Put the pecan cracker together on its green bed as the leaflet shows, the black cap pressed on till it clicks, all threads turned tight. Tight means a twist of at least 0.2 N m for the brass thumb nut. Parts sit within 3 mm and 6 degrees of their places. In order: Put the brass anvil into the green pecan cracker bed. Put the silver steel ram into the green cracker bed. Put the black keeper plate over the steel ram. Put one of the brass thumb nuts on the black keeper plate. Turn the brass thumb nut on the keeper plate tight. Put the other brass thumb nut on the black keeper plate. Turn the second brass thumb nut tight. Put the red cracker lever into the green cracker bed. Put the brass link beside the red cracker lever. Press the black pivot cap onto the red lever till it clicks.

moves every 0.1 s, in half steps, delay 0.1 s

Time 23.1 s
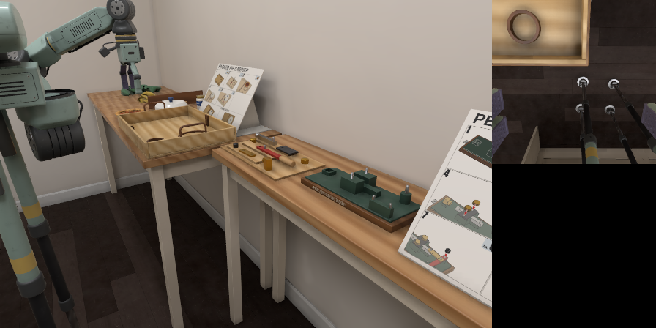C522 R406541524500600500550500414120e326520516

hold
B503498498
B509492494
B518484488
B527475481
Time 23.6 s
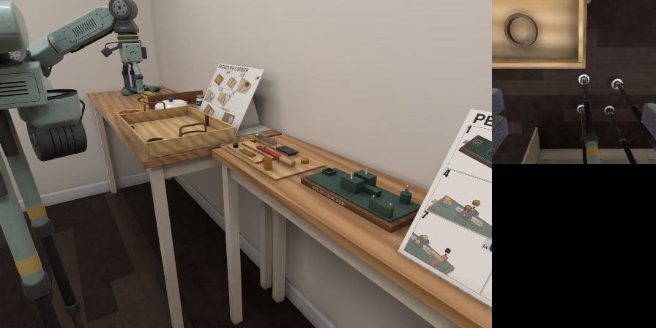C522 R412541522500600500549500413120e332521516

B534468476
B540463472
B543460470
B543460469
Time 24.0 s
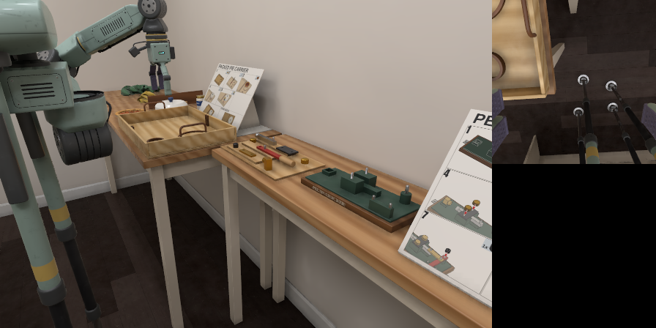C522 R442541510500600500542500409120e361521510

B542460470
B539463472
B535468476
B528474480
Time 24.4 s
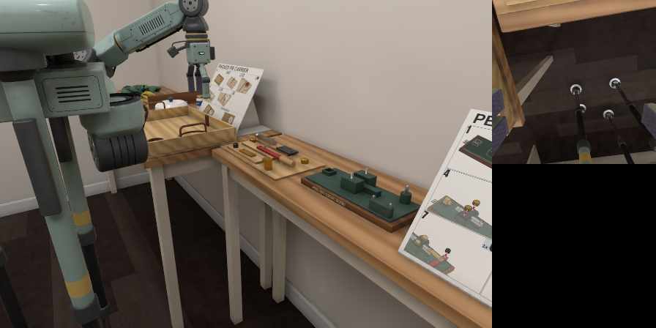C522 R471541495500600500534500406120e390520501

B521481485
B512489491
hold
hold
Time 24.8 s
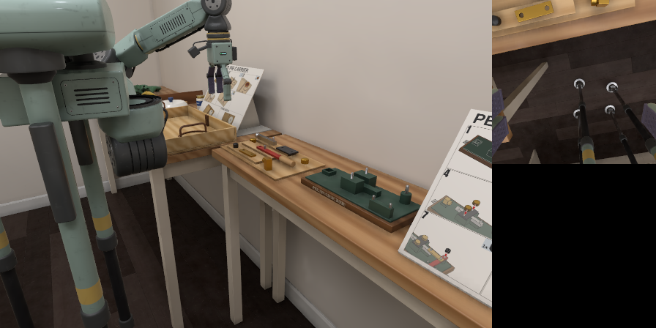C522 R481541489500600500531500405120e400520498

hold
hold
hold
hold
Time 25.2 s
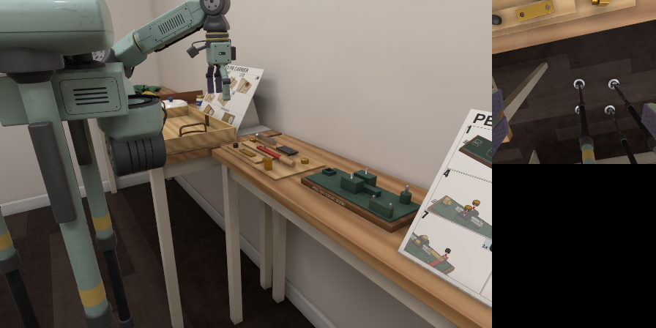C522 R480541489500600500531500405120e400521498

hold
R514508498500494500460
R528516497500484500460
R541524497500464500460e528490508
R549526497500444500460e538498515
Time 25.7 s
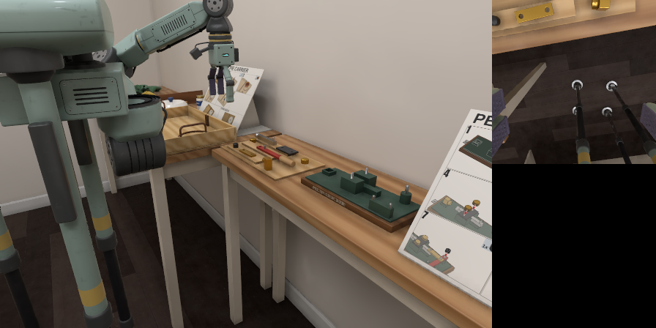C522 R484544489500600500539500408113e403519499

R555530495500428500460e546502519
R559534494500418500460e548502518
R559536494502414499460e547500516
R557536494501416497460e545502515
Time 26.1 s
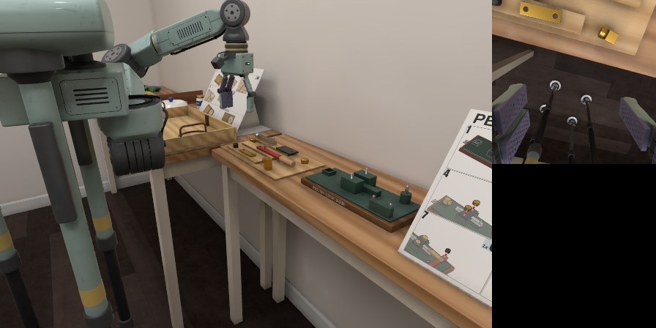C522 R496550488499600500581501441078e414519502

R555538495499416498465e544502511
R553540496499418498500e544508513
R547538495502424499500e542512514
R542538495501432497500
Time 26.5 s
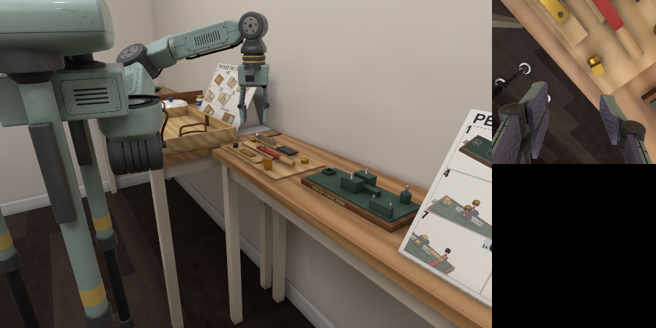C522 R507558486499600500600501497041e423520505

R535540497499448498500
R527540498499464498500
R518534498500482500500
R510528499
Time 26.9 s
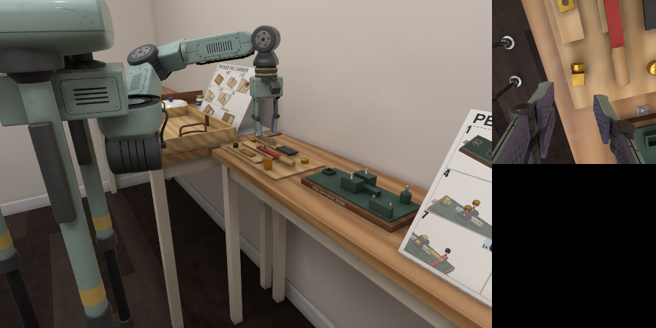C522 R514567486500600500595500531038e427520505

hold
R500504500
hold
hold
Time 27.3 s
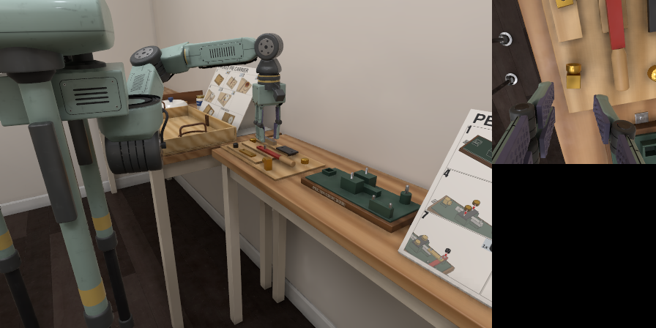C522 R515569486500600500595500531038e428521506

R500514500
R500530500
R498548501
R500556500500498500500
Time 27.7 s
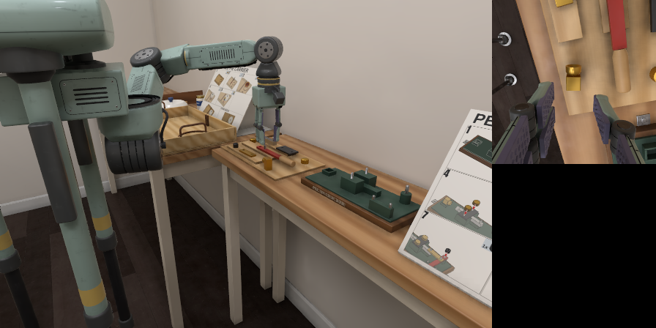C522 R515573486500600500595500531038e428523507

R500556500
R499548498
R500534500
R500522500
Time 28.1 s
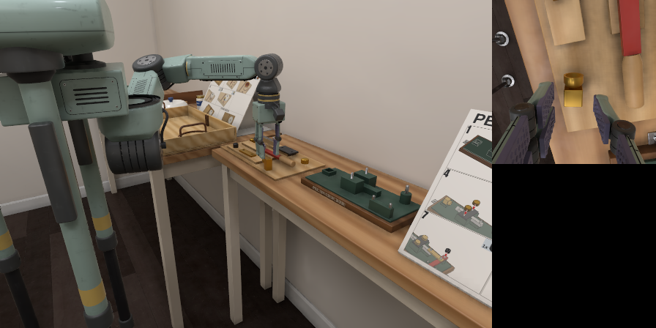C522 R515584486499600500595501532038e428528508

R500510500
hold
hold
R500500500500500500462
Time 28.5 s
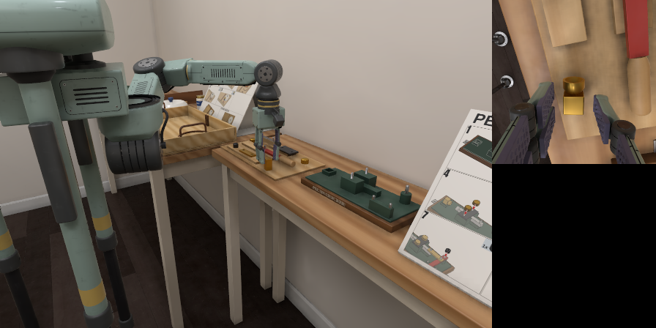C522 R515586486500600500595500532038e427528509

hold
hold
hold
hold
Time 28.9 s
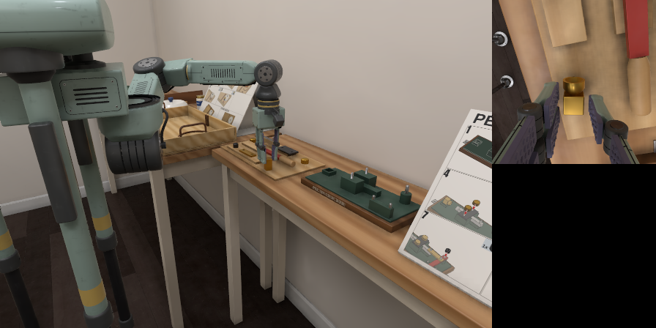C522 R515586486500600500595500532021e427528509

hold
hold
hold
hold
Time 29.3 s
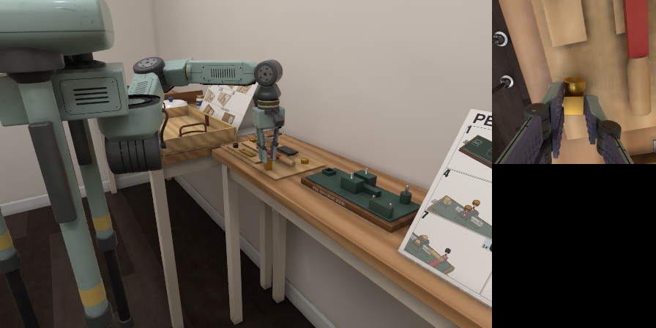C522 R515586486500600500595500532020e427528509

hold
R502482499
R504462499500496500500
R511450494500476500500
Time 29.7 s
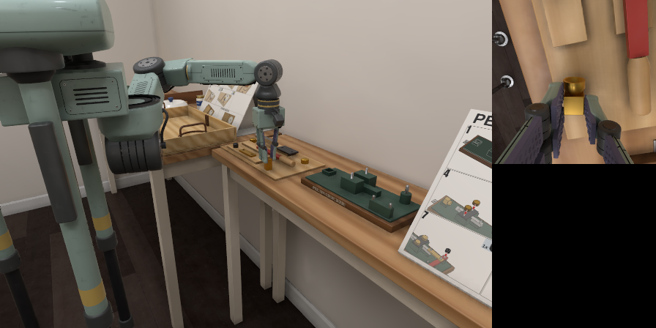C522 R515584486500600500595500532020e428526508

R520448489500450500500e523480495
R527454487500428500500e530482495
R531468486500414500500e535494499
R533476485502408499500e537488497
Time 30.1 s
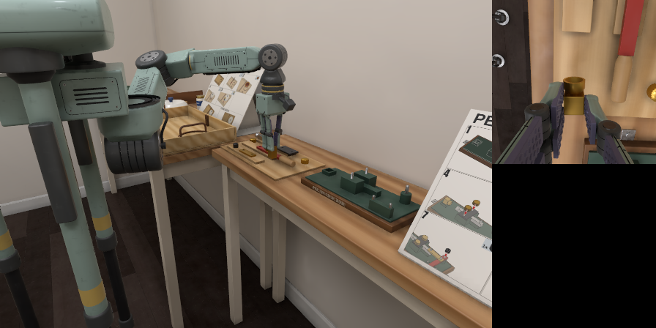C522 R519574484500600500575501566020e434523507

R537482484502406499500e540496500
R539486483500406500500e539490496
R539490483500406500500e542502499
R538492481500406500500e541496495
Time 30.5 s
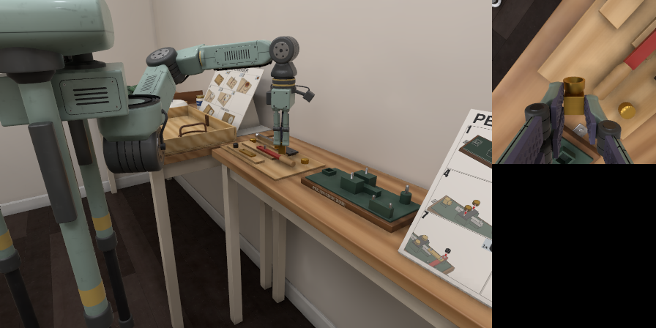C522 R527571480500600500516500599020e443521506

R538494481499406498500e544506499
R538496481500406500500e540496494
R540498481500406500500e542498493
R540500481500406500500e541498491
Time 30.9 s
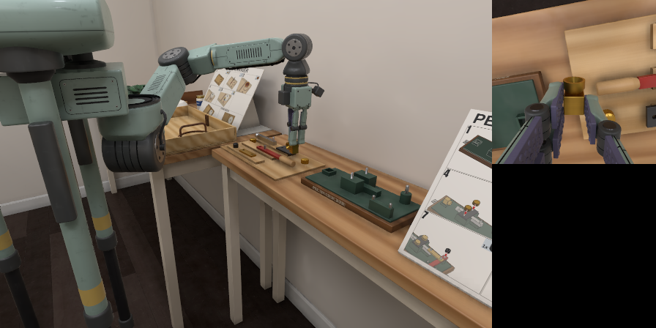C522 R535570476500600500450500587020e452521505

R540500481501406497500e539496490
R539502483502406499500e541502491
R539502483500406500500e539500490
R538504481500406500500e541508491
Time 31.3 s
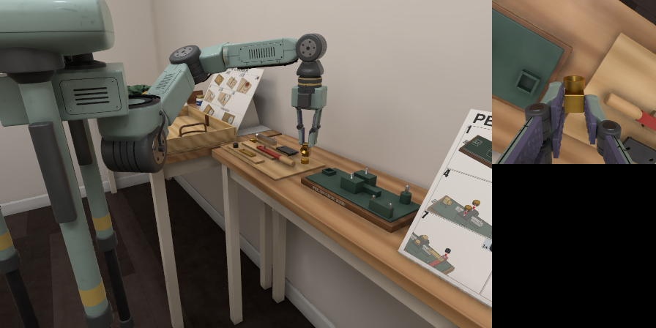C522 R543570472500600500407500536000e461521503

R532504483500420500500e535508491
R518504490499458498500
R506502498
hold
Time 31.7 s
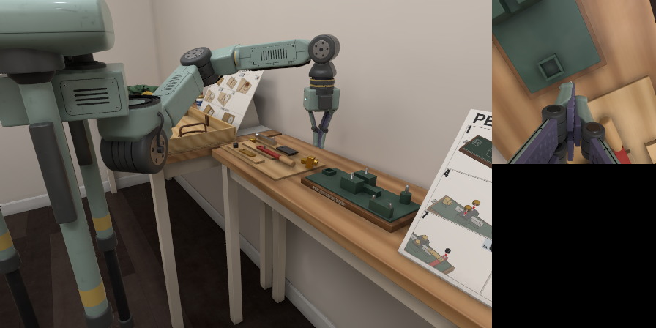C522 R549571470500600500400500491000e465522502

R500500500500500500500
R501500502500500500538
R499500515500504500500
R497500528500514500500
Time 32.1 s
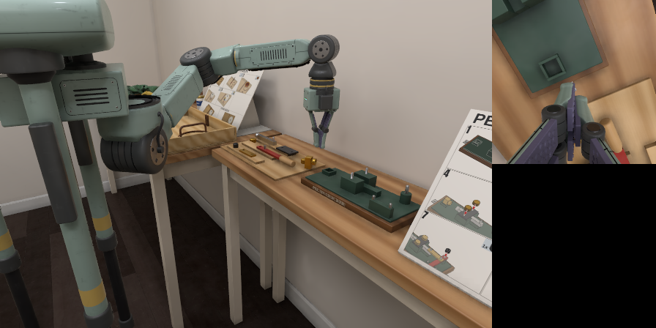C522 R549571470501600500400501491002e465522502

R497502528500538500500
R498502521500564500500
R498502520500582500500
R498500520500590500500
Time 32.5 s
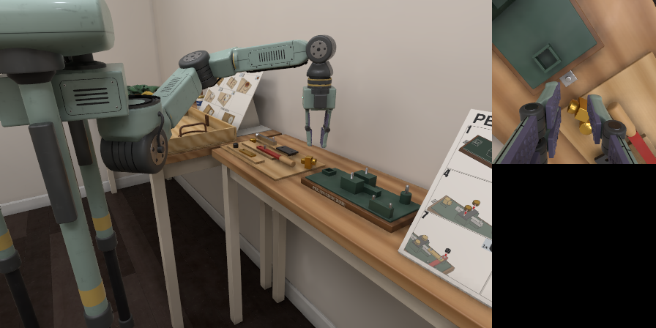C522 R548571476501600500403501525035e464526504

R498502520500592500500
R498502520502596499500
R498502520502596499500e497514505
R498502520500596500500e494500502
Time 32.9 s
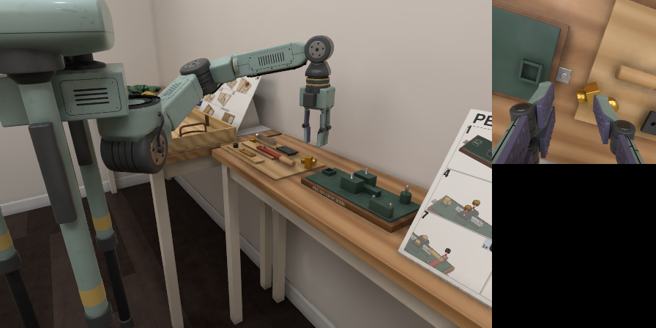C522 R548571480501600500440501580038e463531506

R497504518500594500500e497504503
R497504518500594500500e497506503
R499504515500584500500e494494500
R499504515502574499500e494494500
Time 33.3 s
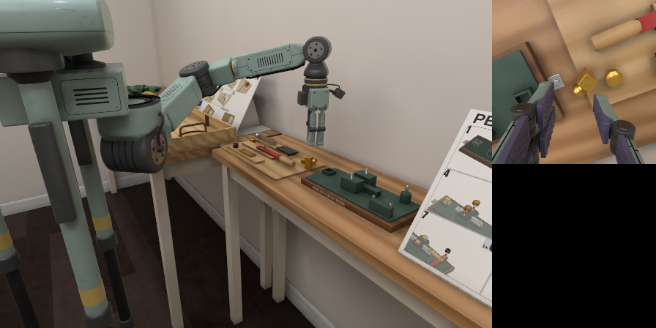C522 R547572484500600499504501600038e462531506

R499506515502560499500e492502502
R499510515500546500500e497514505
R500514515500526500500e497514505
R499516511
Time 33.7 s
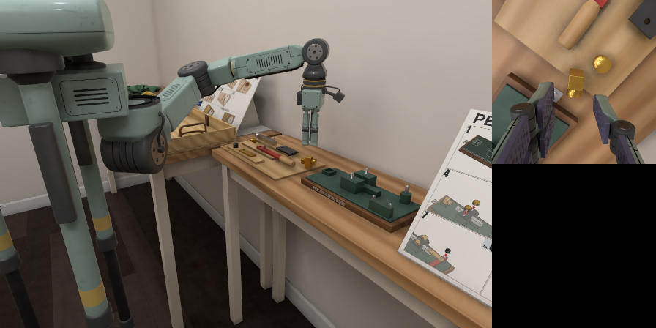C522 R547574487500600500542500591038e461533507

R499512504
hold
R500500500500500500500
hold
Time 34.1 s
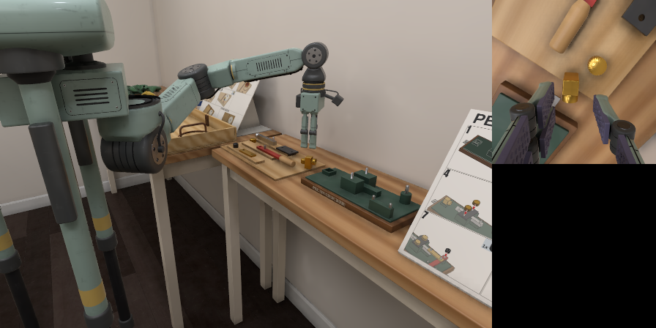C522 R547576488500600500544500590038e461533507

R500504500
R497516497500504500500
R496528495500508500500
R496538495500508500500
R499542498500506500500
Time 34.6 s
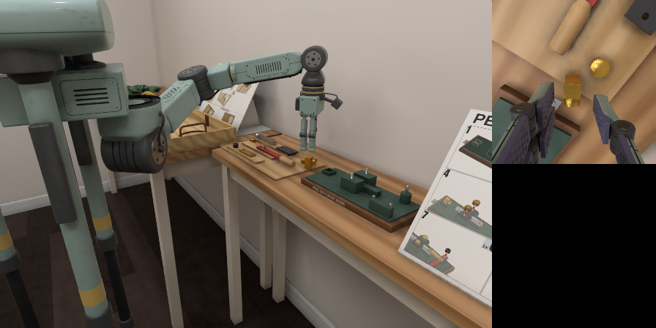C522 R547580487500600500547500588038e460536508

R499536498
R500524500
R500512500
hold
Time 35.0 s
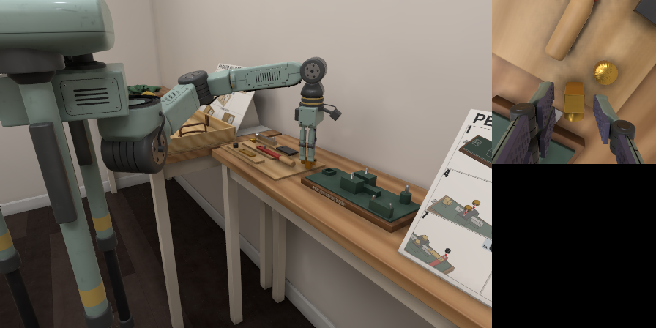C522 R546586487500600500549500587038e460539509

hold
R500498500500500500462
hold
hold
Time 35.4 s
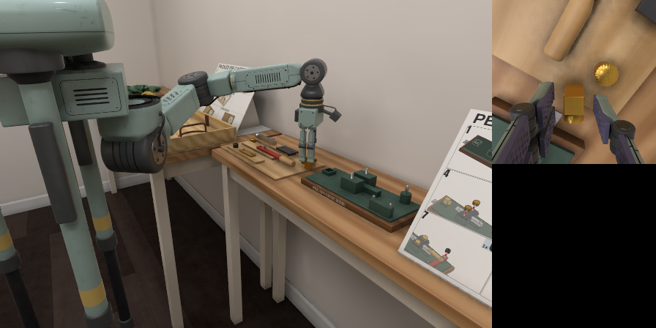C522 R546586487500600500549500587034e460539509

hold
hold
hold
hold
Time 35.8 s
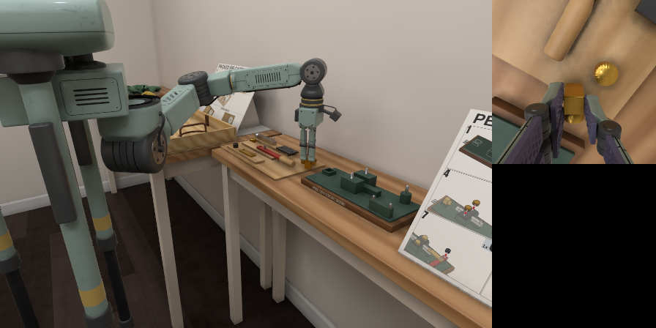C522 R546586487500600500549500587020e460539509

hold
hold
hold
R500484500
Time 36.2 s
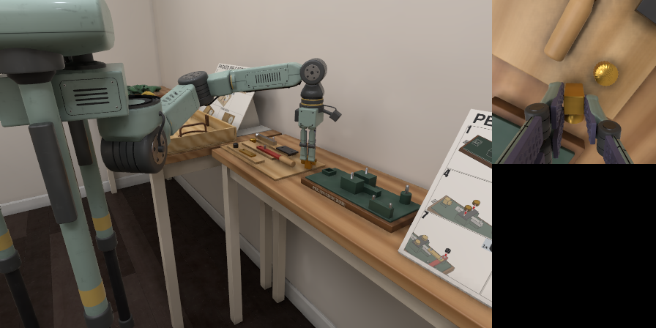C522 R546586487500600500549500587020e460539509

R501466497500502500500
R505442490500514500500
R512432477500528500500
R523440455500540500500
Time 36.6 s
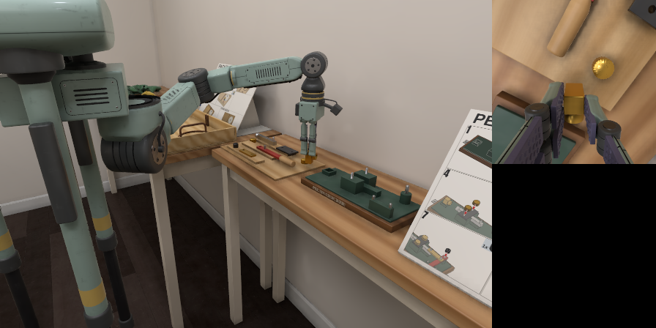C522 R547578485500600500554500584020e462534507

R530462438500548500500
R534484430500548500500
R534502435500544500500e545488477
R527518447500532500500e532486481
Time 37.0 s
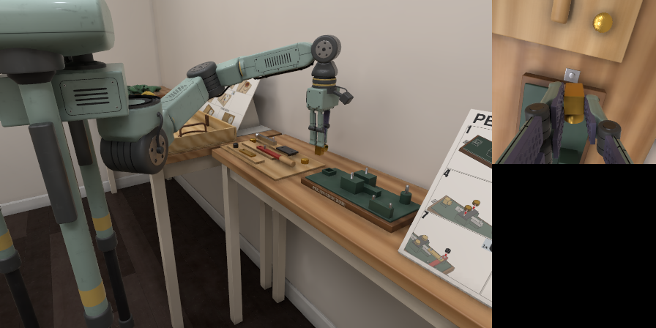C522 R553571473500600500578500562020e472531502

R519528460500522500500e518496490
R510530478e510506497
R503524491
R501512497
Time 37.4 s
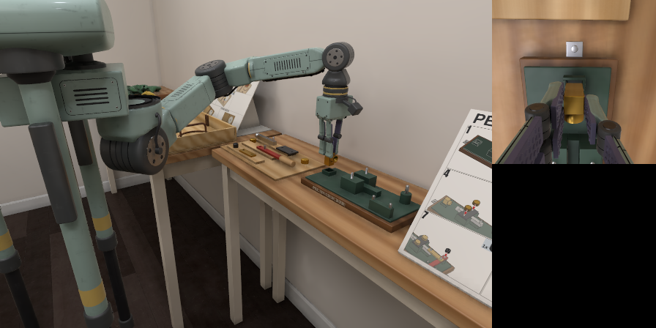C522 R557577466500600500586500551020e475531501

R500504500
hold
hold
hold
R500502500497500497500
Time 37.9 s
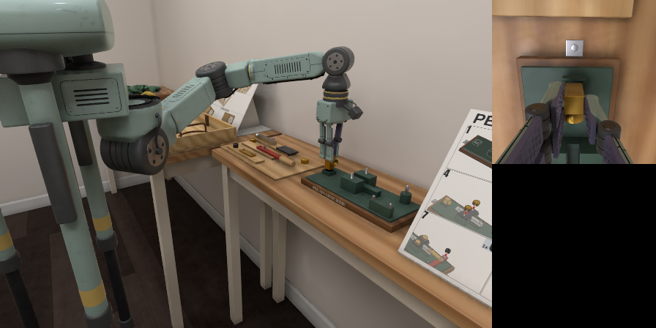C522 R557578466500600500586500551020e475532501

R500504500
R498508501497500497500
R498510501
R500512500
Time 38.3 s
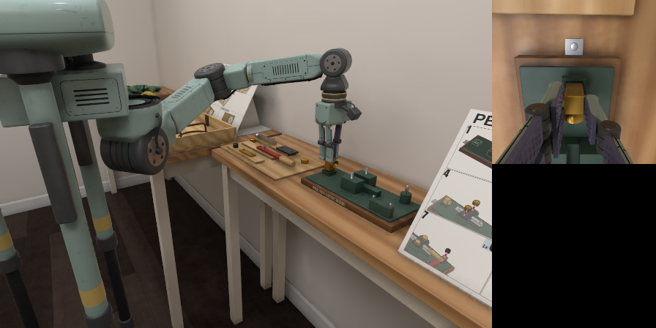C522 R557580466502600498586499551020e474533502

R500512500
R500510500
R500510500
R500508500
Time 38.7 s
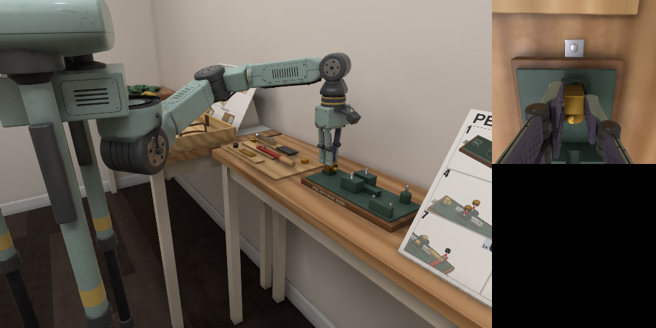C522 R557582466502600498586500551020e474535502

hold
hold
R500502500500500500510
R500500500
hold
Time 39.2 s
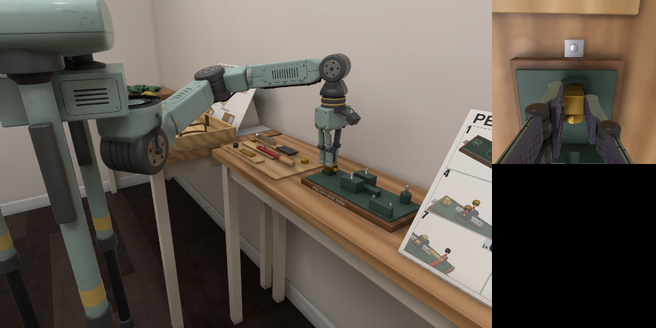C522 R557582466502600498586500551023e474535502

hold
hold
hold
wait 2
R499482503
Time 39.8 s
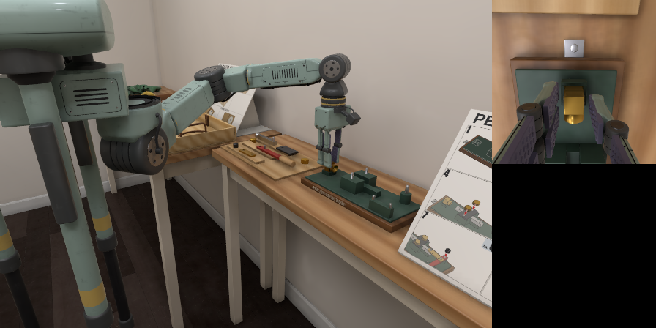C522 R557582466502600498586499551030e474535502

R495466512500500500504
R481456540
R468462569
R455470596501500502500
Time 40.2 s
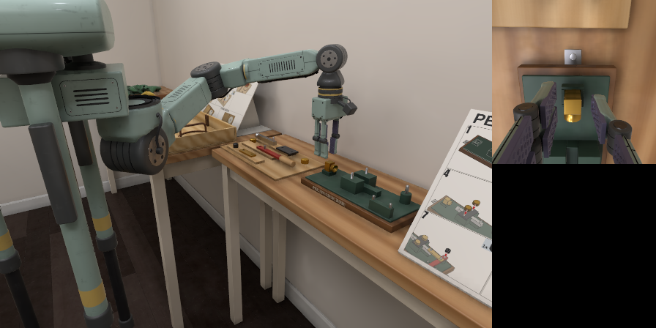C522 R553574473502600498586499551034e469532504

R449482609
R448492613
R446498614
R448502613503502501500
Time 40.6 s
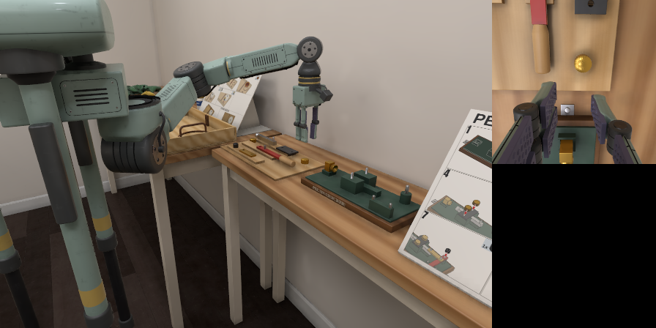C522 R543572496501600498586500551034e455533508

R447502618e441486506
R447502616e448480502
R447500609e454490502
R451502604503500501500e468504504
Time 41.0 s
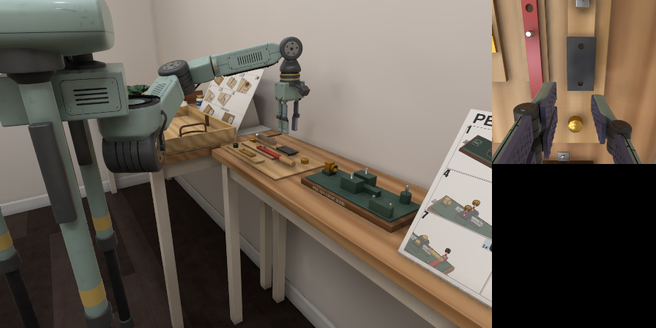C522 R531572521501600499587500550034e444531510

R457504594
R464506577
R471508562
R482512542
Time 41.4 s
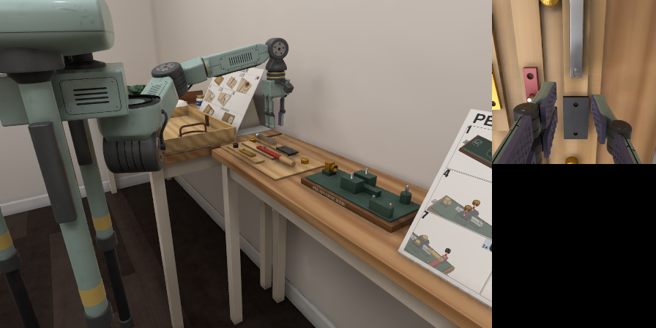C522 R523573538500600499587500550034e440532510

R491514524
R495510510
hold
R500500500
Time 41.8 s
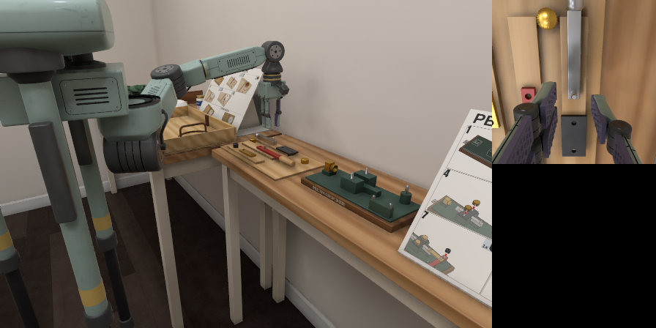C522 R522575541500600500587500550034e439534511

hold
R502504499
R502520499
R502540499
R500556500
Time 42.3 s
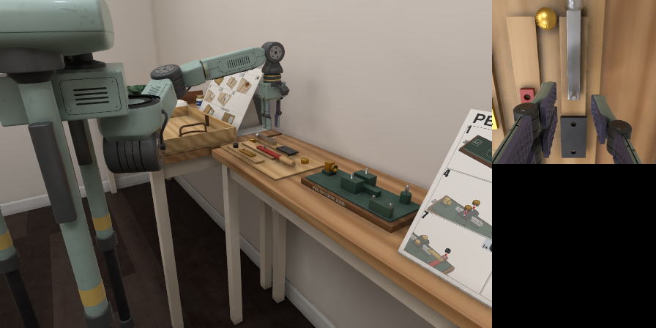C522 R522578541500600500587500550034e439535511

R500562500
R500552500
R500534500
R500516500
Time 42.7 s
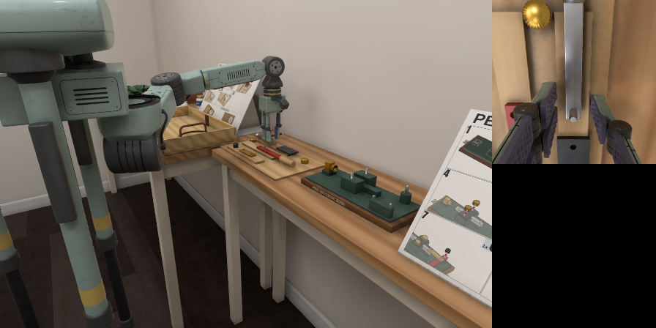C522 R522589541500600500587500550034e437541512

R500506500
hold
R500500500500500500466
hold
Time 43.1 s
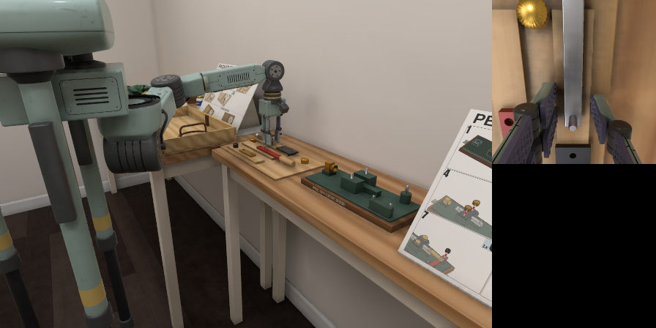C522 R522591541500600500587500550034e437541512

hold
hold
hold
hold
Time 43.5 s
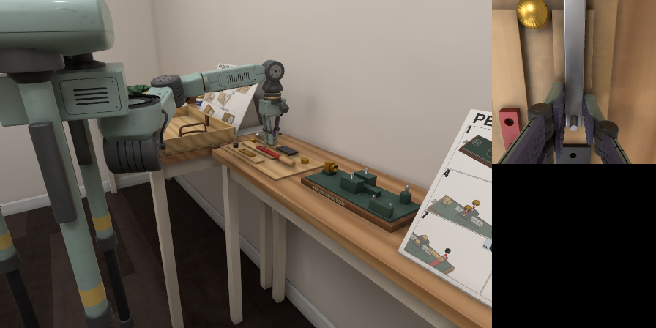C522 R522591541500600500587500550016e437541512

hold
hold
hold
hold
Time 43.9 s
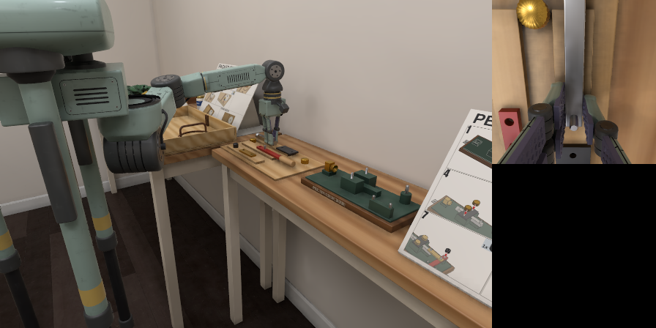C522 R522591541500600500587500550016e437541512

R500480500
R503460495
R513434475
R526424450
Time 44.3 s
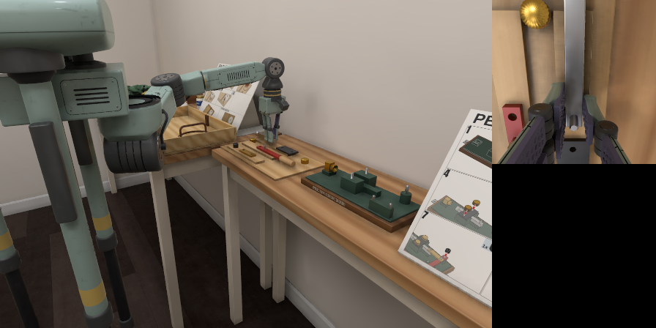C522 R523586540500600500587500550016e438537512

R540434422
R552454399
R556476387
R558490385
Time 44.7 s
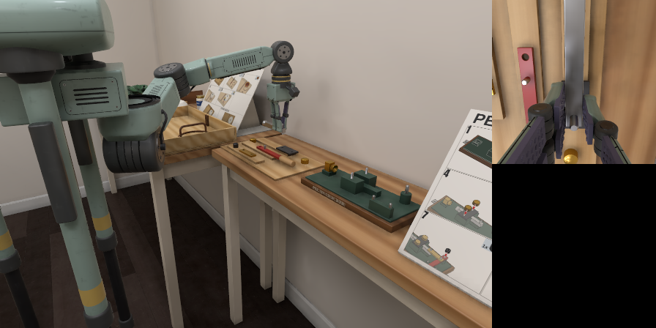C522 R532574522500600500587500550016e445531509

R557496383
R557498383
R559498382
R559500382
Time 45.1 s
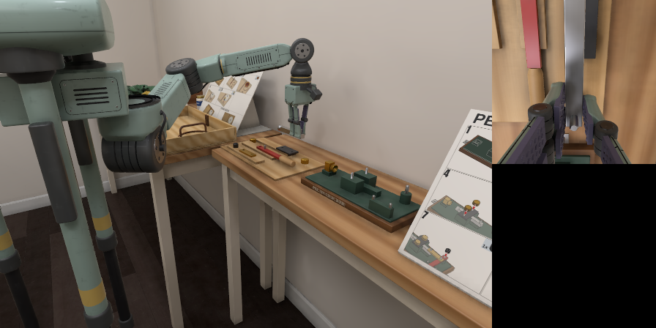C522 R544573498500600500587500550016e457529507

R558498385
R559498382
R559498382
R560498384
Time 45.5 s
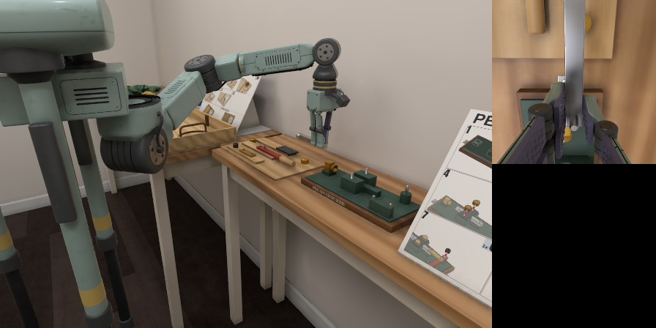C522 R556573473500600500587500550016e474526500

R558498387
R556500386
R553504391
R549508403
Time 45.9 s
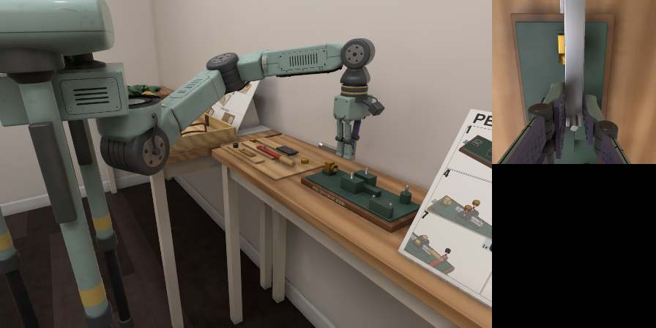C522 R568573449500600500587500550016e491525488

R540516422
R529520440
R518524465
R509520482
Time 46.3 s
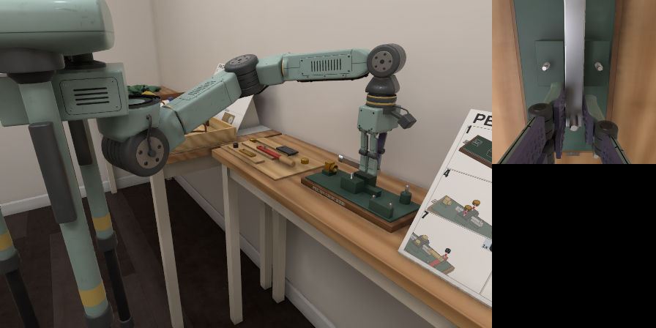C522 R576577433500600500587500550016e500527480

R503512495
hold
hold
hold
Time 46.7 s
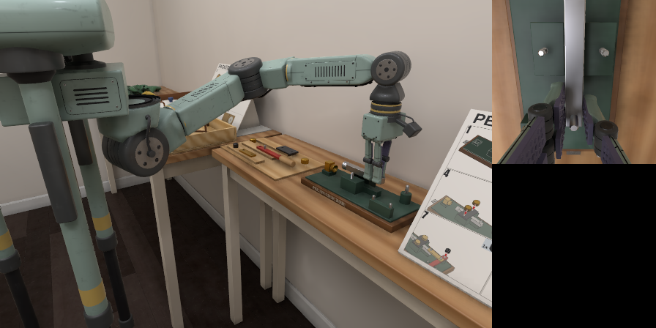C522 R577580432501600500587500550016e500528480

R498500501
R498504501
R498506501
R500508500
R500510500
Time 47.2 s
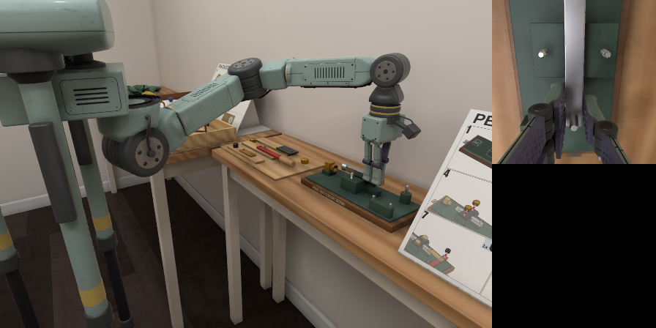C522 R576581432501600500587500550016e500529481

R500512500
R500510500
R500508500
R500510500
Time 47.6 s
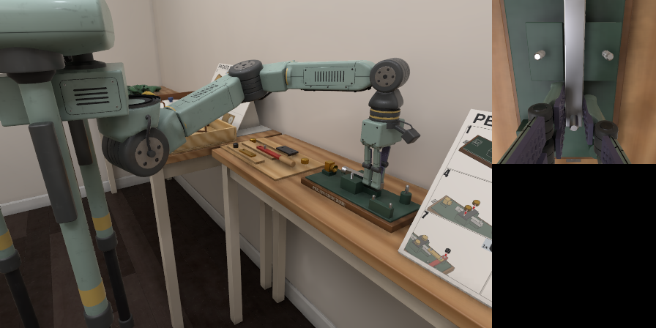C522 R576584432500600500587500550016e501530481

R500510500
R500508500
hold
R500498500
hold
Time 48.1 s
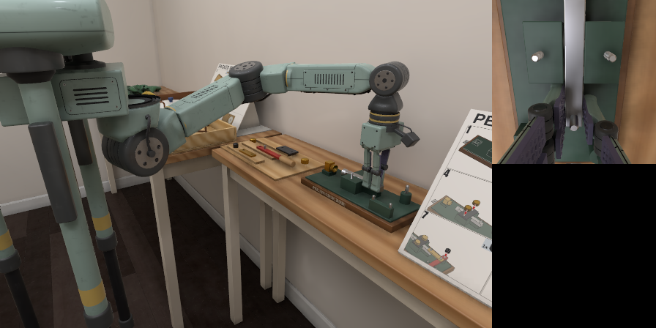C522 R576585432500600500587500550016e501530481

hold
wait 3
R500500500500500500510
R498500501500500500509
hold
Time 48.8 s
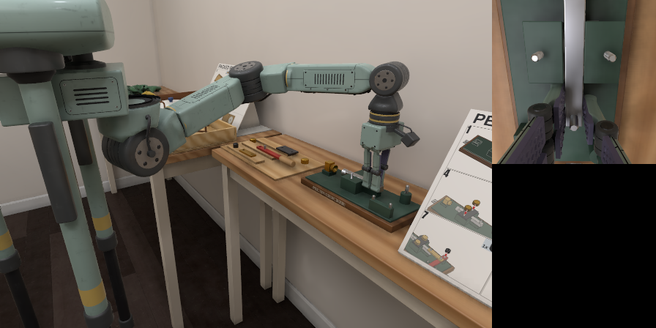C522 R576585432501600500587500550021e501530481

R500500500
hold
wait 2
R500482500
R499462504500500500533
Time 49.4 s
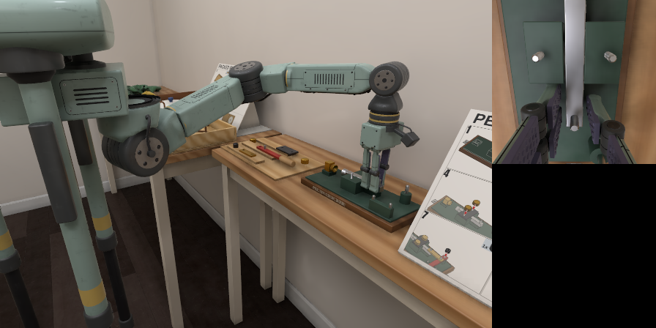C522 R576585432500600500587500550025e501530481

R490444522
R477442545
R462458577
R450478600
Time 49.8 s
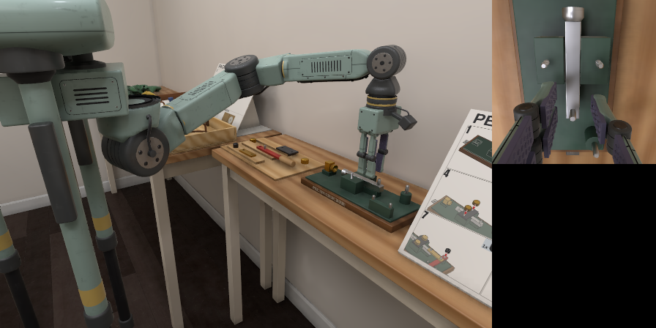C522 R573574439501600500587500550042e494525486

R447492611
R444496614
R444498614501500502500
R446500614
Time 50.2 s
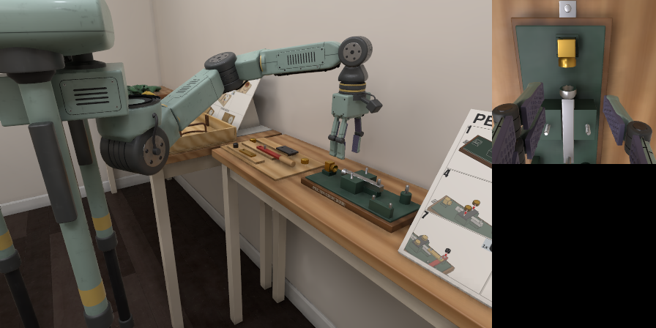C522 R562572462501600499587499550058e477526498

R447500611
R446500612
R444500614
R444502614
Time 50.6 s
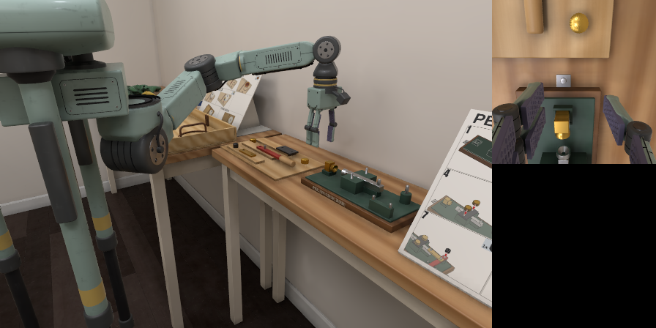C522 R551572486501600500587500550058e462528505

R446506612
R447510611
R454520599
R458530587
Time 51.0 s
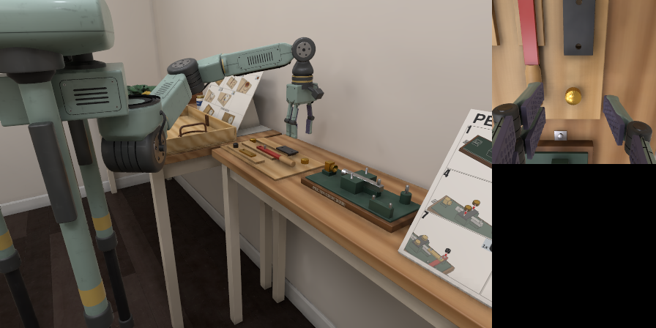C522 R539573509500600499587500550058e450531509

R471542560
R482548535
R494542514
R499530503
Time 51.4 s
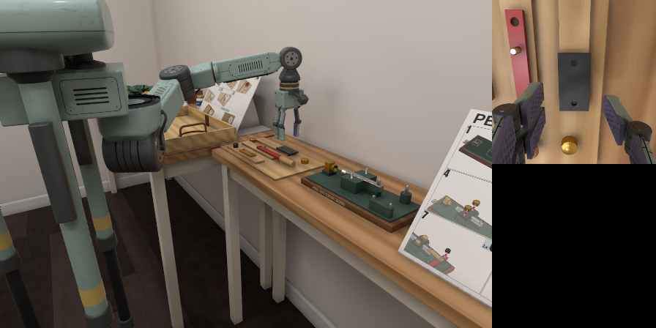C522 R534582520500600499587500550058e445536511

R500516500
hold
hold
hold
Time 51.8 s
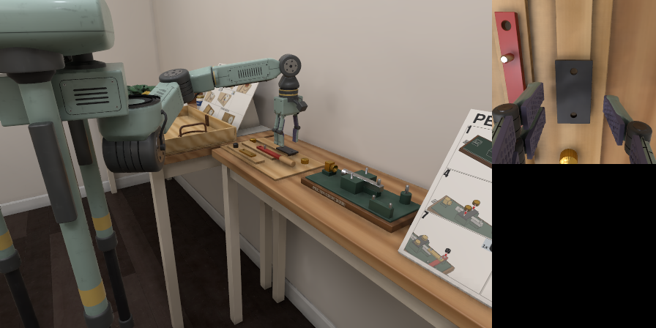C522 R534585521500600500587500550058e445537511

R500514500
R500528500
R500532500
R502526499
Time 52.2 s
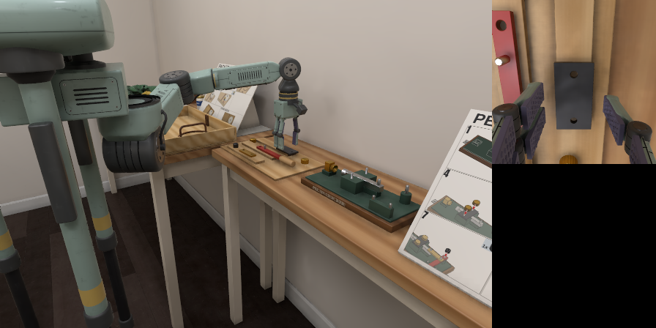C522 R534589521500600500587500550058e445539512

hold
R500504500
hold
R500500500500500500460
R500500500500500500460
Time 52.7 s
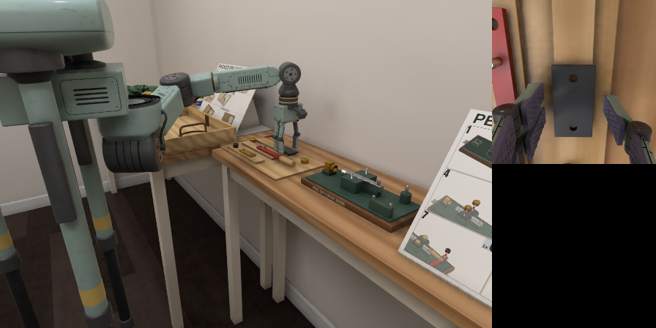C522 R534591521500600500587500550058e445540512

R500500500500500500460
R500500500500500500460
R500500500500500500460
R500500500500500500490
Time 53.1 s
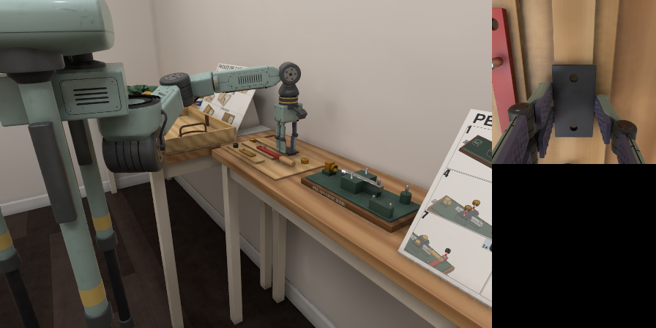C522 R534591521500600500587500550040e445540512

R500500500500500500490
R500500500500500500490
hold
hold
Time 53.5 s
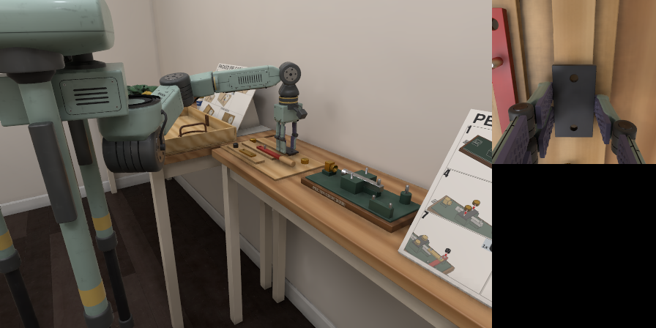C522 R534591521500600500587500550040e445540512

hold
hold
R500482500
R503462495500502500500
R510438480500510500500
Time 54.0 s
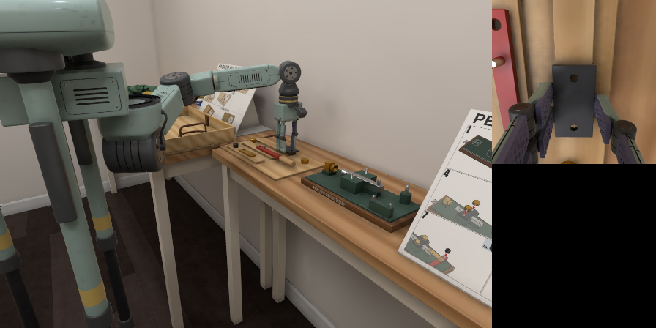C522 R534588520500600500587500550039e445538511

R519426460500520500500
R529434438500536500500
R536452423500550500500
R542472413500558500500
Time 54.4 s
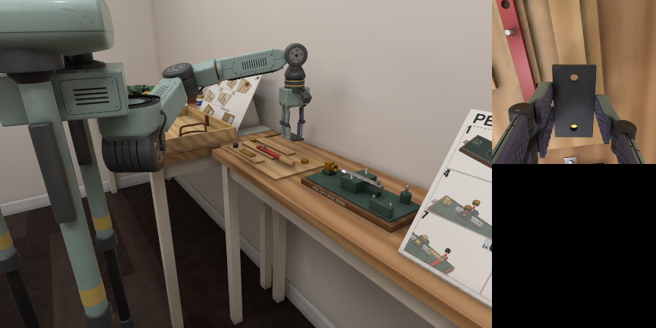C522 R540575509500600500596500527039e451532509

R543484411500560500500
R543492406500562500500
R542496409500560500500
R542500409498560501500
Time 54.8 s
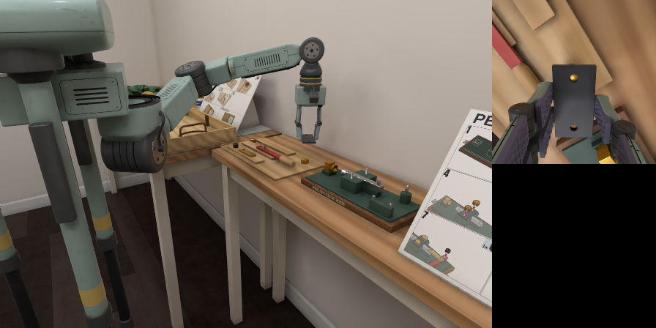C522 R548572490500600501599500484039e462531506

R544500408498560501500
R542500409500558500500
R542498409499558498500
R542500409499558498500
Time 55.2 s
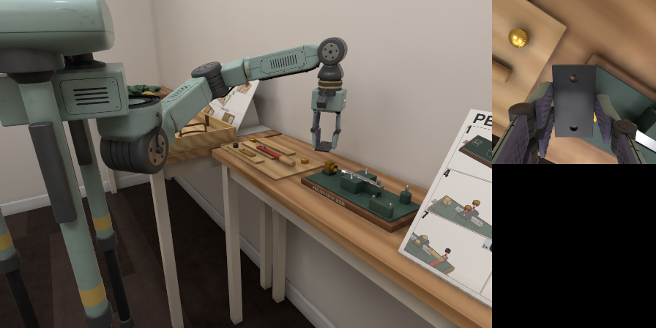C522 R557573470500600500583500444039e475532501

R543500411500558500500
R538502416500550500500
R536502421499542498500
R532504431499528498500
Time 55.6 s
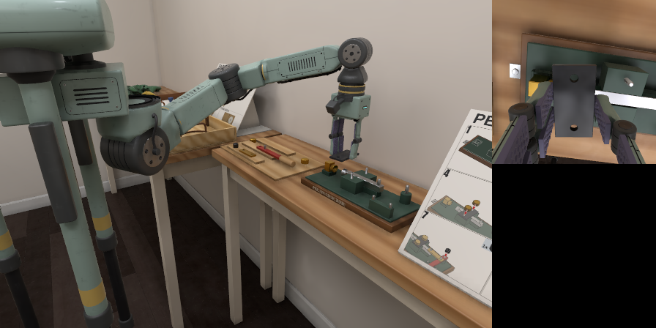C522 R566573452500600500556500417039e488533493

R527506445500514500500
R519510460498506501500
R512514477
R505508490
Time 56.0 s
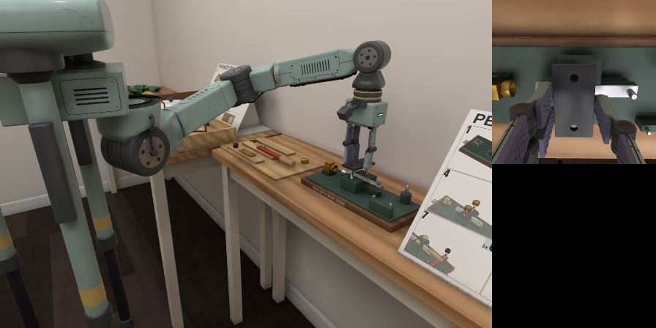C522 R570575443500600500550500413039e495534489

hold
hold
hold
R500500500
R500504500
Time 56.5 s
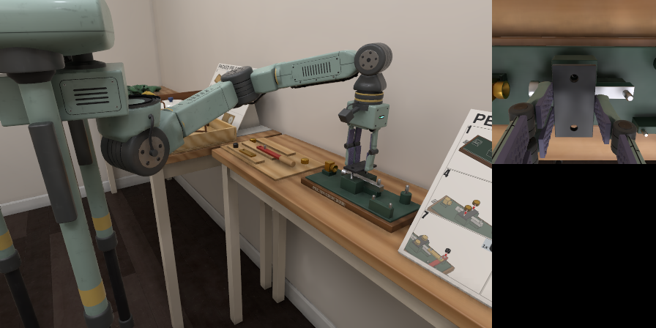C522 R570576443500600500550500414039e495534489

R500506500
R500508500
R500510500
R500512500
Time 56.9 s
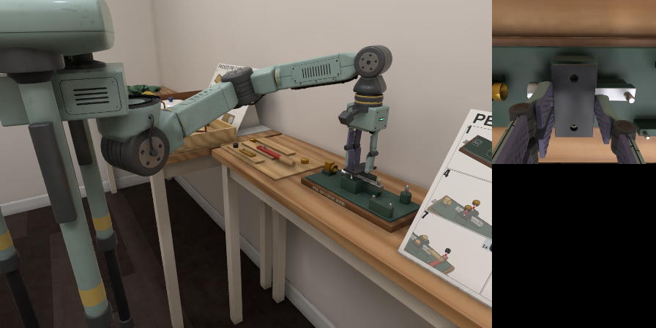C522 R570577443500600500550500414039e495535489

R500512500
R500512500
R500510500
R498510501
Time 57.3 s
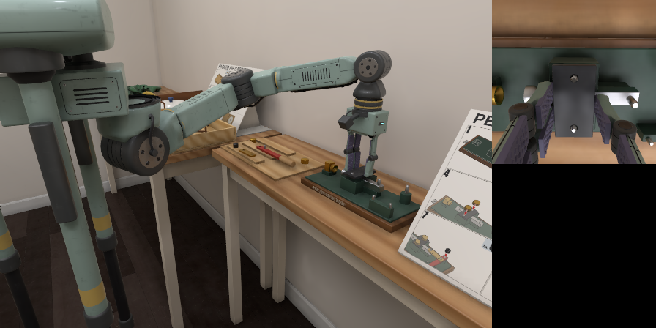C522 R570580443500600500550500414039e495536489

R498510501
R500506500
hold
hold
R500502500500500500510
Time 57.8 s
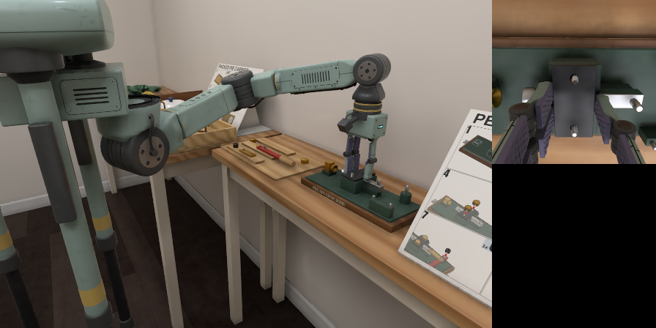C522 R570581443500600500550500414039e495537489

R500500500
hold
hold
hold
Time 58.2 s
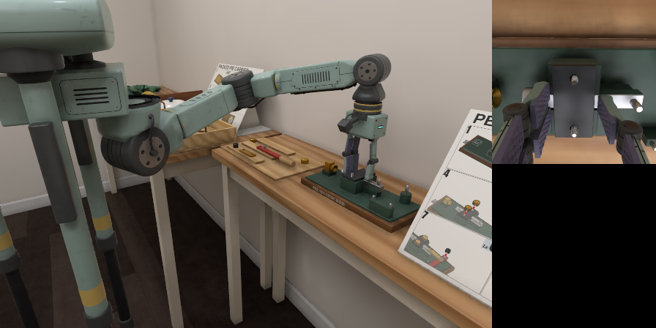C522 R570581443500600500550500414050e495537489

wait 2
R496488508
R491476518500498500493
R483476539500482500500
R474484557500464500500
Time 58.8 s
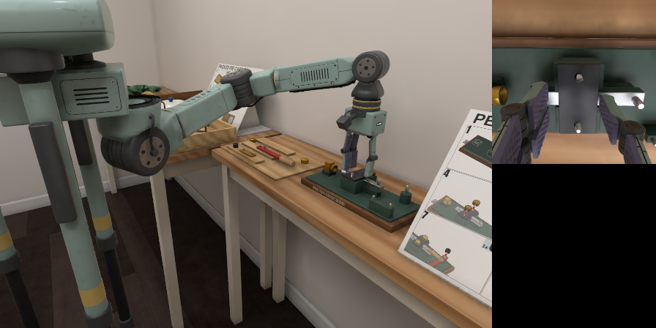C522 R569578445500600500552500415047e492535491

R472492564500442500500
R473494559500426500500
R474496557500418500500
R474498557500418500500
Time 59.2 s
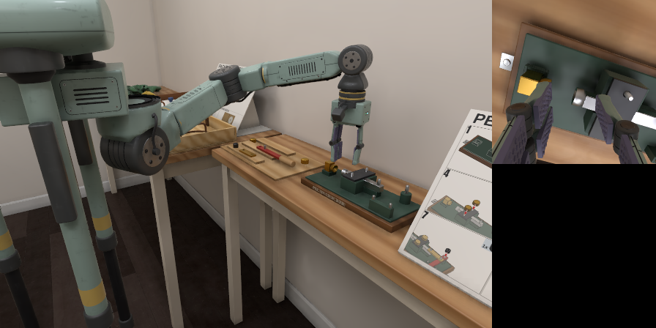C522 R563576458500600500584500446043e482533497

R474500557501418502500
R474500557501418502500
R473500559500416500500
R473500559500416500500
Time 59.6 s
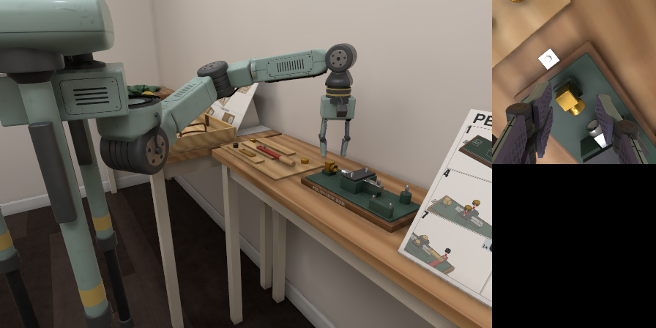C522 R558576470500600500600500503043e473530502

R474502557500418500500
R475502554500418500500
R474504557500418500500
R473506555500422500500
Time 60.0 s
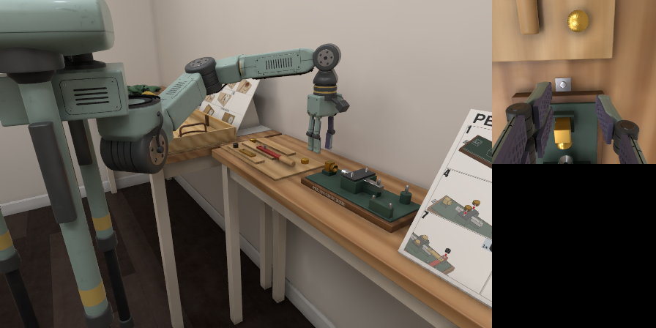C522 R552577482500600500580500559043e464528504

R475510552500426500500
R479514547501438502500
R482520543501454502500
R484526537500472500500
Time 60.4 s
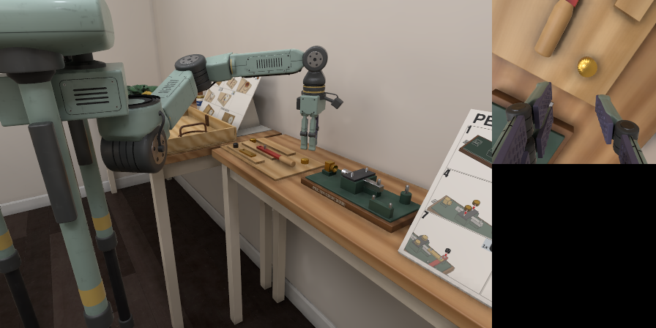C522 R547579493500600500542500591043e458527506

R487528525500486500500
R493524511
R499514503
hold
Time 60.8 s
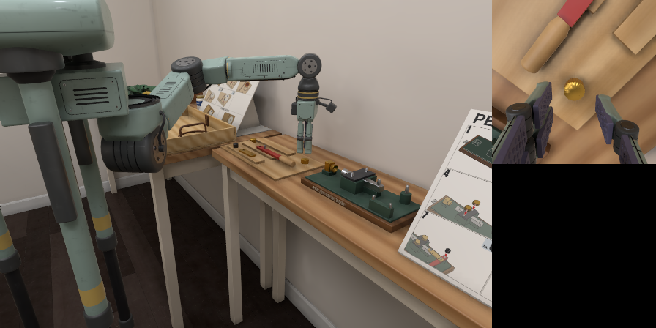C522 R545584497500600500533500594043e456529507

R500500500
hold
R500504500
R500520500
R500536500
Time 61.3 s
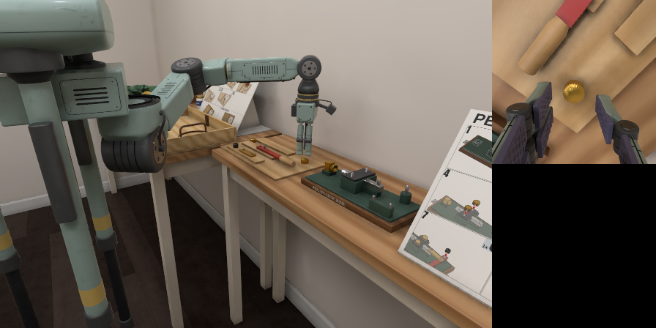C522 R545586497500600500534500594043e456530507

R500540500
R502532499
R500518500
hold
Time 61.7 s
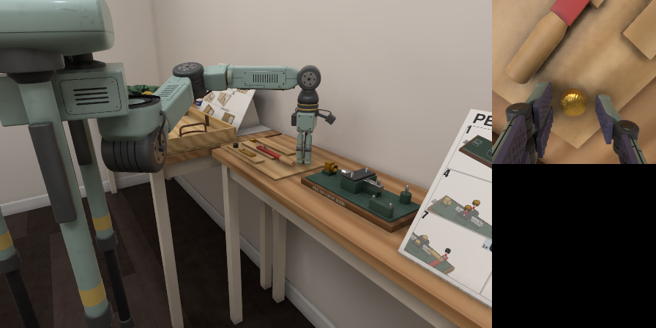C522 R545593497500600500534500594043e456533508

hold
R500498500500500500460
R500500500500500500460
R500500500500500500460
R500500500500500500463
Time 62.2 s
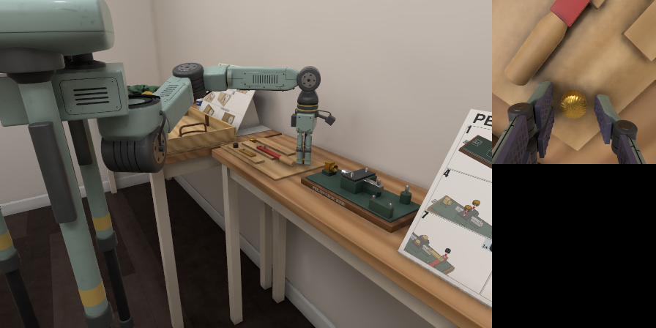C522 R545593497500600500534500594034e456533508

hold
hold
hold
hold
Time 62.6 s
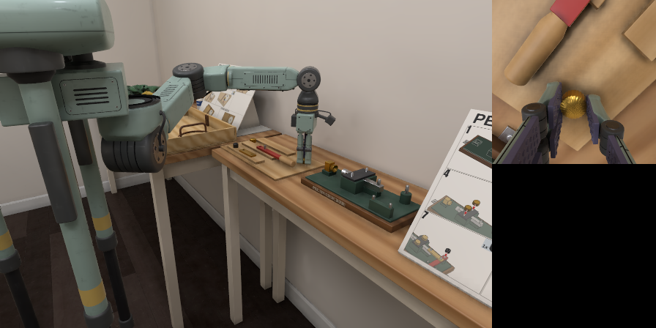C522 R545593497500600500534500594023e456533508

hold
hold
R502480499
R503460497500496500500
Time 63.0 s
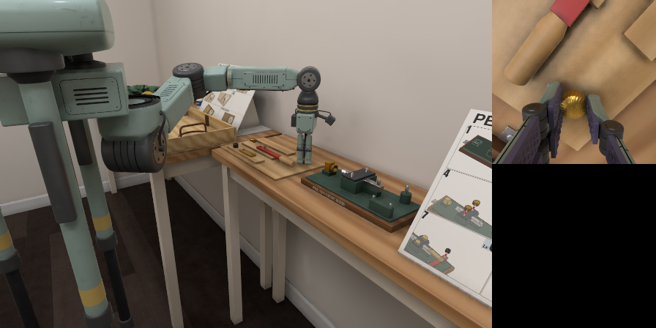C522 R545593497500600500534500594023e456532508

R506440487500478500500
R514432477500456500500
R522436464500434500500
R526454456500422500500e532480483
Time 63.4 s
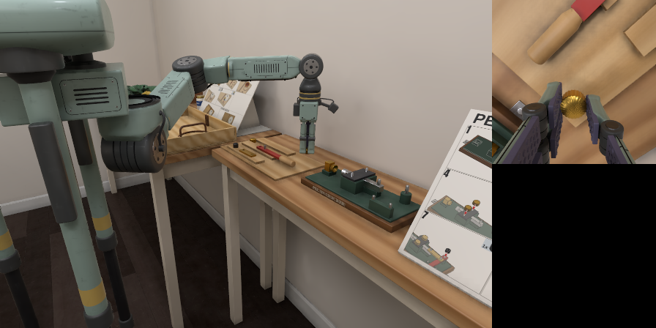C522 R547580494500600500513500599023e459524505

R530466450500414500500e537490484
R534476447500412500500e540488481
R535484445500412500500e545496483
R534490441500412500500e543496482
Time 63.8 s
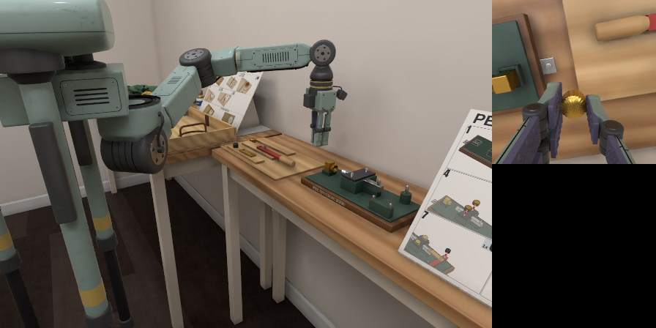C522 R554573483500600500452500588023e467522501

R534496443500412500500e542496480
R535498440500410500500e546504479
R536498442500414500500e543500478
R535500440500412500500e541492472
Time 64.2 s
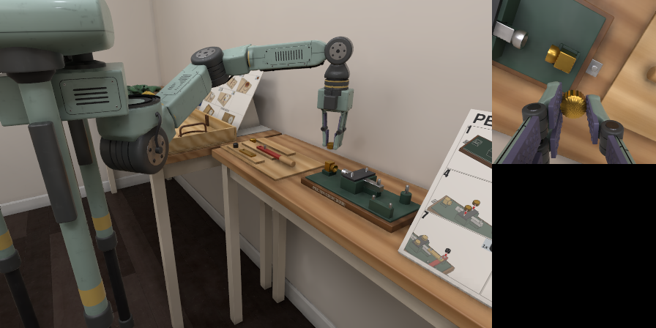C522 R561572471500600500409500542023e477522496

R534500441499412498500e545504475
R535500440499412498500e544504473
R535502445500420500500e540492468
R532502448500430500500e537484465
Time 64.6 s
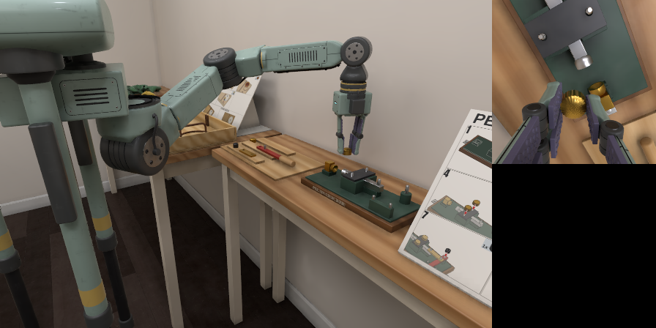C522 R569572458500600500402500480023e486521490

R530504448499446498500e534490468
R527508454499466498500e533498473
R522512464500484500500
R514514477500494500500
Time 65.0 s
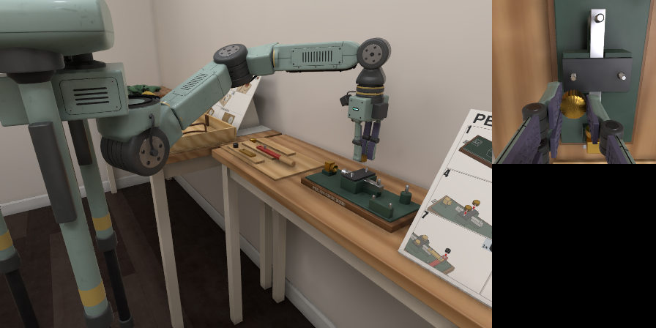C522 R575574448500600500414500448023e493520484

R505508490
R501502497
hold
hold
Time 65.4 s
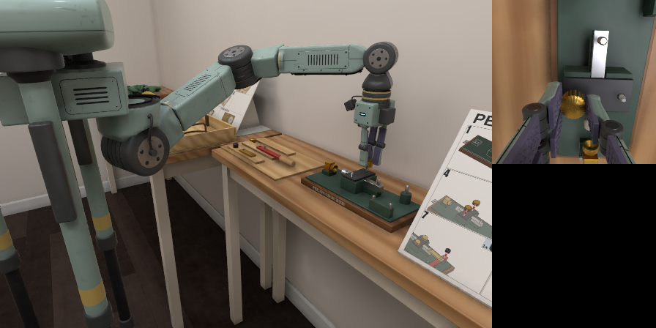C522 R576575446500600500415500447023e494521483

R500500500
R500504500
R502506499
R502510499
R500510500
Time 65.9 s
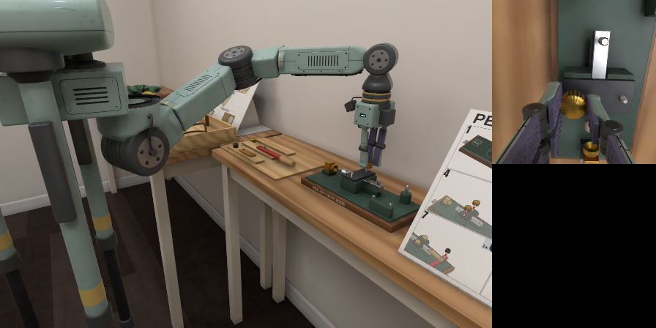C522 R576576446500600500415500447023e494521483

R498512501
R500514500
hold
hold
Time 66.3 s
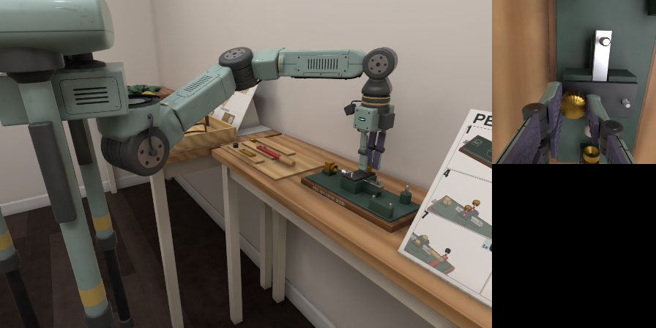C522 R576578446500600500415500447023e494522484

R500502500500550500500
R501500502500600500500
R501500502500620500500
R501500502500624500500
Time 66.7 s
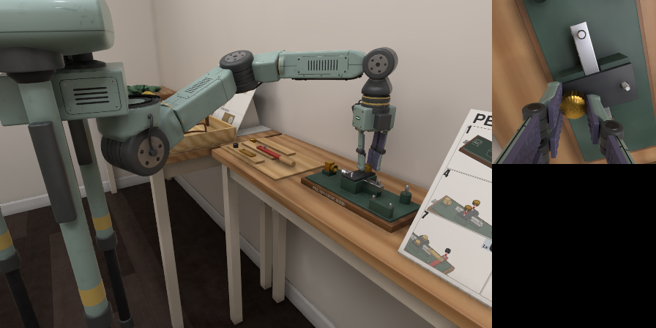C522 R576578446500600500400500501023e495525485

R501500502500624500500
R503500501500622500500
R503500501500622500500
R503500501500624500500
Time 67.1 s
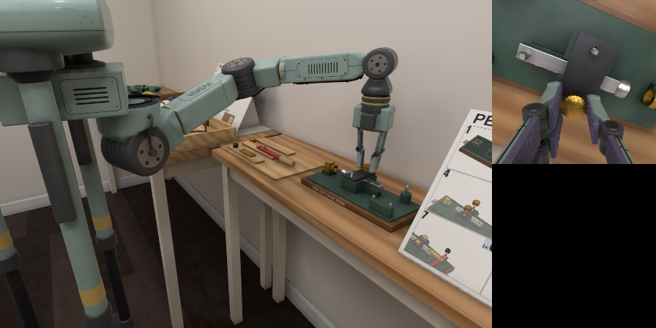C522 R576578446500600500439500579023e496530486

R503500501500624500500
R503500501500624500500
R503500501500624500500
R503500501499622498500
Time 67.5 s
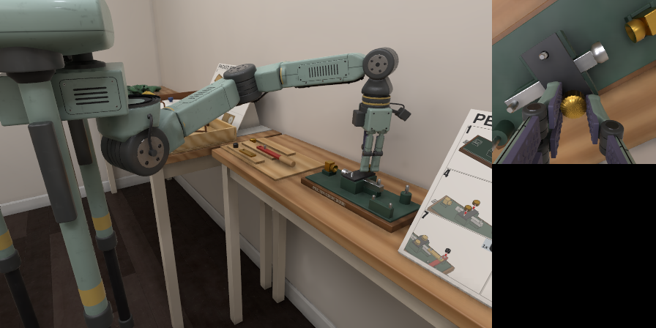C522 R576578446500600500523500597023e497533486

R502500499499626498500
R502500499500624500500
R502500499500624500500e501496497
R502500499500624500500
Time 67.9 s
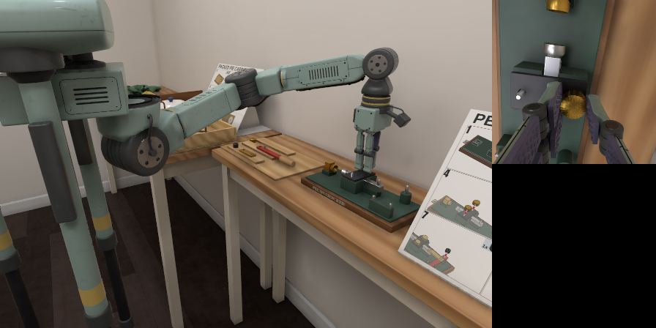C522 R576578446500600500591500542023e497535487

R502500499500622500500
R502500499500622500500
R502500499500624500500e496496501
R500500500500626500500e497488499
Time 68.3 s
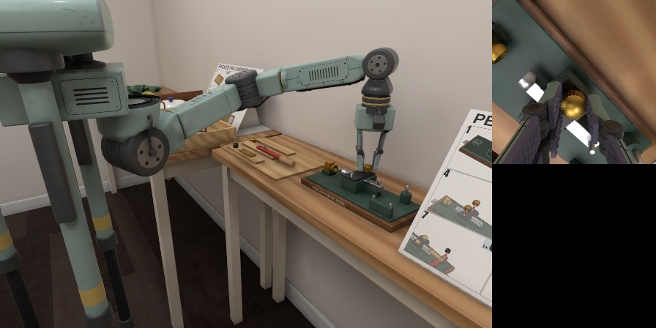C522 R576578446500600500589500455023e498536487

R500500500500624500500
R500500500500622500500
R500500500500624500500
R500500500500614500500
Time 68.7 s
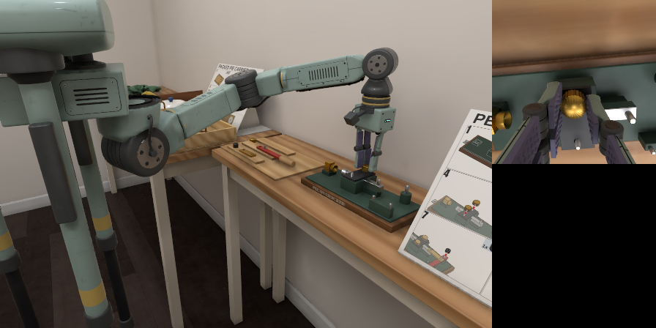C522 R576578446500600500521500402023e498537487

R500500500500574500500
R500500500500532500500
hold
hold
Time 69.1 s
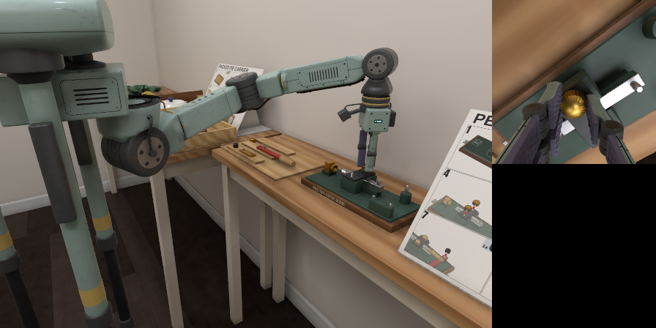C522 R576578446500600500487500401023e498538487

R500500500500498500510
R500500500500498500508
hold
hold
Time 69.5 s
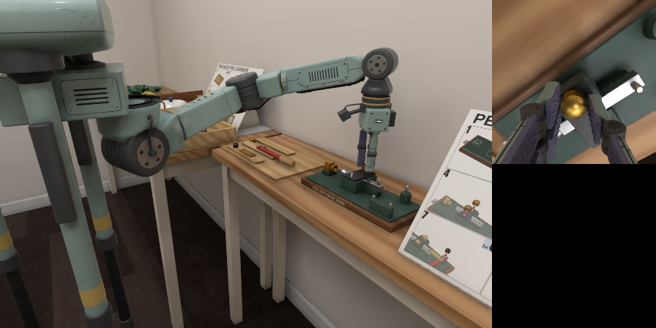C522 R576578446500600500488500401031e498538487

R500500500500492500500
R500500500500452500500
R500500500500406500500
R500500500500380500500
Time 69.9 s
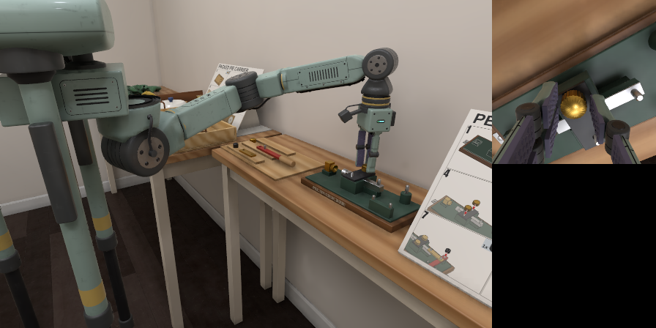C522 R576578446500600500521500402031e498537487

R502500499500376500500
R503500501500378500500
R500500500498378501500
R498500501500378500500
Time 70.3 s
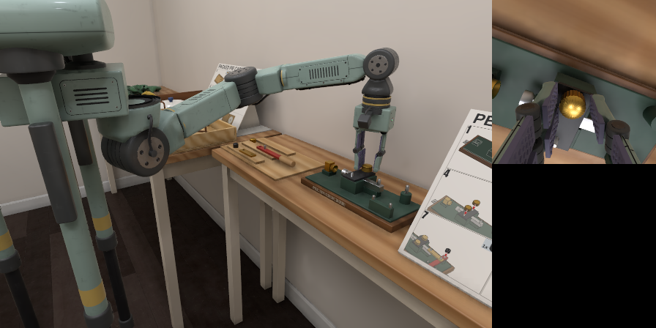C522 R576578446500600500589500455031e497534486

R500500500500376500500
R501500502500378500500
R501500502500378500500
R500500500500378500500
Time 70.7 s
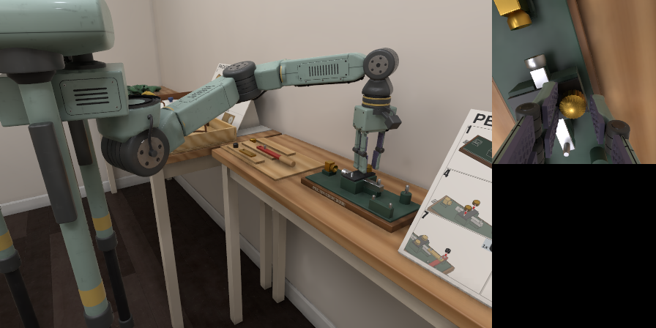C522 R576578446500600500591500542031e496530486

R500500500500378500500
R500498500500380500500
R499500503500378500500
R500500500500378500500e495484497
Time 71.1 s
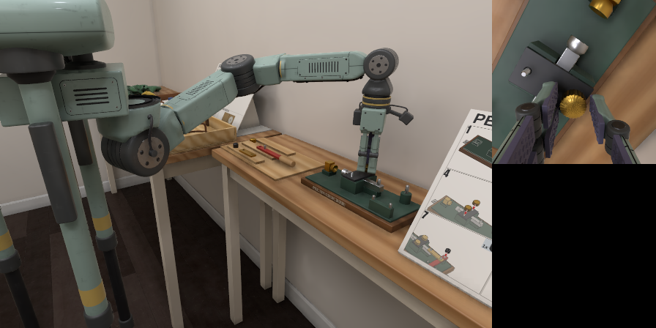C522 R576578446500600500525500597031e495525485

R498500501500376500500e498496501
R499498498500376500500
R500500500500378500500e500500500
R500500500500378500500e501504502
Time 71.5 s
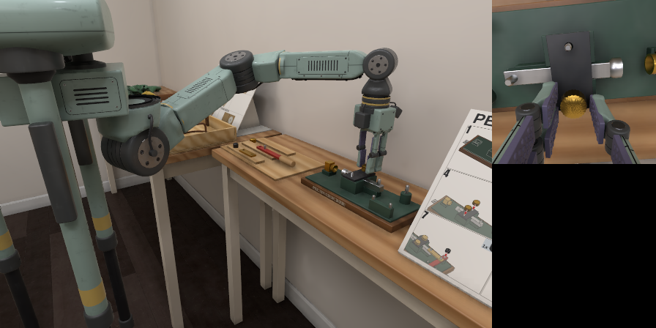C522 R576578446500600500439500579031e495524484

R500502500500378500500
R500500500500378500500e501504502
R499498498500378500500
R500502500500376500500e501492496
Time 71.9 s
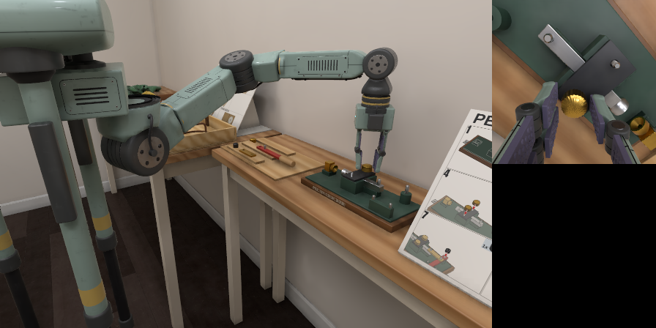C522 R576578446500600500400500503031e494524485

R500500500500384500469
R500500500500426500500
R500498500500470500500
hold
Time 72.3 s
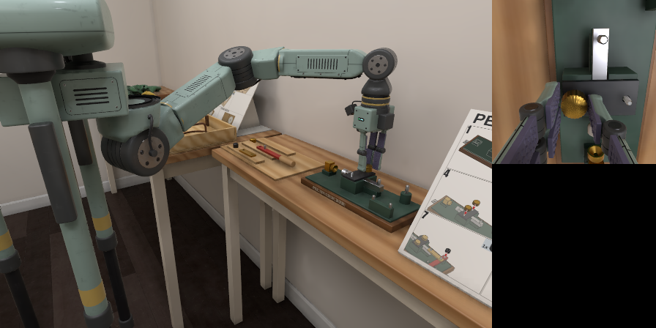C522 R576578446500600500413500450024e494521484

hold
hold
hold
hold
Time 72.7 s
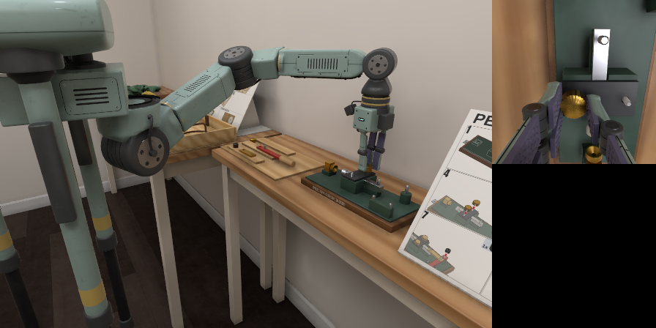C522 R576578446500600500413500450023e494521484

R502500499500508500500
R502500499500550500500
R500500500500596500500
R500500500500620500500
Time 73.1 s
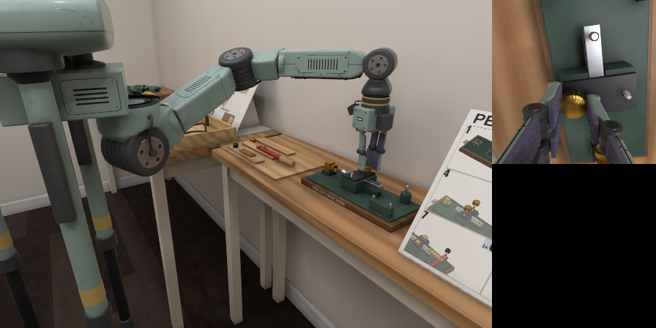C522 R576578446500600500402500481023e494523484

R500500500500626500500
R502500499500622500500
R502500499500624500500
R500500500500624500500
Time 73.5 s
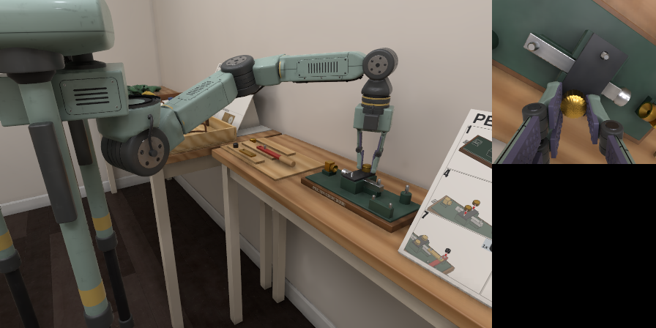C522 R576578446500600500424500565023e495528486

R500500500500626500500
R500500500500624500500
R500500500500622500500
R502500499500622500500
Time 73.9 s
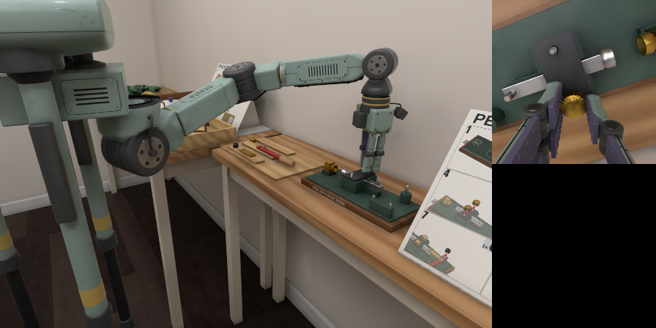C522 R576578446500600500505500600023e496532486

R502500499500624500500
R502500499500626500500
R500500500500626500500
R500500500500624500500e502502499
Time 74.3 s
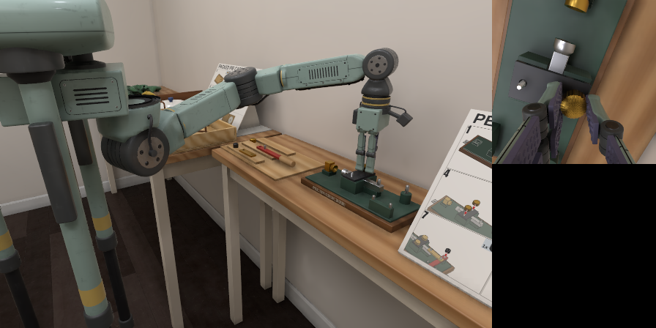C522 R576579446500600500581500558023e497535487

R500500500500622500500e501492497
R502500499500624500500
R502500499500626500500
R500500500500624500500
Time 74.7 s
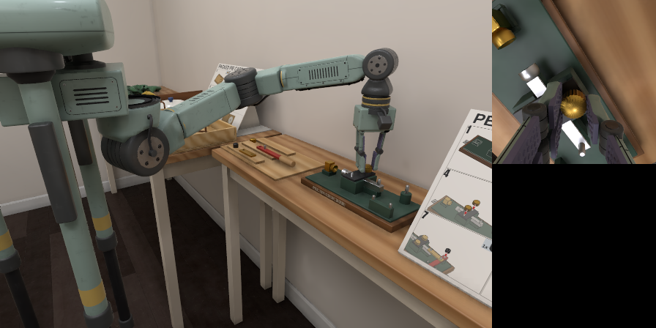C522 R576579446500600500597500474023e497536487

R500500500500626500500e499490498
R500500500500624500500
R502500499500622500500
R502500499500624500500
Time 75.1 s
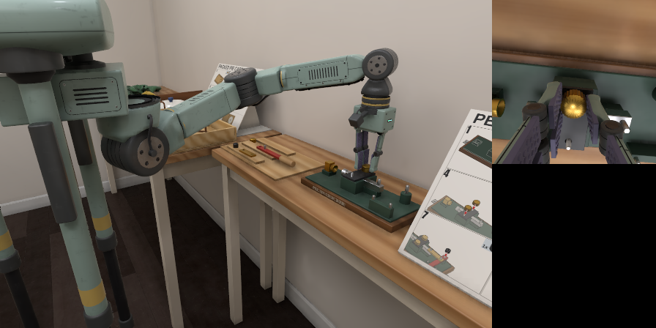C522 R576579446500600500539500408023e498536487

R500500500500616500500
R502500499500576500500
hold
hold
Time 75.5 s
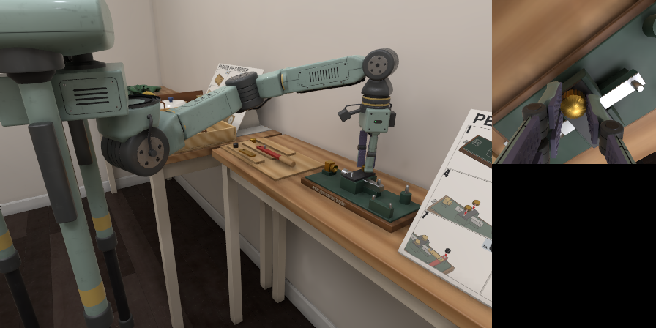C522 R576579446500600500485500401023e498538487

hold
R502500499500500500510
R502500499500500500508
hold
hold
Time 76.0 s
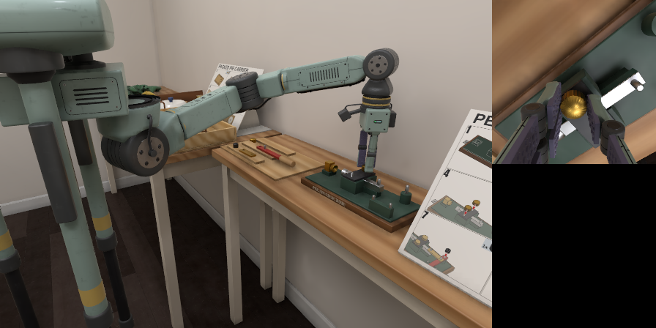C522 R576579446500600500484500401031e498538486

R498500501500472500500
R500500500500426500500
R500500500500390500500
R500500500500376500500
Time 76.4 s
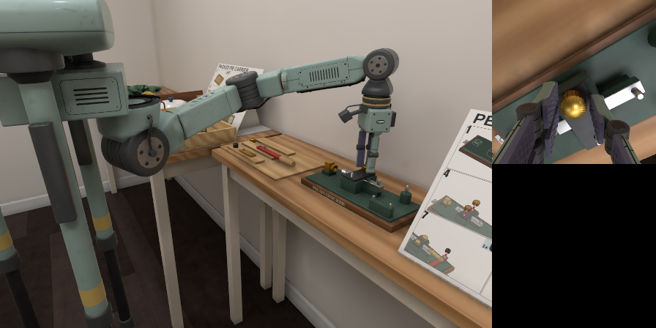C522 R576579446500600500519500402031e498536486

R501500502500378500500
R501500502500376500500
R501500502500376500500
R500500500500378500500
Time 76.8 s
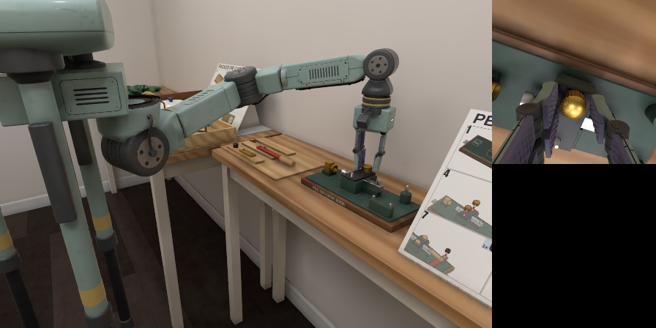C522 R576579446500600500589500454031e497533486

R500500500500376500500
R500500500500374500500
R500498500500374500500
R501500502500376500500
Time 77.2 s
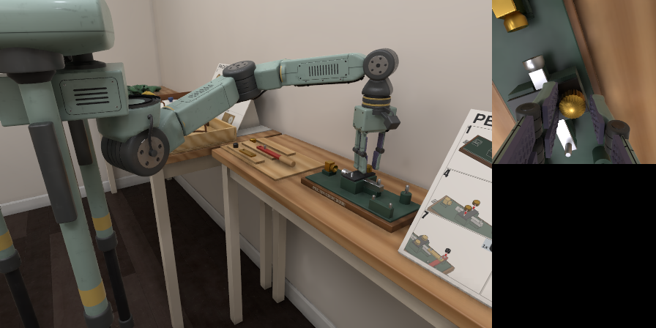C522 R576579446500600500592500540031e496529486

R500500500500376500500
R498500501500374500500
R500498500500378500500e496484495
R498500501500378500500e500498500
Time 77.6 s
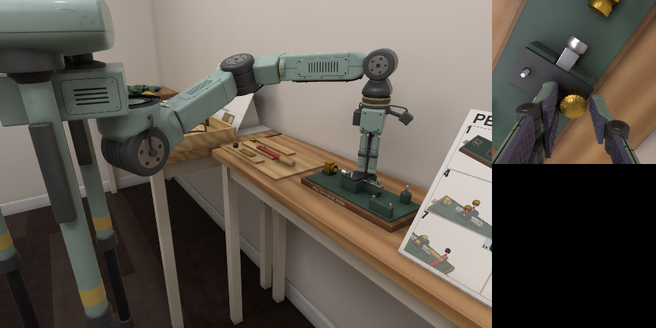C522 R576579446500600500525500597031e495525485

R500500500500376500500
R500500500500376500500e500498500
R499498498500376500500e502500499
R499502498500376500500
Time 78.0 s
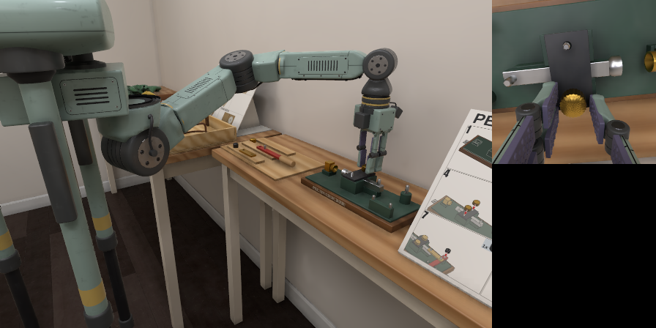C522 R576578446500600500441500581031e495524485

R500500500500374500500e501506502
R500500500500374500500
R500502500500376500500e499496498
R500498500500376500500e502500499
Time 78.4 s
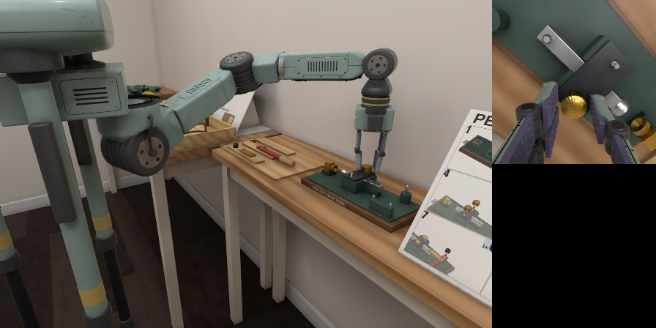C522 R576579446500600500400500504031e494524484

R499500498500402500469
R500502500498450501500
R500500500
hold
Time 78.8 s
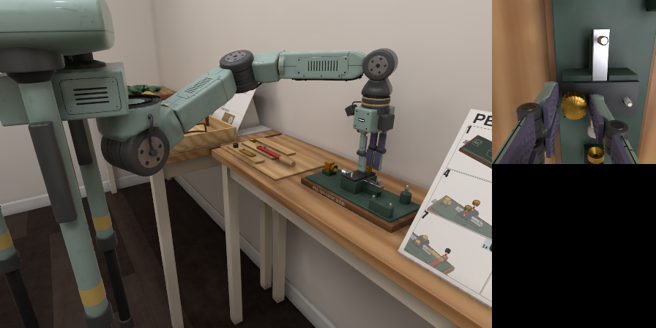C522 R576579446500600500413500450025e494524485

hold
hold
hold
hold
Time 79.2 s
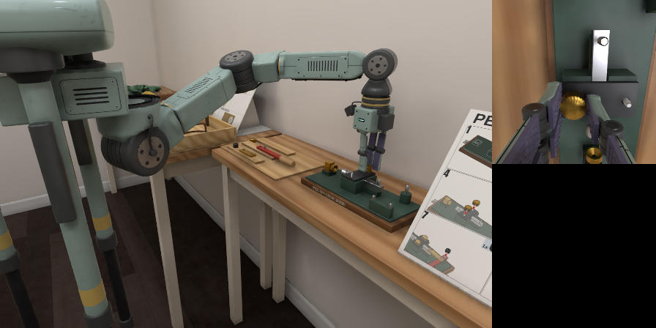C522 R576579446500600500413500451023e494524485

R501500502502526499500
R501500502502574499500
R501500502500610500500
R501500502500624500500
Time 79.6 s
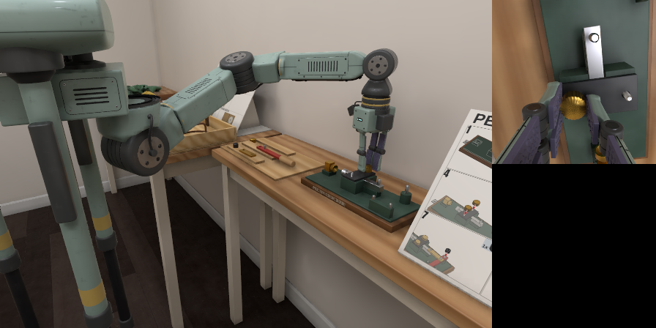C522 R576579446500600500402500482023e495526485

R501500502500624500500
R501500502500622500500
R501500502499624498500
R503500501499626498500e506526504
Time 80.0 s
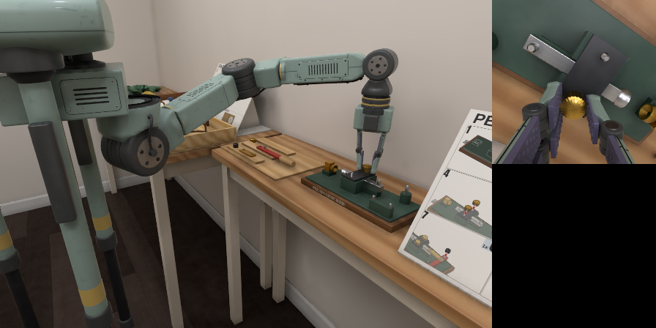C522 R576579446500600500424500565023e496530486

R503500501500626500500
R503500501500626500500
R503500501499622498500
R503500501499626498500
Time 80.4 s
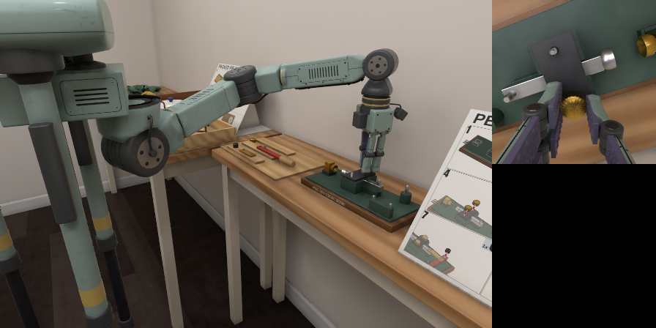C522 R576579446500600500505500600023e497535487

R503500501500624500500
R502500499498624501500e498498501
R502500499498624501500
R502500499500626500500
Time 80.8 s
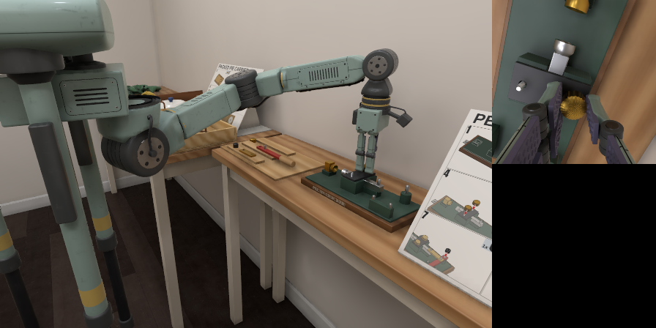C522 R576579446500600500581500559023e497535487

R502500499500624500500
R502500499500624500500e498498501
R502500499500624500500e496486499
R502500499500624500500
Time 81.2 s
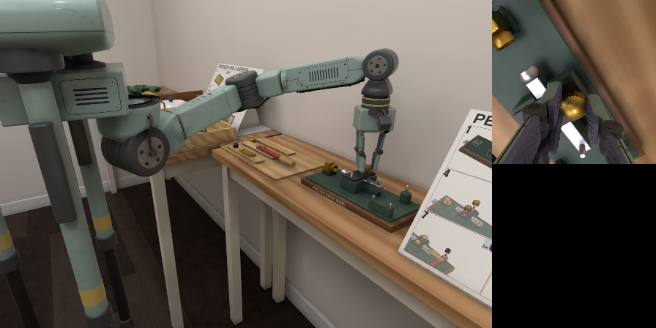C522 R576579446500600500596500472023e497535487

R500500500500622500500
R500500500500622500500
R500500500500626500500
R500500500500624500500
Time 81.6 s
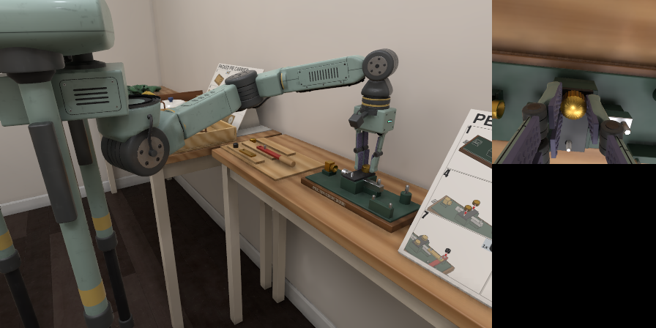C522 R576579446500600500538500408023e498538487

R500500500500596500500
R500500500500550500500
hold
R500500500500502500500
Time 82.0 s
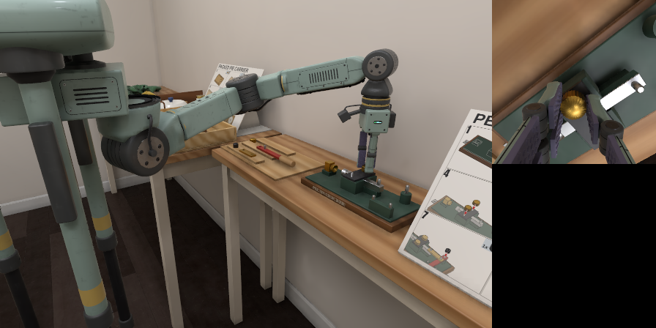C522 R576579446500600500485500401023e498539487

hold
hold
R500500500500500500510
R500500500500500500508
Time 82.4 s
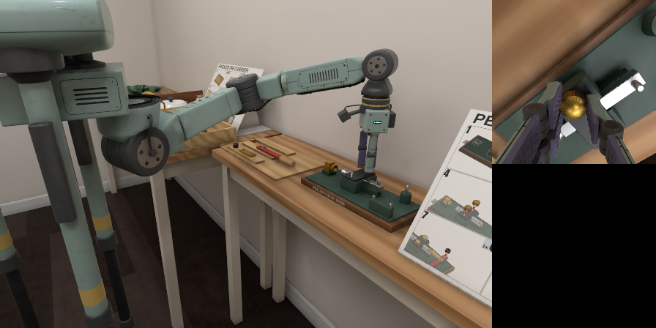C522 R576579446500600500484500401023e498539487

hold
hold
R500500500500472500500e497488499
R500500500500426500500e492462496
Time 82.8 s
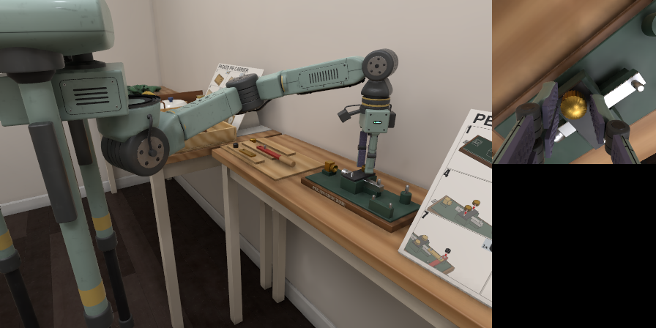C522 R576579446500600500486500401031e498538487

R500498500500392500500
R500498500500378500500
R501500502498374501500
R501500502498378501500
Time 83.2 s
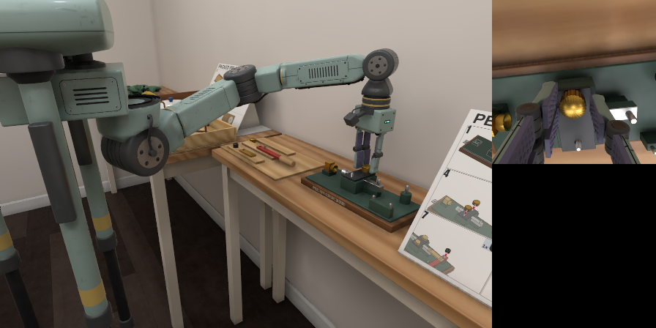C522 R576579446500600500560500420031e497532486

R501498502500378500500
R500500500500376500500
R500500500500376500500e497490499
R500500500500374500500
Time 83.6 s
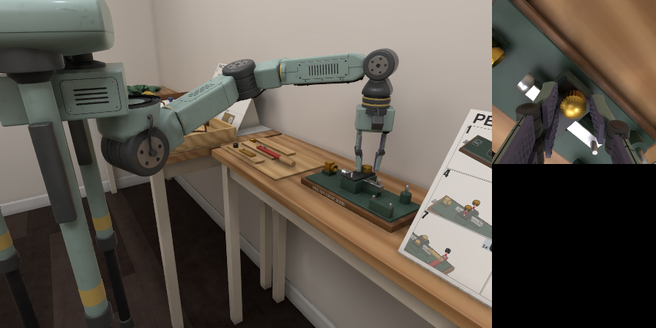C522 R576579446500600500600500496031e496529486

R500500500500376500500
R500500500500378500500
R500498500500374500500
R498500501500376500500e496484495
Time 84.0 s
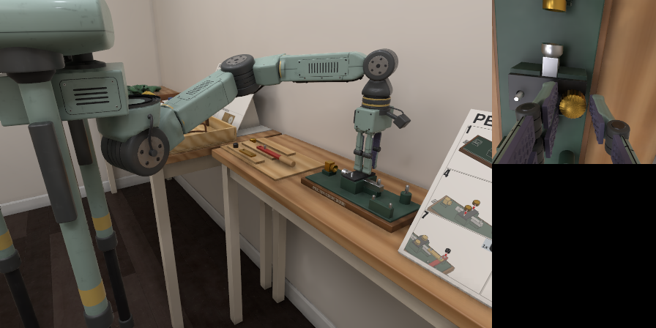C522 R576579446500600500565500576031e495524485

R500500500500378500500e498500501
R500500500500378500500e501508504
R500500500500376500500
R498500501500378500500e501504502
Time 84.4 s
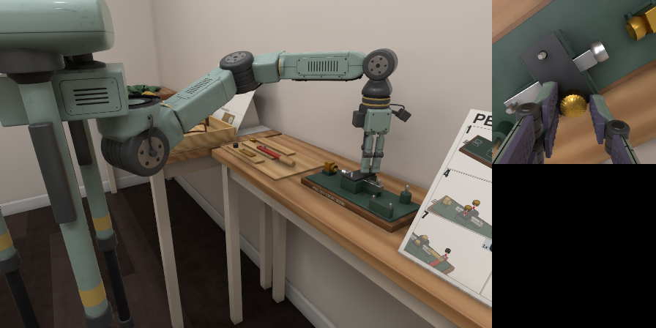C522 R576579446500600500481500598031e494524485

R498500501500376500500
R500502500500374500500e499496498
R501498497500376500500e502502499
R499500498500376500500
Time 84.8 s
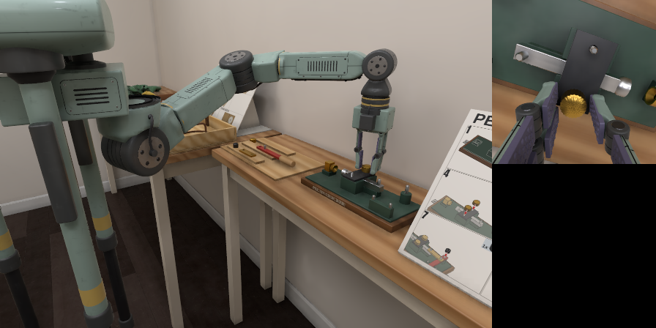C522 R576579446500600500412500547031e494524485

R500502500500374500500e504502499
R500500500500376500500e503506501
R500500500498402501469
R500500500500450500500
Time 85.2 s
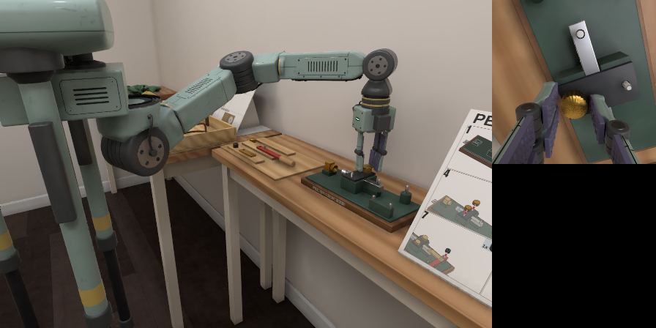C522 R576579446500600500408500462031e494524485

hold
hold
hold
hold
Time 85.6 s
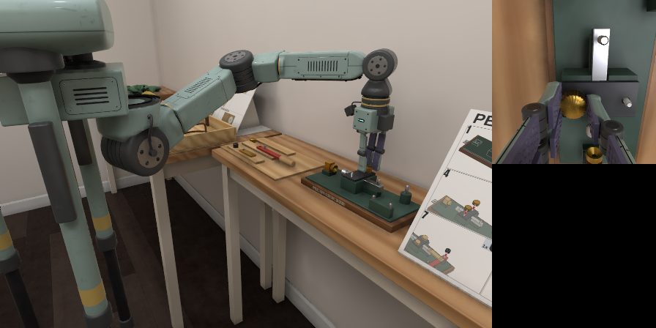C522 R576579446500600500413500451023e494524484

hold
hold
R502500499500526500500
R500500500500574500500
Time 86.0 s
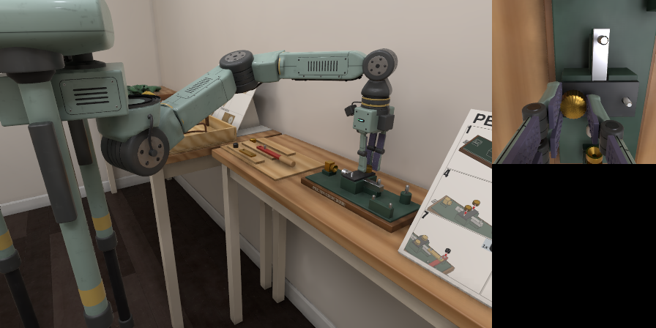C522 R576579446500600500412500452023e495524485

R501500502500610500500
R503500501500622500500
R503500501498622501500
R502500499500624500500
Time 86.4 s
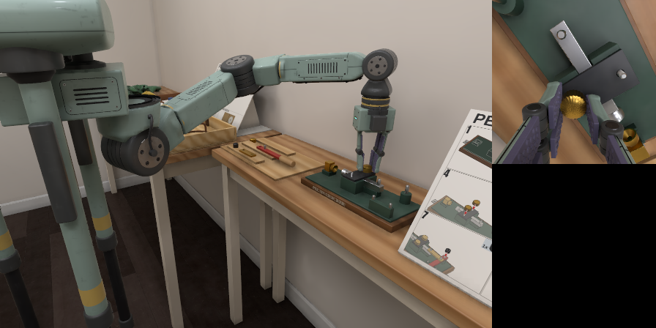C522 R576579446500600500404500527023e495529486

R502500499500624500500
R502500499500624500500
R503500501500624500500
R502500499500622500500e507524502
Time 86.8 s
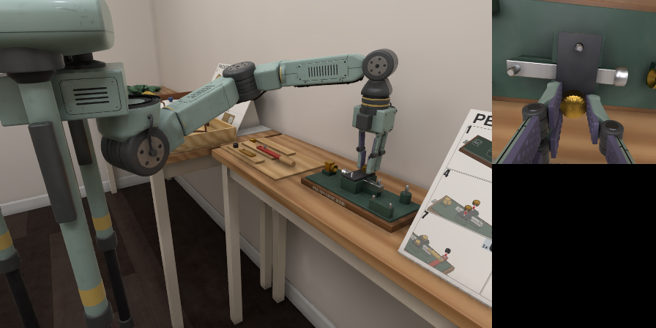C522 R576579446500600500462500592023e497532486

R502500499500622500500
R502500499500624500500
R502500499500624500500
R502500499500624500500e499492498
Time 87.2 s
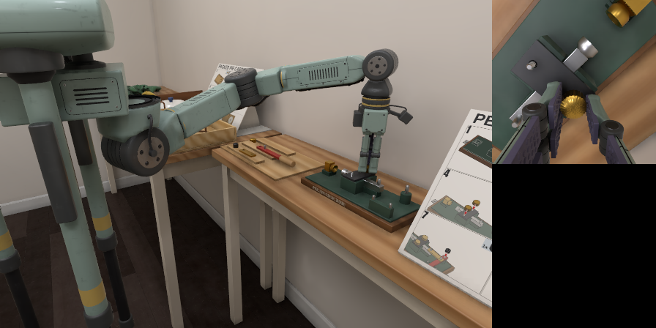C522 R576579446500600500548500588023e498536487

R502500499500624500500
R502500499500624500500
R502500499500626500500
R500500500500624500500e500500500
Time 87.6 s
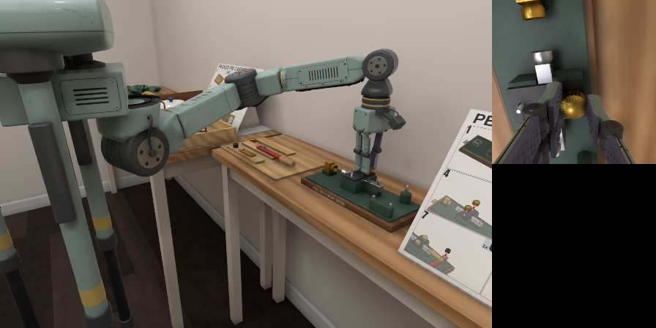C522 R576579446500600500599500516023e498537487

R500500500500622500500e497486499
R500500500500624500500
R500500500500622500500
R500500500500626500500
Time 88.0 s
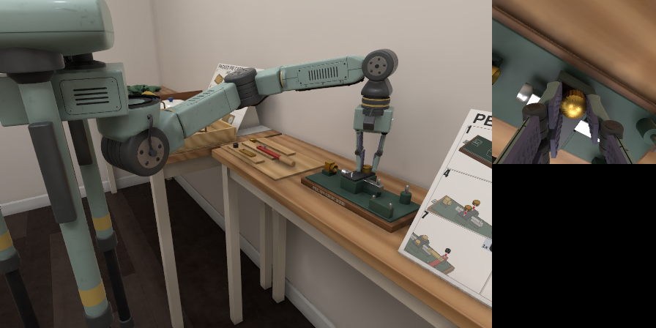C522 R576579446500600500574500433023e497536487

R500500500500622500500
R500500500500624500500
R500500500500596500500
R500500500500548500500
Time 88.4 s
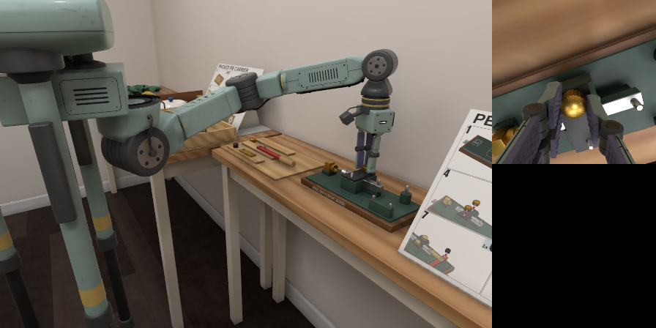C522 R576579446500600500497500400023e498539487

hold
R502500499500502500500
hold
hold
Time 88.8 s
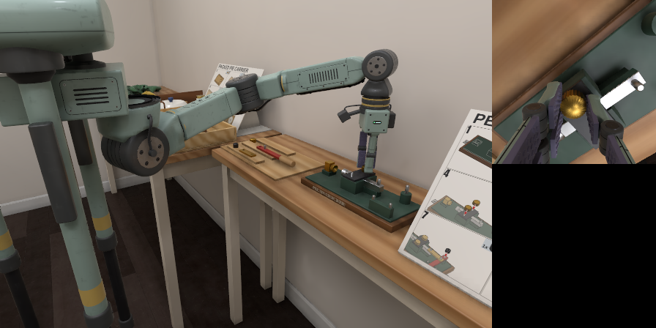C522 R576579446500600500484500401023e498539487

R500500500500500500510
R500500500500500500508
hold
hold
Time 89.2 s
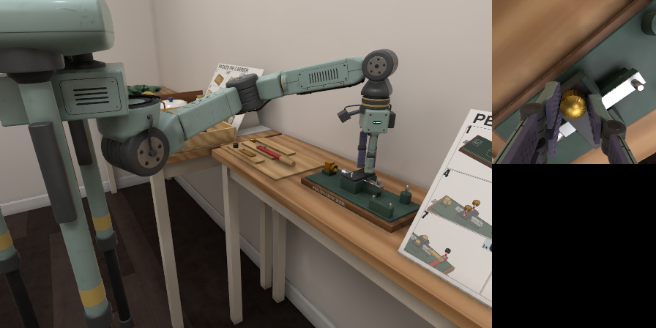C522 R576579446500600500484500401031e498539487

hold
hold
R500500500500474500500
R502500499500430500500e492464496
R503500501500398500500
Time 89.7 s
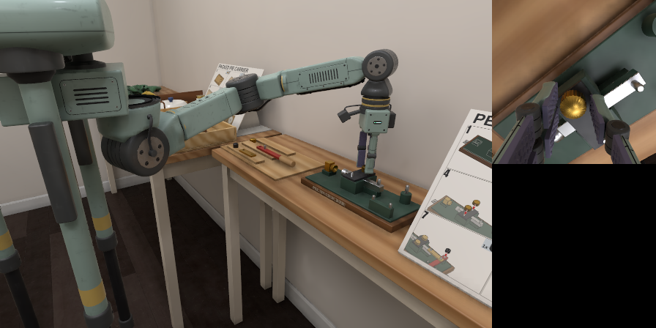C522 R576579446500600500497500400031e498536487

R501498502500386500500
R500500500500386500500
R500500500500382500500
R500500500500384500500
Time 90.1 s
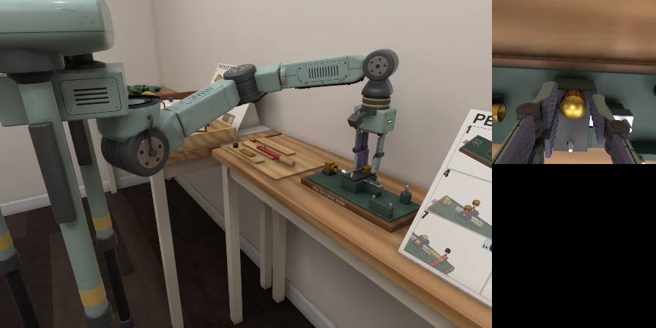C522 R576579446500600500570500429031e497531486

R501500502500384500500
R501500502500386500500e496490499
R500498500500386500500
R498500501500382500500
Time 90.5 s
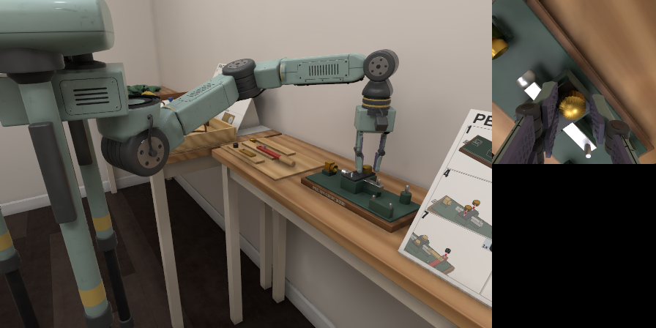C522 R576579446500600500600500505031e496528485

R500500500500384500500
R500500500500384500500
R500500500500386500500
R498500501500384500500e495486497
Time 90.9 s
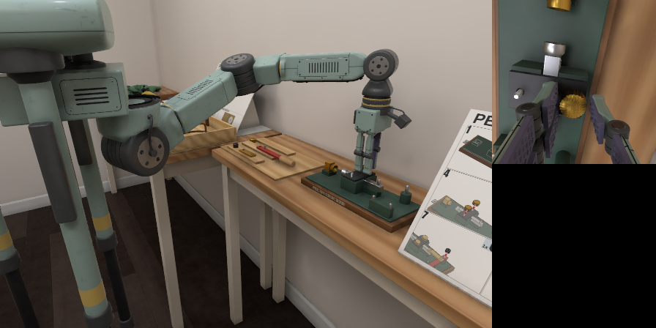C522 R576579446500600500563500578031e495524484

R500500500500384500500e498498501
R500500500500384500500e501510504
R500500500500386500500
R498500501500384500500e498498501
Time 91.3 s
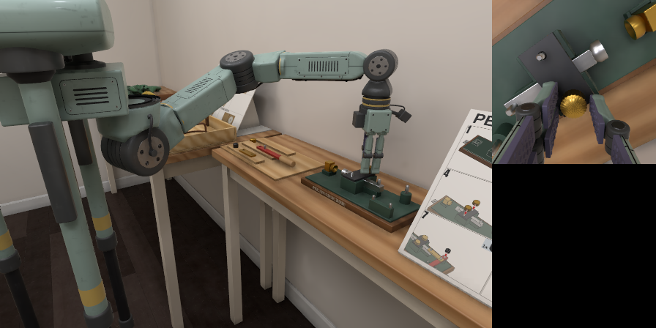C522 R576579446500600500485500599031e495524484

R500498500502384499500e501504502
R500500500500384500500
R500502500500386500500e501504502
R500500500500386500500e501506502
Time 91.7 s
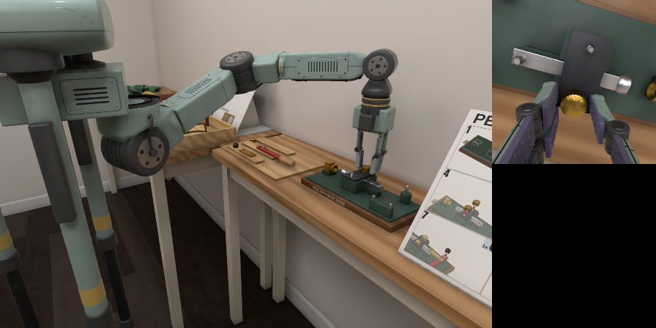C522 R576579446500600500416500554031e494524485

R499500498500386500500
R499500498500412500469
R499500498500452500500
R500500500
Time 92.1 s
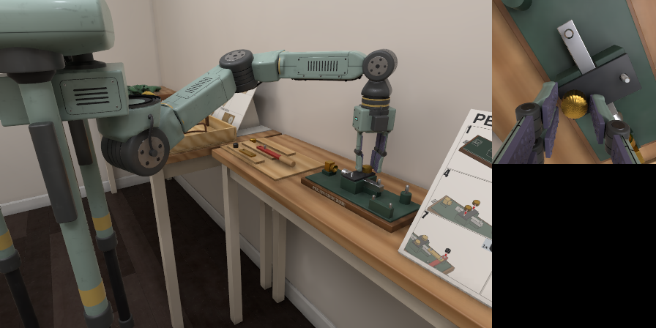C522 R576579446500600500401500487029e494523484

hold
hold
hold
hold
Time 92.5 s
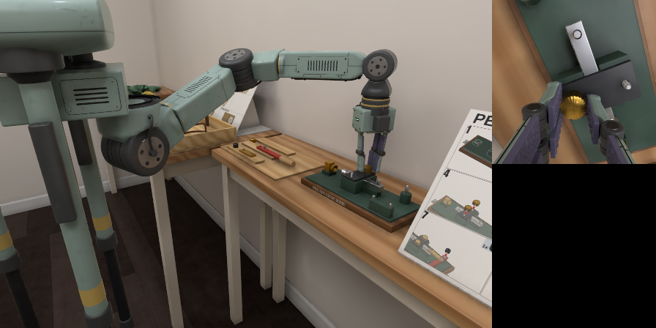C522 R576579446500600500401500485023e494523484

hold
R501500502500526500500
R501500502500574500500
R501500502500608500500
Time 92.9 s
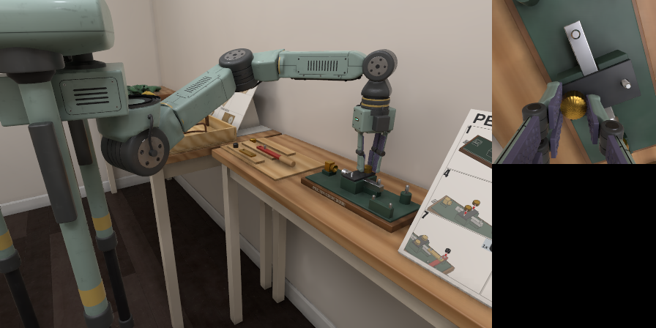C522 R576579446500600500400500499023e494524485

R501500502500620500500
R501500502500622500500
R503500501500622500500
R503500501500620500500
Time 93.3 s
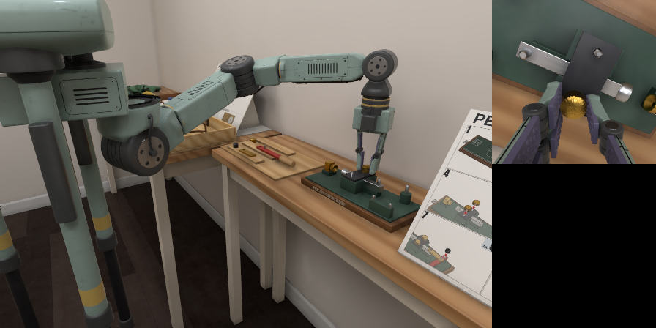C522 R576579446500600500434500575023e496529486

R503500501500622500500
R503500501499622498500
R503500501499620498500
R503500501500620500500
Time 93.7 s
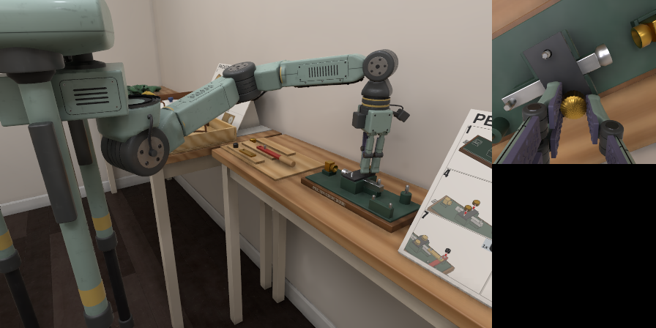C522 R576579446500600500516500599023e497532486

R502500499500624500500
R502500499500622500500
R502500499498622501500
R502500499498620501500
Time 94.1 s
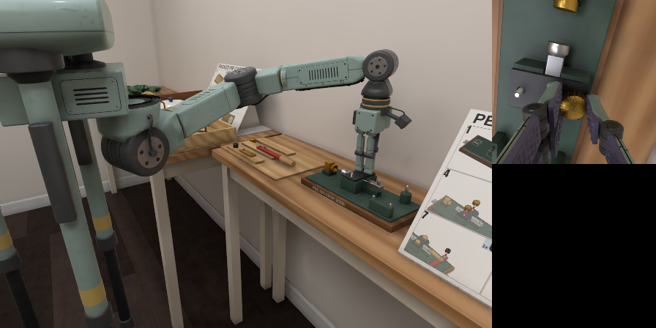C522 R576579446500600501586500550023e497536487

R502500499498622501500e499494498
R502500499500620500500
R502500499500622500500
R502498499500624500500
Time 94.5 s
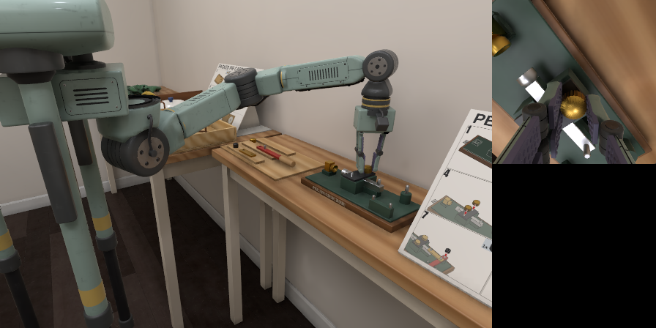C522 R576579446500600500594500466023e498536487

R500500500500622500500e500496500
R500500500500624500500e497486499
R503500501500624500500
R500500500500596500500
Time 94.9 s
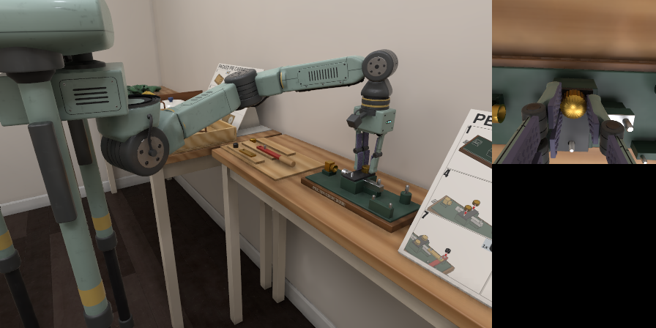C522 R576579446500600500533500406024e497536487

R503500501499550498500
hold
hold
hold
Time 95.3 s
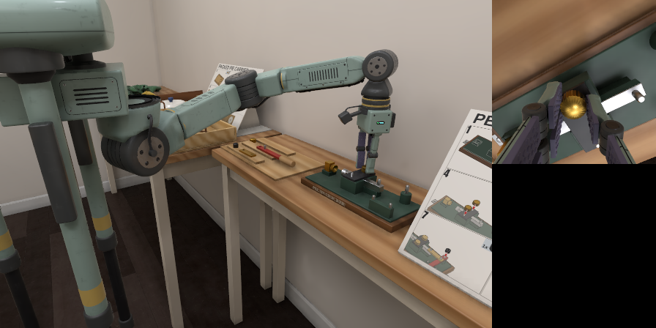C522 R576579446500600500501500400023e498536487

R500500500500500500510
R500500500500500500508
hold
hold
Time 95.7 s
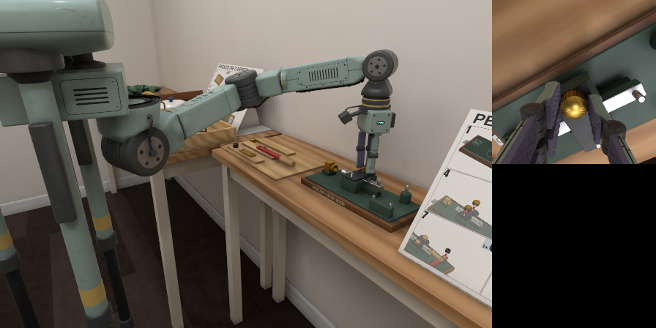C522 R576579446500600500501500400031e498536487

hold
hold
R500482500
R497464505500500500511
R479462532500496500500
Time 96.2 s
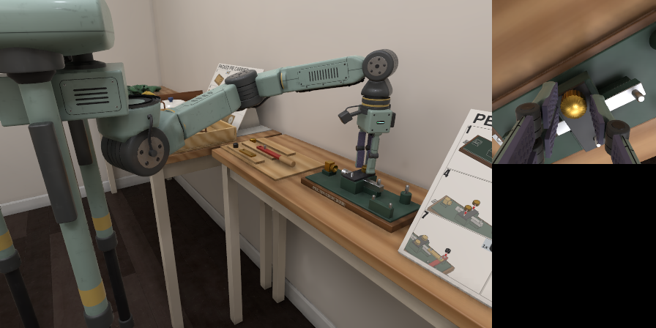C522 R576577446500600500501500400031e497535486

R457474564500490500500
R444486587500474500500
R439494591500458500500
R440498588501444502500
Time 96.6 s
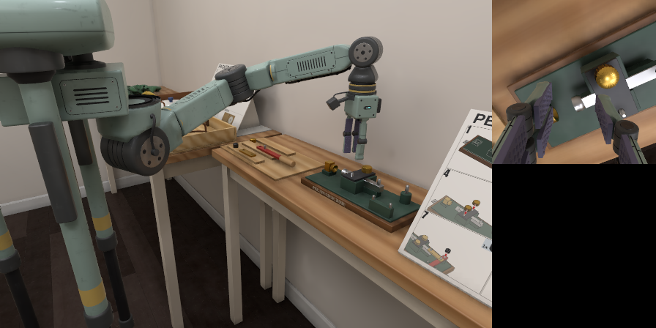C522 R567572460501600500514500401042e484533496

R445498583501438502500
R445500585501436502500
R445500585500438500500
R445500585498436501500
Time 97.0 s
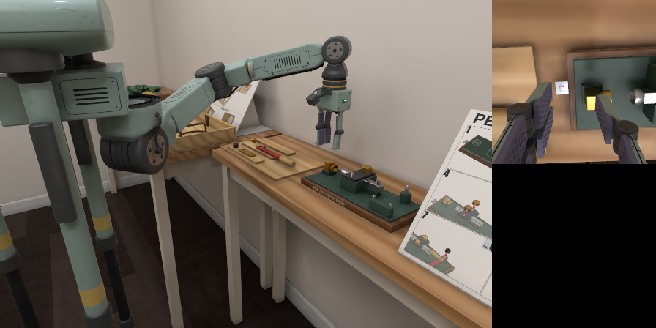C522 R555572478500600500555500417042e469532504

R445500583498434501500
R445500583501436502500
R443500585501436502500
R445500583500438500500
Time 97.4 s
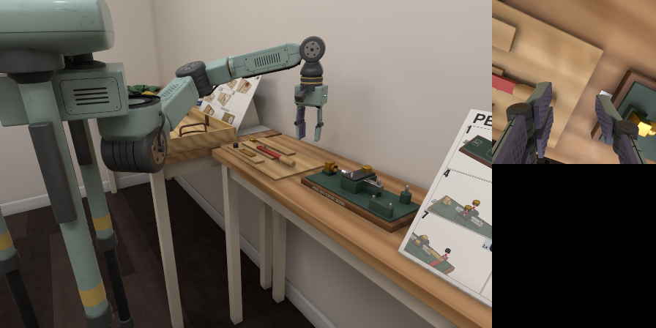C522 R544572496500600500587500451042e455531508

R445500585500436500500
R445500585501436502500
R445500583501436502500
R443500585501436502500
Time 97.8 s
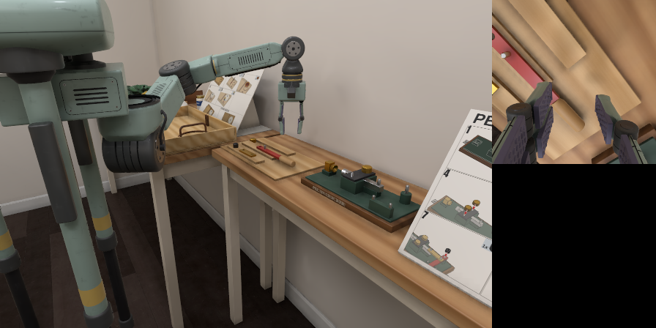C522 R532572513500600500600500496042e442530510

R445500583500438500500
R445500583502436499500
R447502582502436499500
R445504583501438502500
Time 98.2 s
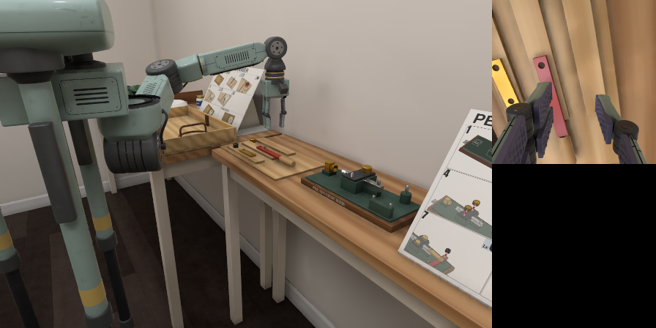C522 R520572531501600500591500541042e433530509

R445510585501440502500
R448520580500452500500
R450530573500464500500
R463542554502480499500
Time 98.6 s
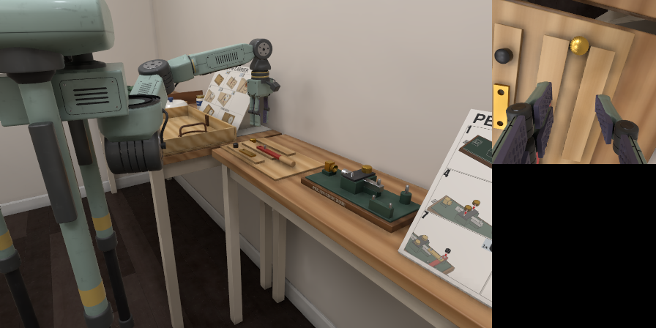C522 R509575548500600499569500573042e429531510

R477550535503492501500
R492544515
R499532504500500500500
R500516500
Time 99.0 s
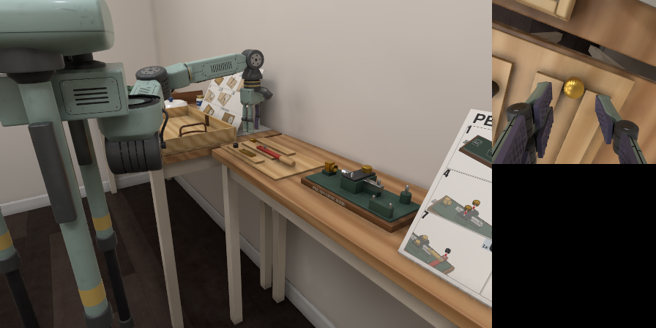C522 R505584554500600500564500577042e427536511

hold
hold
hold
R500514500
R500526500
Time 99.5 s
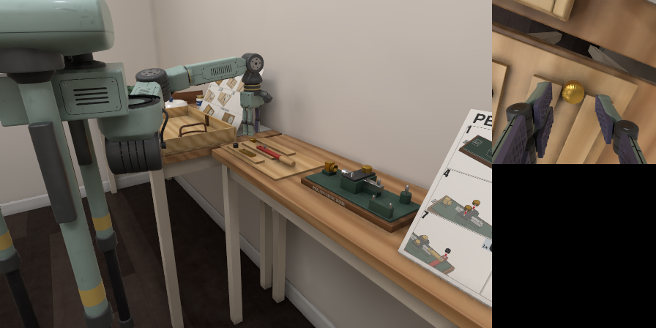C522 R505585554500600500564500577042e427536511

R500530500
R500524500
hold
R500506500
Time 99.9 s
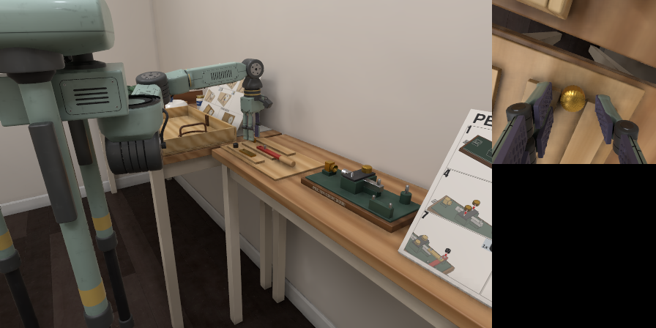C522 R505591554500600500564500577042e426539511

R500500500
R500500500500500500460
R500500500500500500460
R500500500500500500460
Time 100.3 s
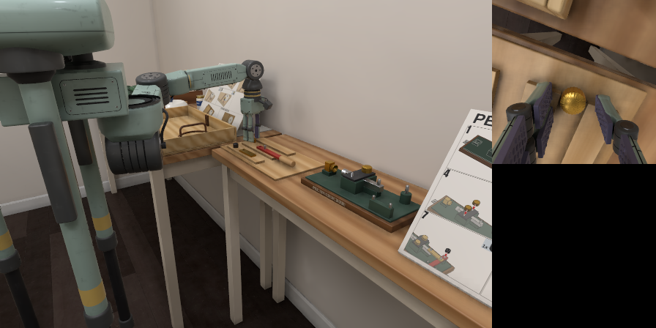C522 R505591554500600500564500577039e426539511

hold
hold
hold
hold
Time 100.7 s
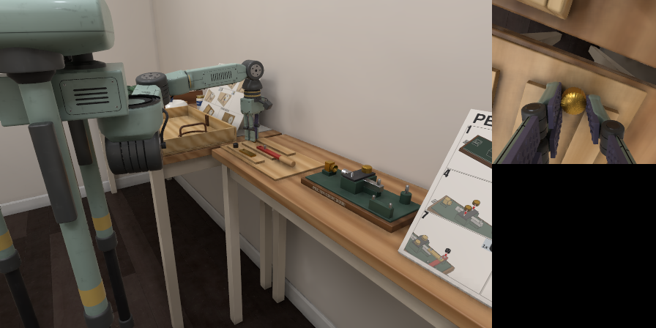C522 R505591554500600500564500577024e426539511

hold
hold
hold
R500480500
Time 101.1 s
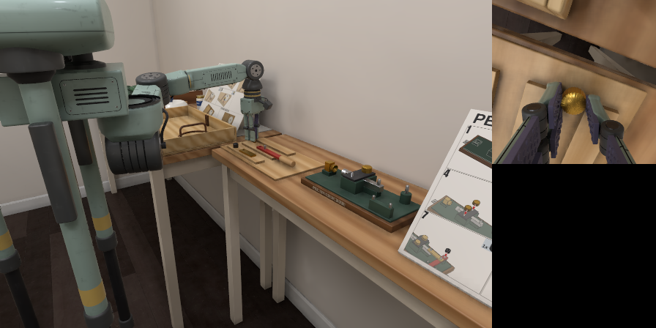C522 R505591554500600500564500577023e426539511

R503458495500498500500
R508432480500490500500
R519420462500480500500
R532426442500464500500
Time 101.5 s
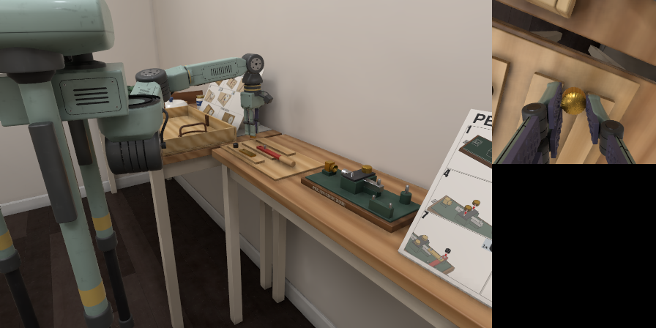C522 R506581552500600500560500580023e427532510

R539448425500450500500
R544468415500440500500
R547480411498434501500
R547492411498432501500e524464488
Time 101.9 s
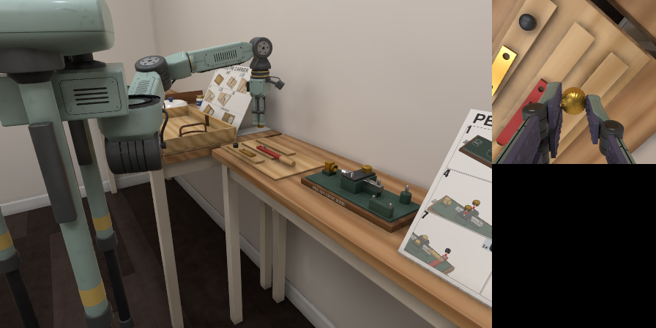C522 R514571536500600501526499597023e430525508

R545498412498432501500e522470489
R545500412498434501500e527494498
R547498411499432498500e534498500
R548500413500434500500e538502500
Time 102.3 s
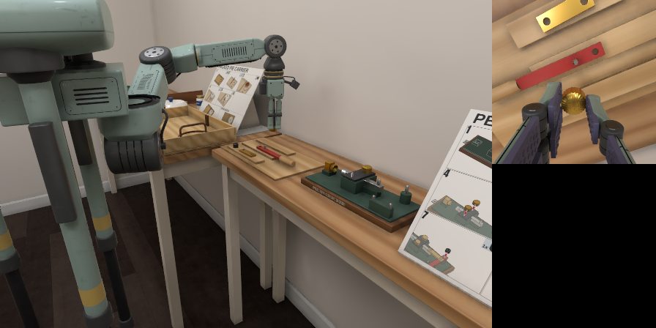C522 R524570517500600500478500597023e436521506

R545500412500434500500e542500499
R547500409497432499500e545496496
R545500412499432498500e549502497
R547500411500430500500e555504495
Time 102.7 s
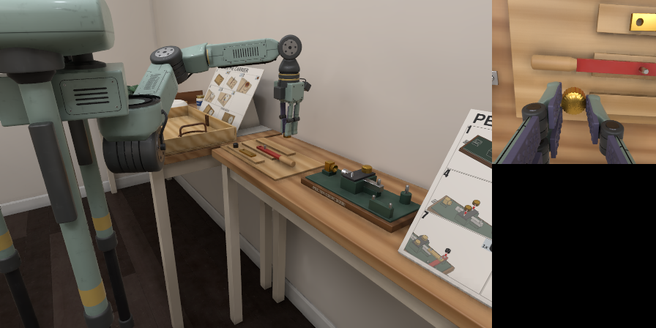C522 R534570498500600500435500576023e446521506

R546500414500432500500e561512495
R547498409498432501500e563500488
R547500411499434498500e563502486
R547500409499432498500e567500481
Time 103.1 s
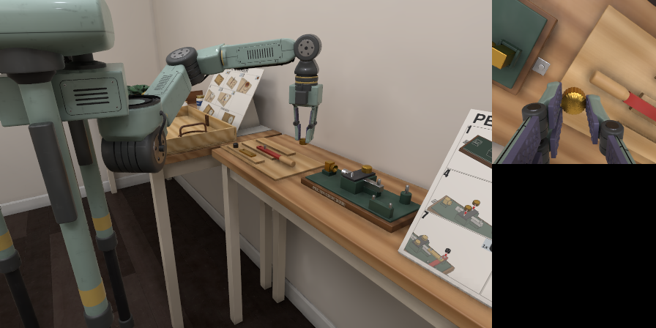C522 R543570480500600500407500536023e459521503

R545500412500432500500e566498477
R545500412500432500500e572506475
R547500411499436498500e571506471
R547502411499444498500
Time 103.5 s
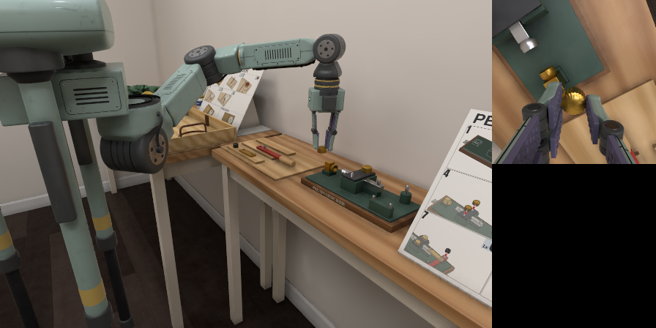C522 R553570461500600501401500488023e474522498

R543504417500456500500
R538504427500472500500
R531506440497486499500
R522512457
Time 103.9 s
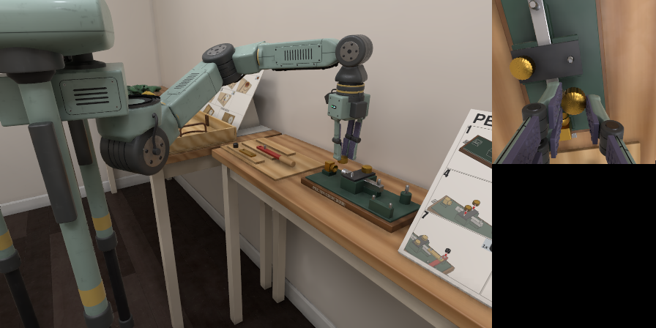C522 R562571444499600501408500461023e486519489

R513514475
R506510487500500500500
hold
hold
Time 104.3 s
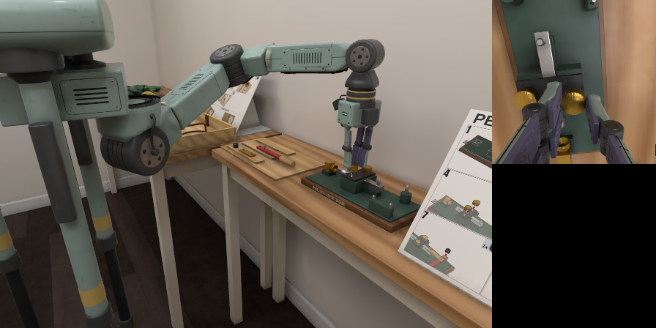C522 R564574439500600500408500460023e489520488

hold
hold
R500504500
R500510500
R500512500
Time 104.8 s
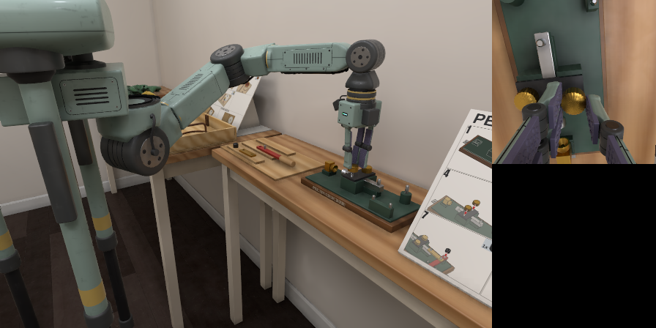C522 R564574439500600500408500460023e489520488

R500512500
R500510500
R500508500
R500504500
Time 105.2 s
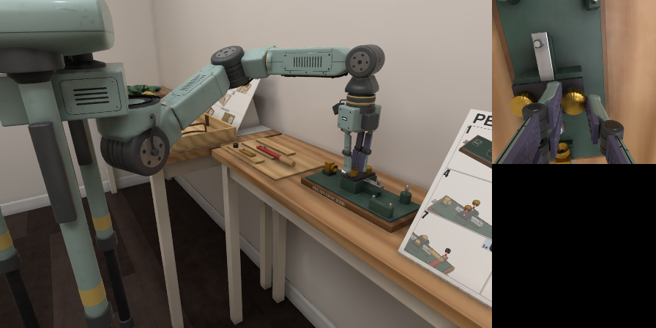C522 R564577439500600500408500460023e489521488

hold
hold
R500502500500550500500
R500500500500600500500
R500500500500624500500
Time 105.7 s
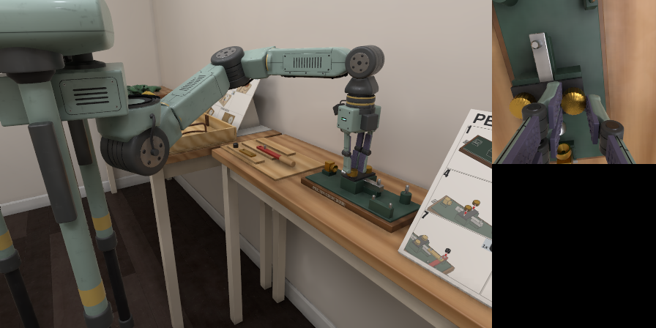C522 R564577439500600500402500483023e489524489

R500500500499624498500
R500500500500622500500
R500500500500624500500e509536508
R500500500498624501500
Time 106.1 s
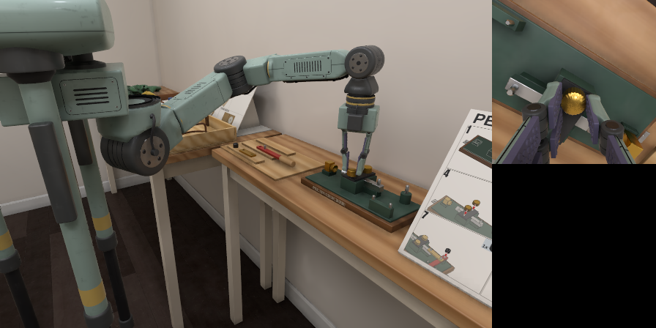C522 R564577440500600501425500566023e491530490

R500500500498624501500
R500500500500624500500
R500500500500622500500e498498501
R500500500498624501500
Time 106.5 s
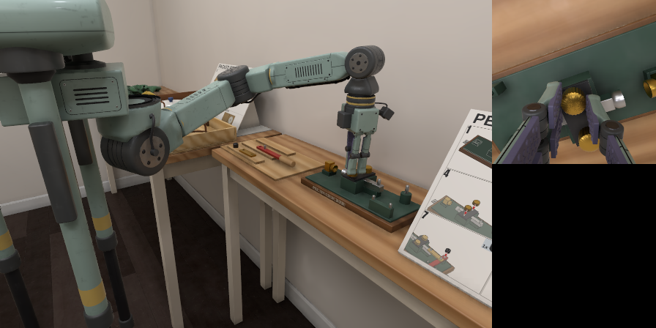C522 R564577440500600500505500600023e492534491

R500500500500622500500
R500500500500624500500e499494498
R500500500498626501500
R500500500500624500500
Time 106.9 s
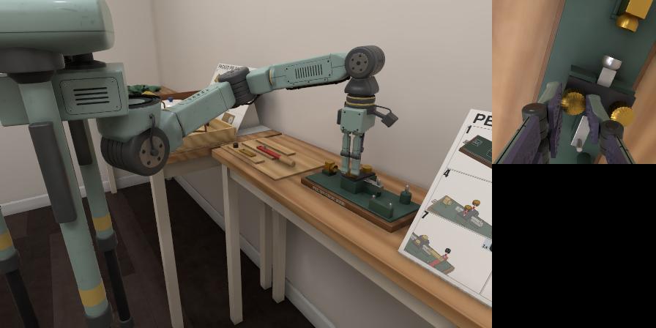C522 R564577439500600500581500559023e492534491

R500500500500626500500e499492498
R500500500500624500500
R500500500500620500500
R500500500500622500500e501494497
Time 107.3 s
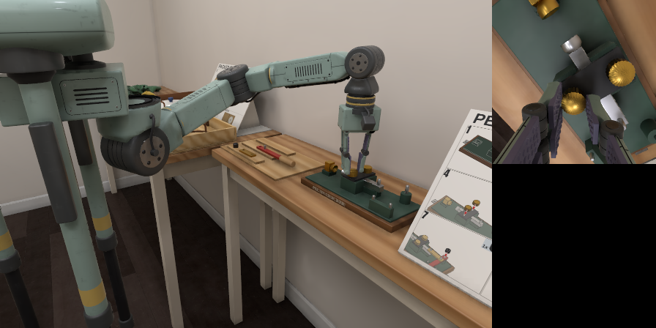C522 R564577439500600500596500474023e493535491

R500500500500624500500e496486499
R500500500500624500500
R500500500500624500500e503510501
R500500500500624500500e499494498
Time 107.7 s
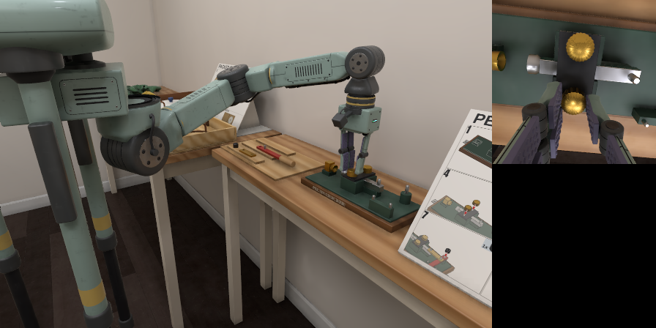C522 R564577439500600500539500408023e493534491

R500500500500614500500
R500500500500574500500
hold
hold
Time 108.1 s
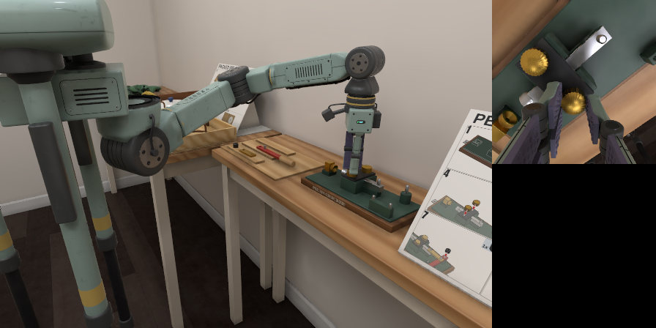C522 R564577439500600500474500403023e493534491

R500500500500500500500
R500500500500502500510
R500500500500500500508
R500500500500500500500
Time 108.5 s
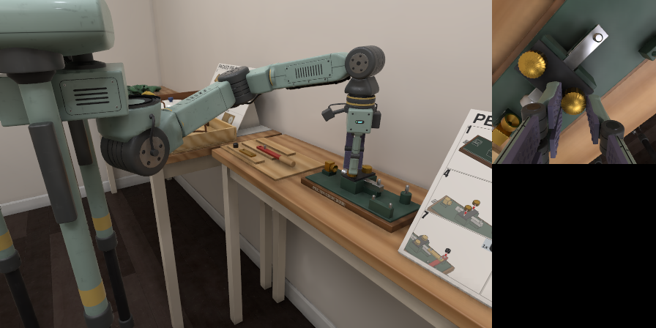C522 R564577439500600500474500404029e493534491

hold
R500500500500492500500
R500500500500450500500
R500500500500406500500
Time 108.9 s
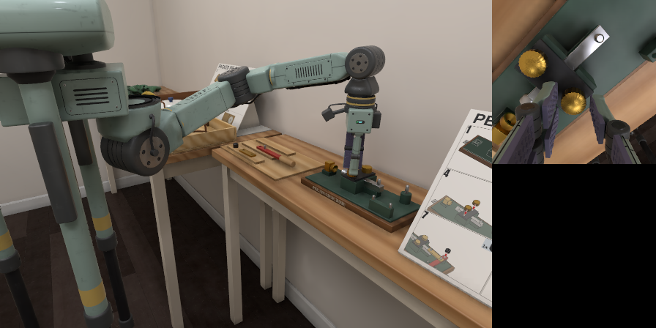C522 R564577439500600500488500401031e492534490

R500500500500384500500
R502500499500378500500e489470497
R500500500500374500500
R500500500500376500500
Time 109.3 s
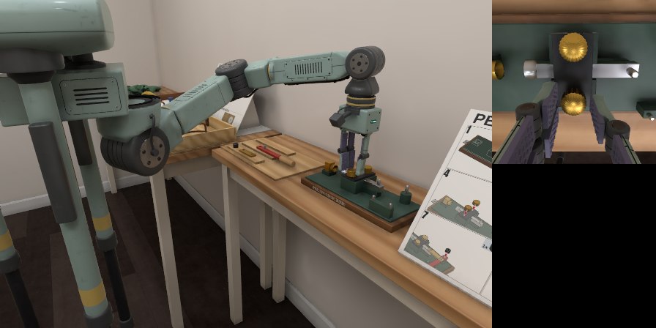C522 R564577439500600500568500427031e491528490

R500500500500378500500
R500500500500378500500e495484497
R500498500500378500500e496492499
R500500500500376500500
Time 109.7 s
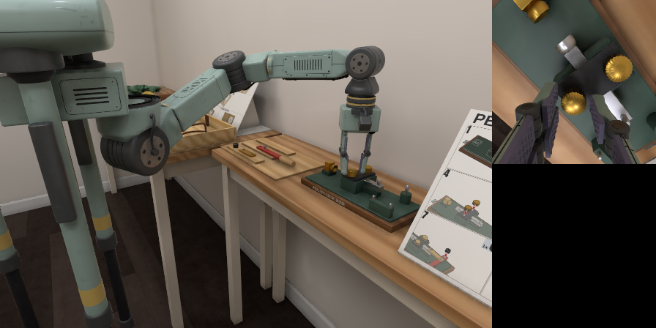C522 R564577439500600500600500506031e490524489

R501500502500374500500e499504503
R501500502500376500500
R500500500500376500500e501508504
R500498500502376499500e500502500
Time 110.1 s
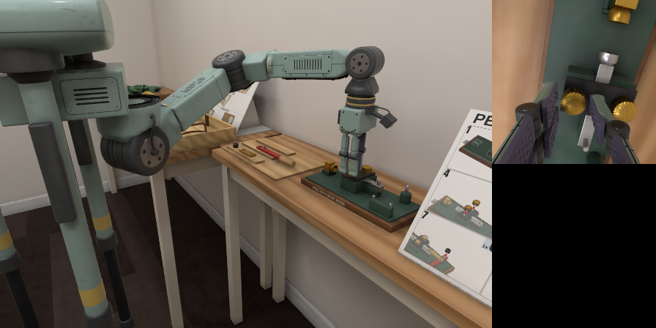C522 R565577440500600500558500582031e489524489

R500500500500378500500e501504502
R498500501500378500500e500500500
R498500501500378500500
R500500500500374500500e500502500
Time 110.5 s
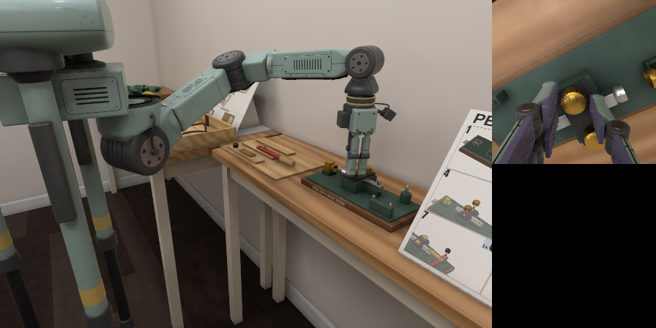C522 R564577440500600500473500596031e489523489

R500500500500376500500e500500500
R500502500500376500500e503508501
R500500500500378500500e502502499
R499500498500374500500
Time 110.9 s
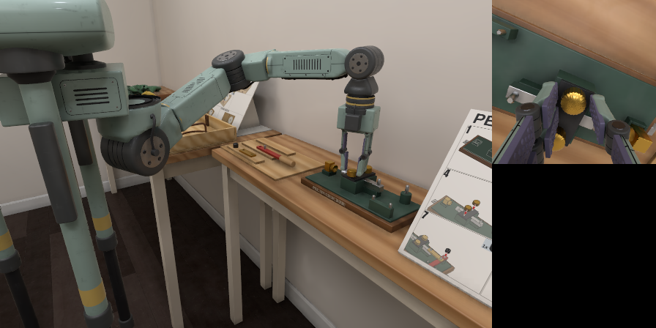C522 R564577440500600500408500539031e489524489

R500500500500378500500e502500499
R500500500500386500469
R500500500498428501500e502500499
R500498500500470500500
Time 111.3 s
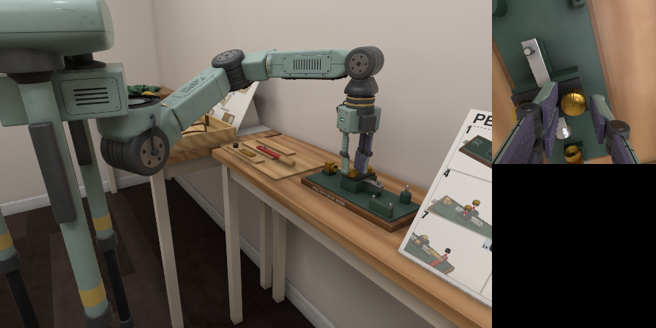C522 R564577439500600500406500465027e489523489

hold
hold
hold
hold
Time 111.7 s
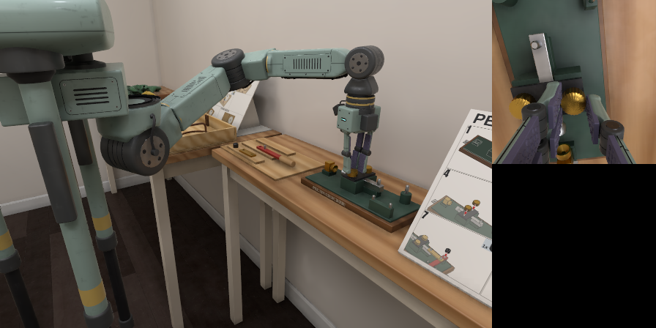C522 R564577439500600500407500463023e489523489

hold
R500500500500508500500
R500500500500550500500
R500502500500596500500
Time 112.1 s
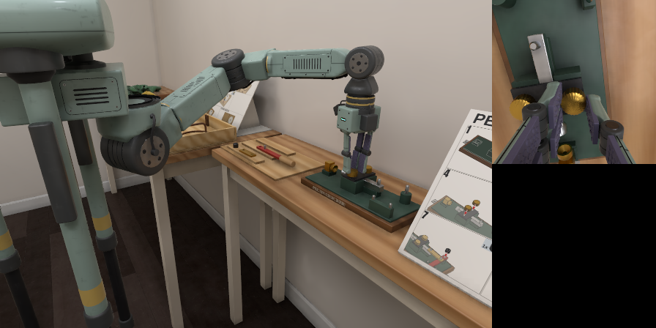C522 R564577439500600500403500477023e489524489

R500502500500618500500
R500500500500624500500
R500500500500624500500
R500502500500622500500e510534505
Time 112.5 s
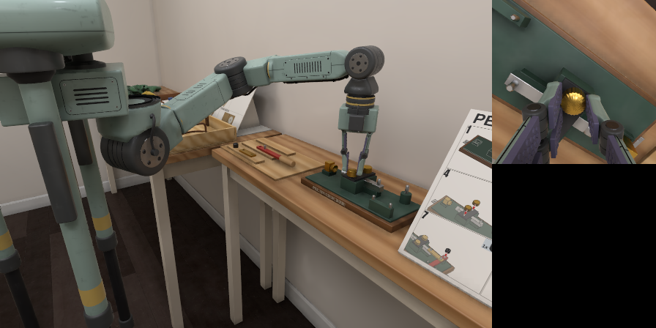C522 R564577440500600500420500560023e491530490

R500502500500622500500
R500502500500624500500
R500502500500626500500e500500500
R500502500500624500500
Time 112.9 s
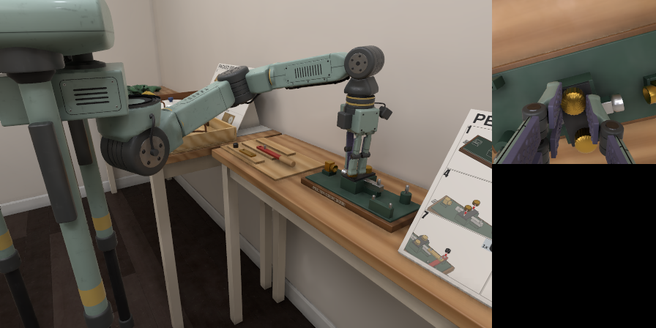C522 R564577440500600500497500600023e492534491

R500502500500624500500
R502502499500624500500e499494498
R500502500500624500500
R500502500500624500500
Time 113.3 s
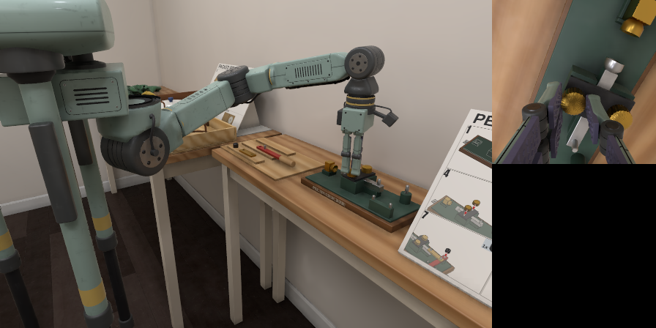C522 R564577440500600500576500565023e492534491

R500502500500626500500e498496501
R500502500500624500500e497488499
R500502500500624500500
R500500500500624500500e506508498
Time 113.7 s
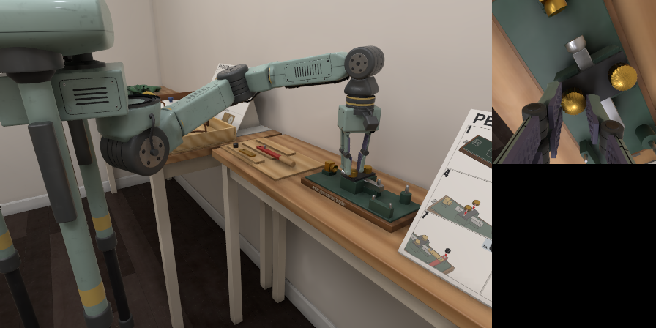C522 R564577439500600500598500480023e492534491

R500500500500624500500e499492498
R500502500500624500500
R500502500500624500500e501508502
R500502500500622500500e497492499
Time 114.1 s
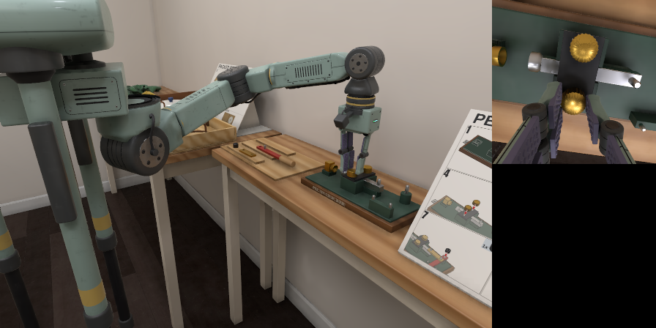C522 R564577439500600500546500411023e492534491

R500502500500624500500
R500502500500616500500
R500502500500574500500
hold
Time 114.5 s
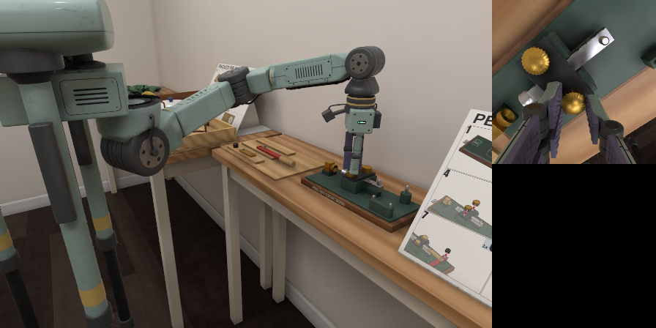C522 R564577439500600500472500404023e493535491

hold
R500500500500500500500
R500500500500500500510
R500500500500500500508
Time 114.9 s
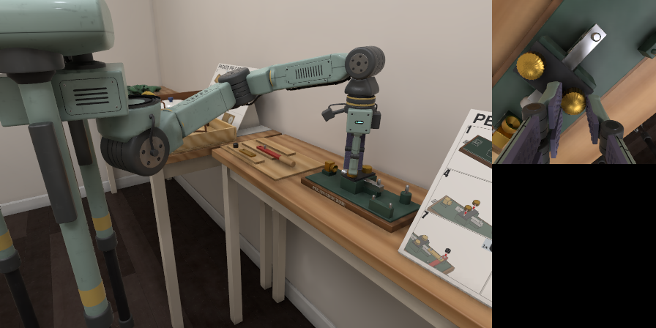C522 R564577439500600500471500404024e493535491

hold
hold
R500500500500492500500
R500500500500450500500
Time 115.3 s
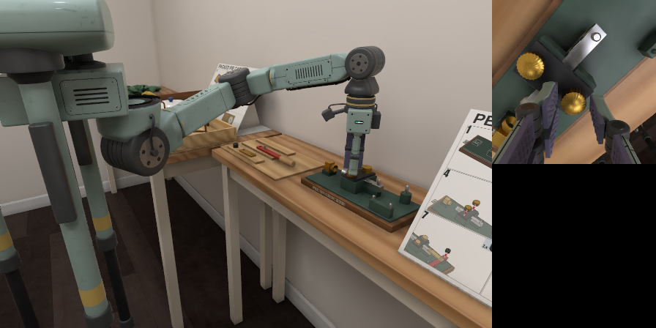C522 R564577439500600500472500404031e493535491

R500500500500406500500
R500500500500382500500
R500500500500376500500
R500500500500374500500
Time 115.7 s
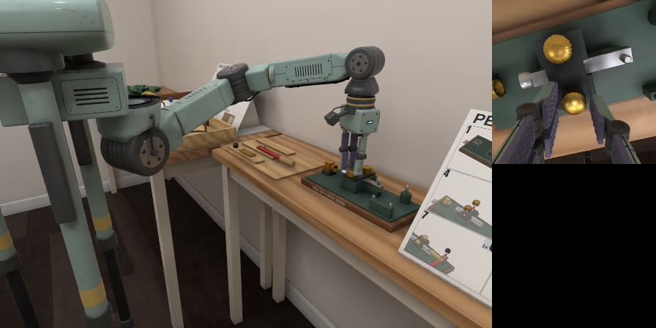C522 R564577439500600500547500412031e491531490

R500500500500376500500e490466495
R502500499500376500500
R500500500500376500500
R501500502500378500500e495488497
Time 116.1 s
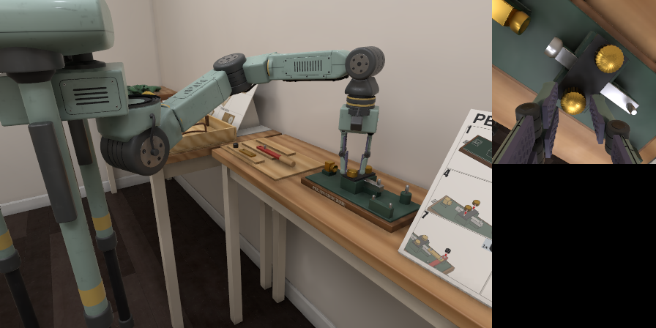C522 R564577439500600500599500483031e490524489

R501498502500378500500e498498501
R501500502500376500500e500500500
R500500500500376500500e501504502
R498500501500376500500
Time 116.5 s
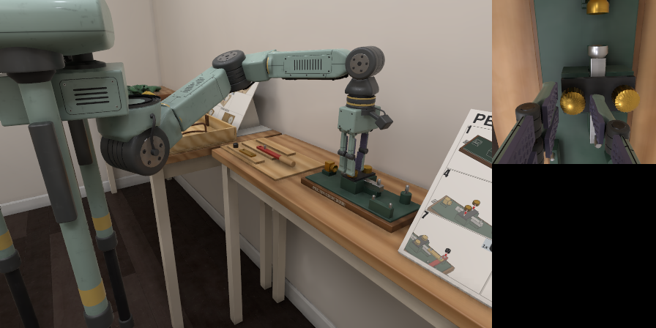C522 R565577440500600500575500566031e489524489

R500500500500376500500e500500500
R500500500500378500500e500500500
R500502500500376500500e503506501
R498500501500376500500e500500500
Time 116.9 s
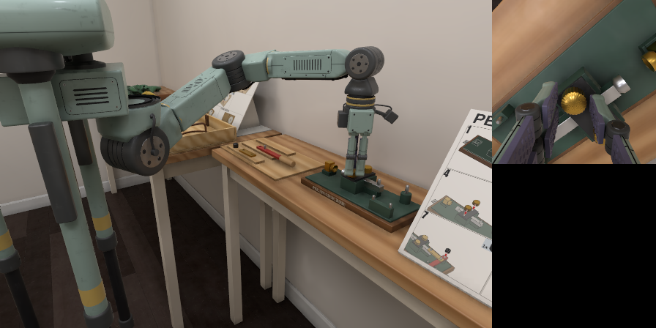C522 R564577440500600500495500600031e489524489

R497500499500378500500e500500500
R500498500500378500500e502502499
R500500500500376500500
R500500500500376500500e502502499
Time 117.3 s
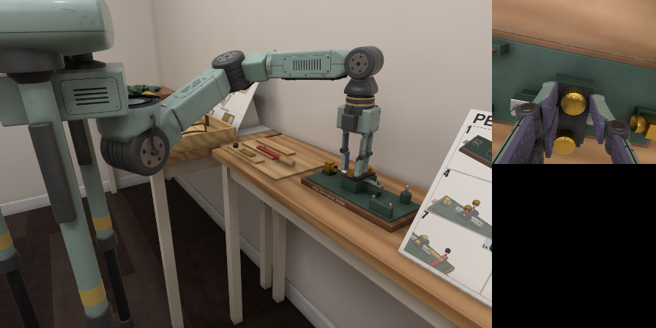C522 R564577439500600500419500559031e489523489

R500500500500376500500e502502499
R502502499498378501500
R500500500500386500469e500498500
R500498500500424500500
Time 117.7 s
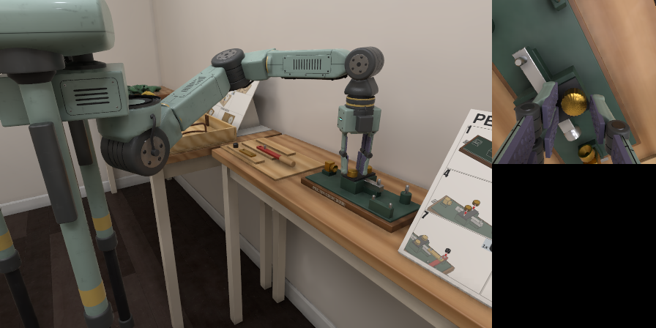C522 R564577440500600500403500475031e489523489

R500500500500472500500e503512503
hold
R500500500
hold
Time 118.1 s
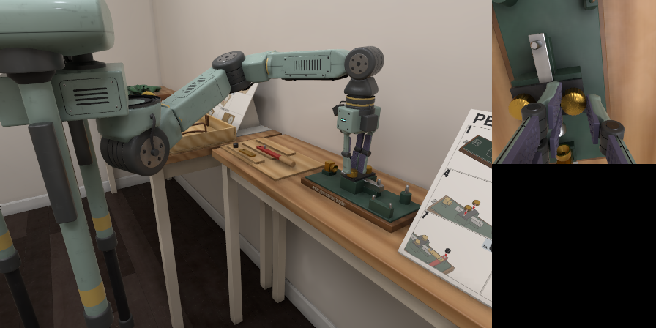C522 R564577439500600500407500463023e489524489

hold
hold
R500500500500508500500
R500500500500550500500
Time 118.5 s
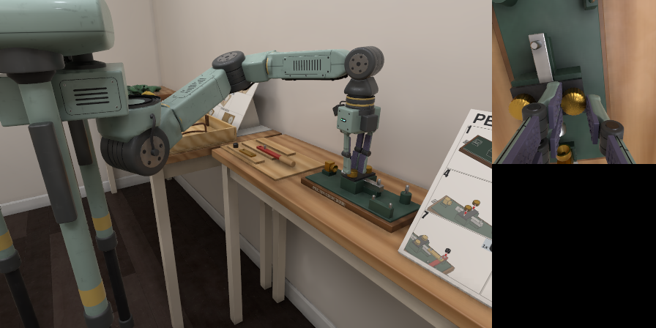C522 R564577439500600500406500465023e489525489

R500500500500596500500
R500500500500620500500
R500500500500624500500
R500500500500624500500
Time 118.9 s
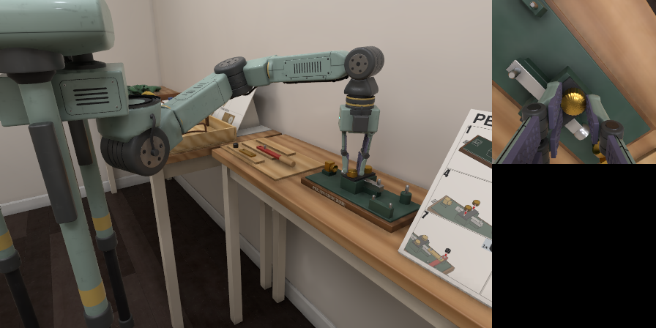C522 R564577439500600500408500540023e491529490

R500500500500626500500
R500500500500626500500
R500500500500624500500e504512501
R502500499500622500500e500500500
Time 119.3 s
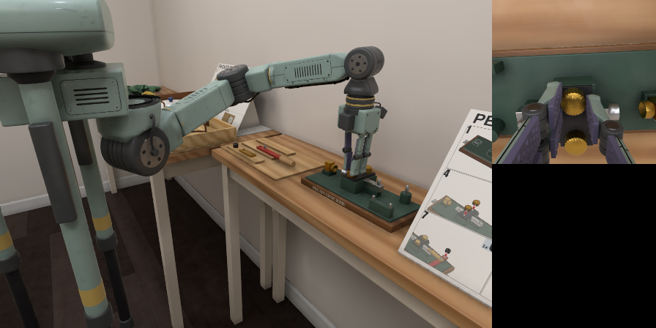C522 R564577440500600500474500597023e492534491

R502500499500626500500
R502500499500626500500e502502499
R502500499500626500500e499494498
R500500500500624500500
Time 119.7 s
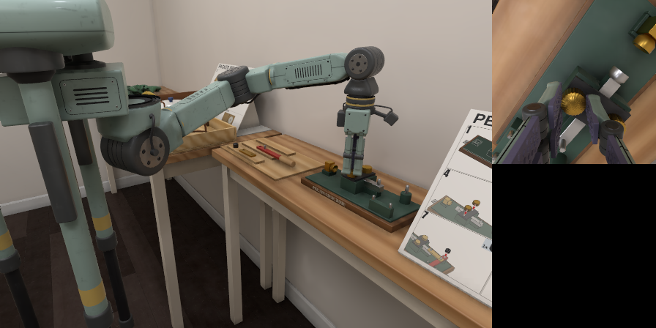C522 R564577440500600500559500580023e492533491

R500500500500624500500e504506499
R500500500500624500500e499492498
R500500500500626500500
R500500500500624500500
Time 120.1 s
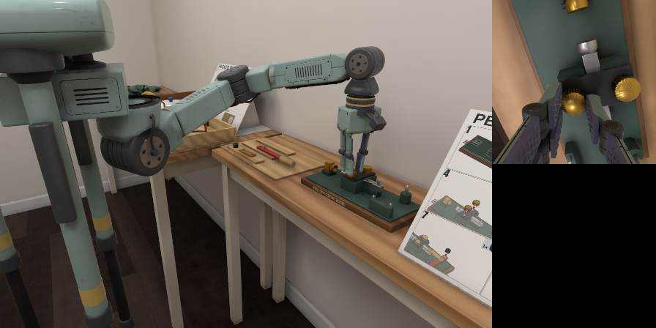C522 R564577440500600500600500503023e492534491

R500500500500624500500e498498501
R500500500500622500500e497490499
R500500500500624500500
R500500500500624500500e500498500
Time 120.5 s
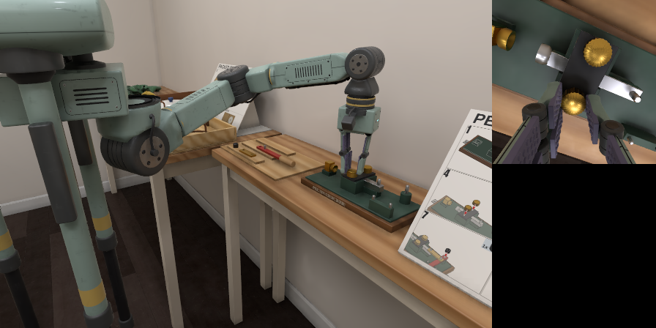C522 R564577439500600500565500424023e492534491

R500500500500626500500e499492498
R500500500500622500500
R500500500500614500500
R500500500500576500500
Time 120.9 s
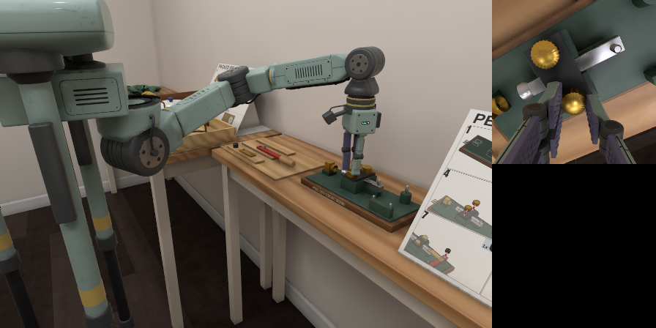C522 R564577439500600500483500401023e493535491

hold
hold
hold
R500500500500500500510
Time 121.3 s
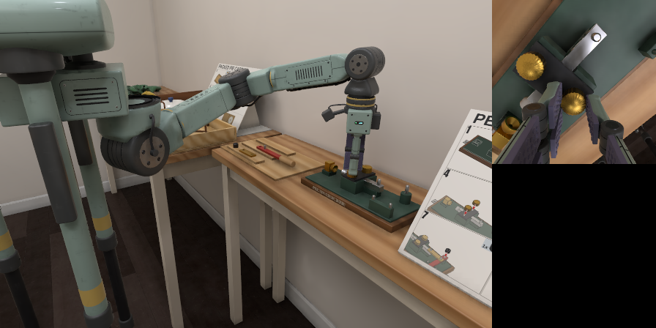C522 R564577439500600500471500404023e493536491

R500500500500500500508
hold
hold
R500500500500474500500
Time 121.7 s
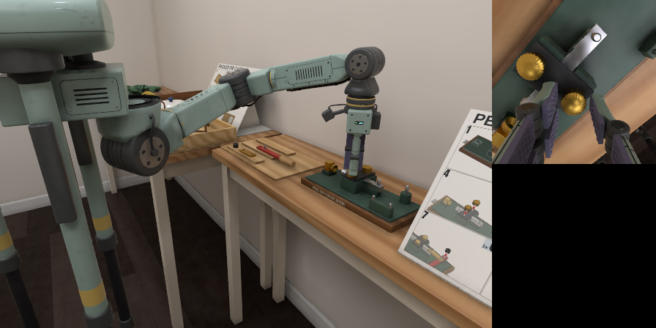C522 R564577439500600500471500404031e493536491

R500500500500426500500
R500500500500388500500
R500500500500376500500
R500500500500376500500
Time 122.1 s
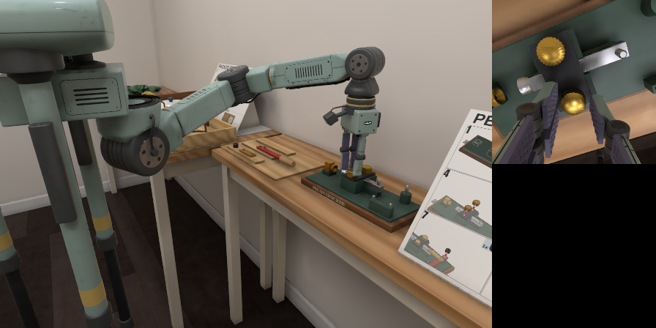C522 R564577439500600500537500407031e492532490

R500500500500376500500
R501500502500378500500
R500500500500374500500e488466495
R500500500500376500500
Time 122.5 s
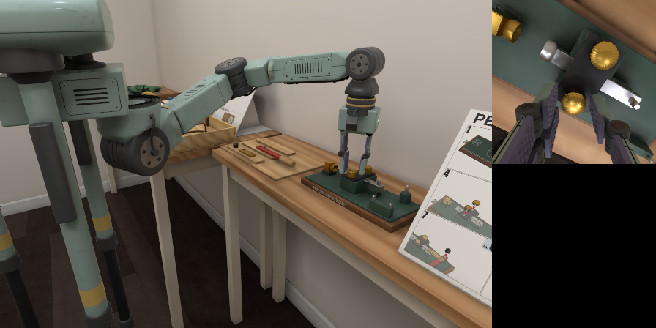C522 R564577439500600500596500472031e490526489

R500500500500378500500e495484497
R500500500500378500500e498498501
R501500502500376500500e498500501
R500500500500376500500e499504503
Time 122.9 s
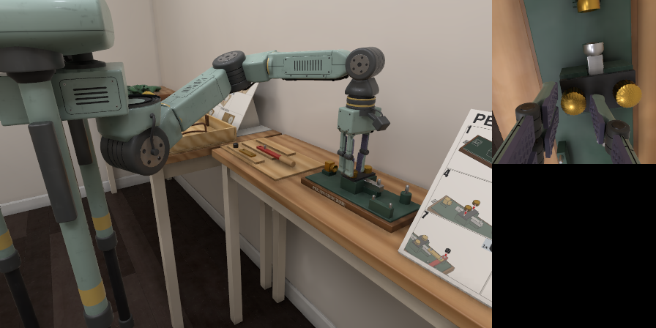C522 R564577440500600500582500557031e489524489

R500498500500378500500
R500500500500374500500e498500501
R498500501502376499500e498500501
R498502501500374500500e501506502
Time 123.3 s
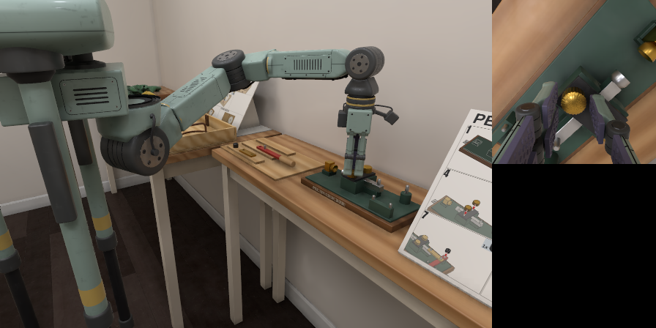C522 R564577439500600500507500600031e489524489

R500498500500378500500e501502502
R500500500500376500500
R500500500500376500500e500500500
R500500500500374500500e500502500
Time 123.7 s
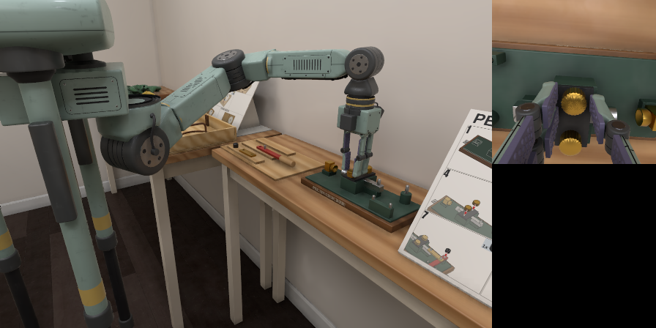C522 R564577440500600500427500568031e489523489

R500500500500376500500e503508501
R500500500500378500500e502500499
R499500498500374500500
R500500500500404500469
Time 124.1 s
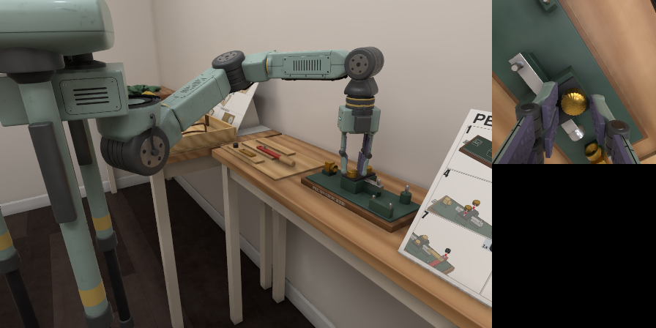C522 R564577439500600500401500485031e489523489

R500500500500450500500
R500500500500486500500
hold
hold
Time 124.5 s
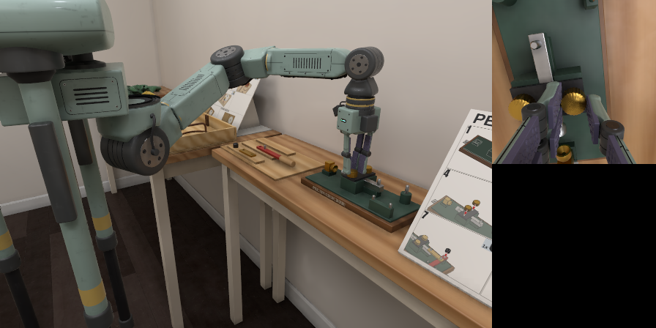C522 R564577439500600500407500463024e488521488

hold
hold
hold
R500500500498528501500
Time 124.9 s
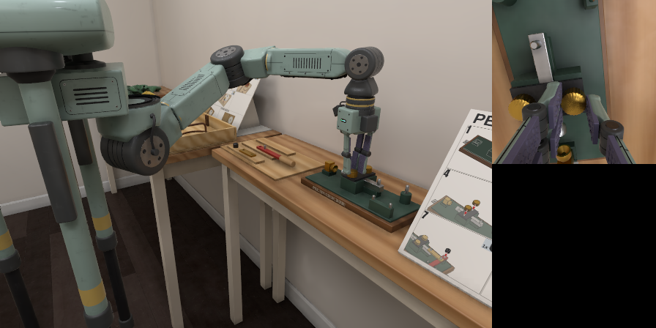C522 R564577439500600500407500463023e488521488

R500500500498576501500
R500500500500610500500
R500500500500622500500e511538509
R500500500500626500500
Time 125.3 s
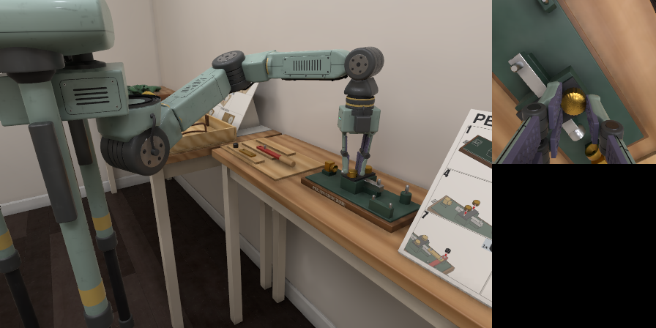C522 R564577440500600500405500530023e490526490

R500500500500624500500
R500500500500622500500
R500500500500626500500
R500500500500626500500
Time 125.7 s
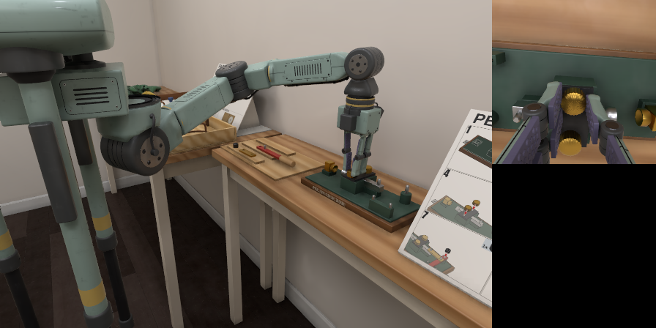C522 R564577440500600500465500594023e492532491

R500500500500622500500
R500500500500622500500e498498501
R500500500500624500500
R500500500500624500500e502504499
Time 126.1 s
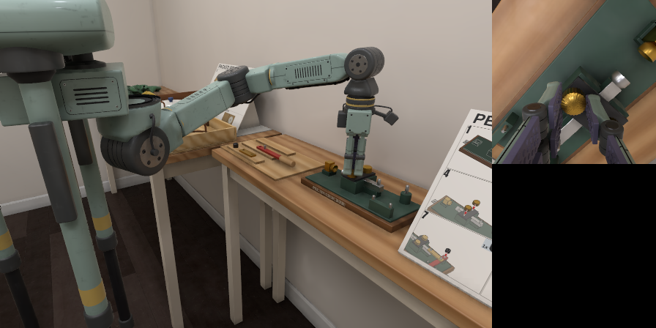C522 R564577440500600500551500586023e492534491

R500500500500622500500e499494498
R500500500500624500500
R500500500500622500500
R500500500500624500500e498496501
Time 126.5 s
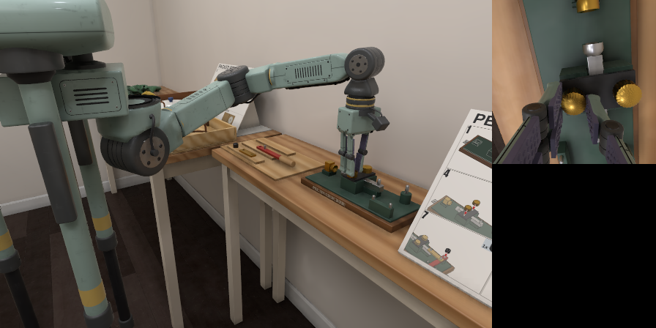C522 R564577439500600500599500514023e493535491

R500500500500624500500e497488499
R500500500500626500500
R500500500500626500500e500500500
R500500500500624500500e497492499
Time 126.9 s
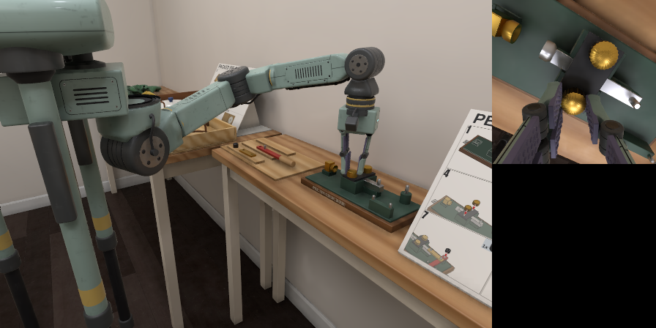C522 R564577439500600500572500431023e492534491

R500500500500622500500
R500500500500622500500
R500500500500626500500
R500500500500598500500
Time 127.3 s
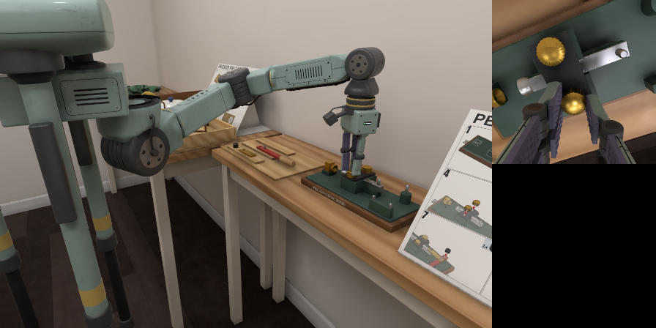C522 R564578439500600500491500400023e493537491

R500500500500548500500
hold
hold
R500500500500500500510
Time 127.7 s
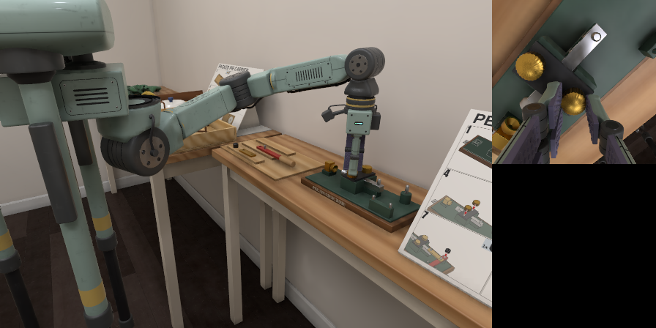C522 R564578439500600500470500405023e493538491

R500500500500500500508
hold
hold
R500500500500492500500
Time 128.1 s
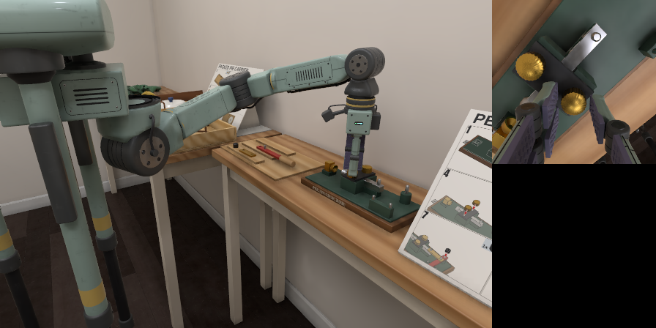C522 R564578439500600500470500405031e493538491

R500500500500454500500
R500500500500412500500
R500500500500388500500
R500498500500384500500
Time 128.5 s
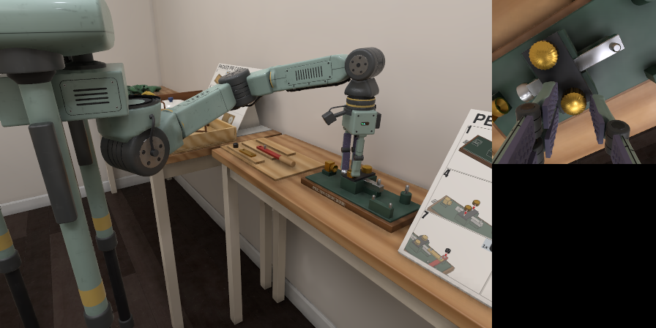C522 R564578439500600500523500403031e493535491

R500500500500386500500
R503500501500386500500
R500500500500384500500
R500500500500384500500
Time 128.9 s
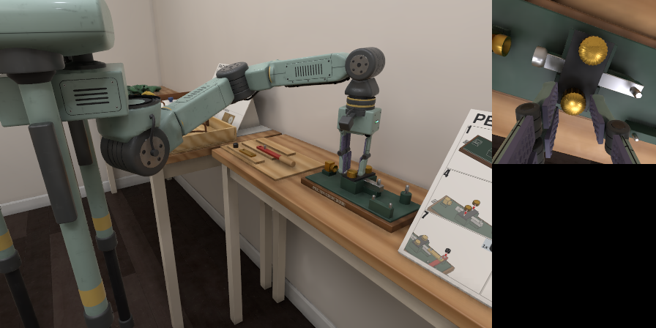C522 R564578440500600500587500451031e491530490

R500500500499386498500
R500500500500386500500
R500498500500384500500
R500498500500384500500e497490499
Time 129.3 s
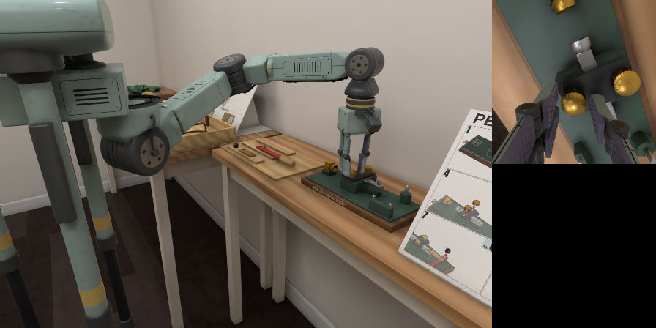C522 R565578439500600500595500532031e490525489

R500500500500386500500
R500502500500388500500e497494499
R500500500500382500500e499504503
R498500501500384500500
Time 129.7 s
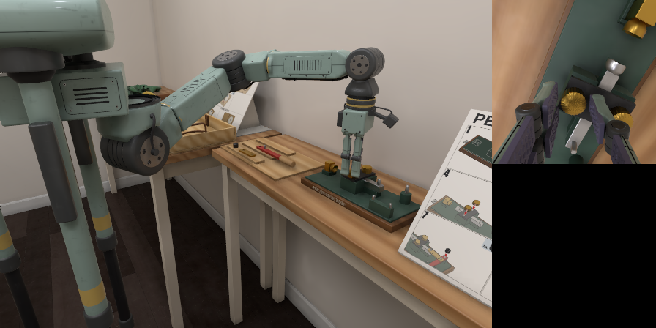C522 R564578439500600500540500592031e489524489

R499500503500382500500e498500501
R500500500500386500500e501506502
R500500500500386500500
R500500500500386500500e500500500
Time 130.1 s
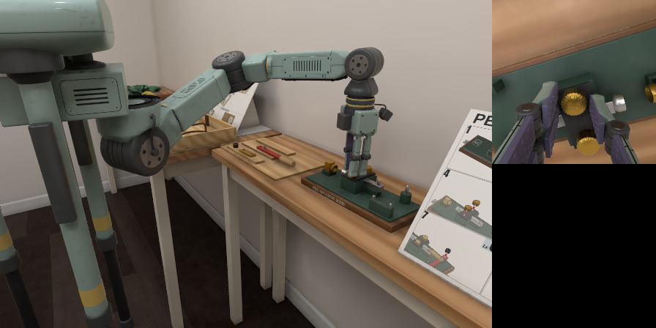C522 R564578440500600500458500591031e489523489

R500498500500386500500e500502500
R500500500500384500500e503508501
R500500500500384500500e503504501
R499500498500394500469
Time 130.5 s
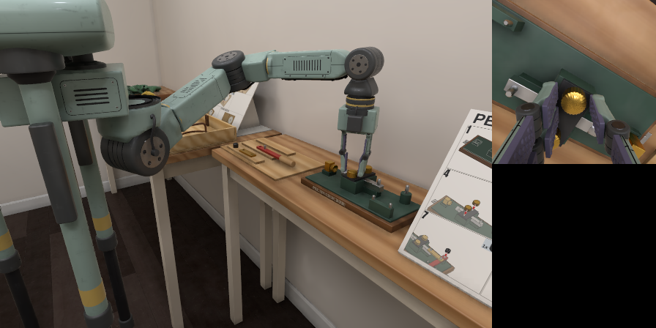C522 R564578439500600500405500530031e489525489

R500500500500432500500
R500500500500472500500
hold
hold
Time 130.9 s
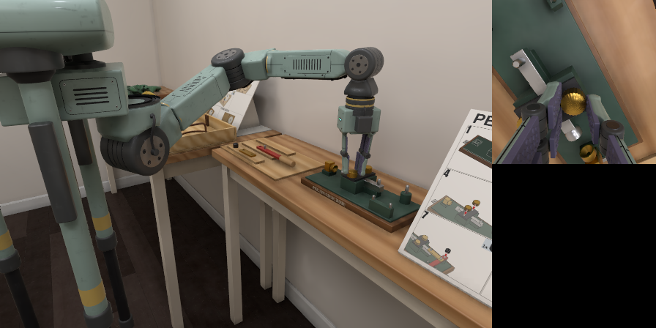C522 R564577439500600500400500499024e489523489

hold
hold
hold
R500500500500508500500
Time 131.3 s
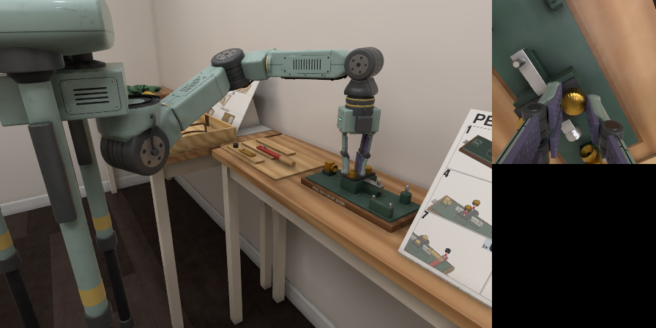C522 R564577439500600500400500500023e489523489

R500500500500550500500
R500500500500594500500
R500500500500616500500
R500500500500620500500
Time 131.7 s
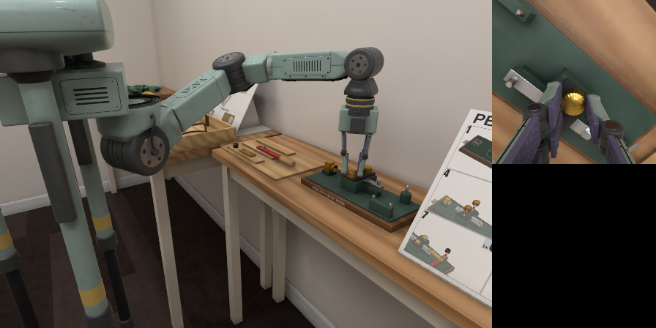C522 R564578439500600500415500552023e490526490

R500500500500624500500
R502500499500624500500
R502500499500622500500e511532503
R502500499500620500500
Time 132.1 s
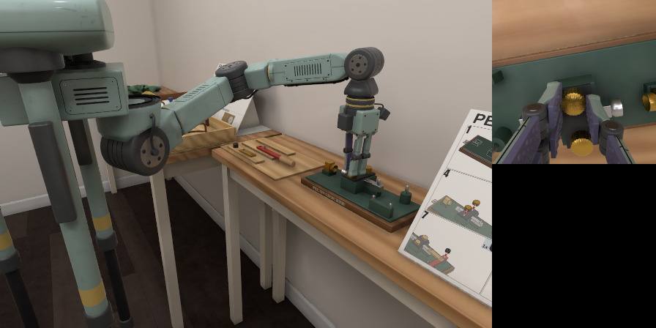C522 R564578440500600500487500599023e492533491

R502500499500622500500e504512501
R500500500500620500500e499492498
R500500500500620500500
R500500500500622500500e504506499
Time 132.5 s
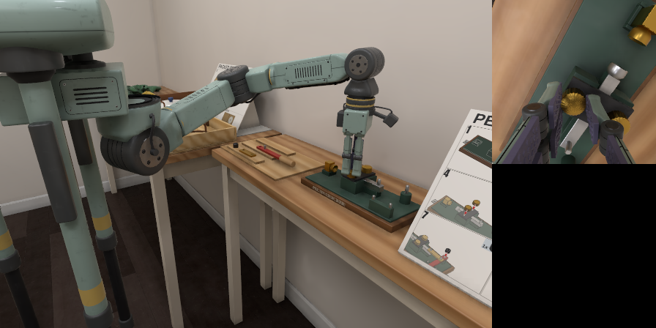C522 R564578440500600500568500573023e492534491

R502500499500622500500e499494498
R500500500500620500500
R500500500500622500500
R499500498500620500500e496494501
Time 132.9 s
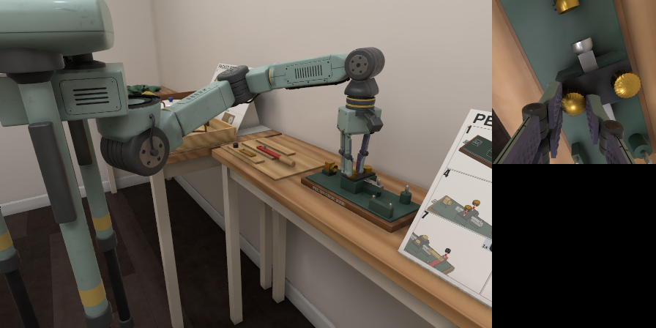C522 R564578440500600500600500493023e493535491

R499500498500620500500
R500500500500624500500
R500500500500624500500e502504499
R500500500500622500500e496488499
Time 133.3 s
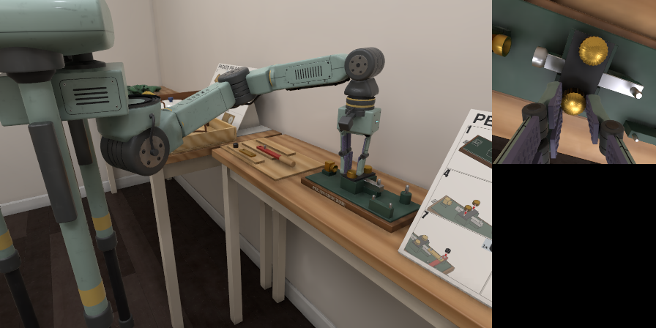C522 R564578439500600500560500420024e492535491

R500500500500624500500
R500500500500616500500
R500500500500576500500
R500500500500532500500
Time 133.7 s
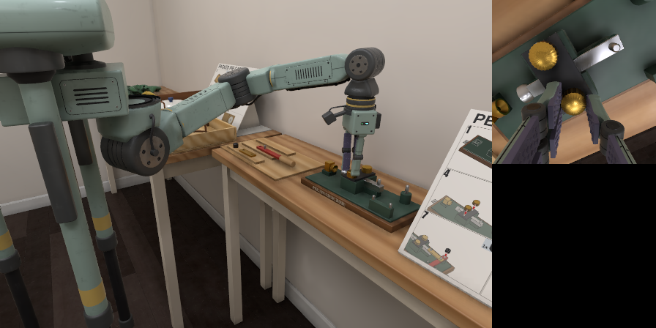C522 R564578439500600500490500401024e493536491

hold
hold
R500500500500502500510
R500500500500502500508
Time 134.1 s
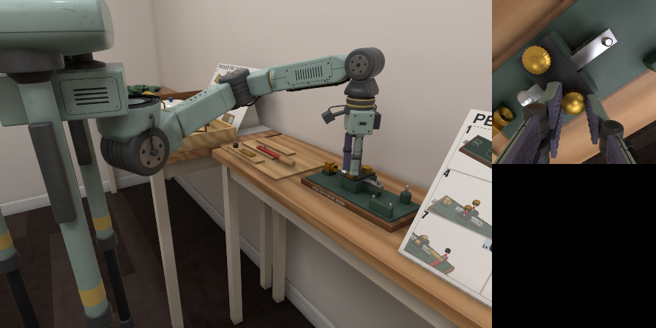C522 R564578439500600500487500401024e493536491

hold
hold
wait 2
R499484503
R494470513500498500506
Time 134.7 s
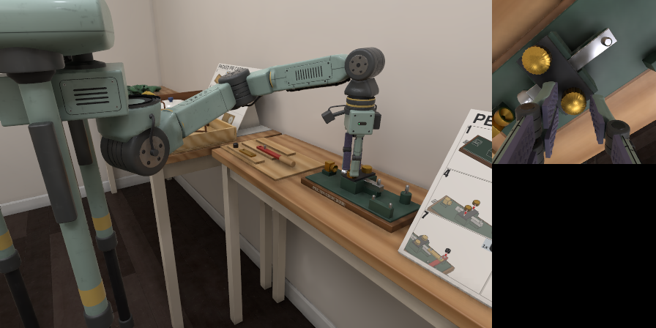C522 R564578439500600500486500401031e493536491

R475472540500488500500
R457486568500476500500
R450496581500456500500
R452498578500438500500
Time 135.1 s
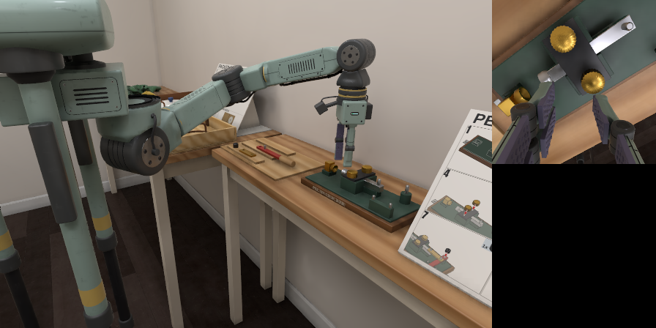C522 R558573449500600500498500400037e483534498

R455498575500428500500
R455500575500426500500
R453500576501424502500
R454500573501424502500
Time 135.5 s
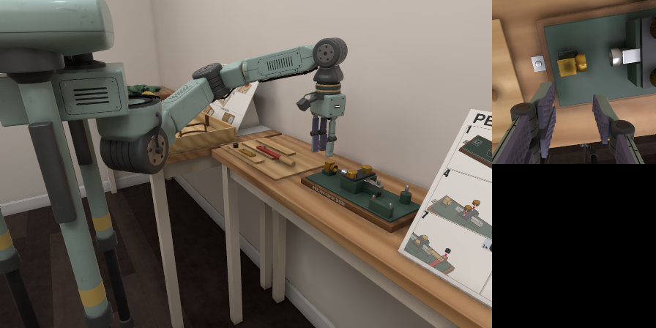C522 R548573465501600500548500412037e467532505

R456500573500426500500e432482516
R456500573500426500500
R456500573501426502500
R454500573498424501500
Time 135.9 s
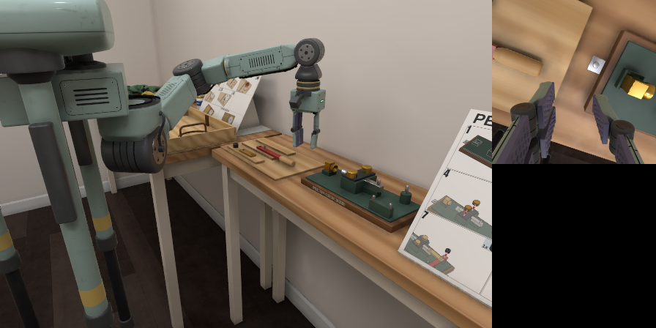C522 R539573481501600500587500451037e453529508

R454500573500426500500
R455500575500424500500
R456502573501426502500
R455504575501426502500
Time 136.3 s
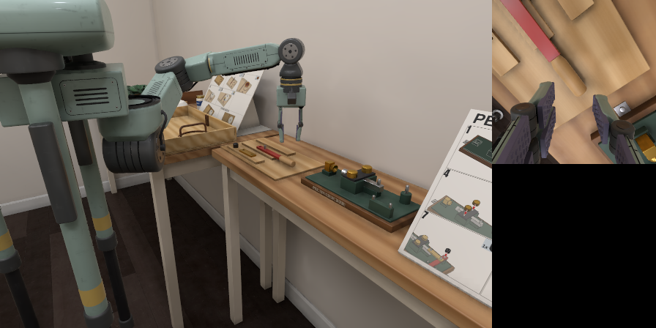C522 R530573496501600500600499503037e440527509

R457508570500436500500
R460512565500446500500
R465520555500464500500
R471528547500480500500
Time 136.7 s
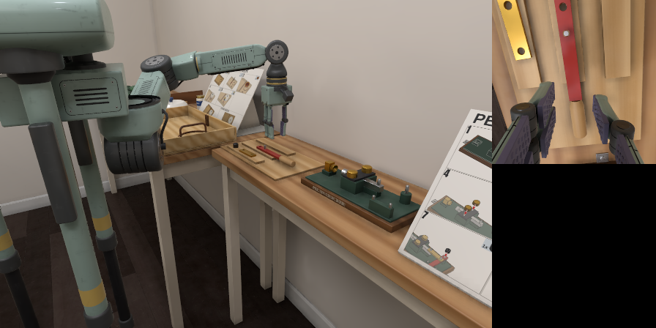C522 R521575511500600500589500546037e431527509

R484530528
R494526513
R499516503
hold
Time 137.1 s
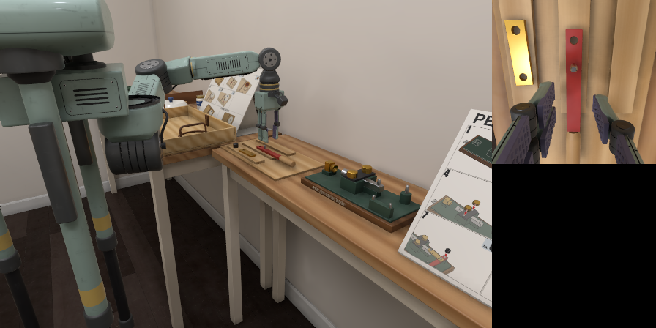C522 R518581516500600499586500550037e428530509

hold
hold
R502514499
R500528500
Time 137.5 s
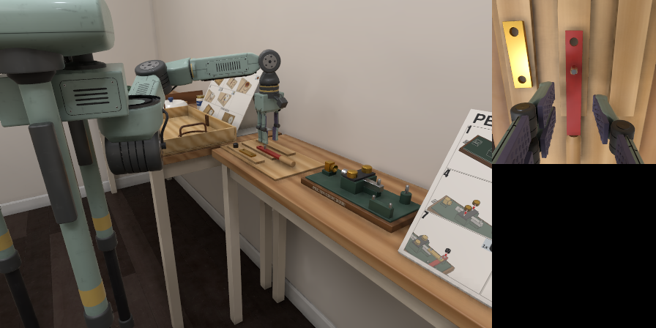C522 R518582516500600500586500550037e428531509

R500540500
R500540500
R499534498
R500522500
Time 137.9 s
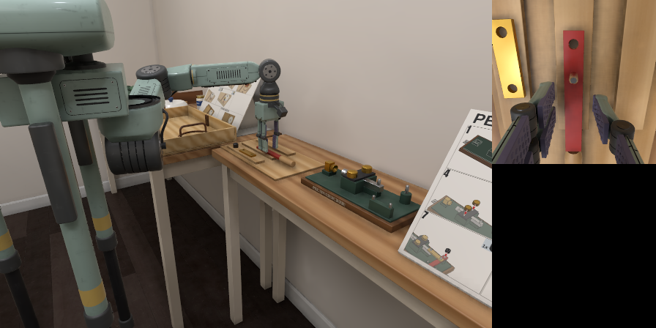C522 R518590516500600500587500550037e428534510

R500510500
hold
hold
R500500500500500500463
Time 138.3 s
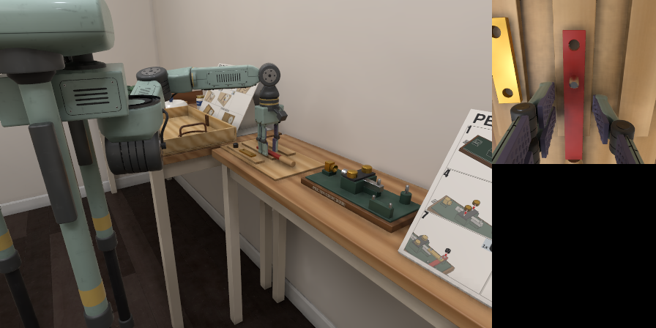C522 R518591516500600500587500550037e428535511

hold
hold
hold
hold
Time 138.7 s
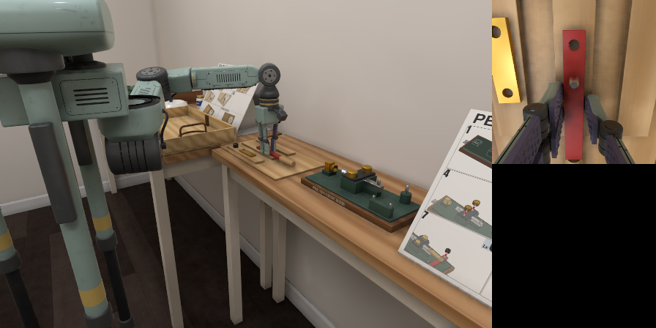C522 R518591516500600500587500550019e428535511

hold
hold
hold
hold
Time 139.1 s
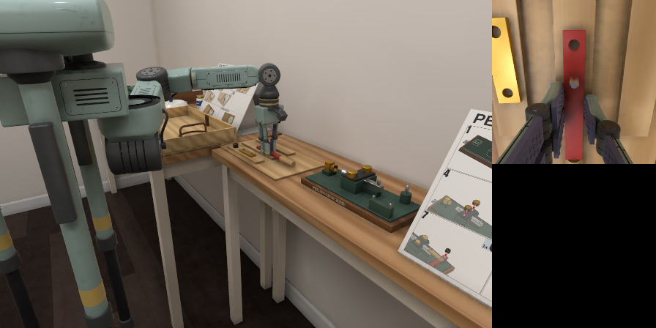C522 R518591516500600500587500550019e428535511

hold
R502482499
R503460495
R513434481500506500500
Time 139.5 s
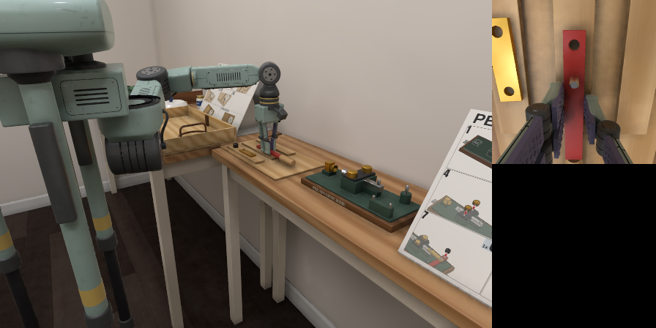C522 R518588516500600500587500550019e428533510

R524420463500514500500
R537428440501526502500
R547446418500538500500
R555470409500544500500
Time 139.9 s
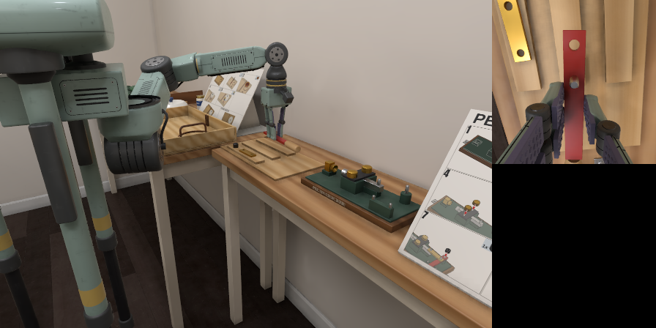C522 R525573504500600500594500534019e436526508

R558484406500546500500
R561494401500548500500
R559498401499548498500
R559498401497550499500
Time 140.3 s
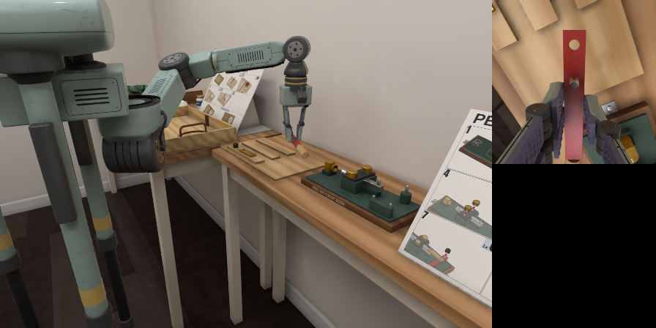C522 R537571483500600500600500500019e452526507

R559498403498548501500e582498480
R559500403500548500500e584496473
R559500403499548498500
R559500401499550498500
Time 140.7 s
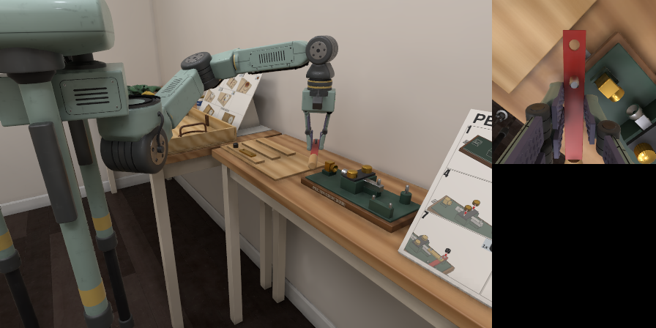C522 R550571463500600500594500465019e470526501

R557498404499548498500
R559500401500548500500
R557500404500546500500
R559500403499548498500
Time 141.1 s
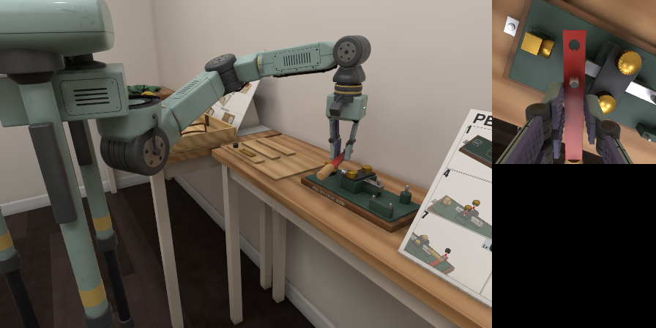C522 R562571442499600500576501435019e489527491

R558500406499546498500
R555504409497540499500
R550508415499530498500
R543512432499518498500
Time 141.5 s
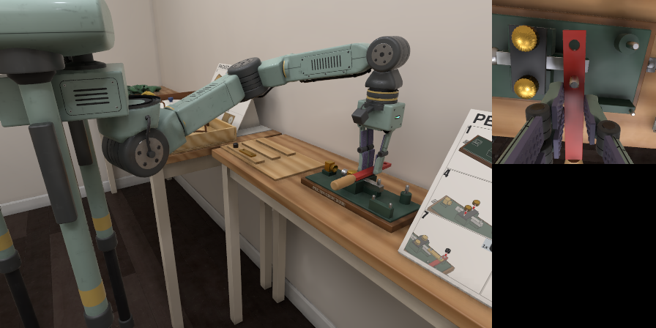C522 R574572423499600500554500416019e503529477

R535514445500510500500
R523518465
R511520482499500498500
R504514494
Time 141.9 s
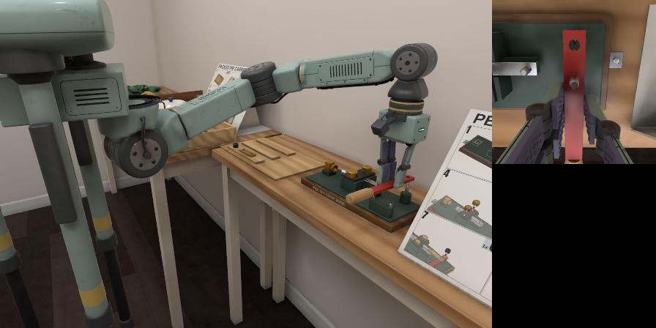C522 R579576415499600500550500413019e509531470

hold
hold
R498498501
hold
R500502500
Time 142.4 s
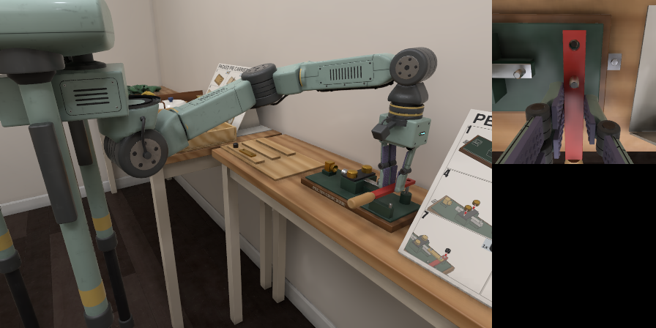C522 R579577415500600500550500414019e509531470

R500504500
R500508500
R500510500
R500512500
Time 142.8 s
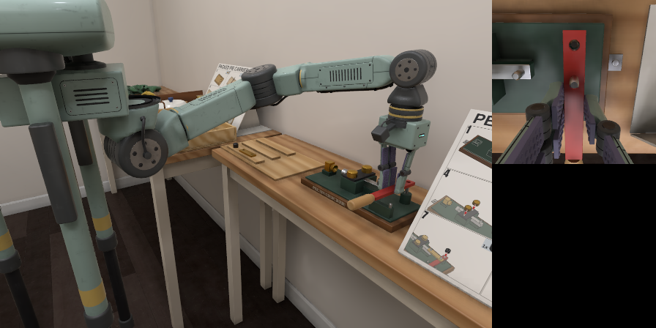C522 R579579415500600500550500414019e510532470

R500510500
R500510500
R500510500
R500510500
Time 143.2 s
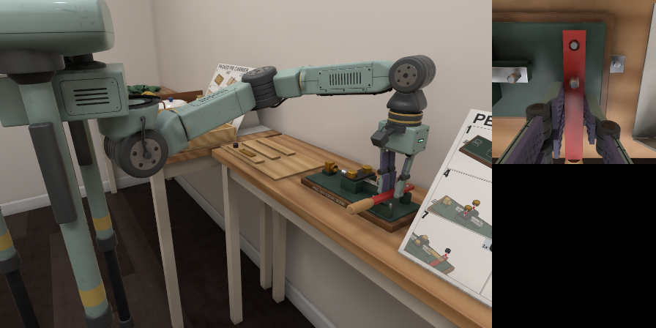C522 R579581415500600500550500414019e510533471

R500510500
R498510501
R498510501
hold
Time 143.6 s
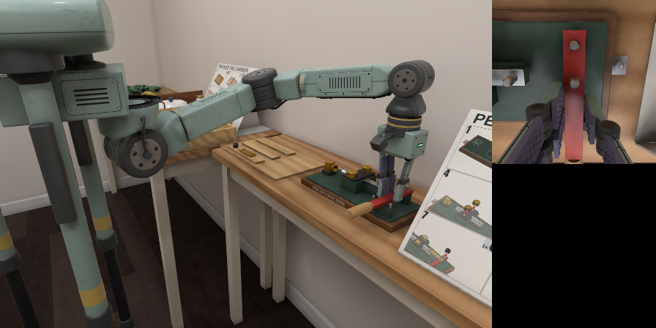C522 R579583415500600500550500414019e510534471

hold
R500502500500500500510
R500500500500500500509
hold
hold
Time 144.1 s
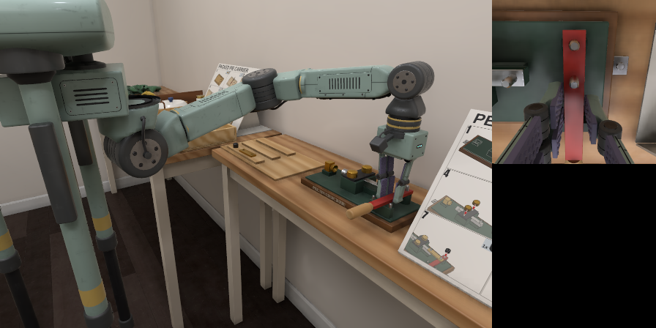C522 R579583415500600500550500414027e510534471

hold
hold
hold
R499482503
R494466508500500500512
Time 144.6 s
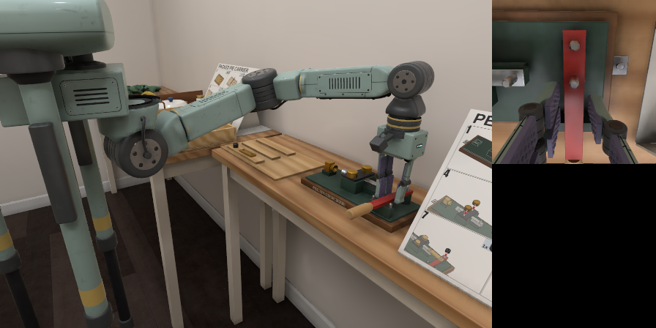C522 R579582415500600500550500414028e509534471

R476452531500496500500
R457452556500488500500
R441464578500476500500
R431480587500466500500
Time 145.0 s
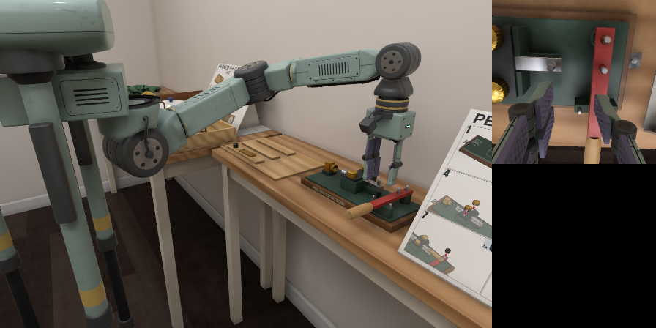C522 R571573425500600500558500418040e501529480

R428492590501460502500
R430496590501456502500
R430498590501454502500
R431500587499454503500
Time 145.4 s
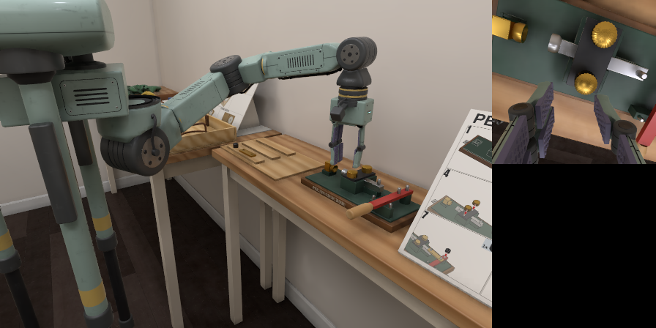C522 R556572444501600500580499440040e483527495

R429502588499454503500e404488548
R429500588501454502500e400490542
R430498590501454502500e402494536
R430500590501454502500e402498529
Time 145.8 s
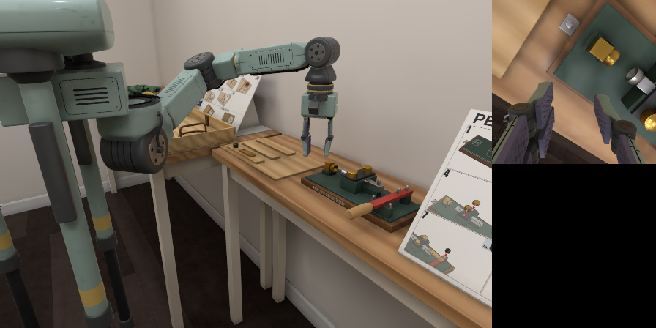C522 R542572462501600500595499469040e462525504

R430502590501454502500e402498523
R431500587500454500500e404498516
R429500588500454500500
R429500588501454502500
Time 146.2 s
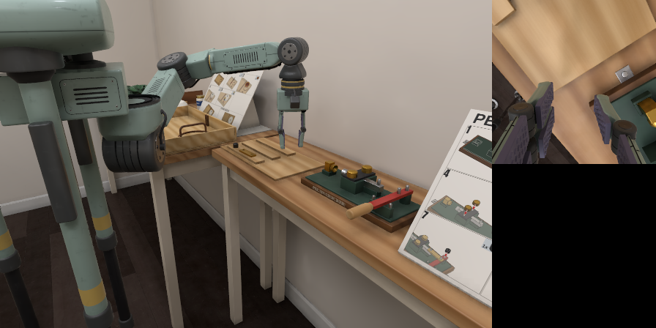C522 R527572481501600500600499503040e441525508

R431500587501454502500
R432500589501454502500
R431504587501456502500
R433510585501458502500
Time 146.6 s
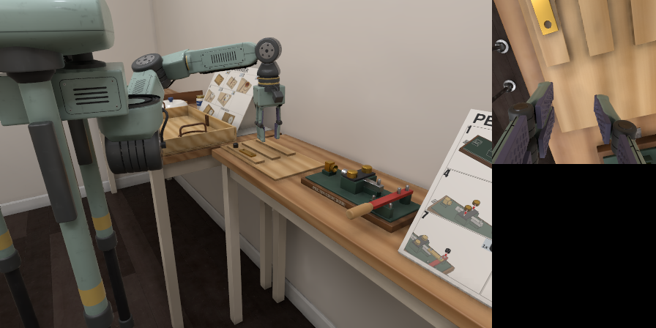C522 R512572499500600500594500535040e424526507

R438522581500464500500
R445532570500474500500
R460540553501486502500
R475544533501494502500
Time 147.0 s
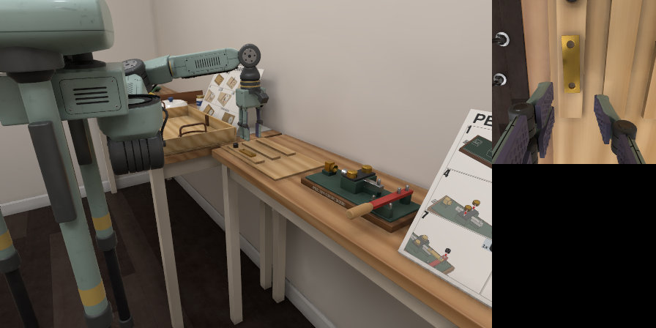C522 R501578514500600499585500553040e412530506

R487540517
R494530506502498499500
R498516501
R500506500
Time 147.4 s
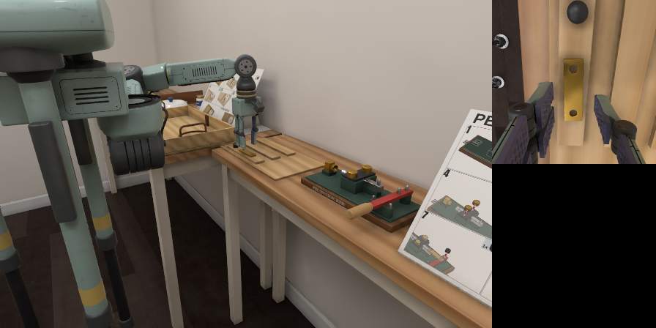C522 R499585516500600500584500554040e410534506

hold
hold
R500514500
R498528501
R498534501
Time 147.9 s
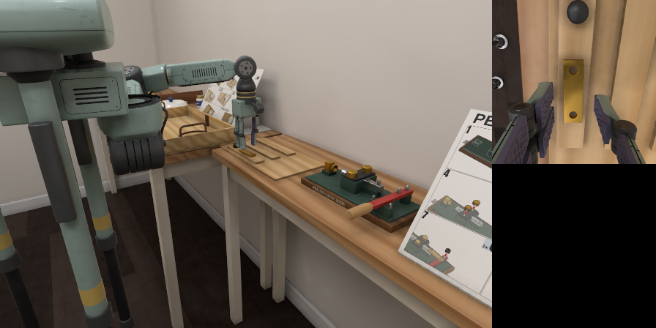C522 R499587516500600500584500554040e409535507

R500526500
R500514500
hold
R500500500
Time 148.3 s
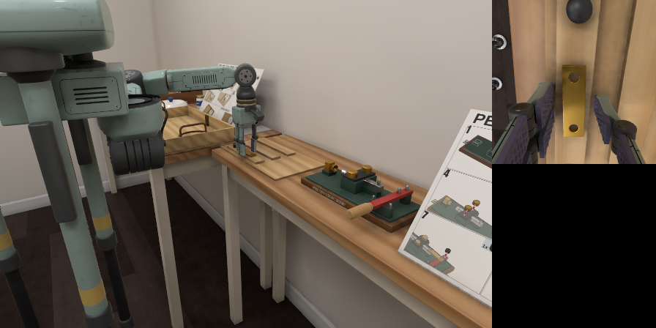C522 R499591517500600500584500554040e409537507

R500500500500500500460
hold
hold
hold
hold
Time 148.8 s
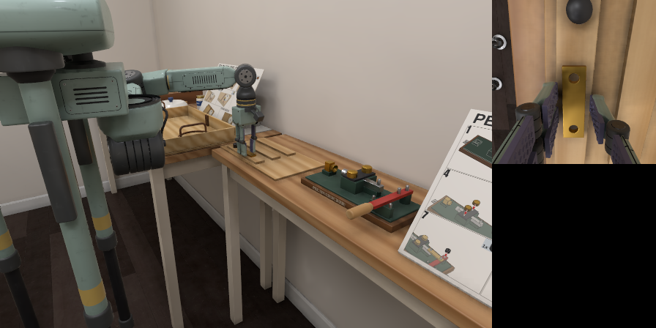C522 R499591517500600500584500554023e409537507

hold
hold
hold
hold
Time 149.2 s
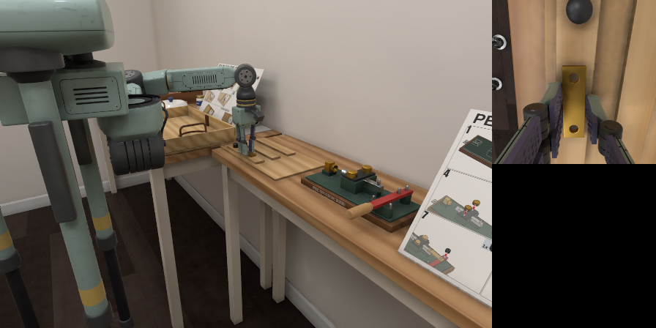C522 R499591517500600500584500554022e409537507

hold
R502482499
R503462497
R514438485500494500500
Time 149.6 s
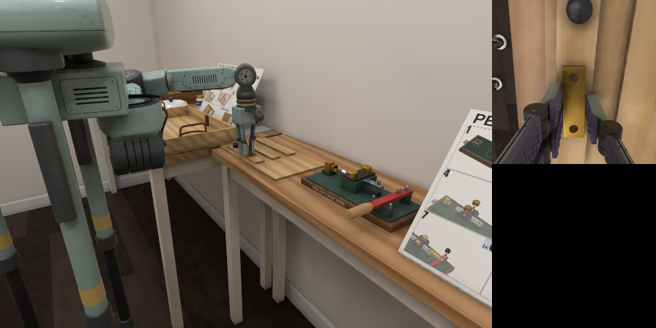C522 R499589516500600500584500554021e410535507

R526428469500484500500
R543436451500466500500
R556456438500450500500e554442493
R561476434498438501500e561464499
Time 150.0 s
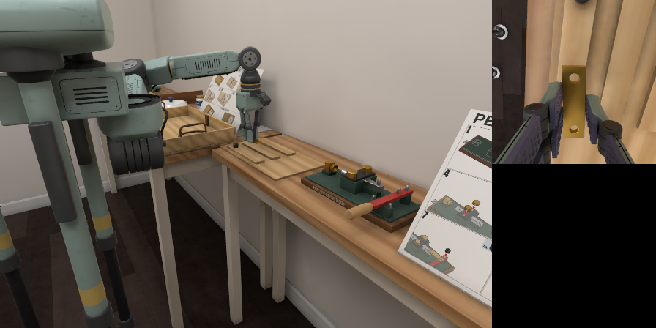C522 R506576509500600500573499568021e418524506

R560486432498430501500e563486505
R558494433500426500500e564490505
R557498436500428500500e564496505
R557500436499428498500e566496502
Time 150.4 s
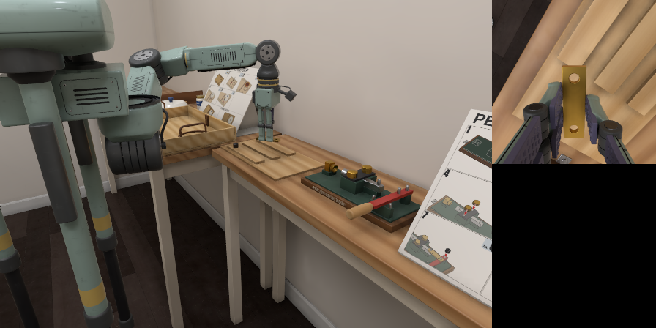C522 R518573495499600501531500595021e431522506

R559500435499426498500e573508504
R557498436500428500500e571502498
R558500433500426500500e577506496
R559500435500426500500e574496489
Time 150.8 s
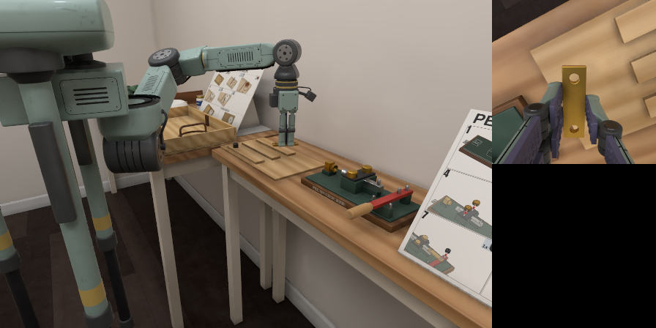C522 R530573481499600500480500598021e447522506

R559500435499426498500e574498487
R559500435499426498500e575502484
R559500435499428498500e573498479
R557500436500428500500e574504476
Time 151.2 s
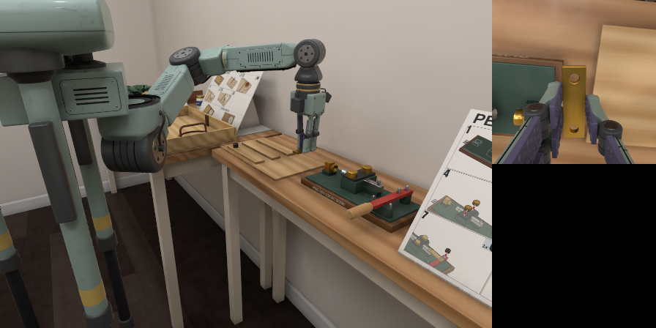C522 R543573467499600500432500574021e463522502

R557498436500428500500e573502472
R558500433500426500500e576508469
R557500436502426499500e573508466
R557500436501428497500e567500460
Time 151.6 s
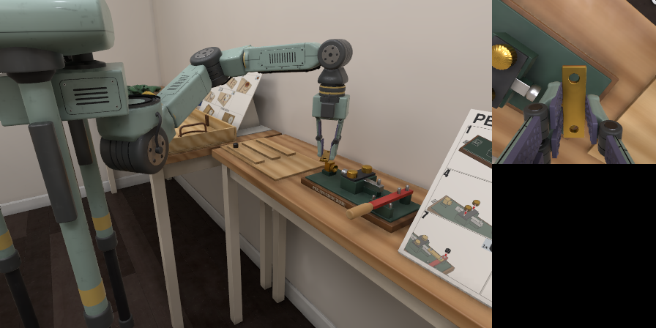C522 R555573453499600500405499530021e479523496

R557500436499428498500
R557500436499430498500
R557500436500432500500
R559500435500442500500
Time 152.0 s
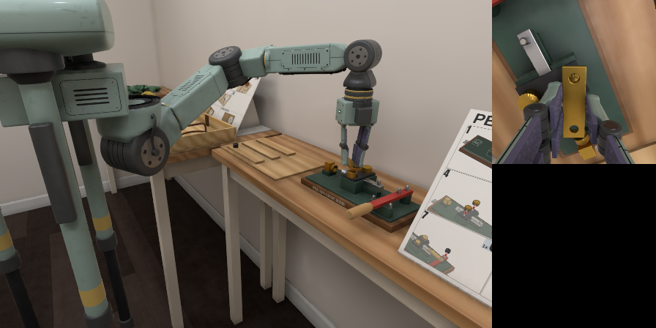C522 R567574440499600500402499478021e492520484

R557502436499454498500
R549502444501472497500
R544504452501486497500
R528510470
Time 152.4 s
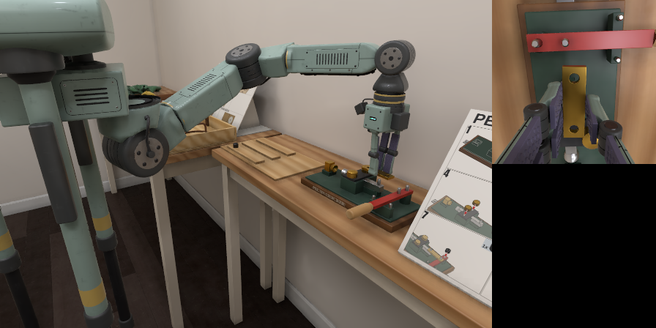C522 R578574427499600500413499451021e503520473

R514516485
R504510494
hold
R500500500
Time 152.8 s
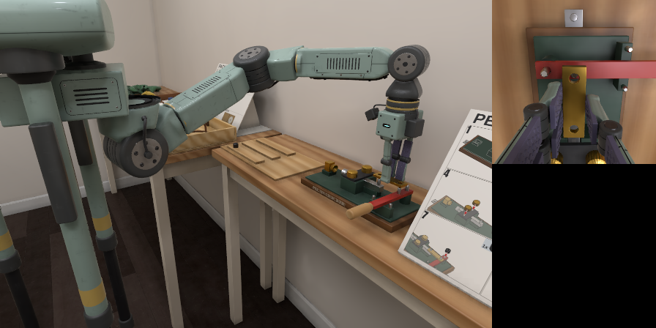C522 R581576424500600500413500451021e505521471

hold
hold
R500504500
R500506500
R500510500
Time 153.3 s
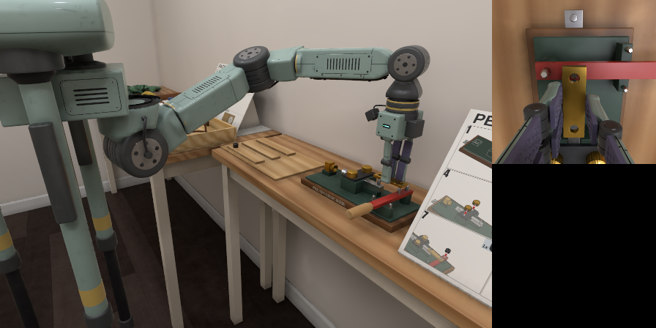C522 R581577424500600500413500451021e505521471

R500510500
R500512500
R500512500
R500512500
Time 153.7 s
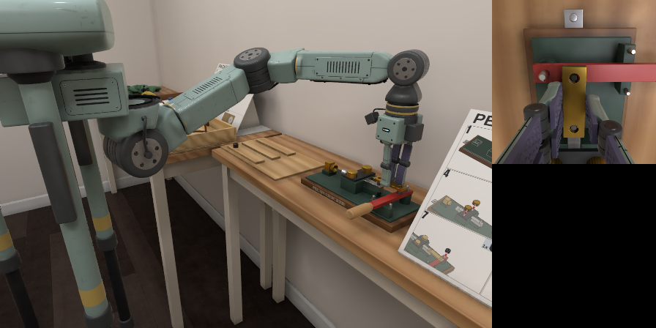C522 R581579424500600500413500451021e505522472

R500512500
R500510500
R500508500
hold
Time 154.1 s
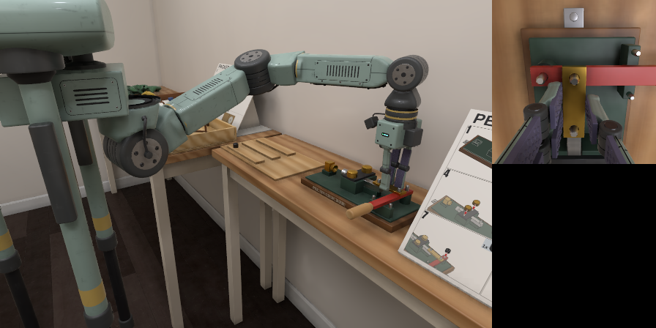C522 R581582424500600500413500451021e505523472

hold
R500502500498500501510
R500500500
R500498500500500500500
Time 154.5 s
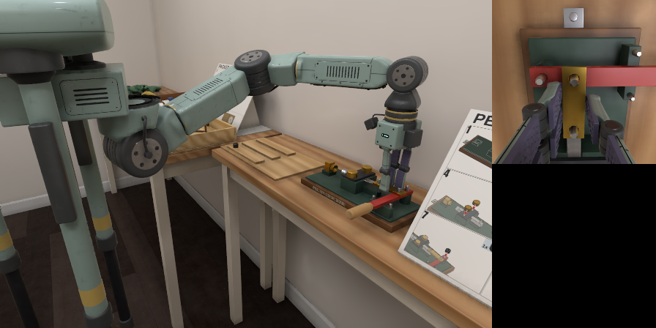C522 R581582424500600499413500451029e505524472

hold
hold
hold
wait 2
R497482503
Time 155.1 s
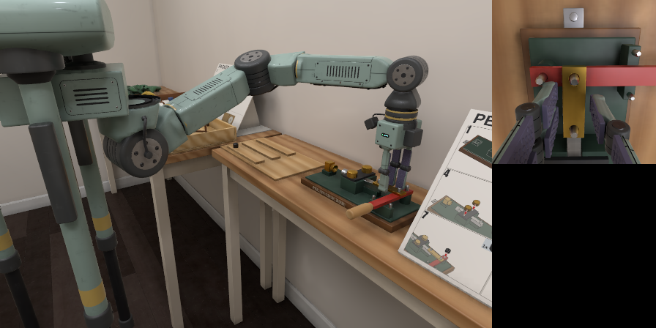C522 R581581424500600500413500451031e505523472

R491466511500500500505
R471456534500502500500
R450460560500504500500
R432470583500508500500e430494575
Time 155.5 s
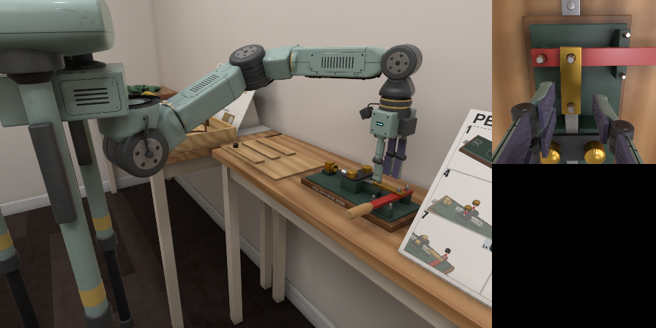C522 R576574431500600500412500452037e498519477

R422484592500514500500e426522585
R418494598499518503500e416526584
R420498597499520503500e411516570
R418500598501520502500e405510564
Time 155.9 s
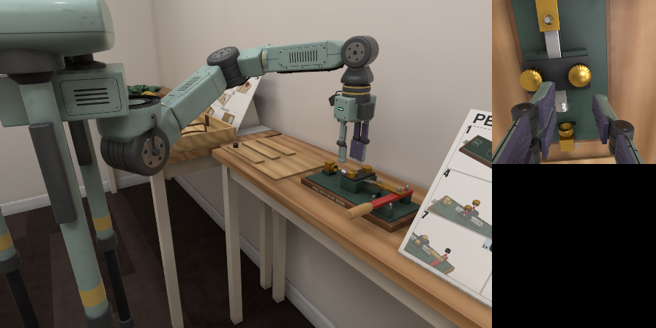C522 R559571450501600500407500462037e481522494

R416500598501520502500
R417500596501520502500
R418502598501520502500
R418502598501522502500
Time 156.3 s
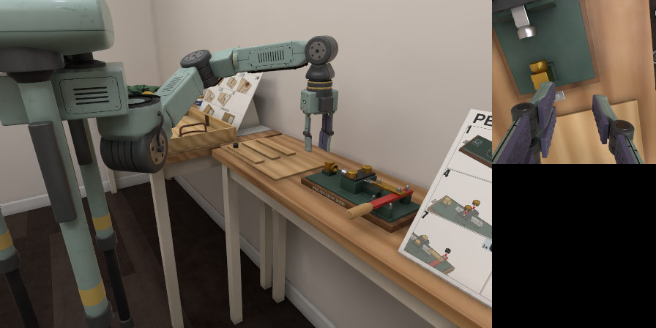C522 R542571470501600500403501476036e460525505

R418500598501522502500e396508523
R418500598501520502500e399514518
R418500598501520502500e404522514
R421500595500520500500e413526509
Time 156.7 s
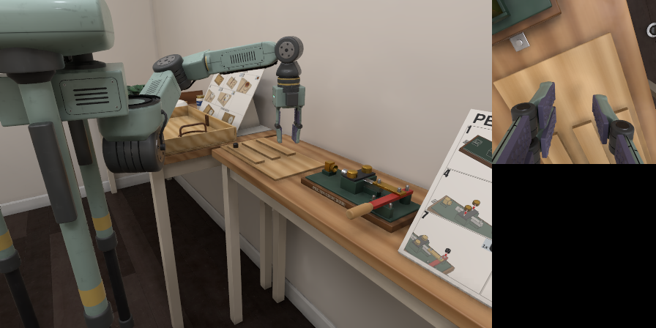C522 R525571491501600500400501491037e438528509

R419500595501520502500e413522503
R419500595501520502500e416508493
R418502600501520502500e419500488
R420504597500520500500e424484480
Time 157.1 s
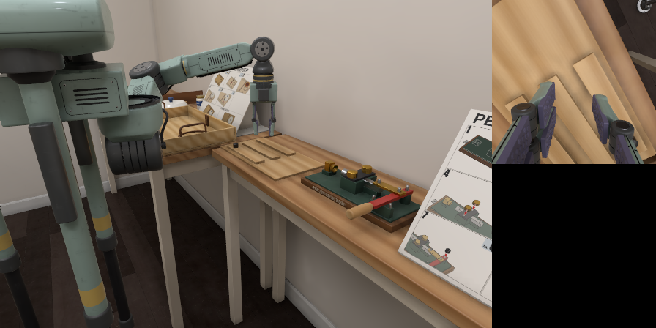C522 R508571511500600500400500506037e420531508

R422508592500518500500e433494481
R428516584503514501500
R438526575503510501500
R451536558501506502500
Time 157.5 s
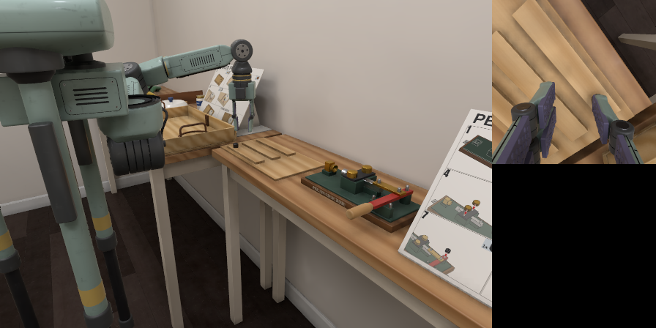C522 R493575529500600500401500517036e408533505

R468542538
R483540520
R494532508502502499500
hold
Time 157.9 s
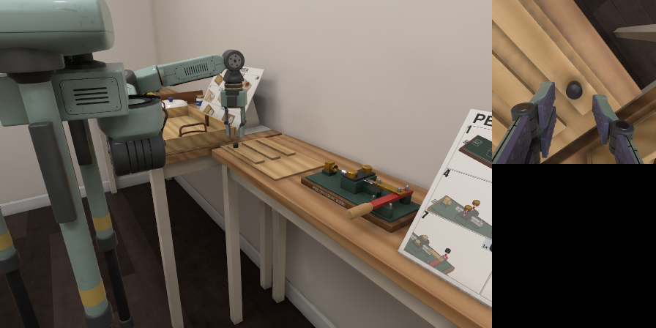C522 R488583535500600500402500518037e404537505

R500506500
hold
hold
R499514498
R499528498
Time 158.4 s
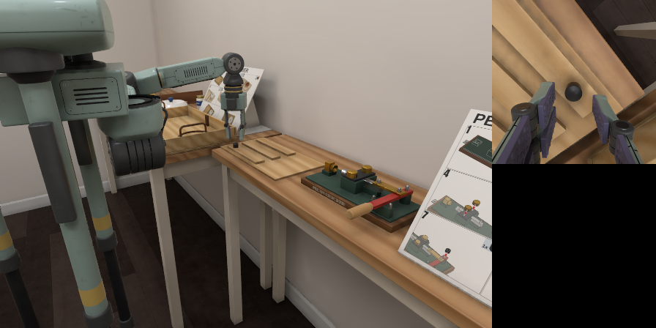C522 R488584535500600500402500519037e404538505

R500532500
R500526500
R500516500
hold
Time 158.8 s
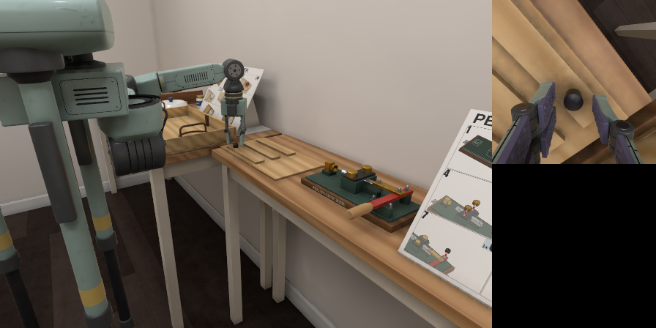C522 R488590534500600500402500519037e403541506

hold
R500498500500500500464
hold
hold
hold
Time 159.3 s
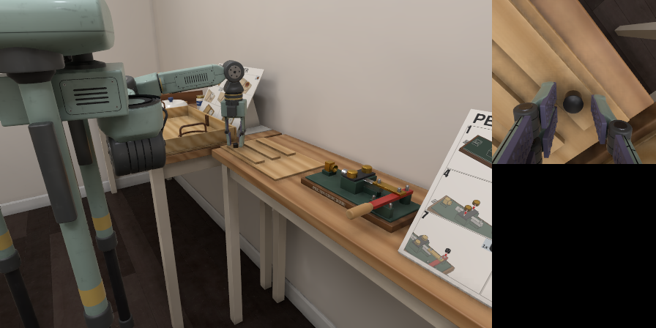C522 R488590534500600500402500518027e403540506

hold
hold
hold
hold
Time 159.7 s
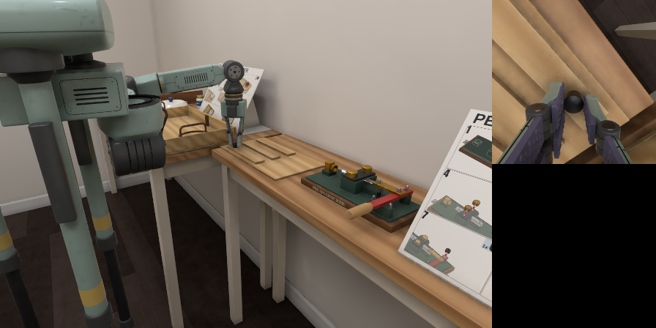C522 R488590534500600500402500518018e403540506

hold
hold
R502482499
R503462497
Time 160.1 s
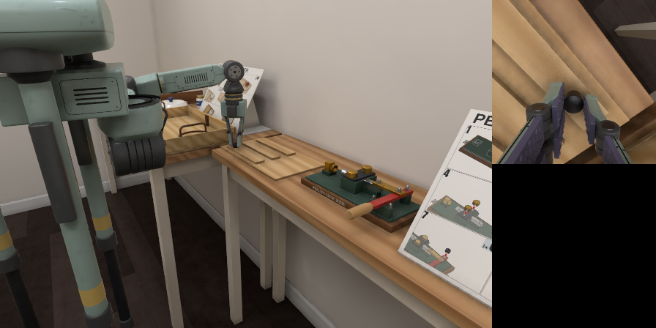C522 R488590534500600500402500518018e404540506

R513436483
R528424468500504500500
R550426446500510500500
R569446427498516501500
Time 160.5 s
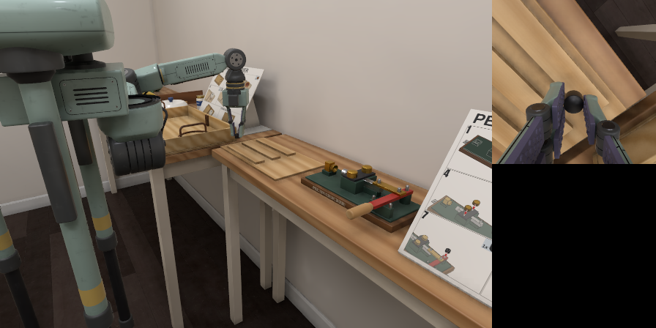C522 R492576530500600501402500520018e408532506

R579468414498520501500
R581486411500520500500
R584496408500522500500
R584498408500522500500
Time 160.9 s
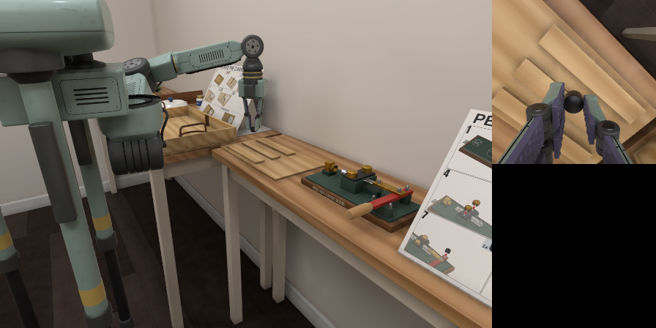C522 R509570512500600501406500534018e423527508

R586500407497524499500e587496508
R585500410499524498500e589498503
R583500411499522498500e594496497
R584500408499522498500
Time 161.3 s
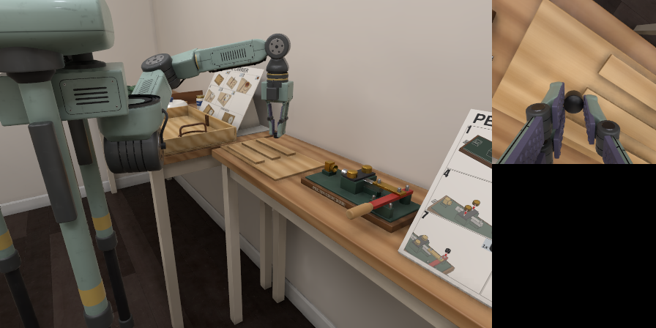C522 R526570493500600500413499549018e442526508

R585500410499522498500
R584500408500524500500
R584500408500522500500
R584500408499522498500
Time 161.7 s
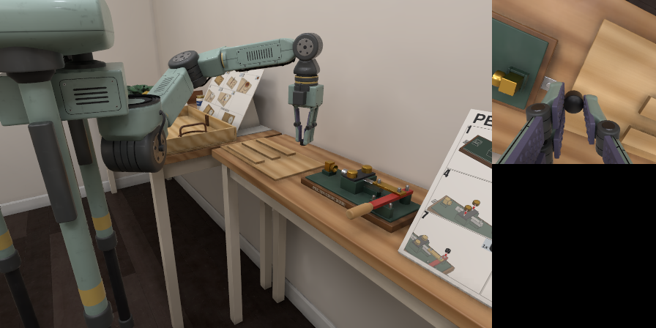C522 R544570473499600500422499563018e464524503

R583500411499522498500
R583500411499522498500
R583500412499522498500
R583500412499522498500
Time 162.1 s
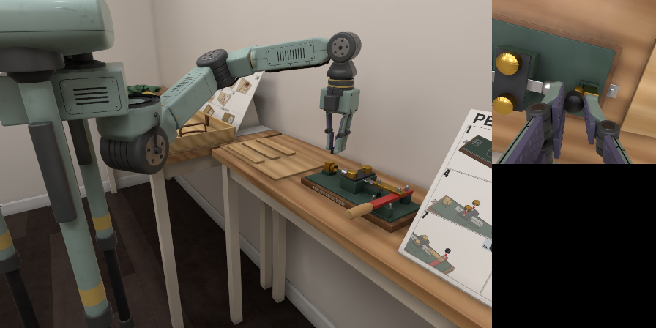C522 R562570454499600500434499575018e485523492

R583502411501522497500
R583502411501522497500
R577506419499516498500
R569508427499510498500
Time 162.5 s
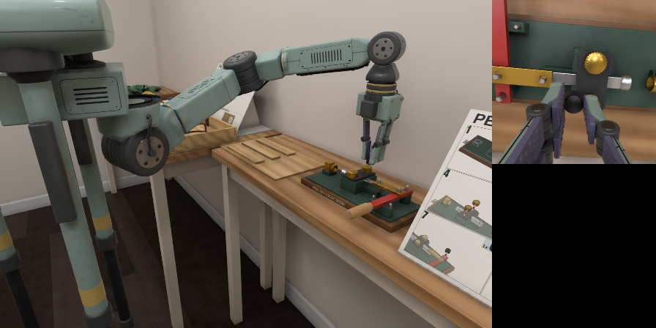C522 R579570435499600500446499584018e504525475

R557514442499506498500
R544518454
R529522472
R515520487
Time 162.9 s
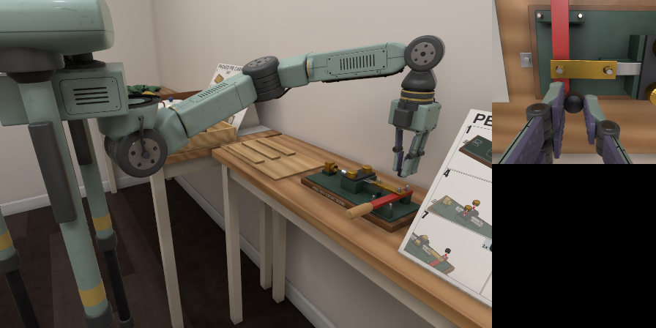C522 R590573423499600500450500586018e512528463

R506514498
hold
hold
hold
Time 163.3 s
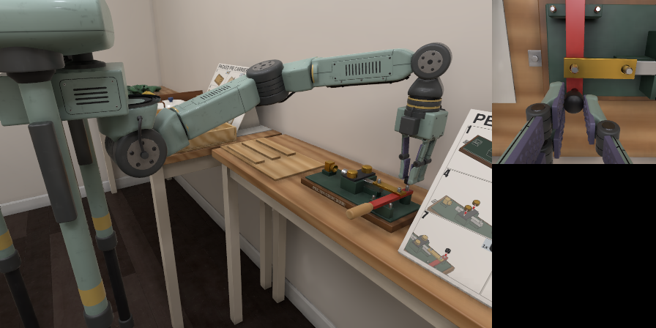C522 R591575422500600500449500586018e513529463

hold
R498502501
R498506501
R501510502
R501512502
R500512500
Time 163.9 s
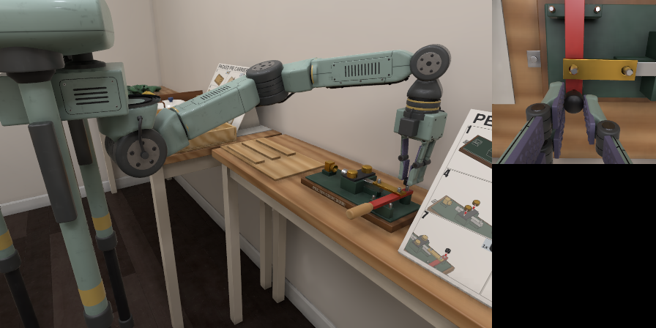C522 R591577422500600500449500586018e513529464

R500510500
R500510500
R500512500
R500512500
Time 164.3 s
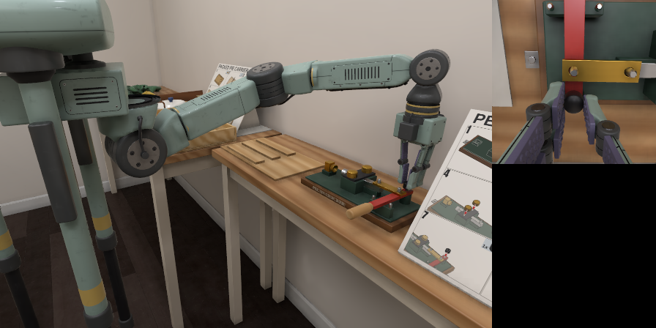C522 R591579422500600500449500586018e513530465

R500512500
R500516500
R500516500500500500500
R500516500
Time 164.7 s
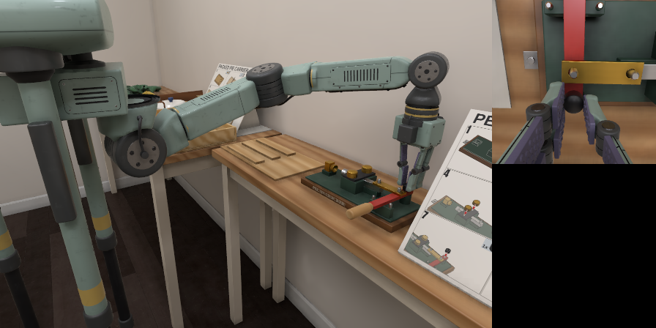C522 R591580422500600500449500586018e513531465

hold
hold
R500506500
R500496500
R500494500
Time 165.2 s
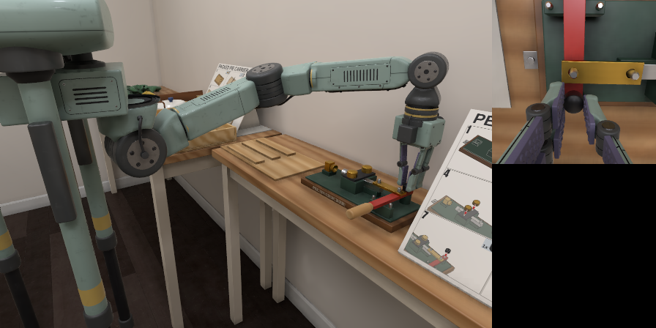C522 R591580422500600500449500586018e512531465

hold
hold
R500496500500500500510
hold
R500484500
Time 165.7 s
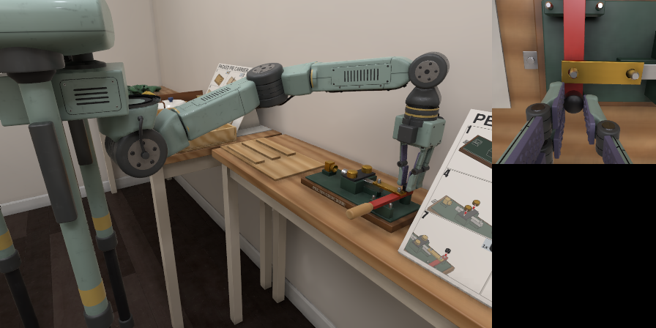C522 R591580422500600500449500586020e512530465

R500470500500502500538
R496448499
R492430501500500500500
R485420500
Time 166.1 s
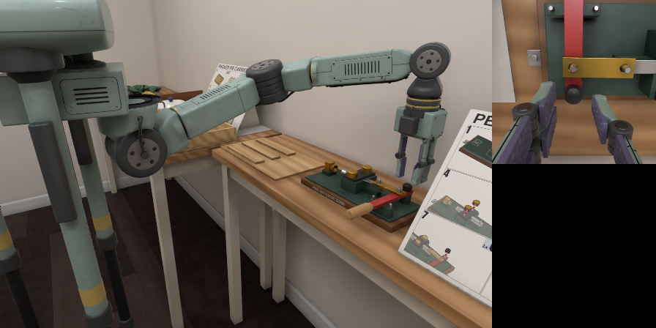C522 R591571422500600500450500587043e512526463

R479422500
R475436500
R477450501
R483464499
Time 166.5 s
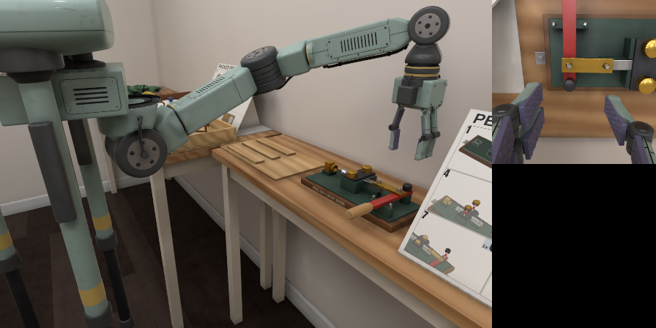C522 R586556422501600500450500586060e509519463

R487478500
R494488500
R498496501
hold
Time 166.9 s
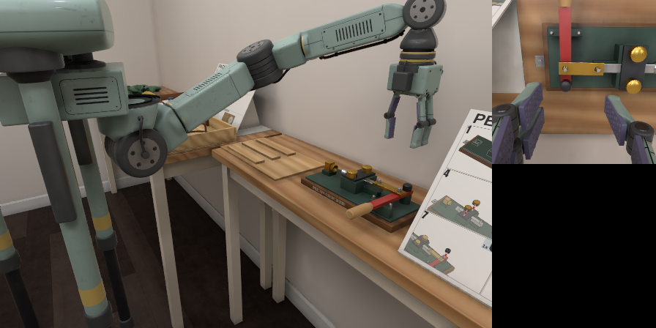C522 R584552422500600500450500586060e508517463

hold
hold
hold
hold
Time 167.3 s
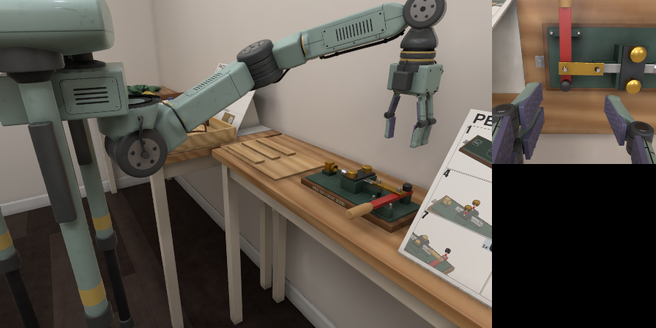C522 R584552422500600500450500586060e508517463

hold
hold
hold
hold
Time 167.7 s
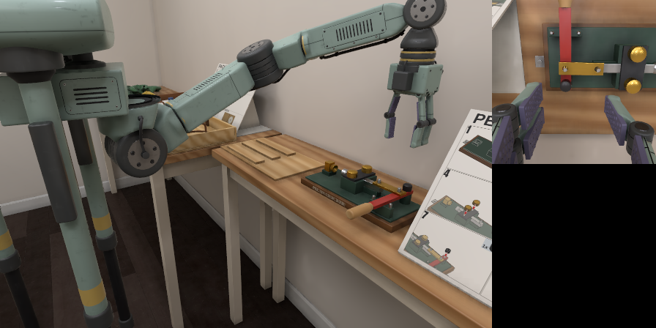C522 R584552422500600500450500586060e508517463

done
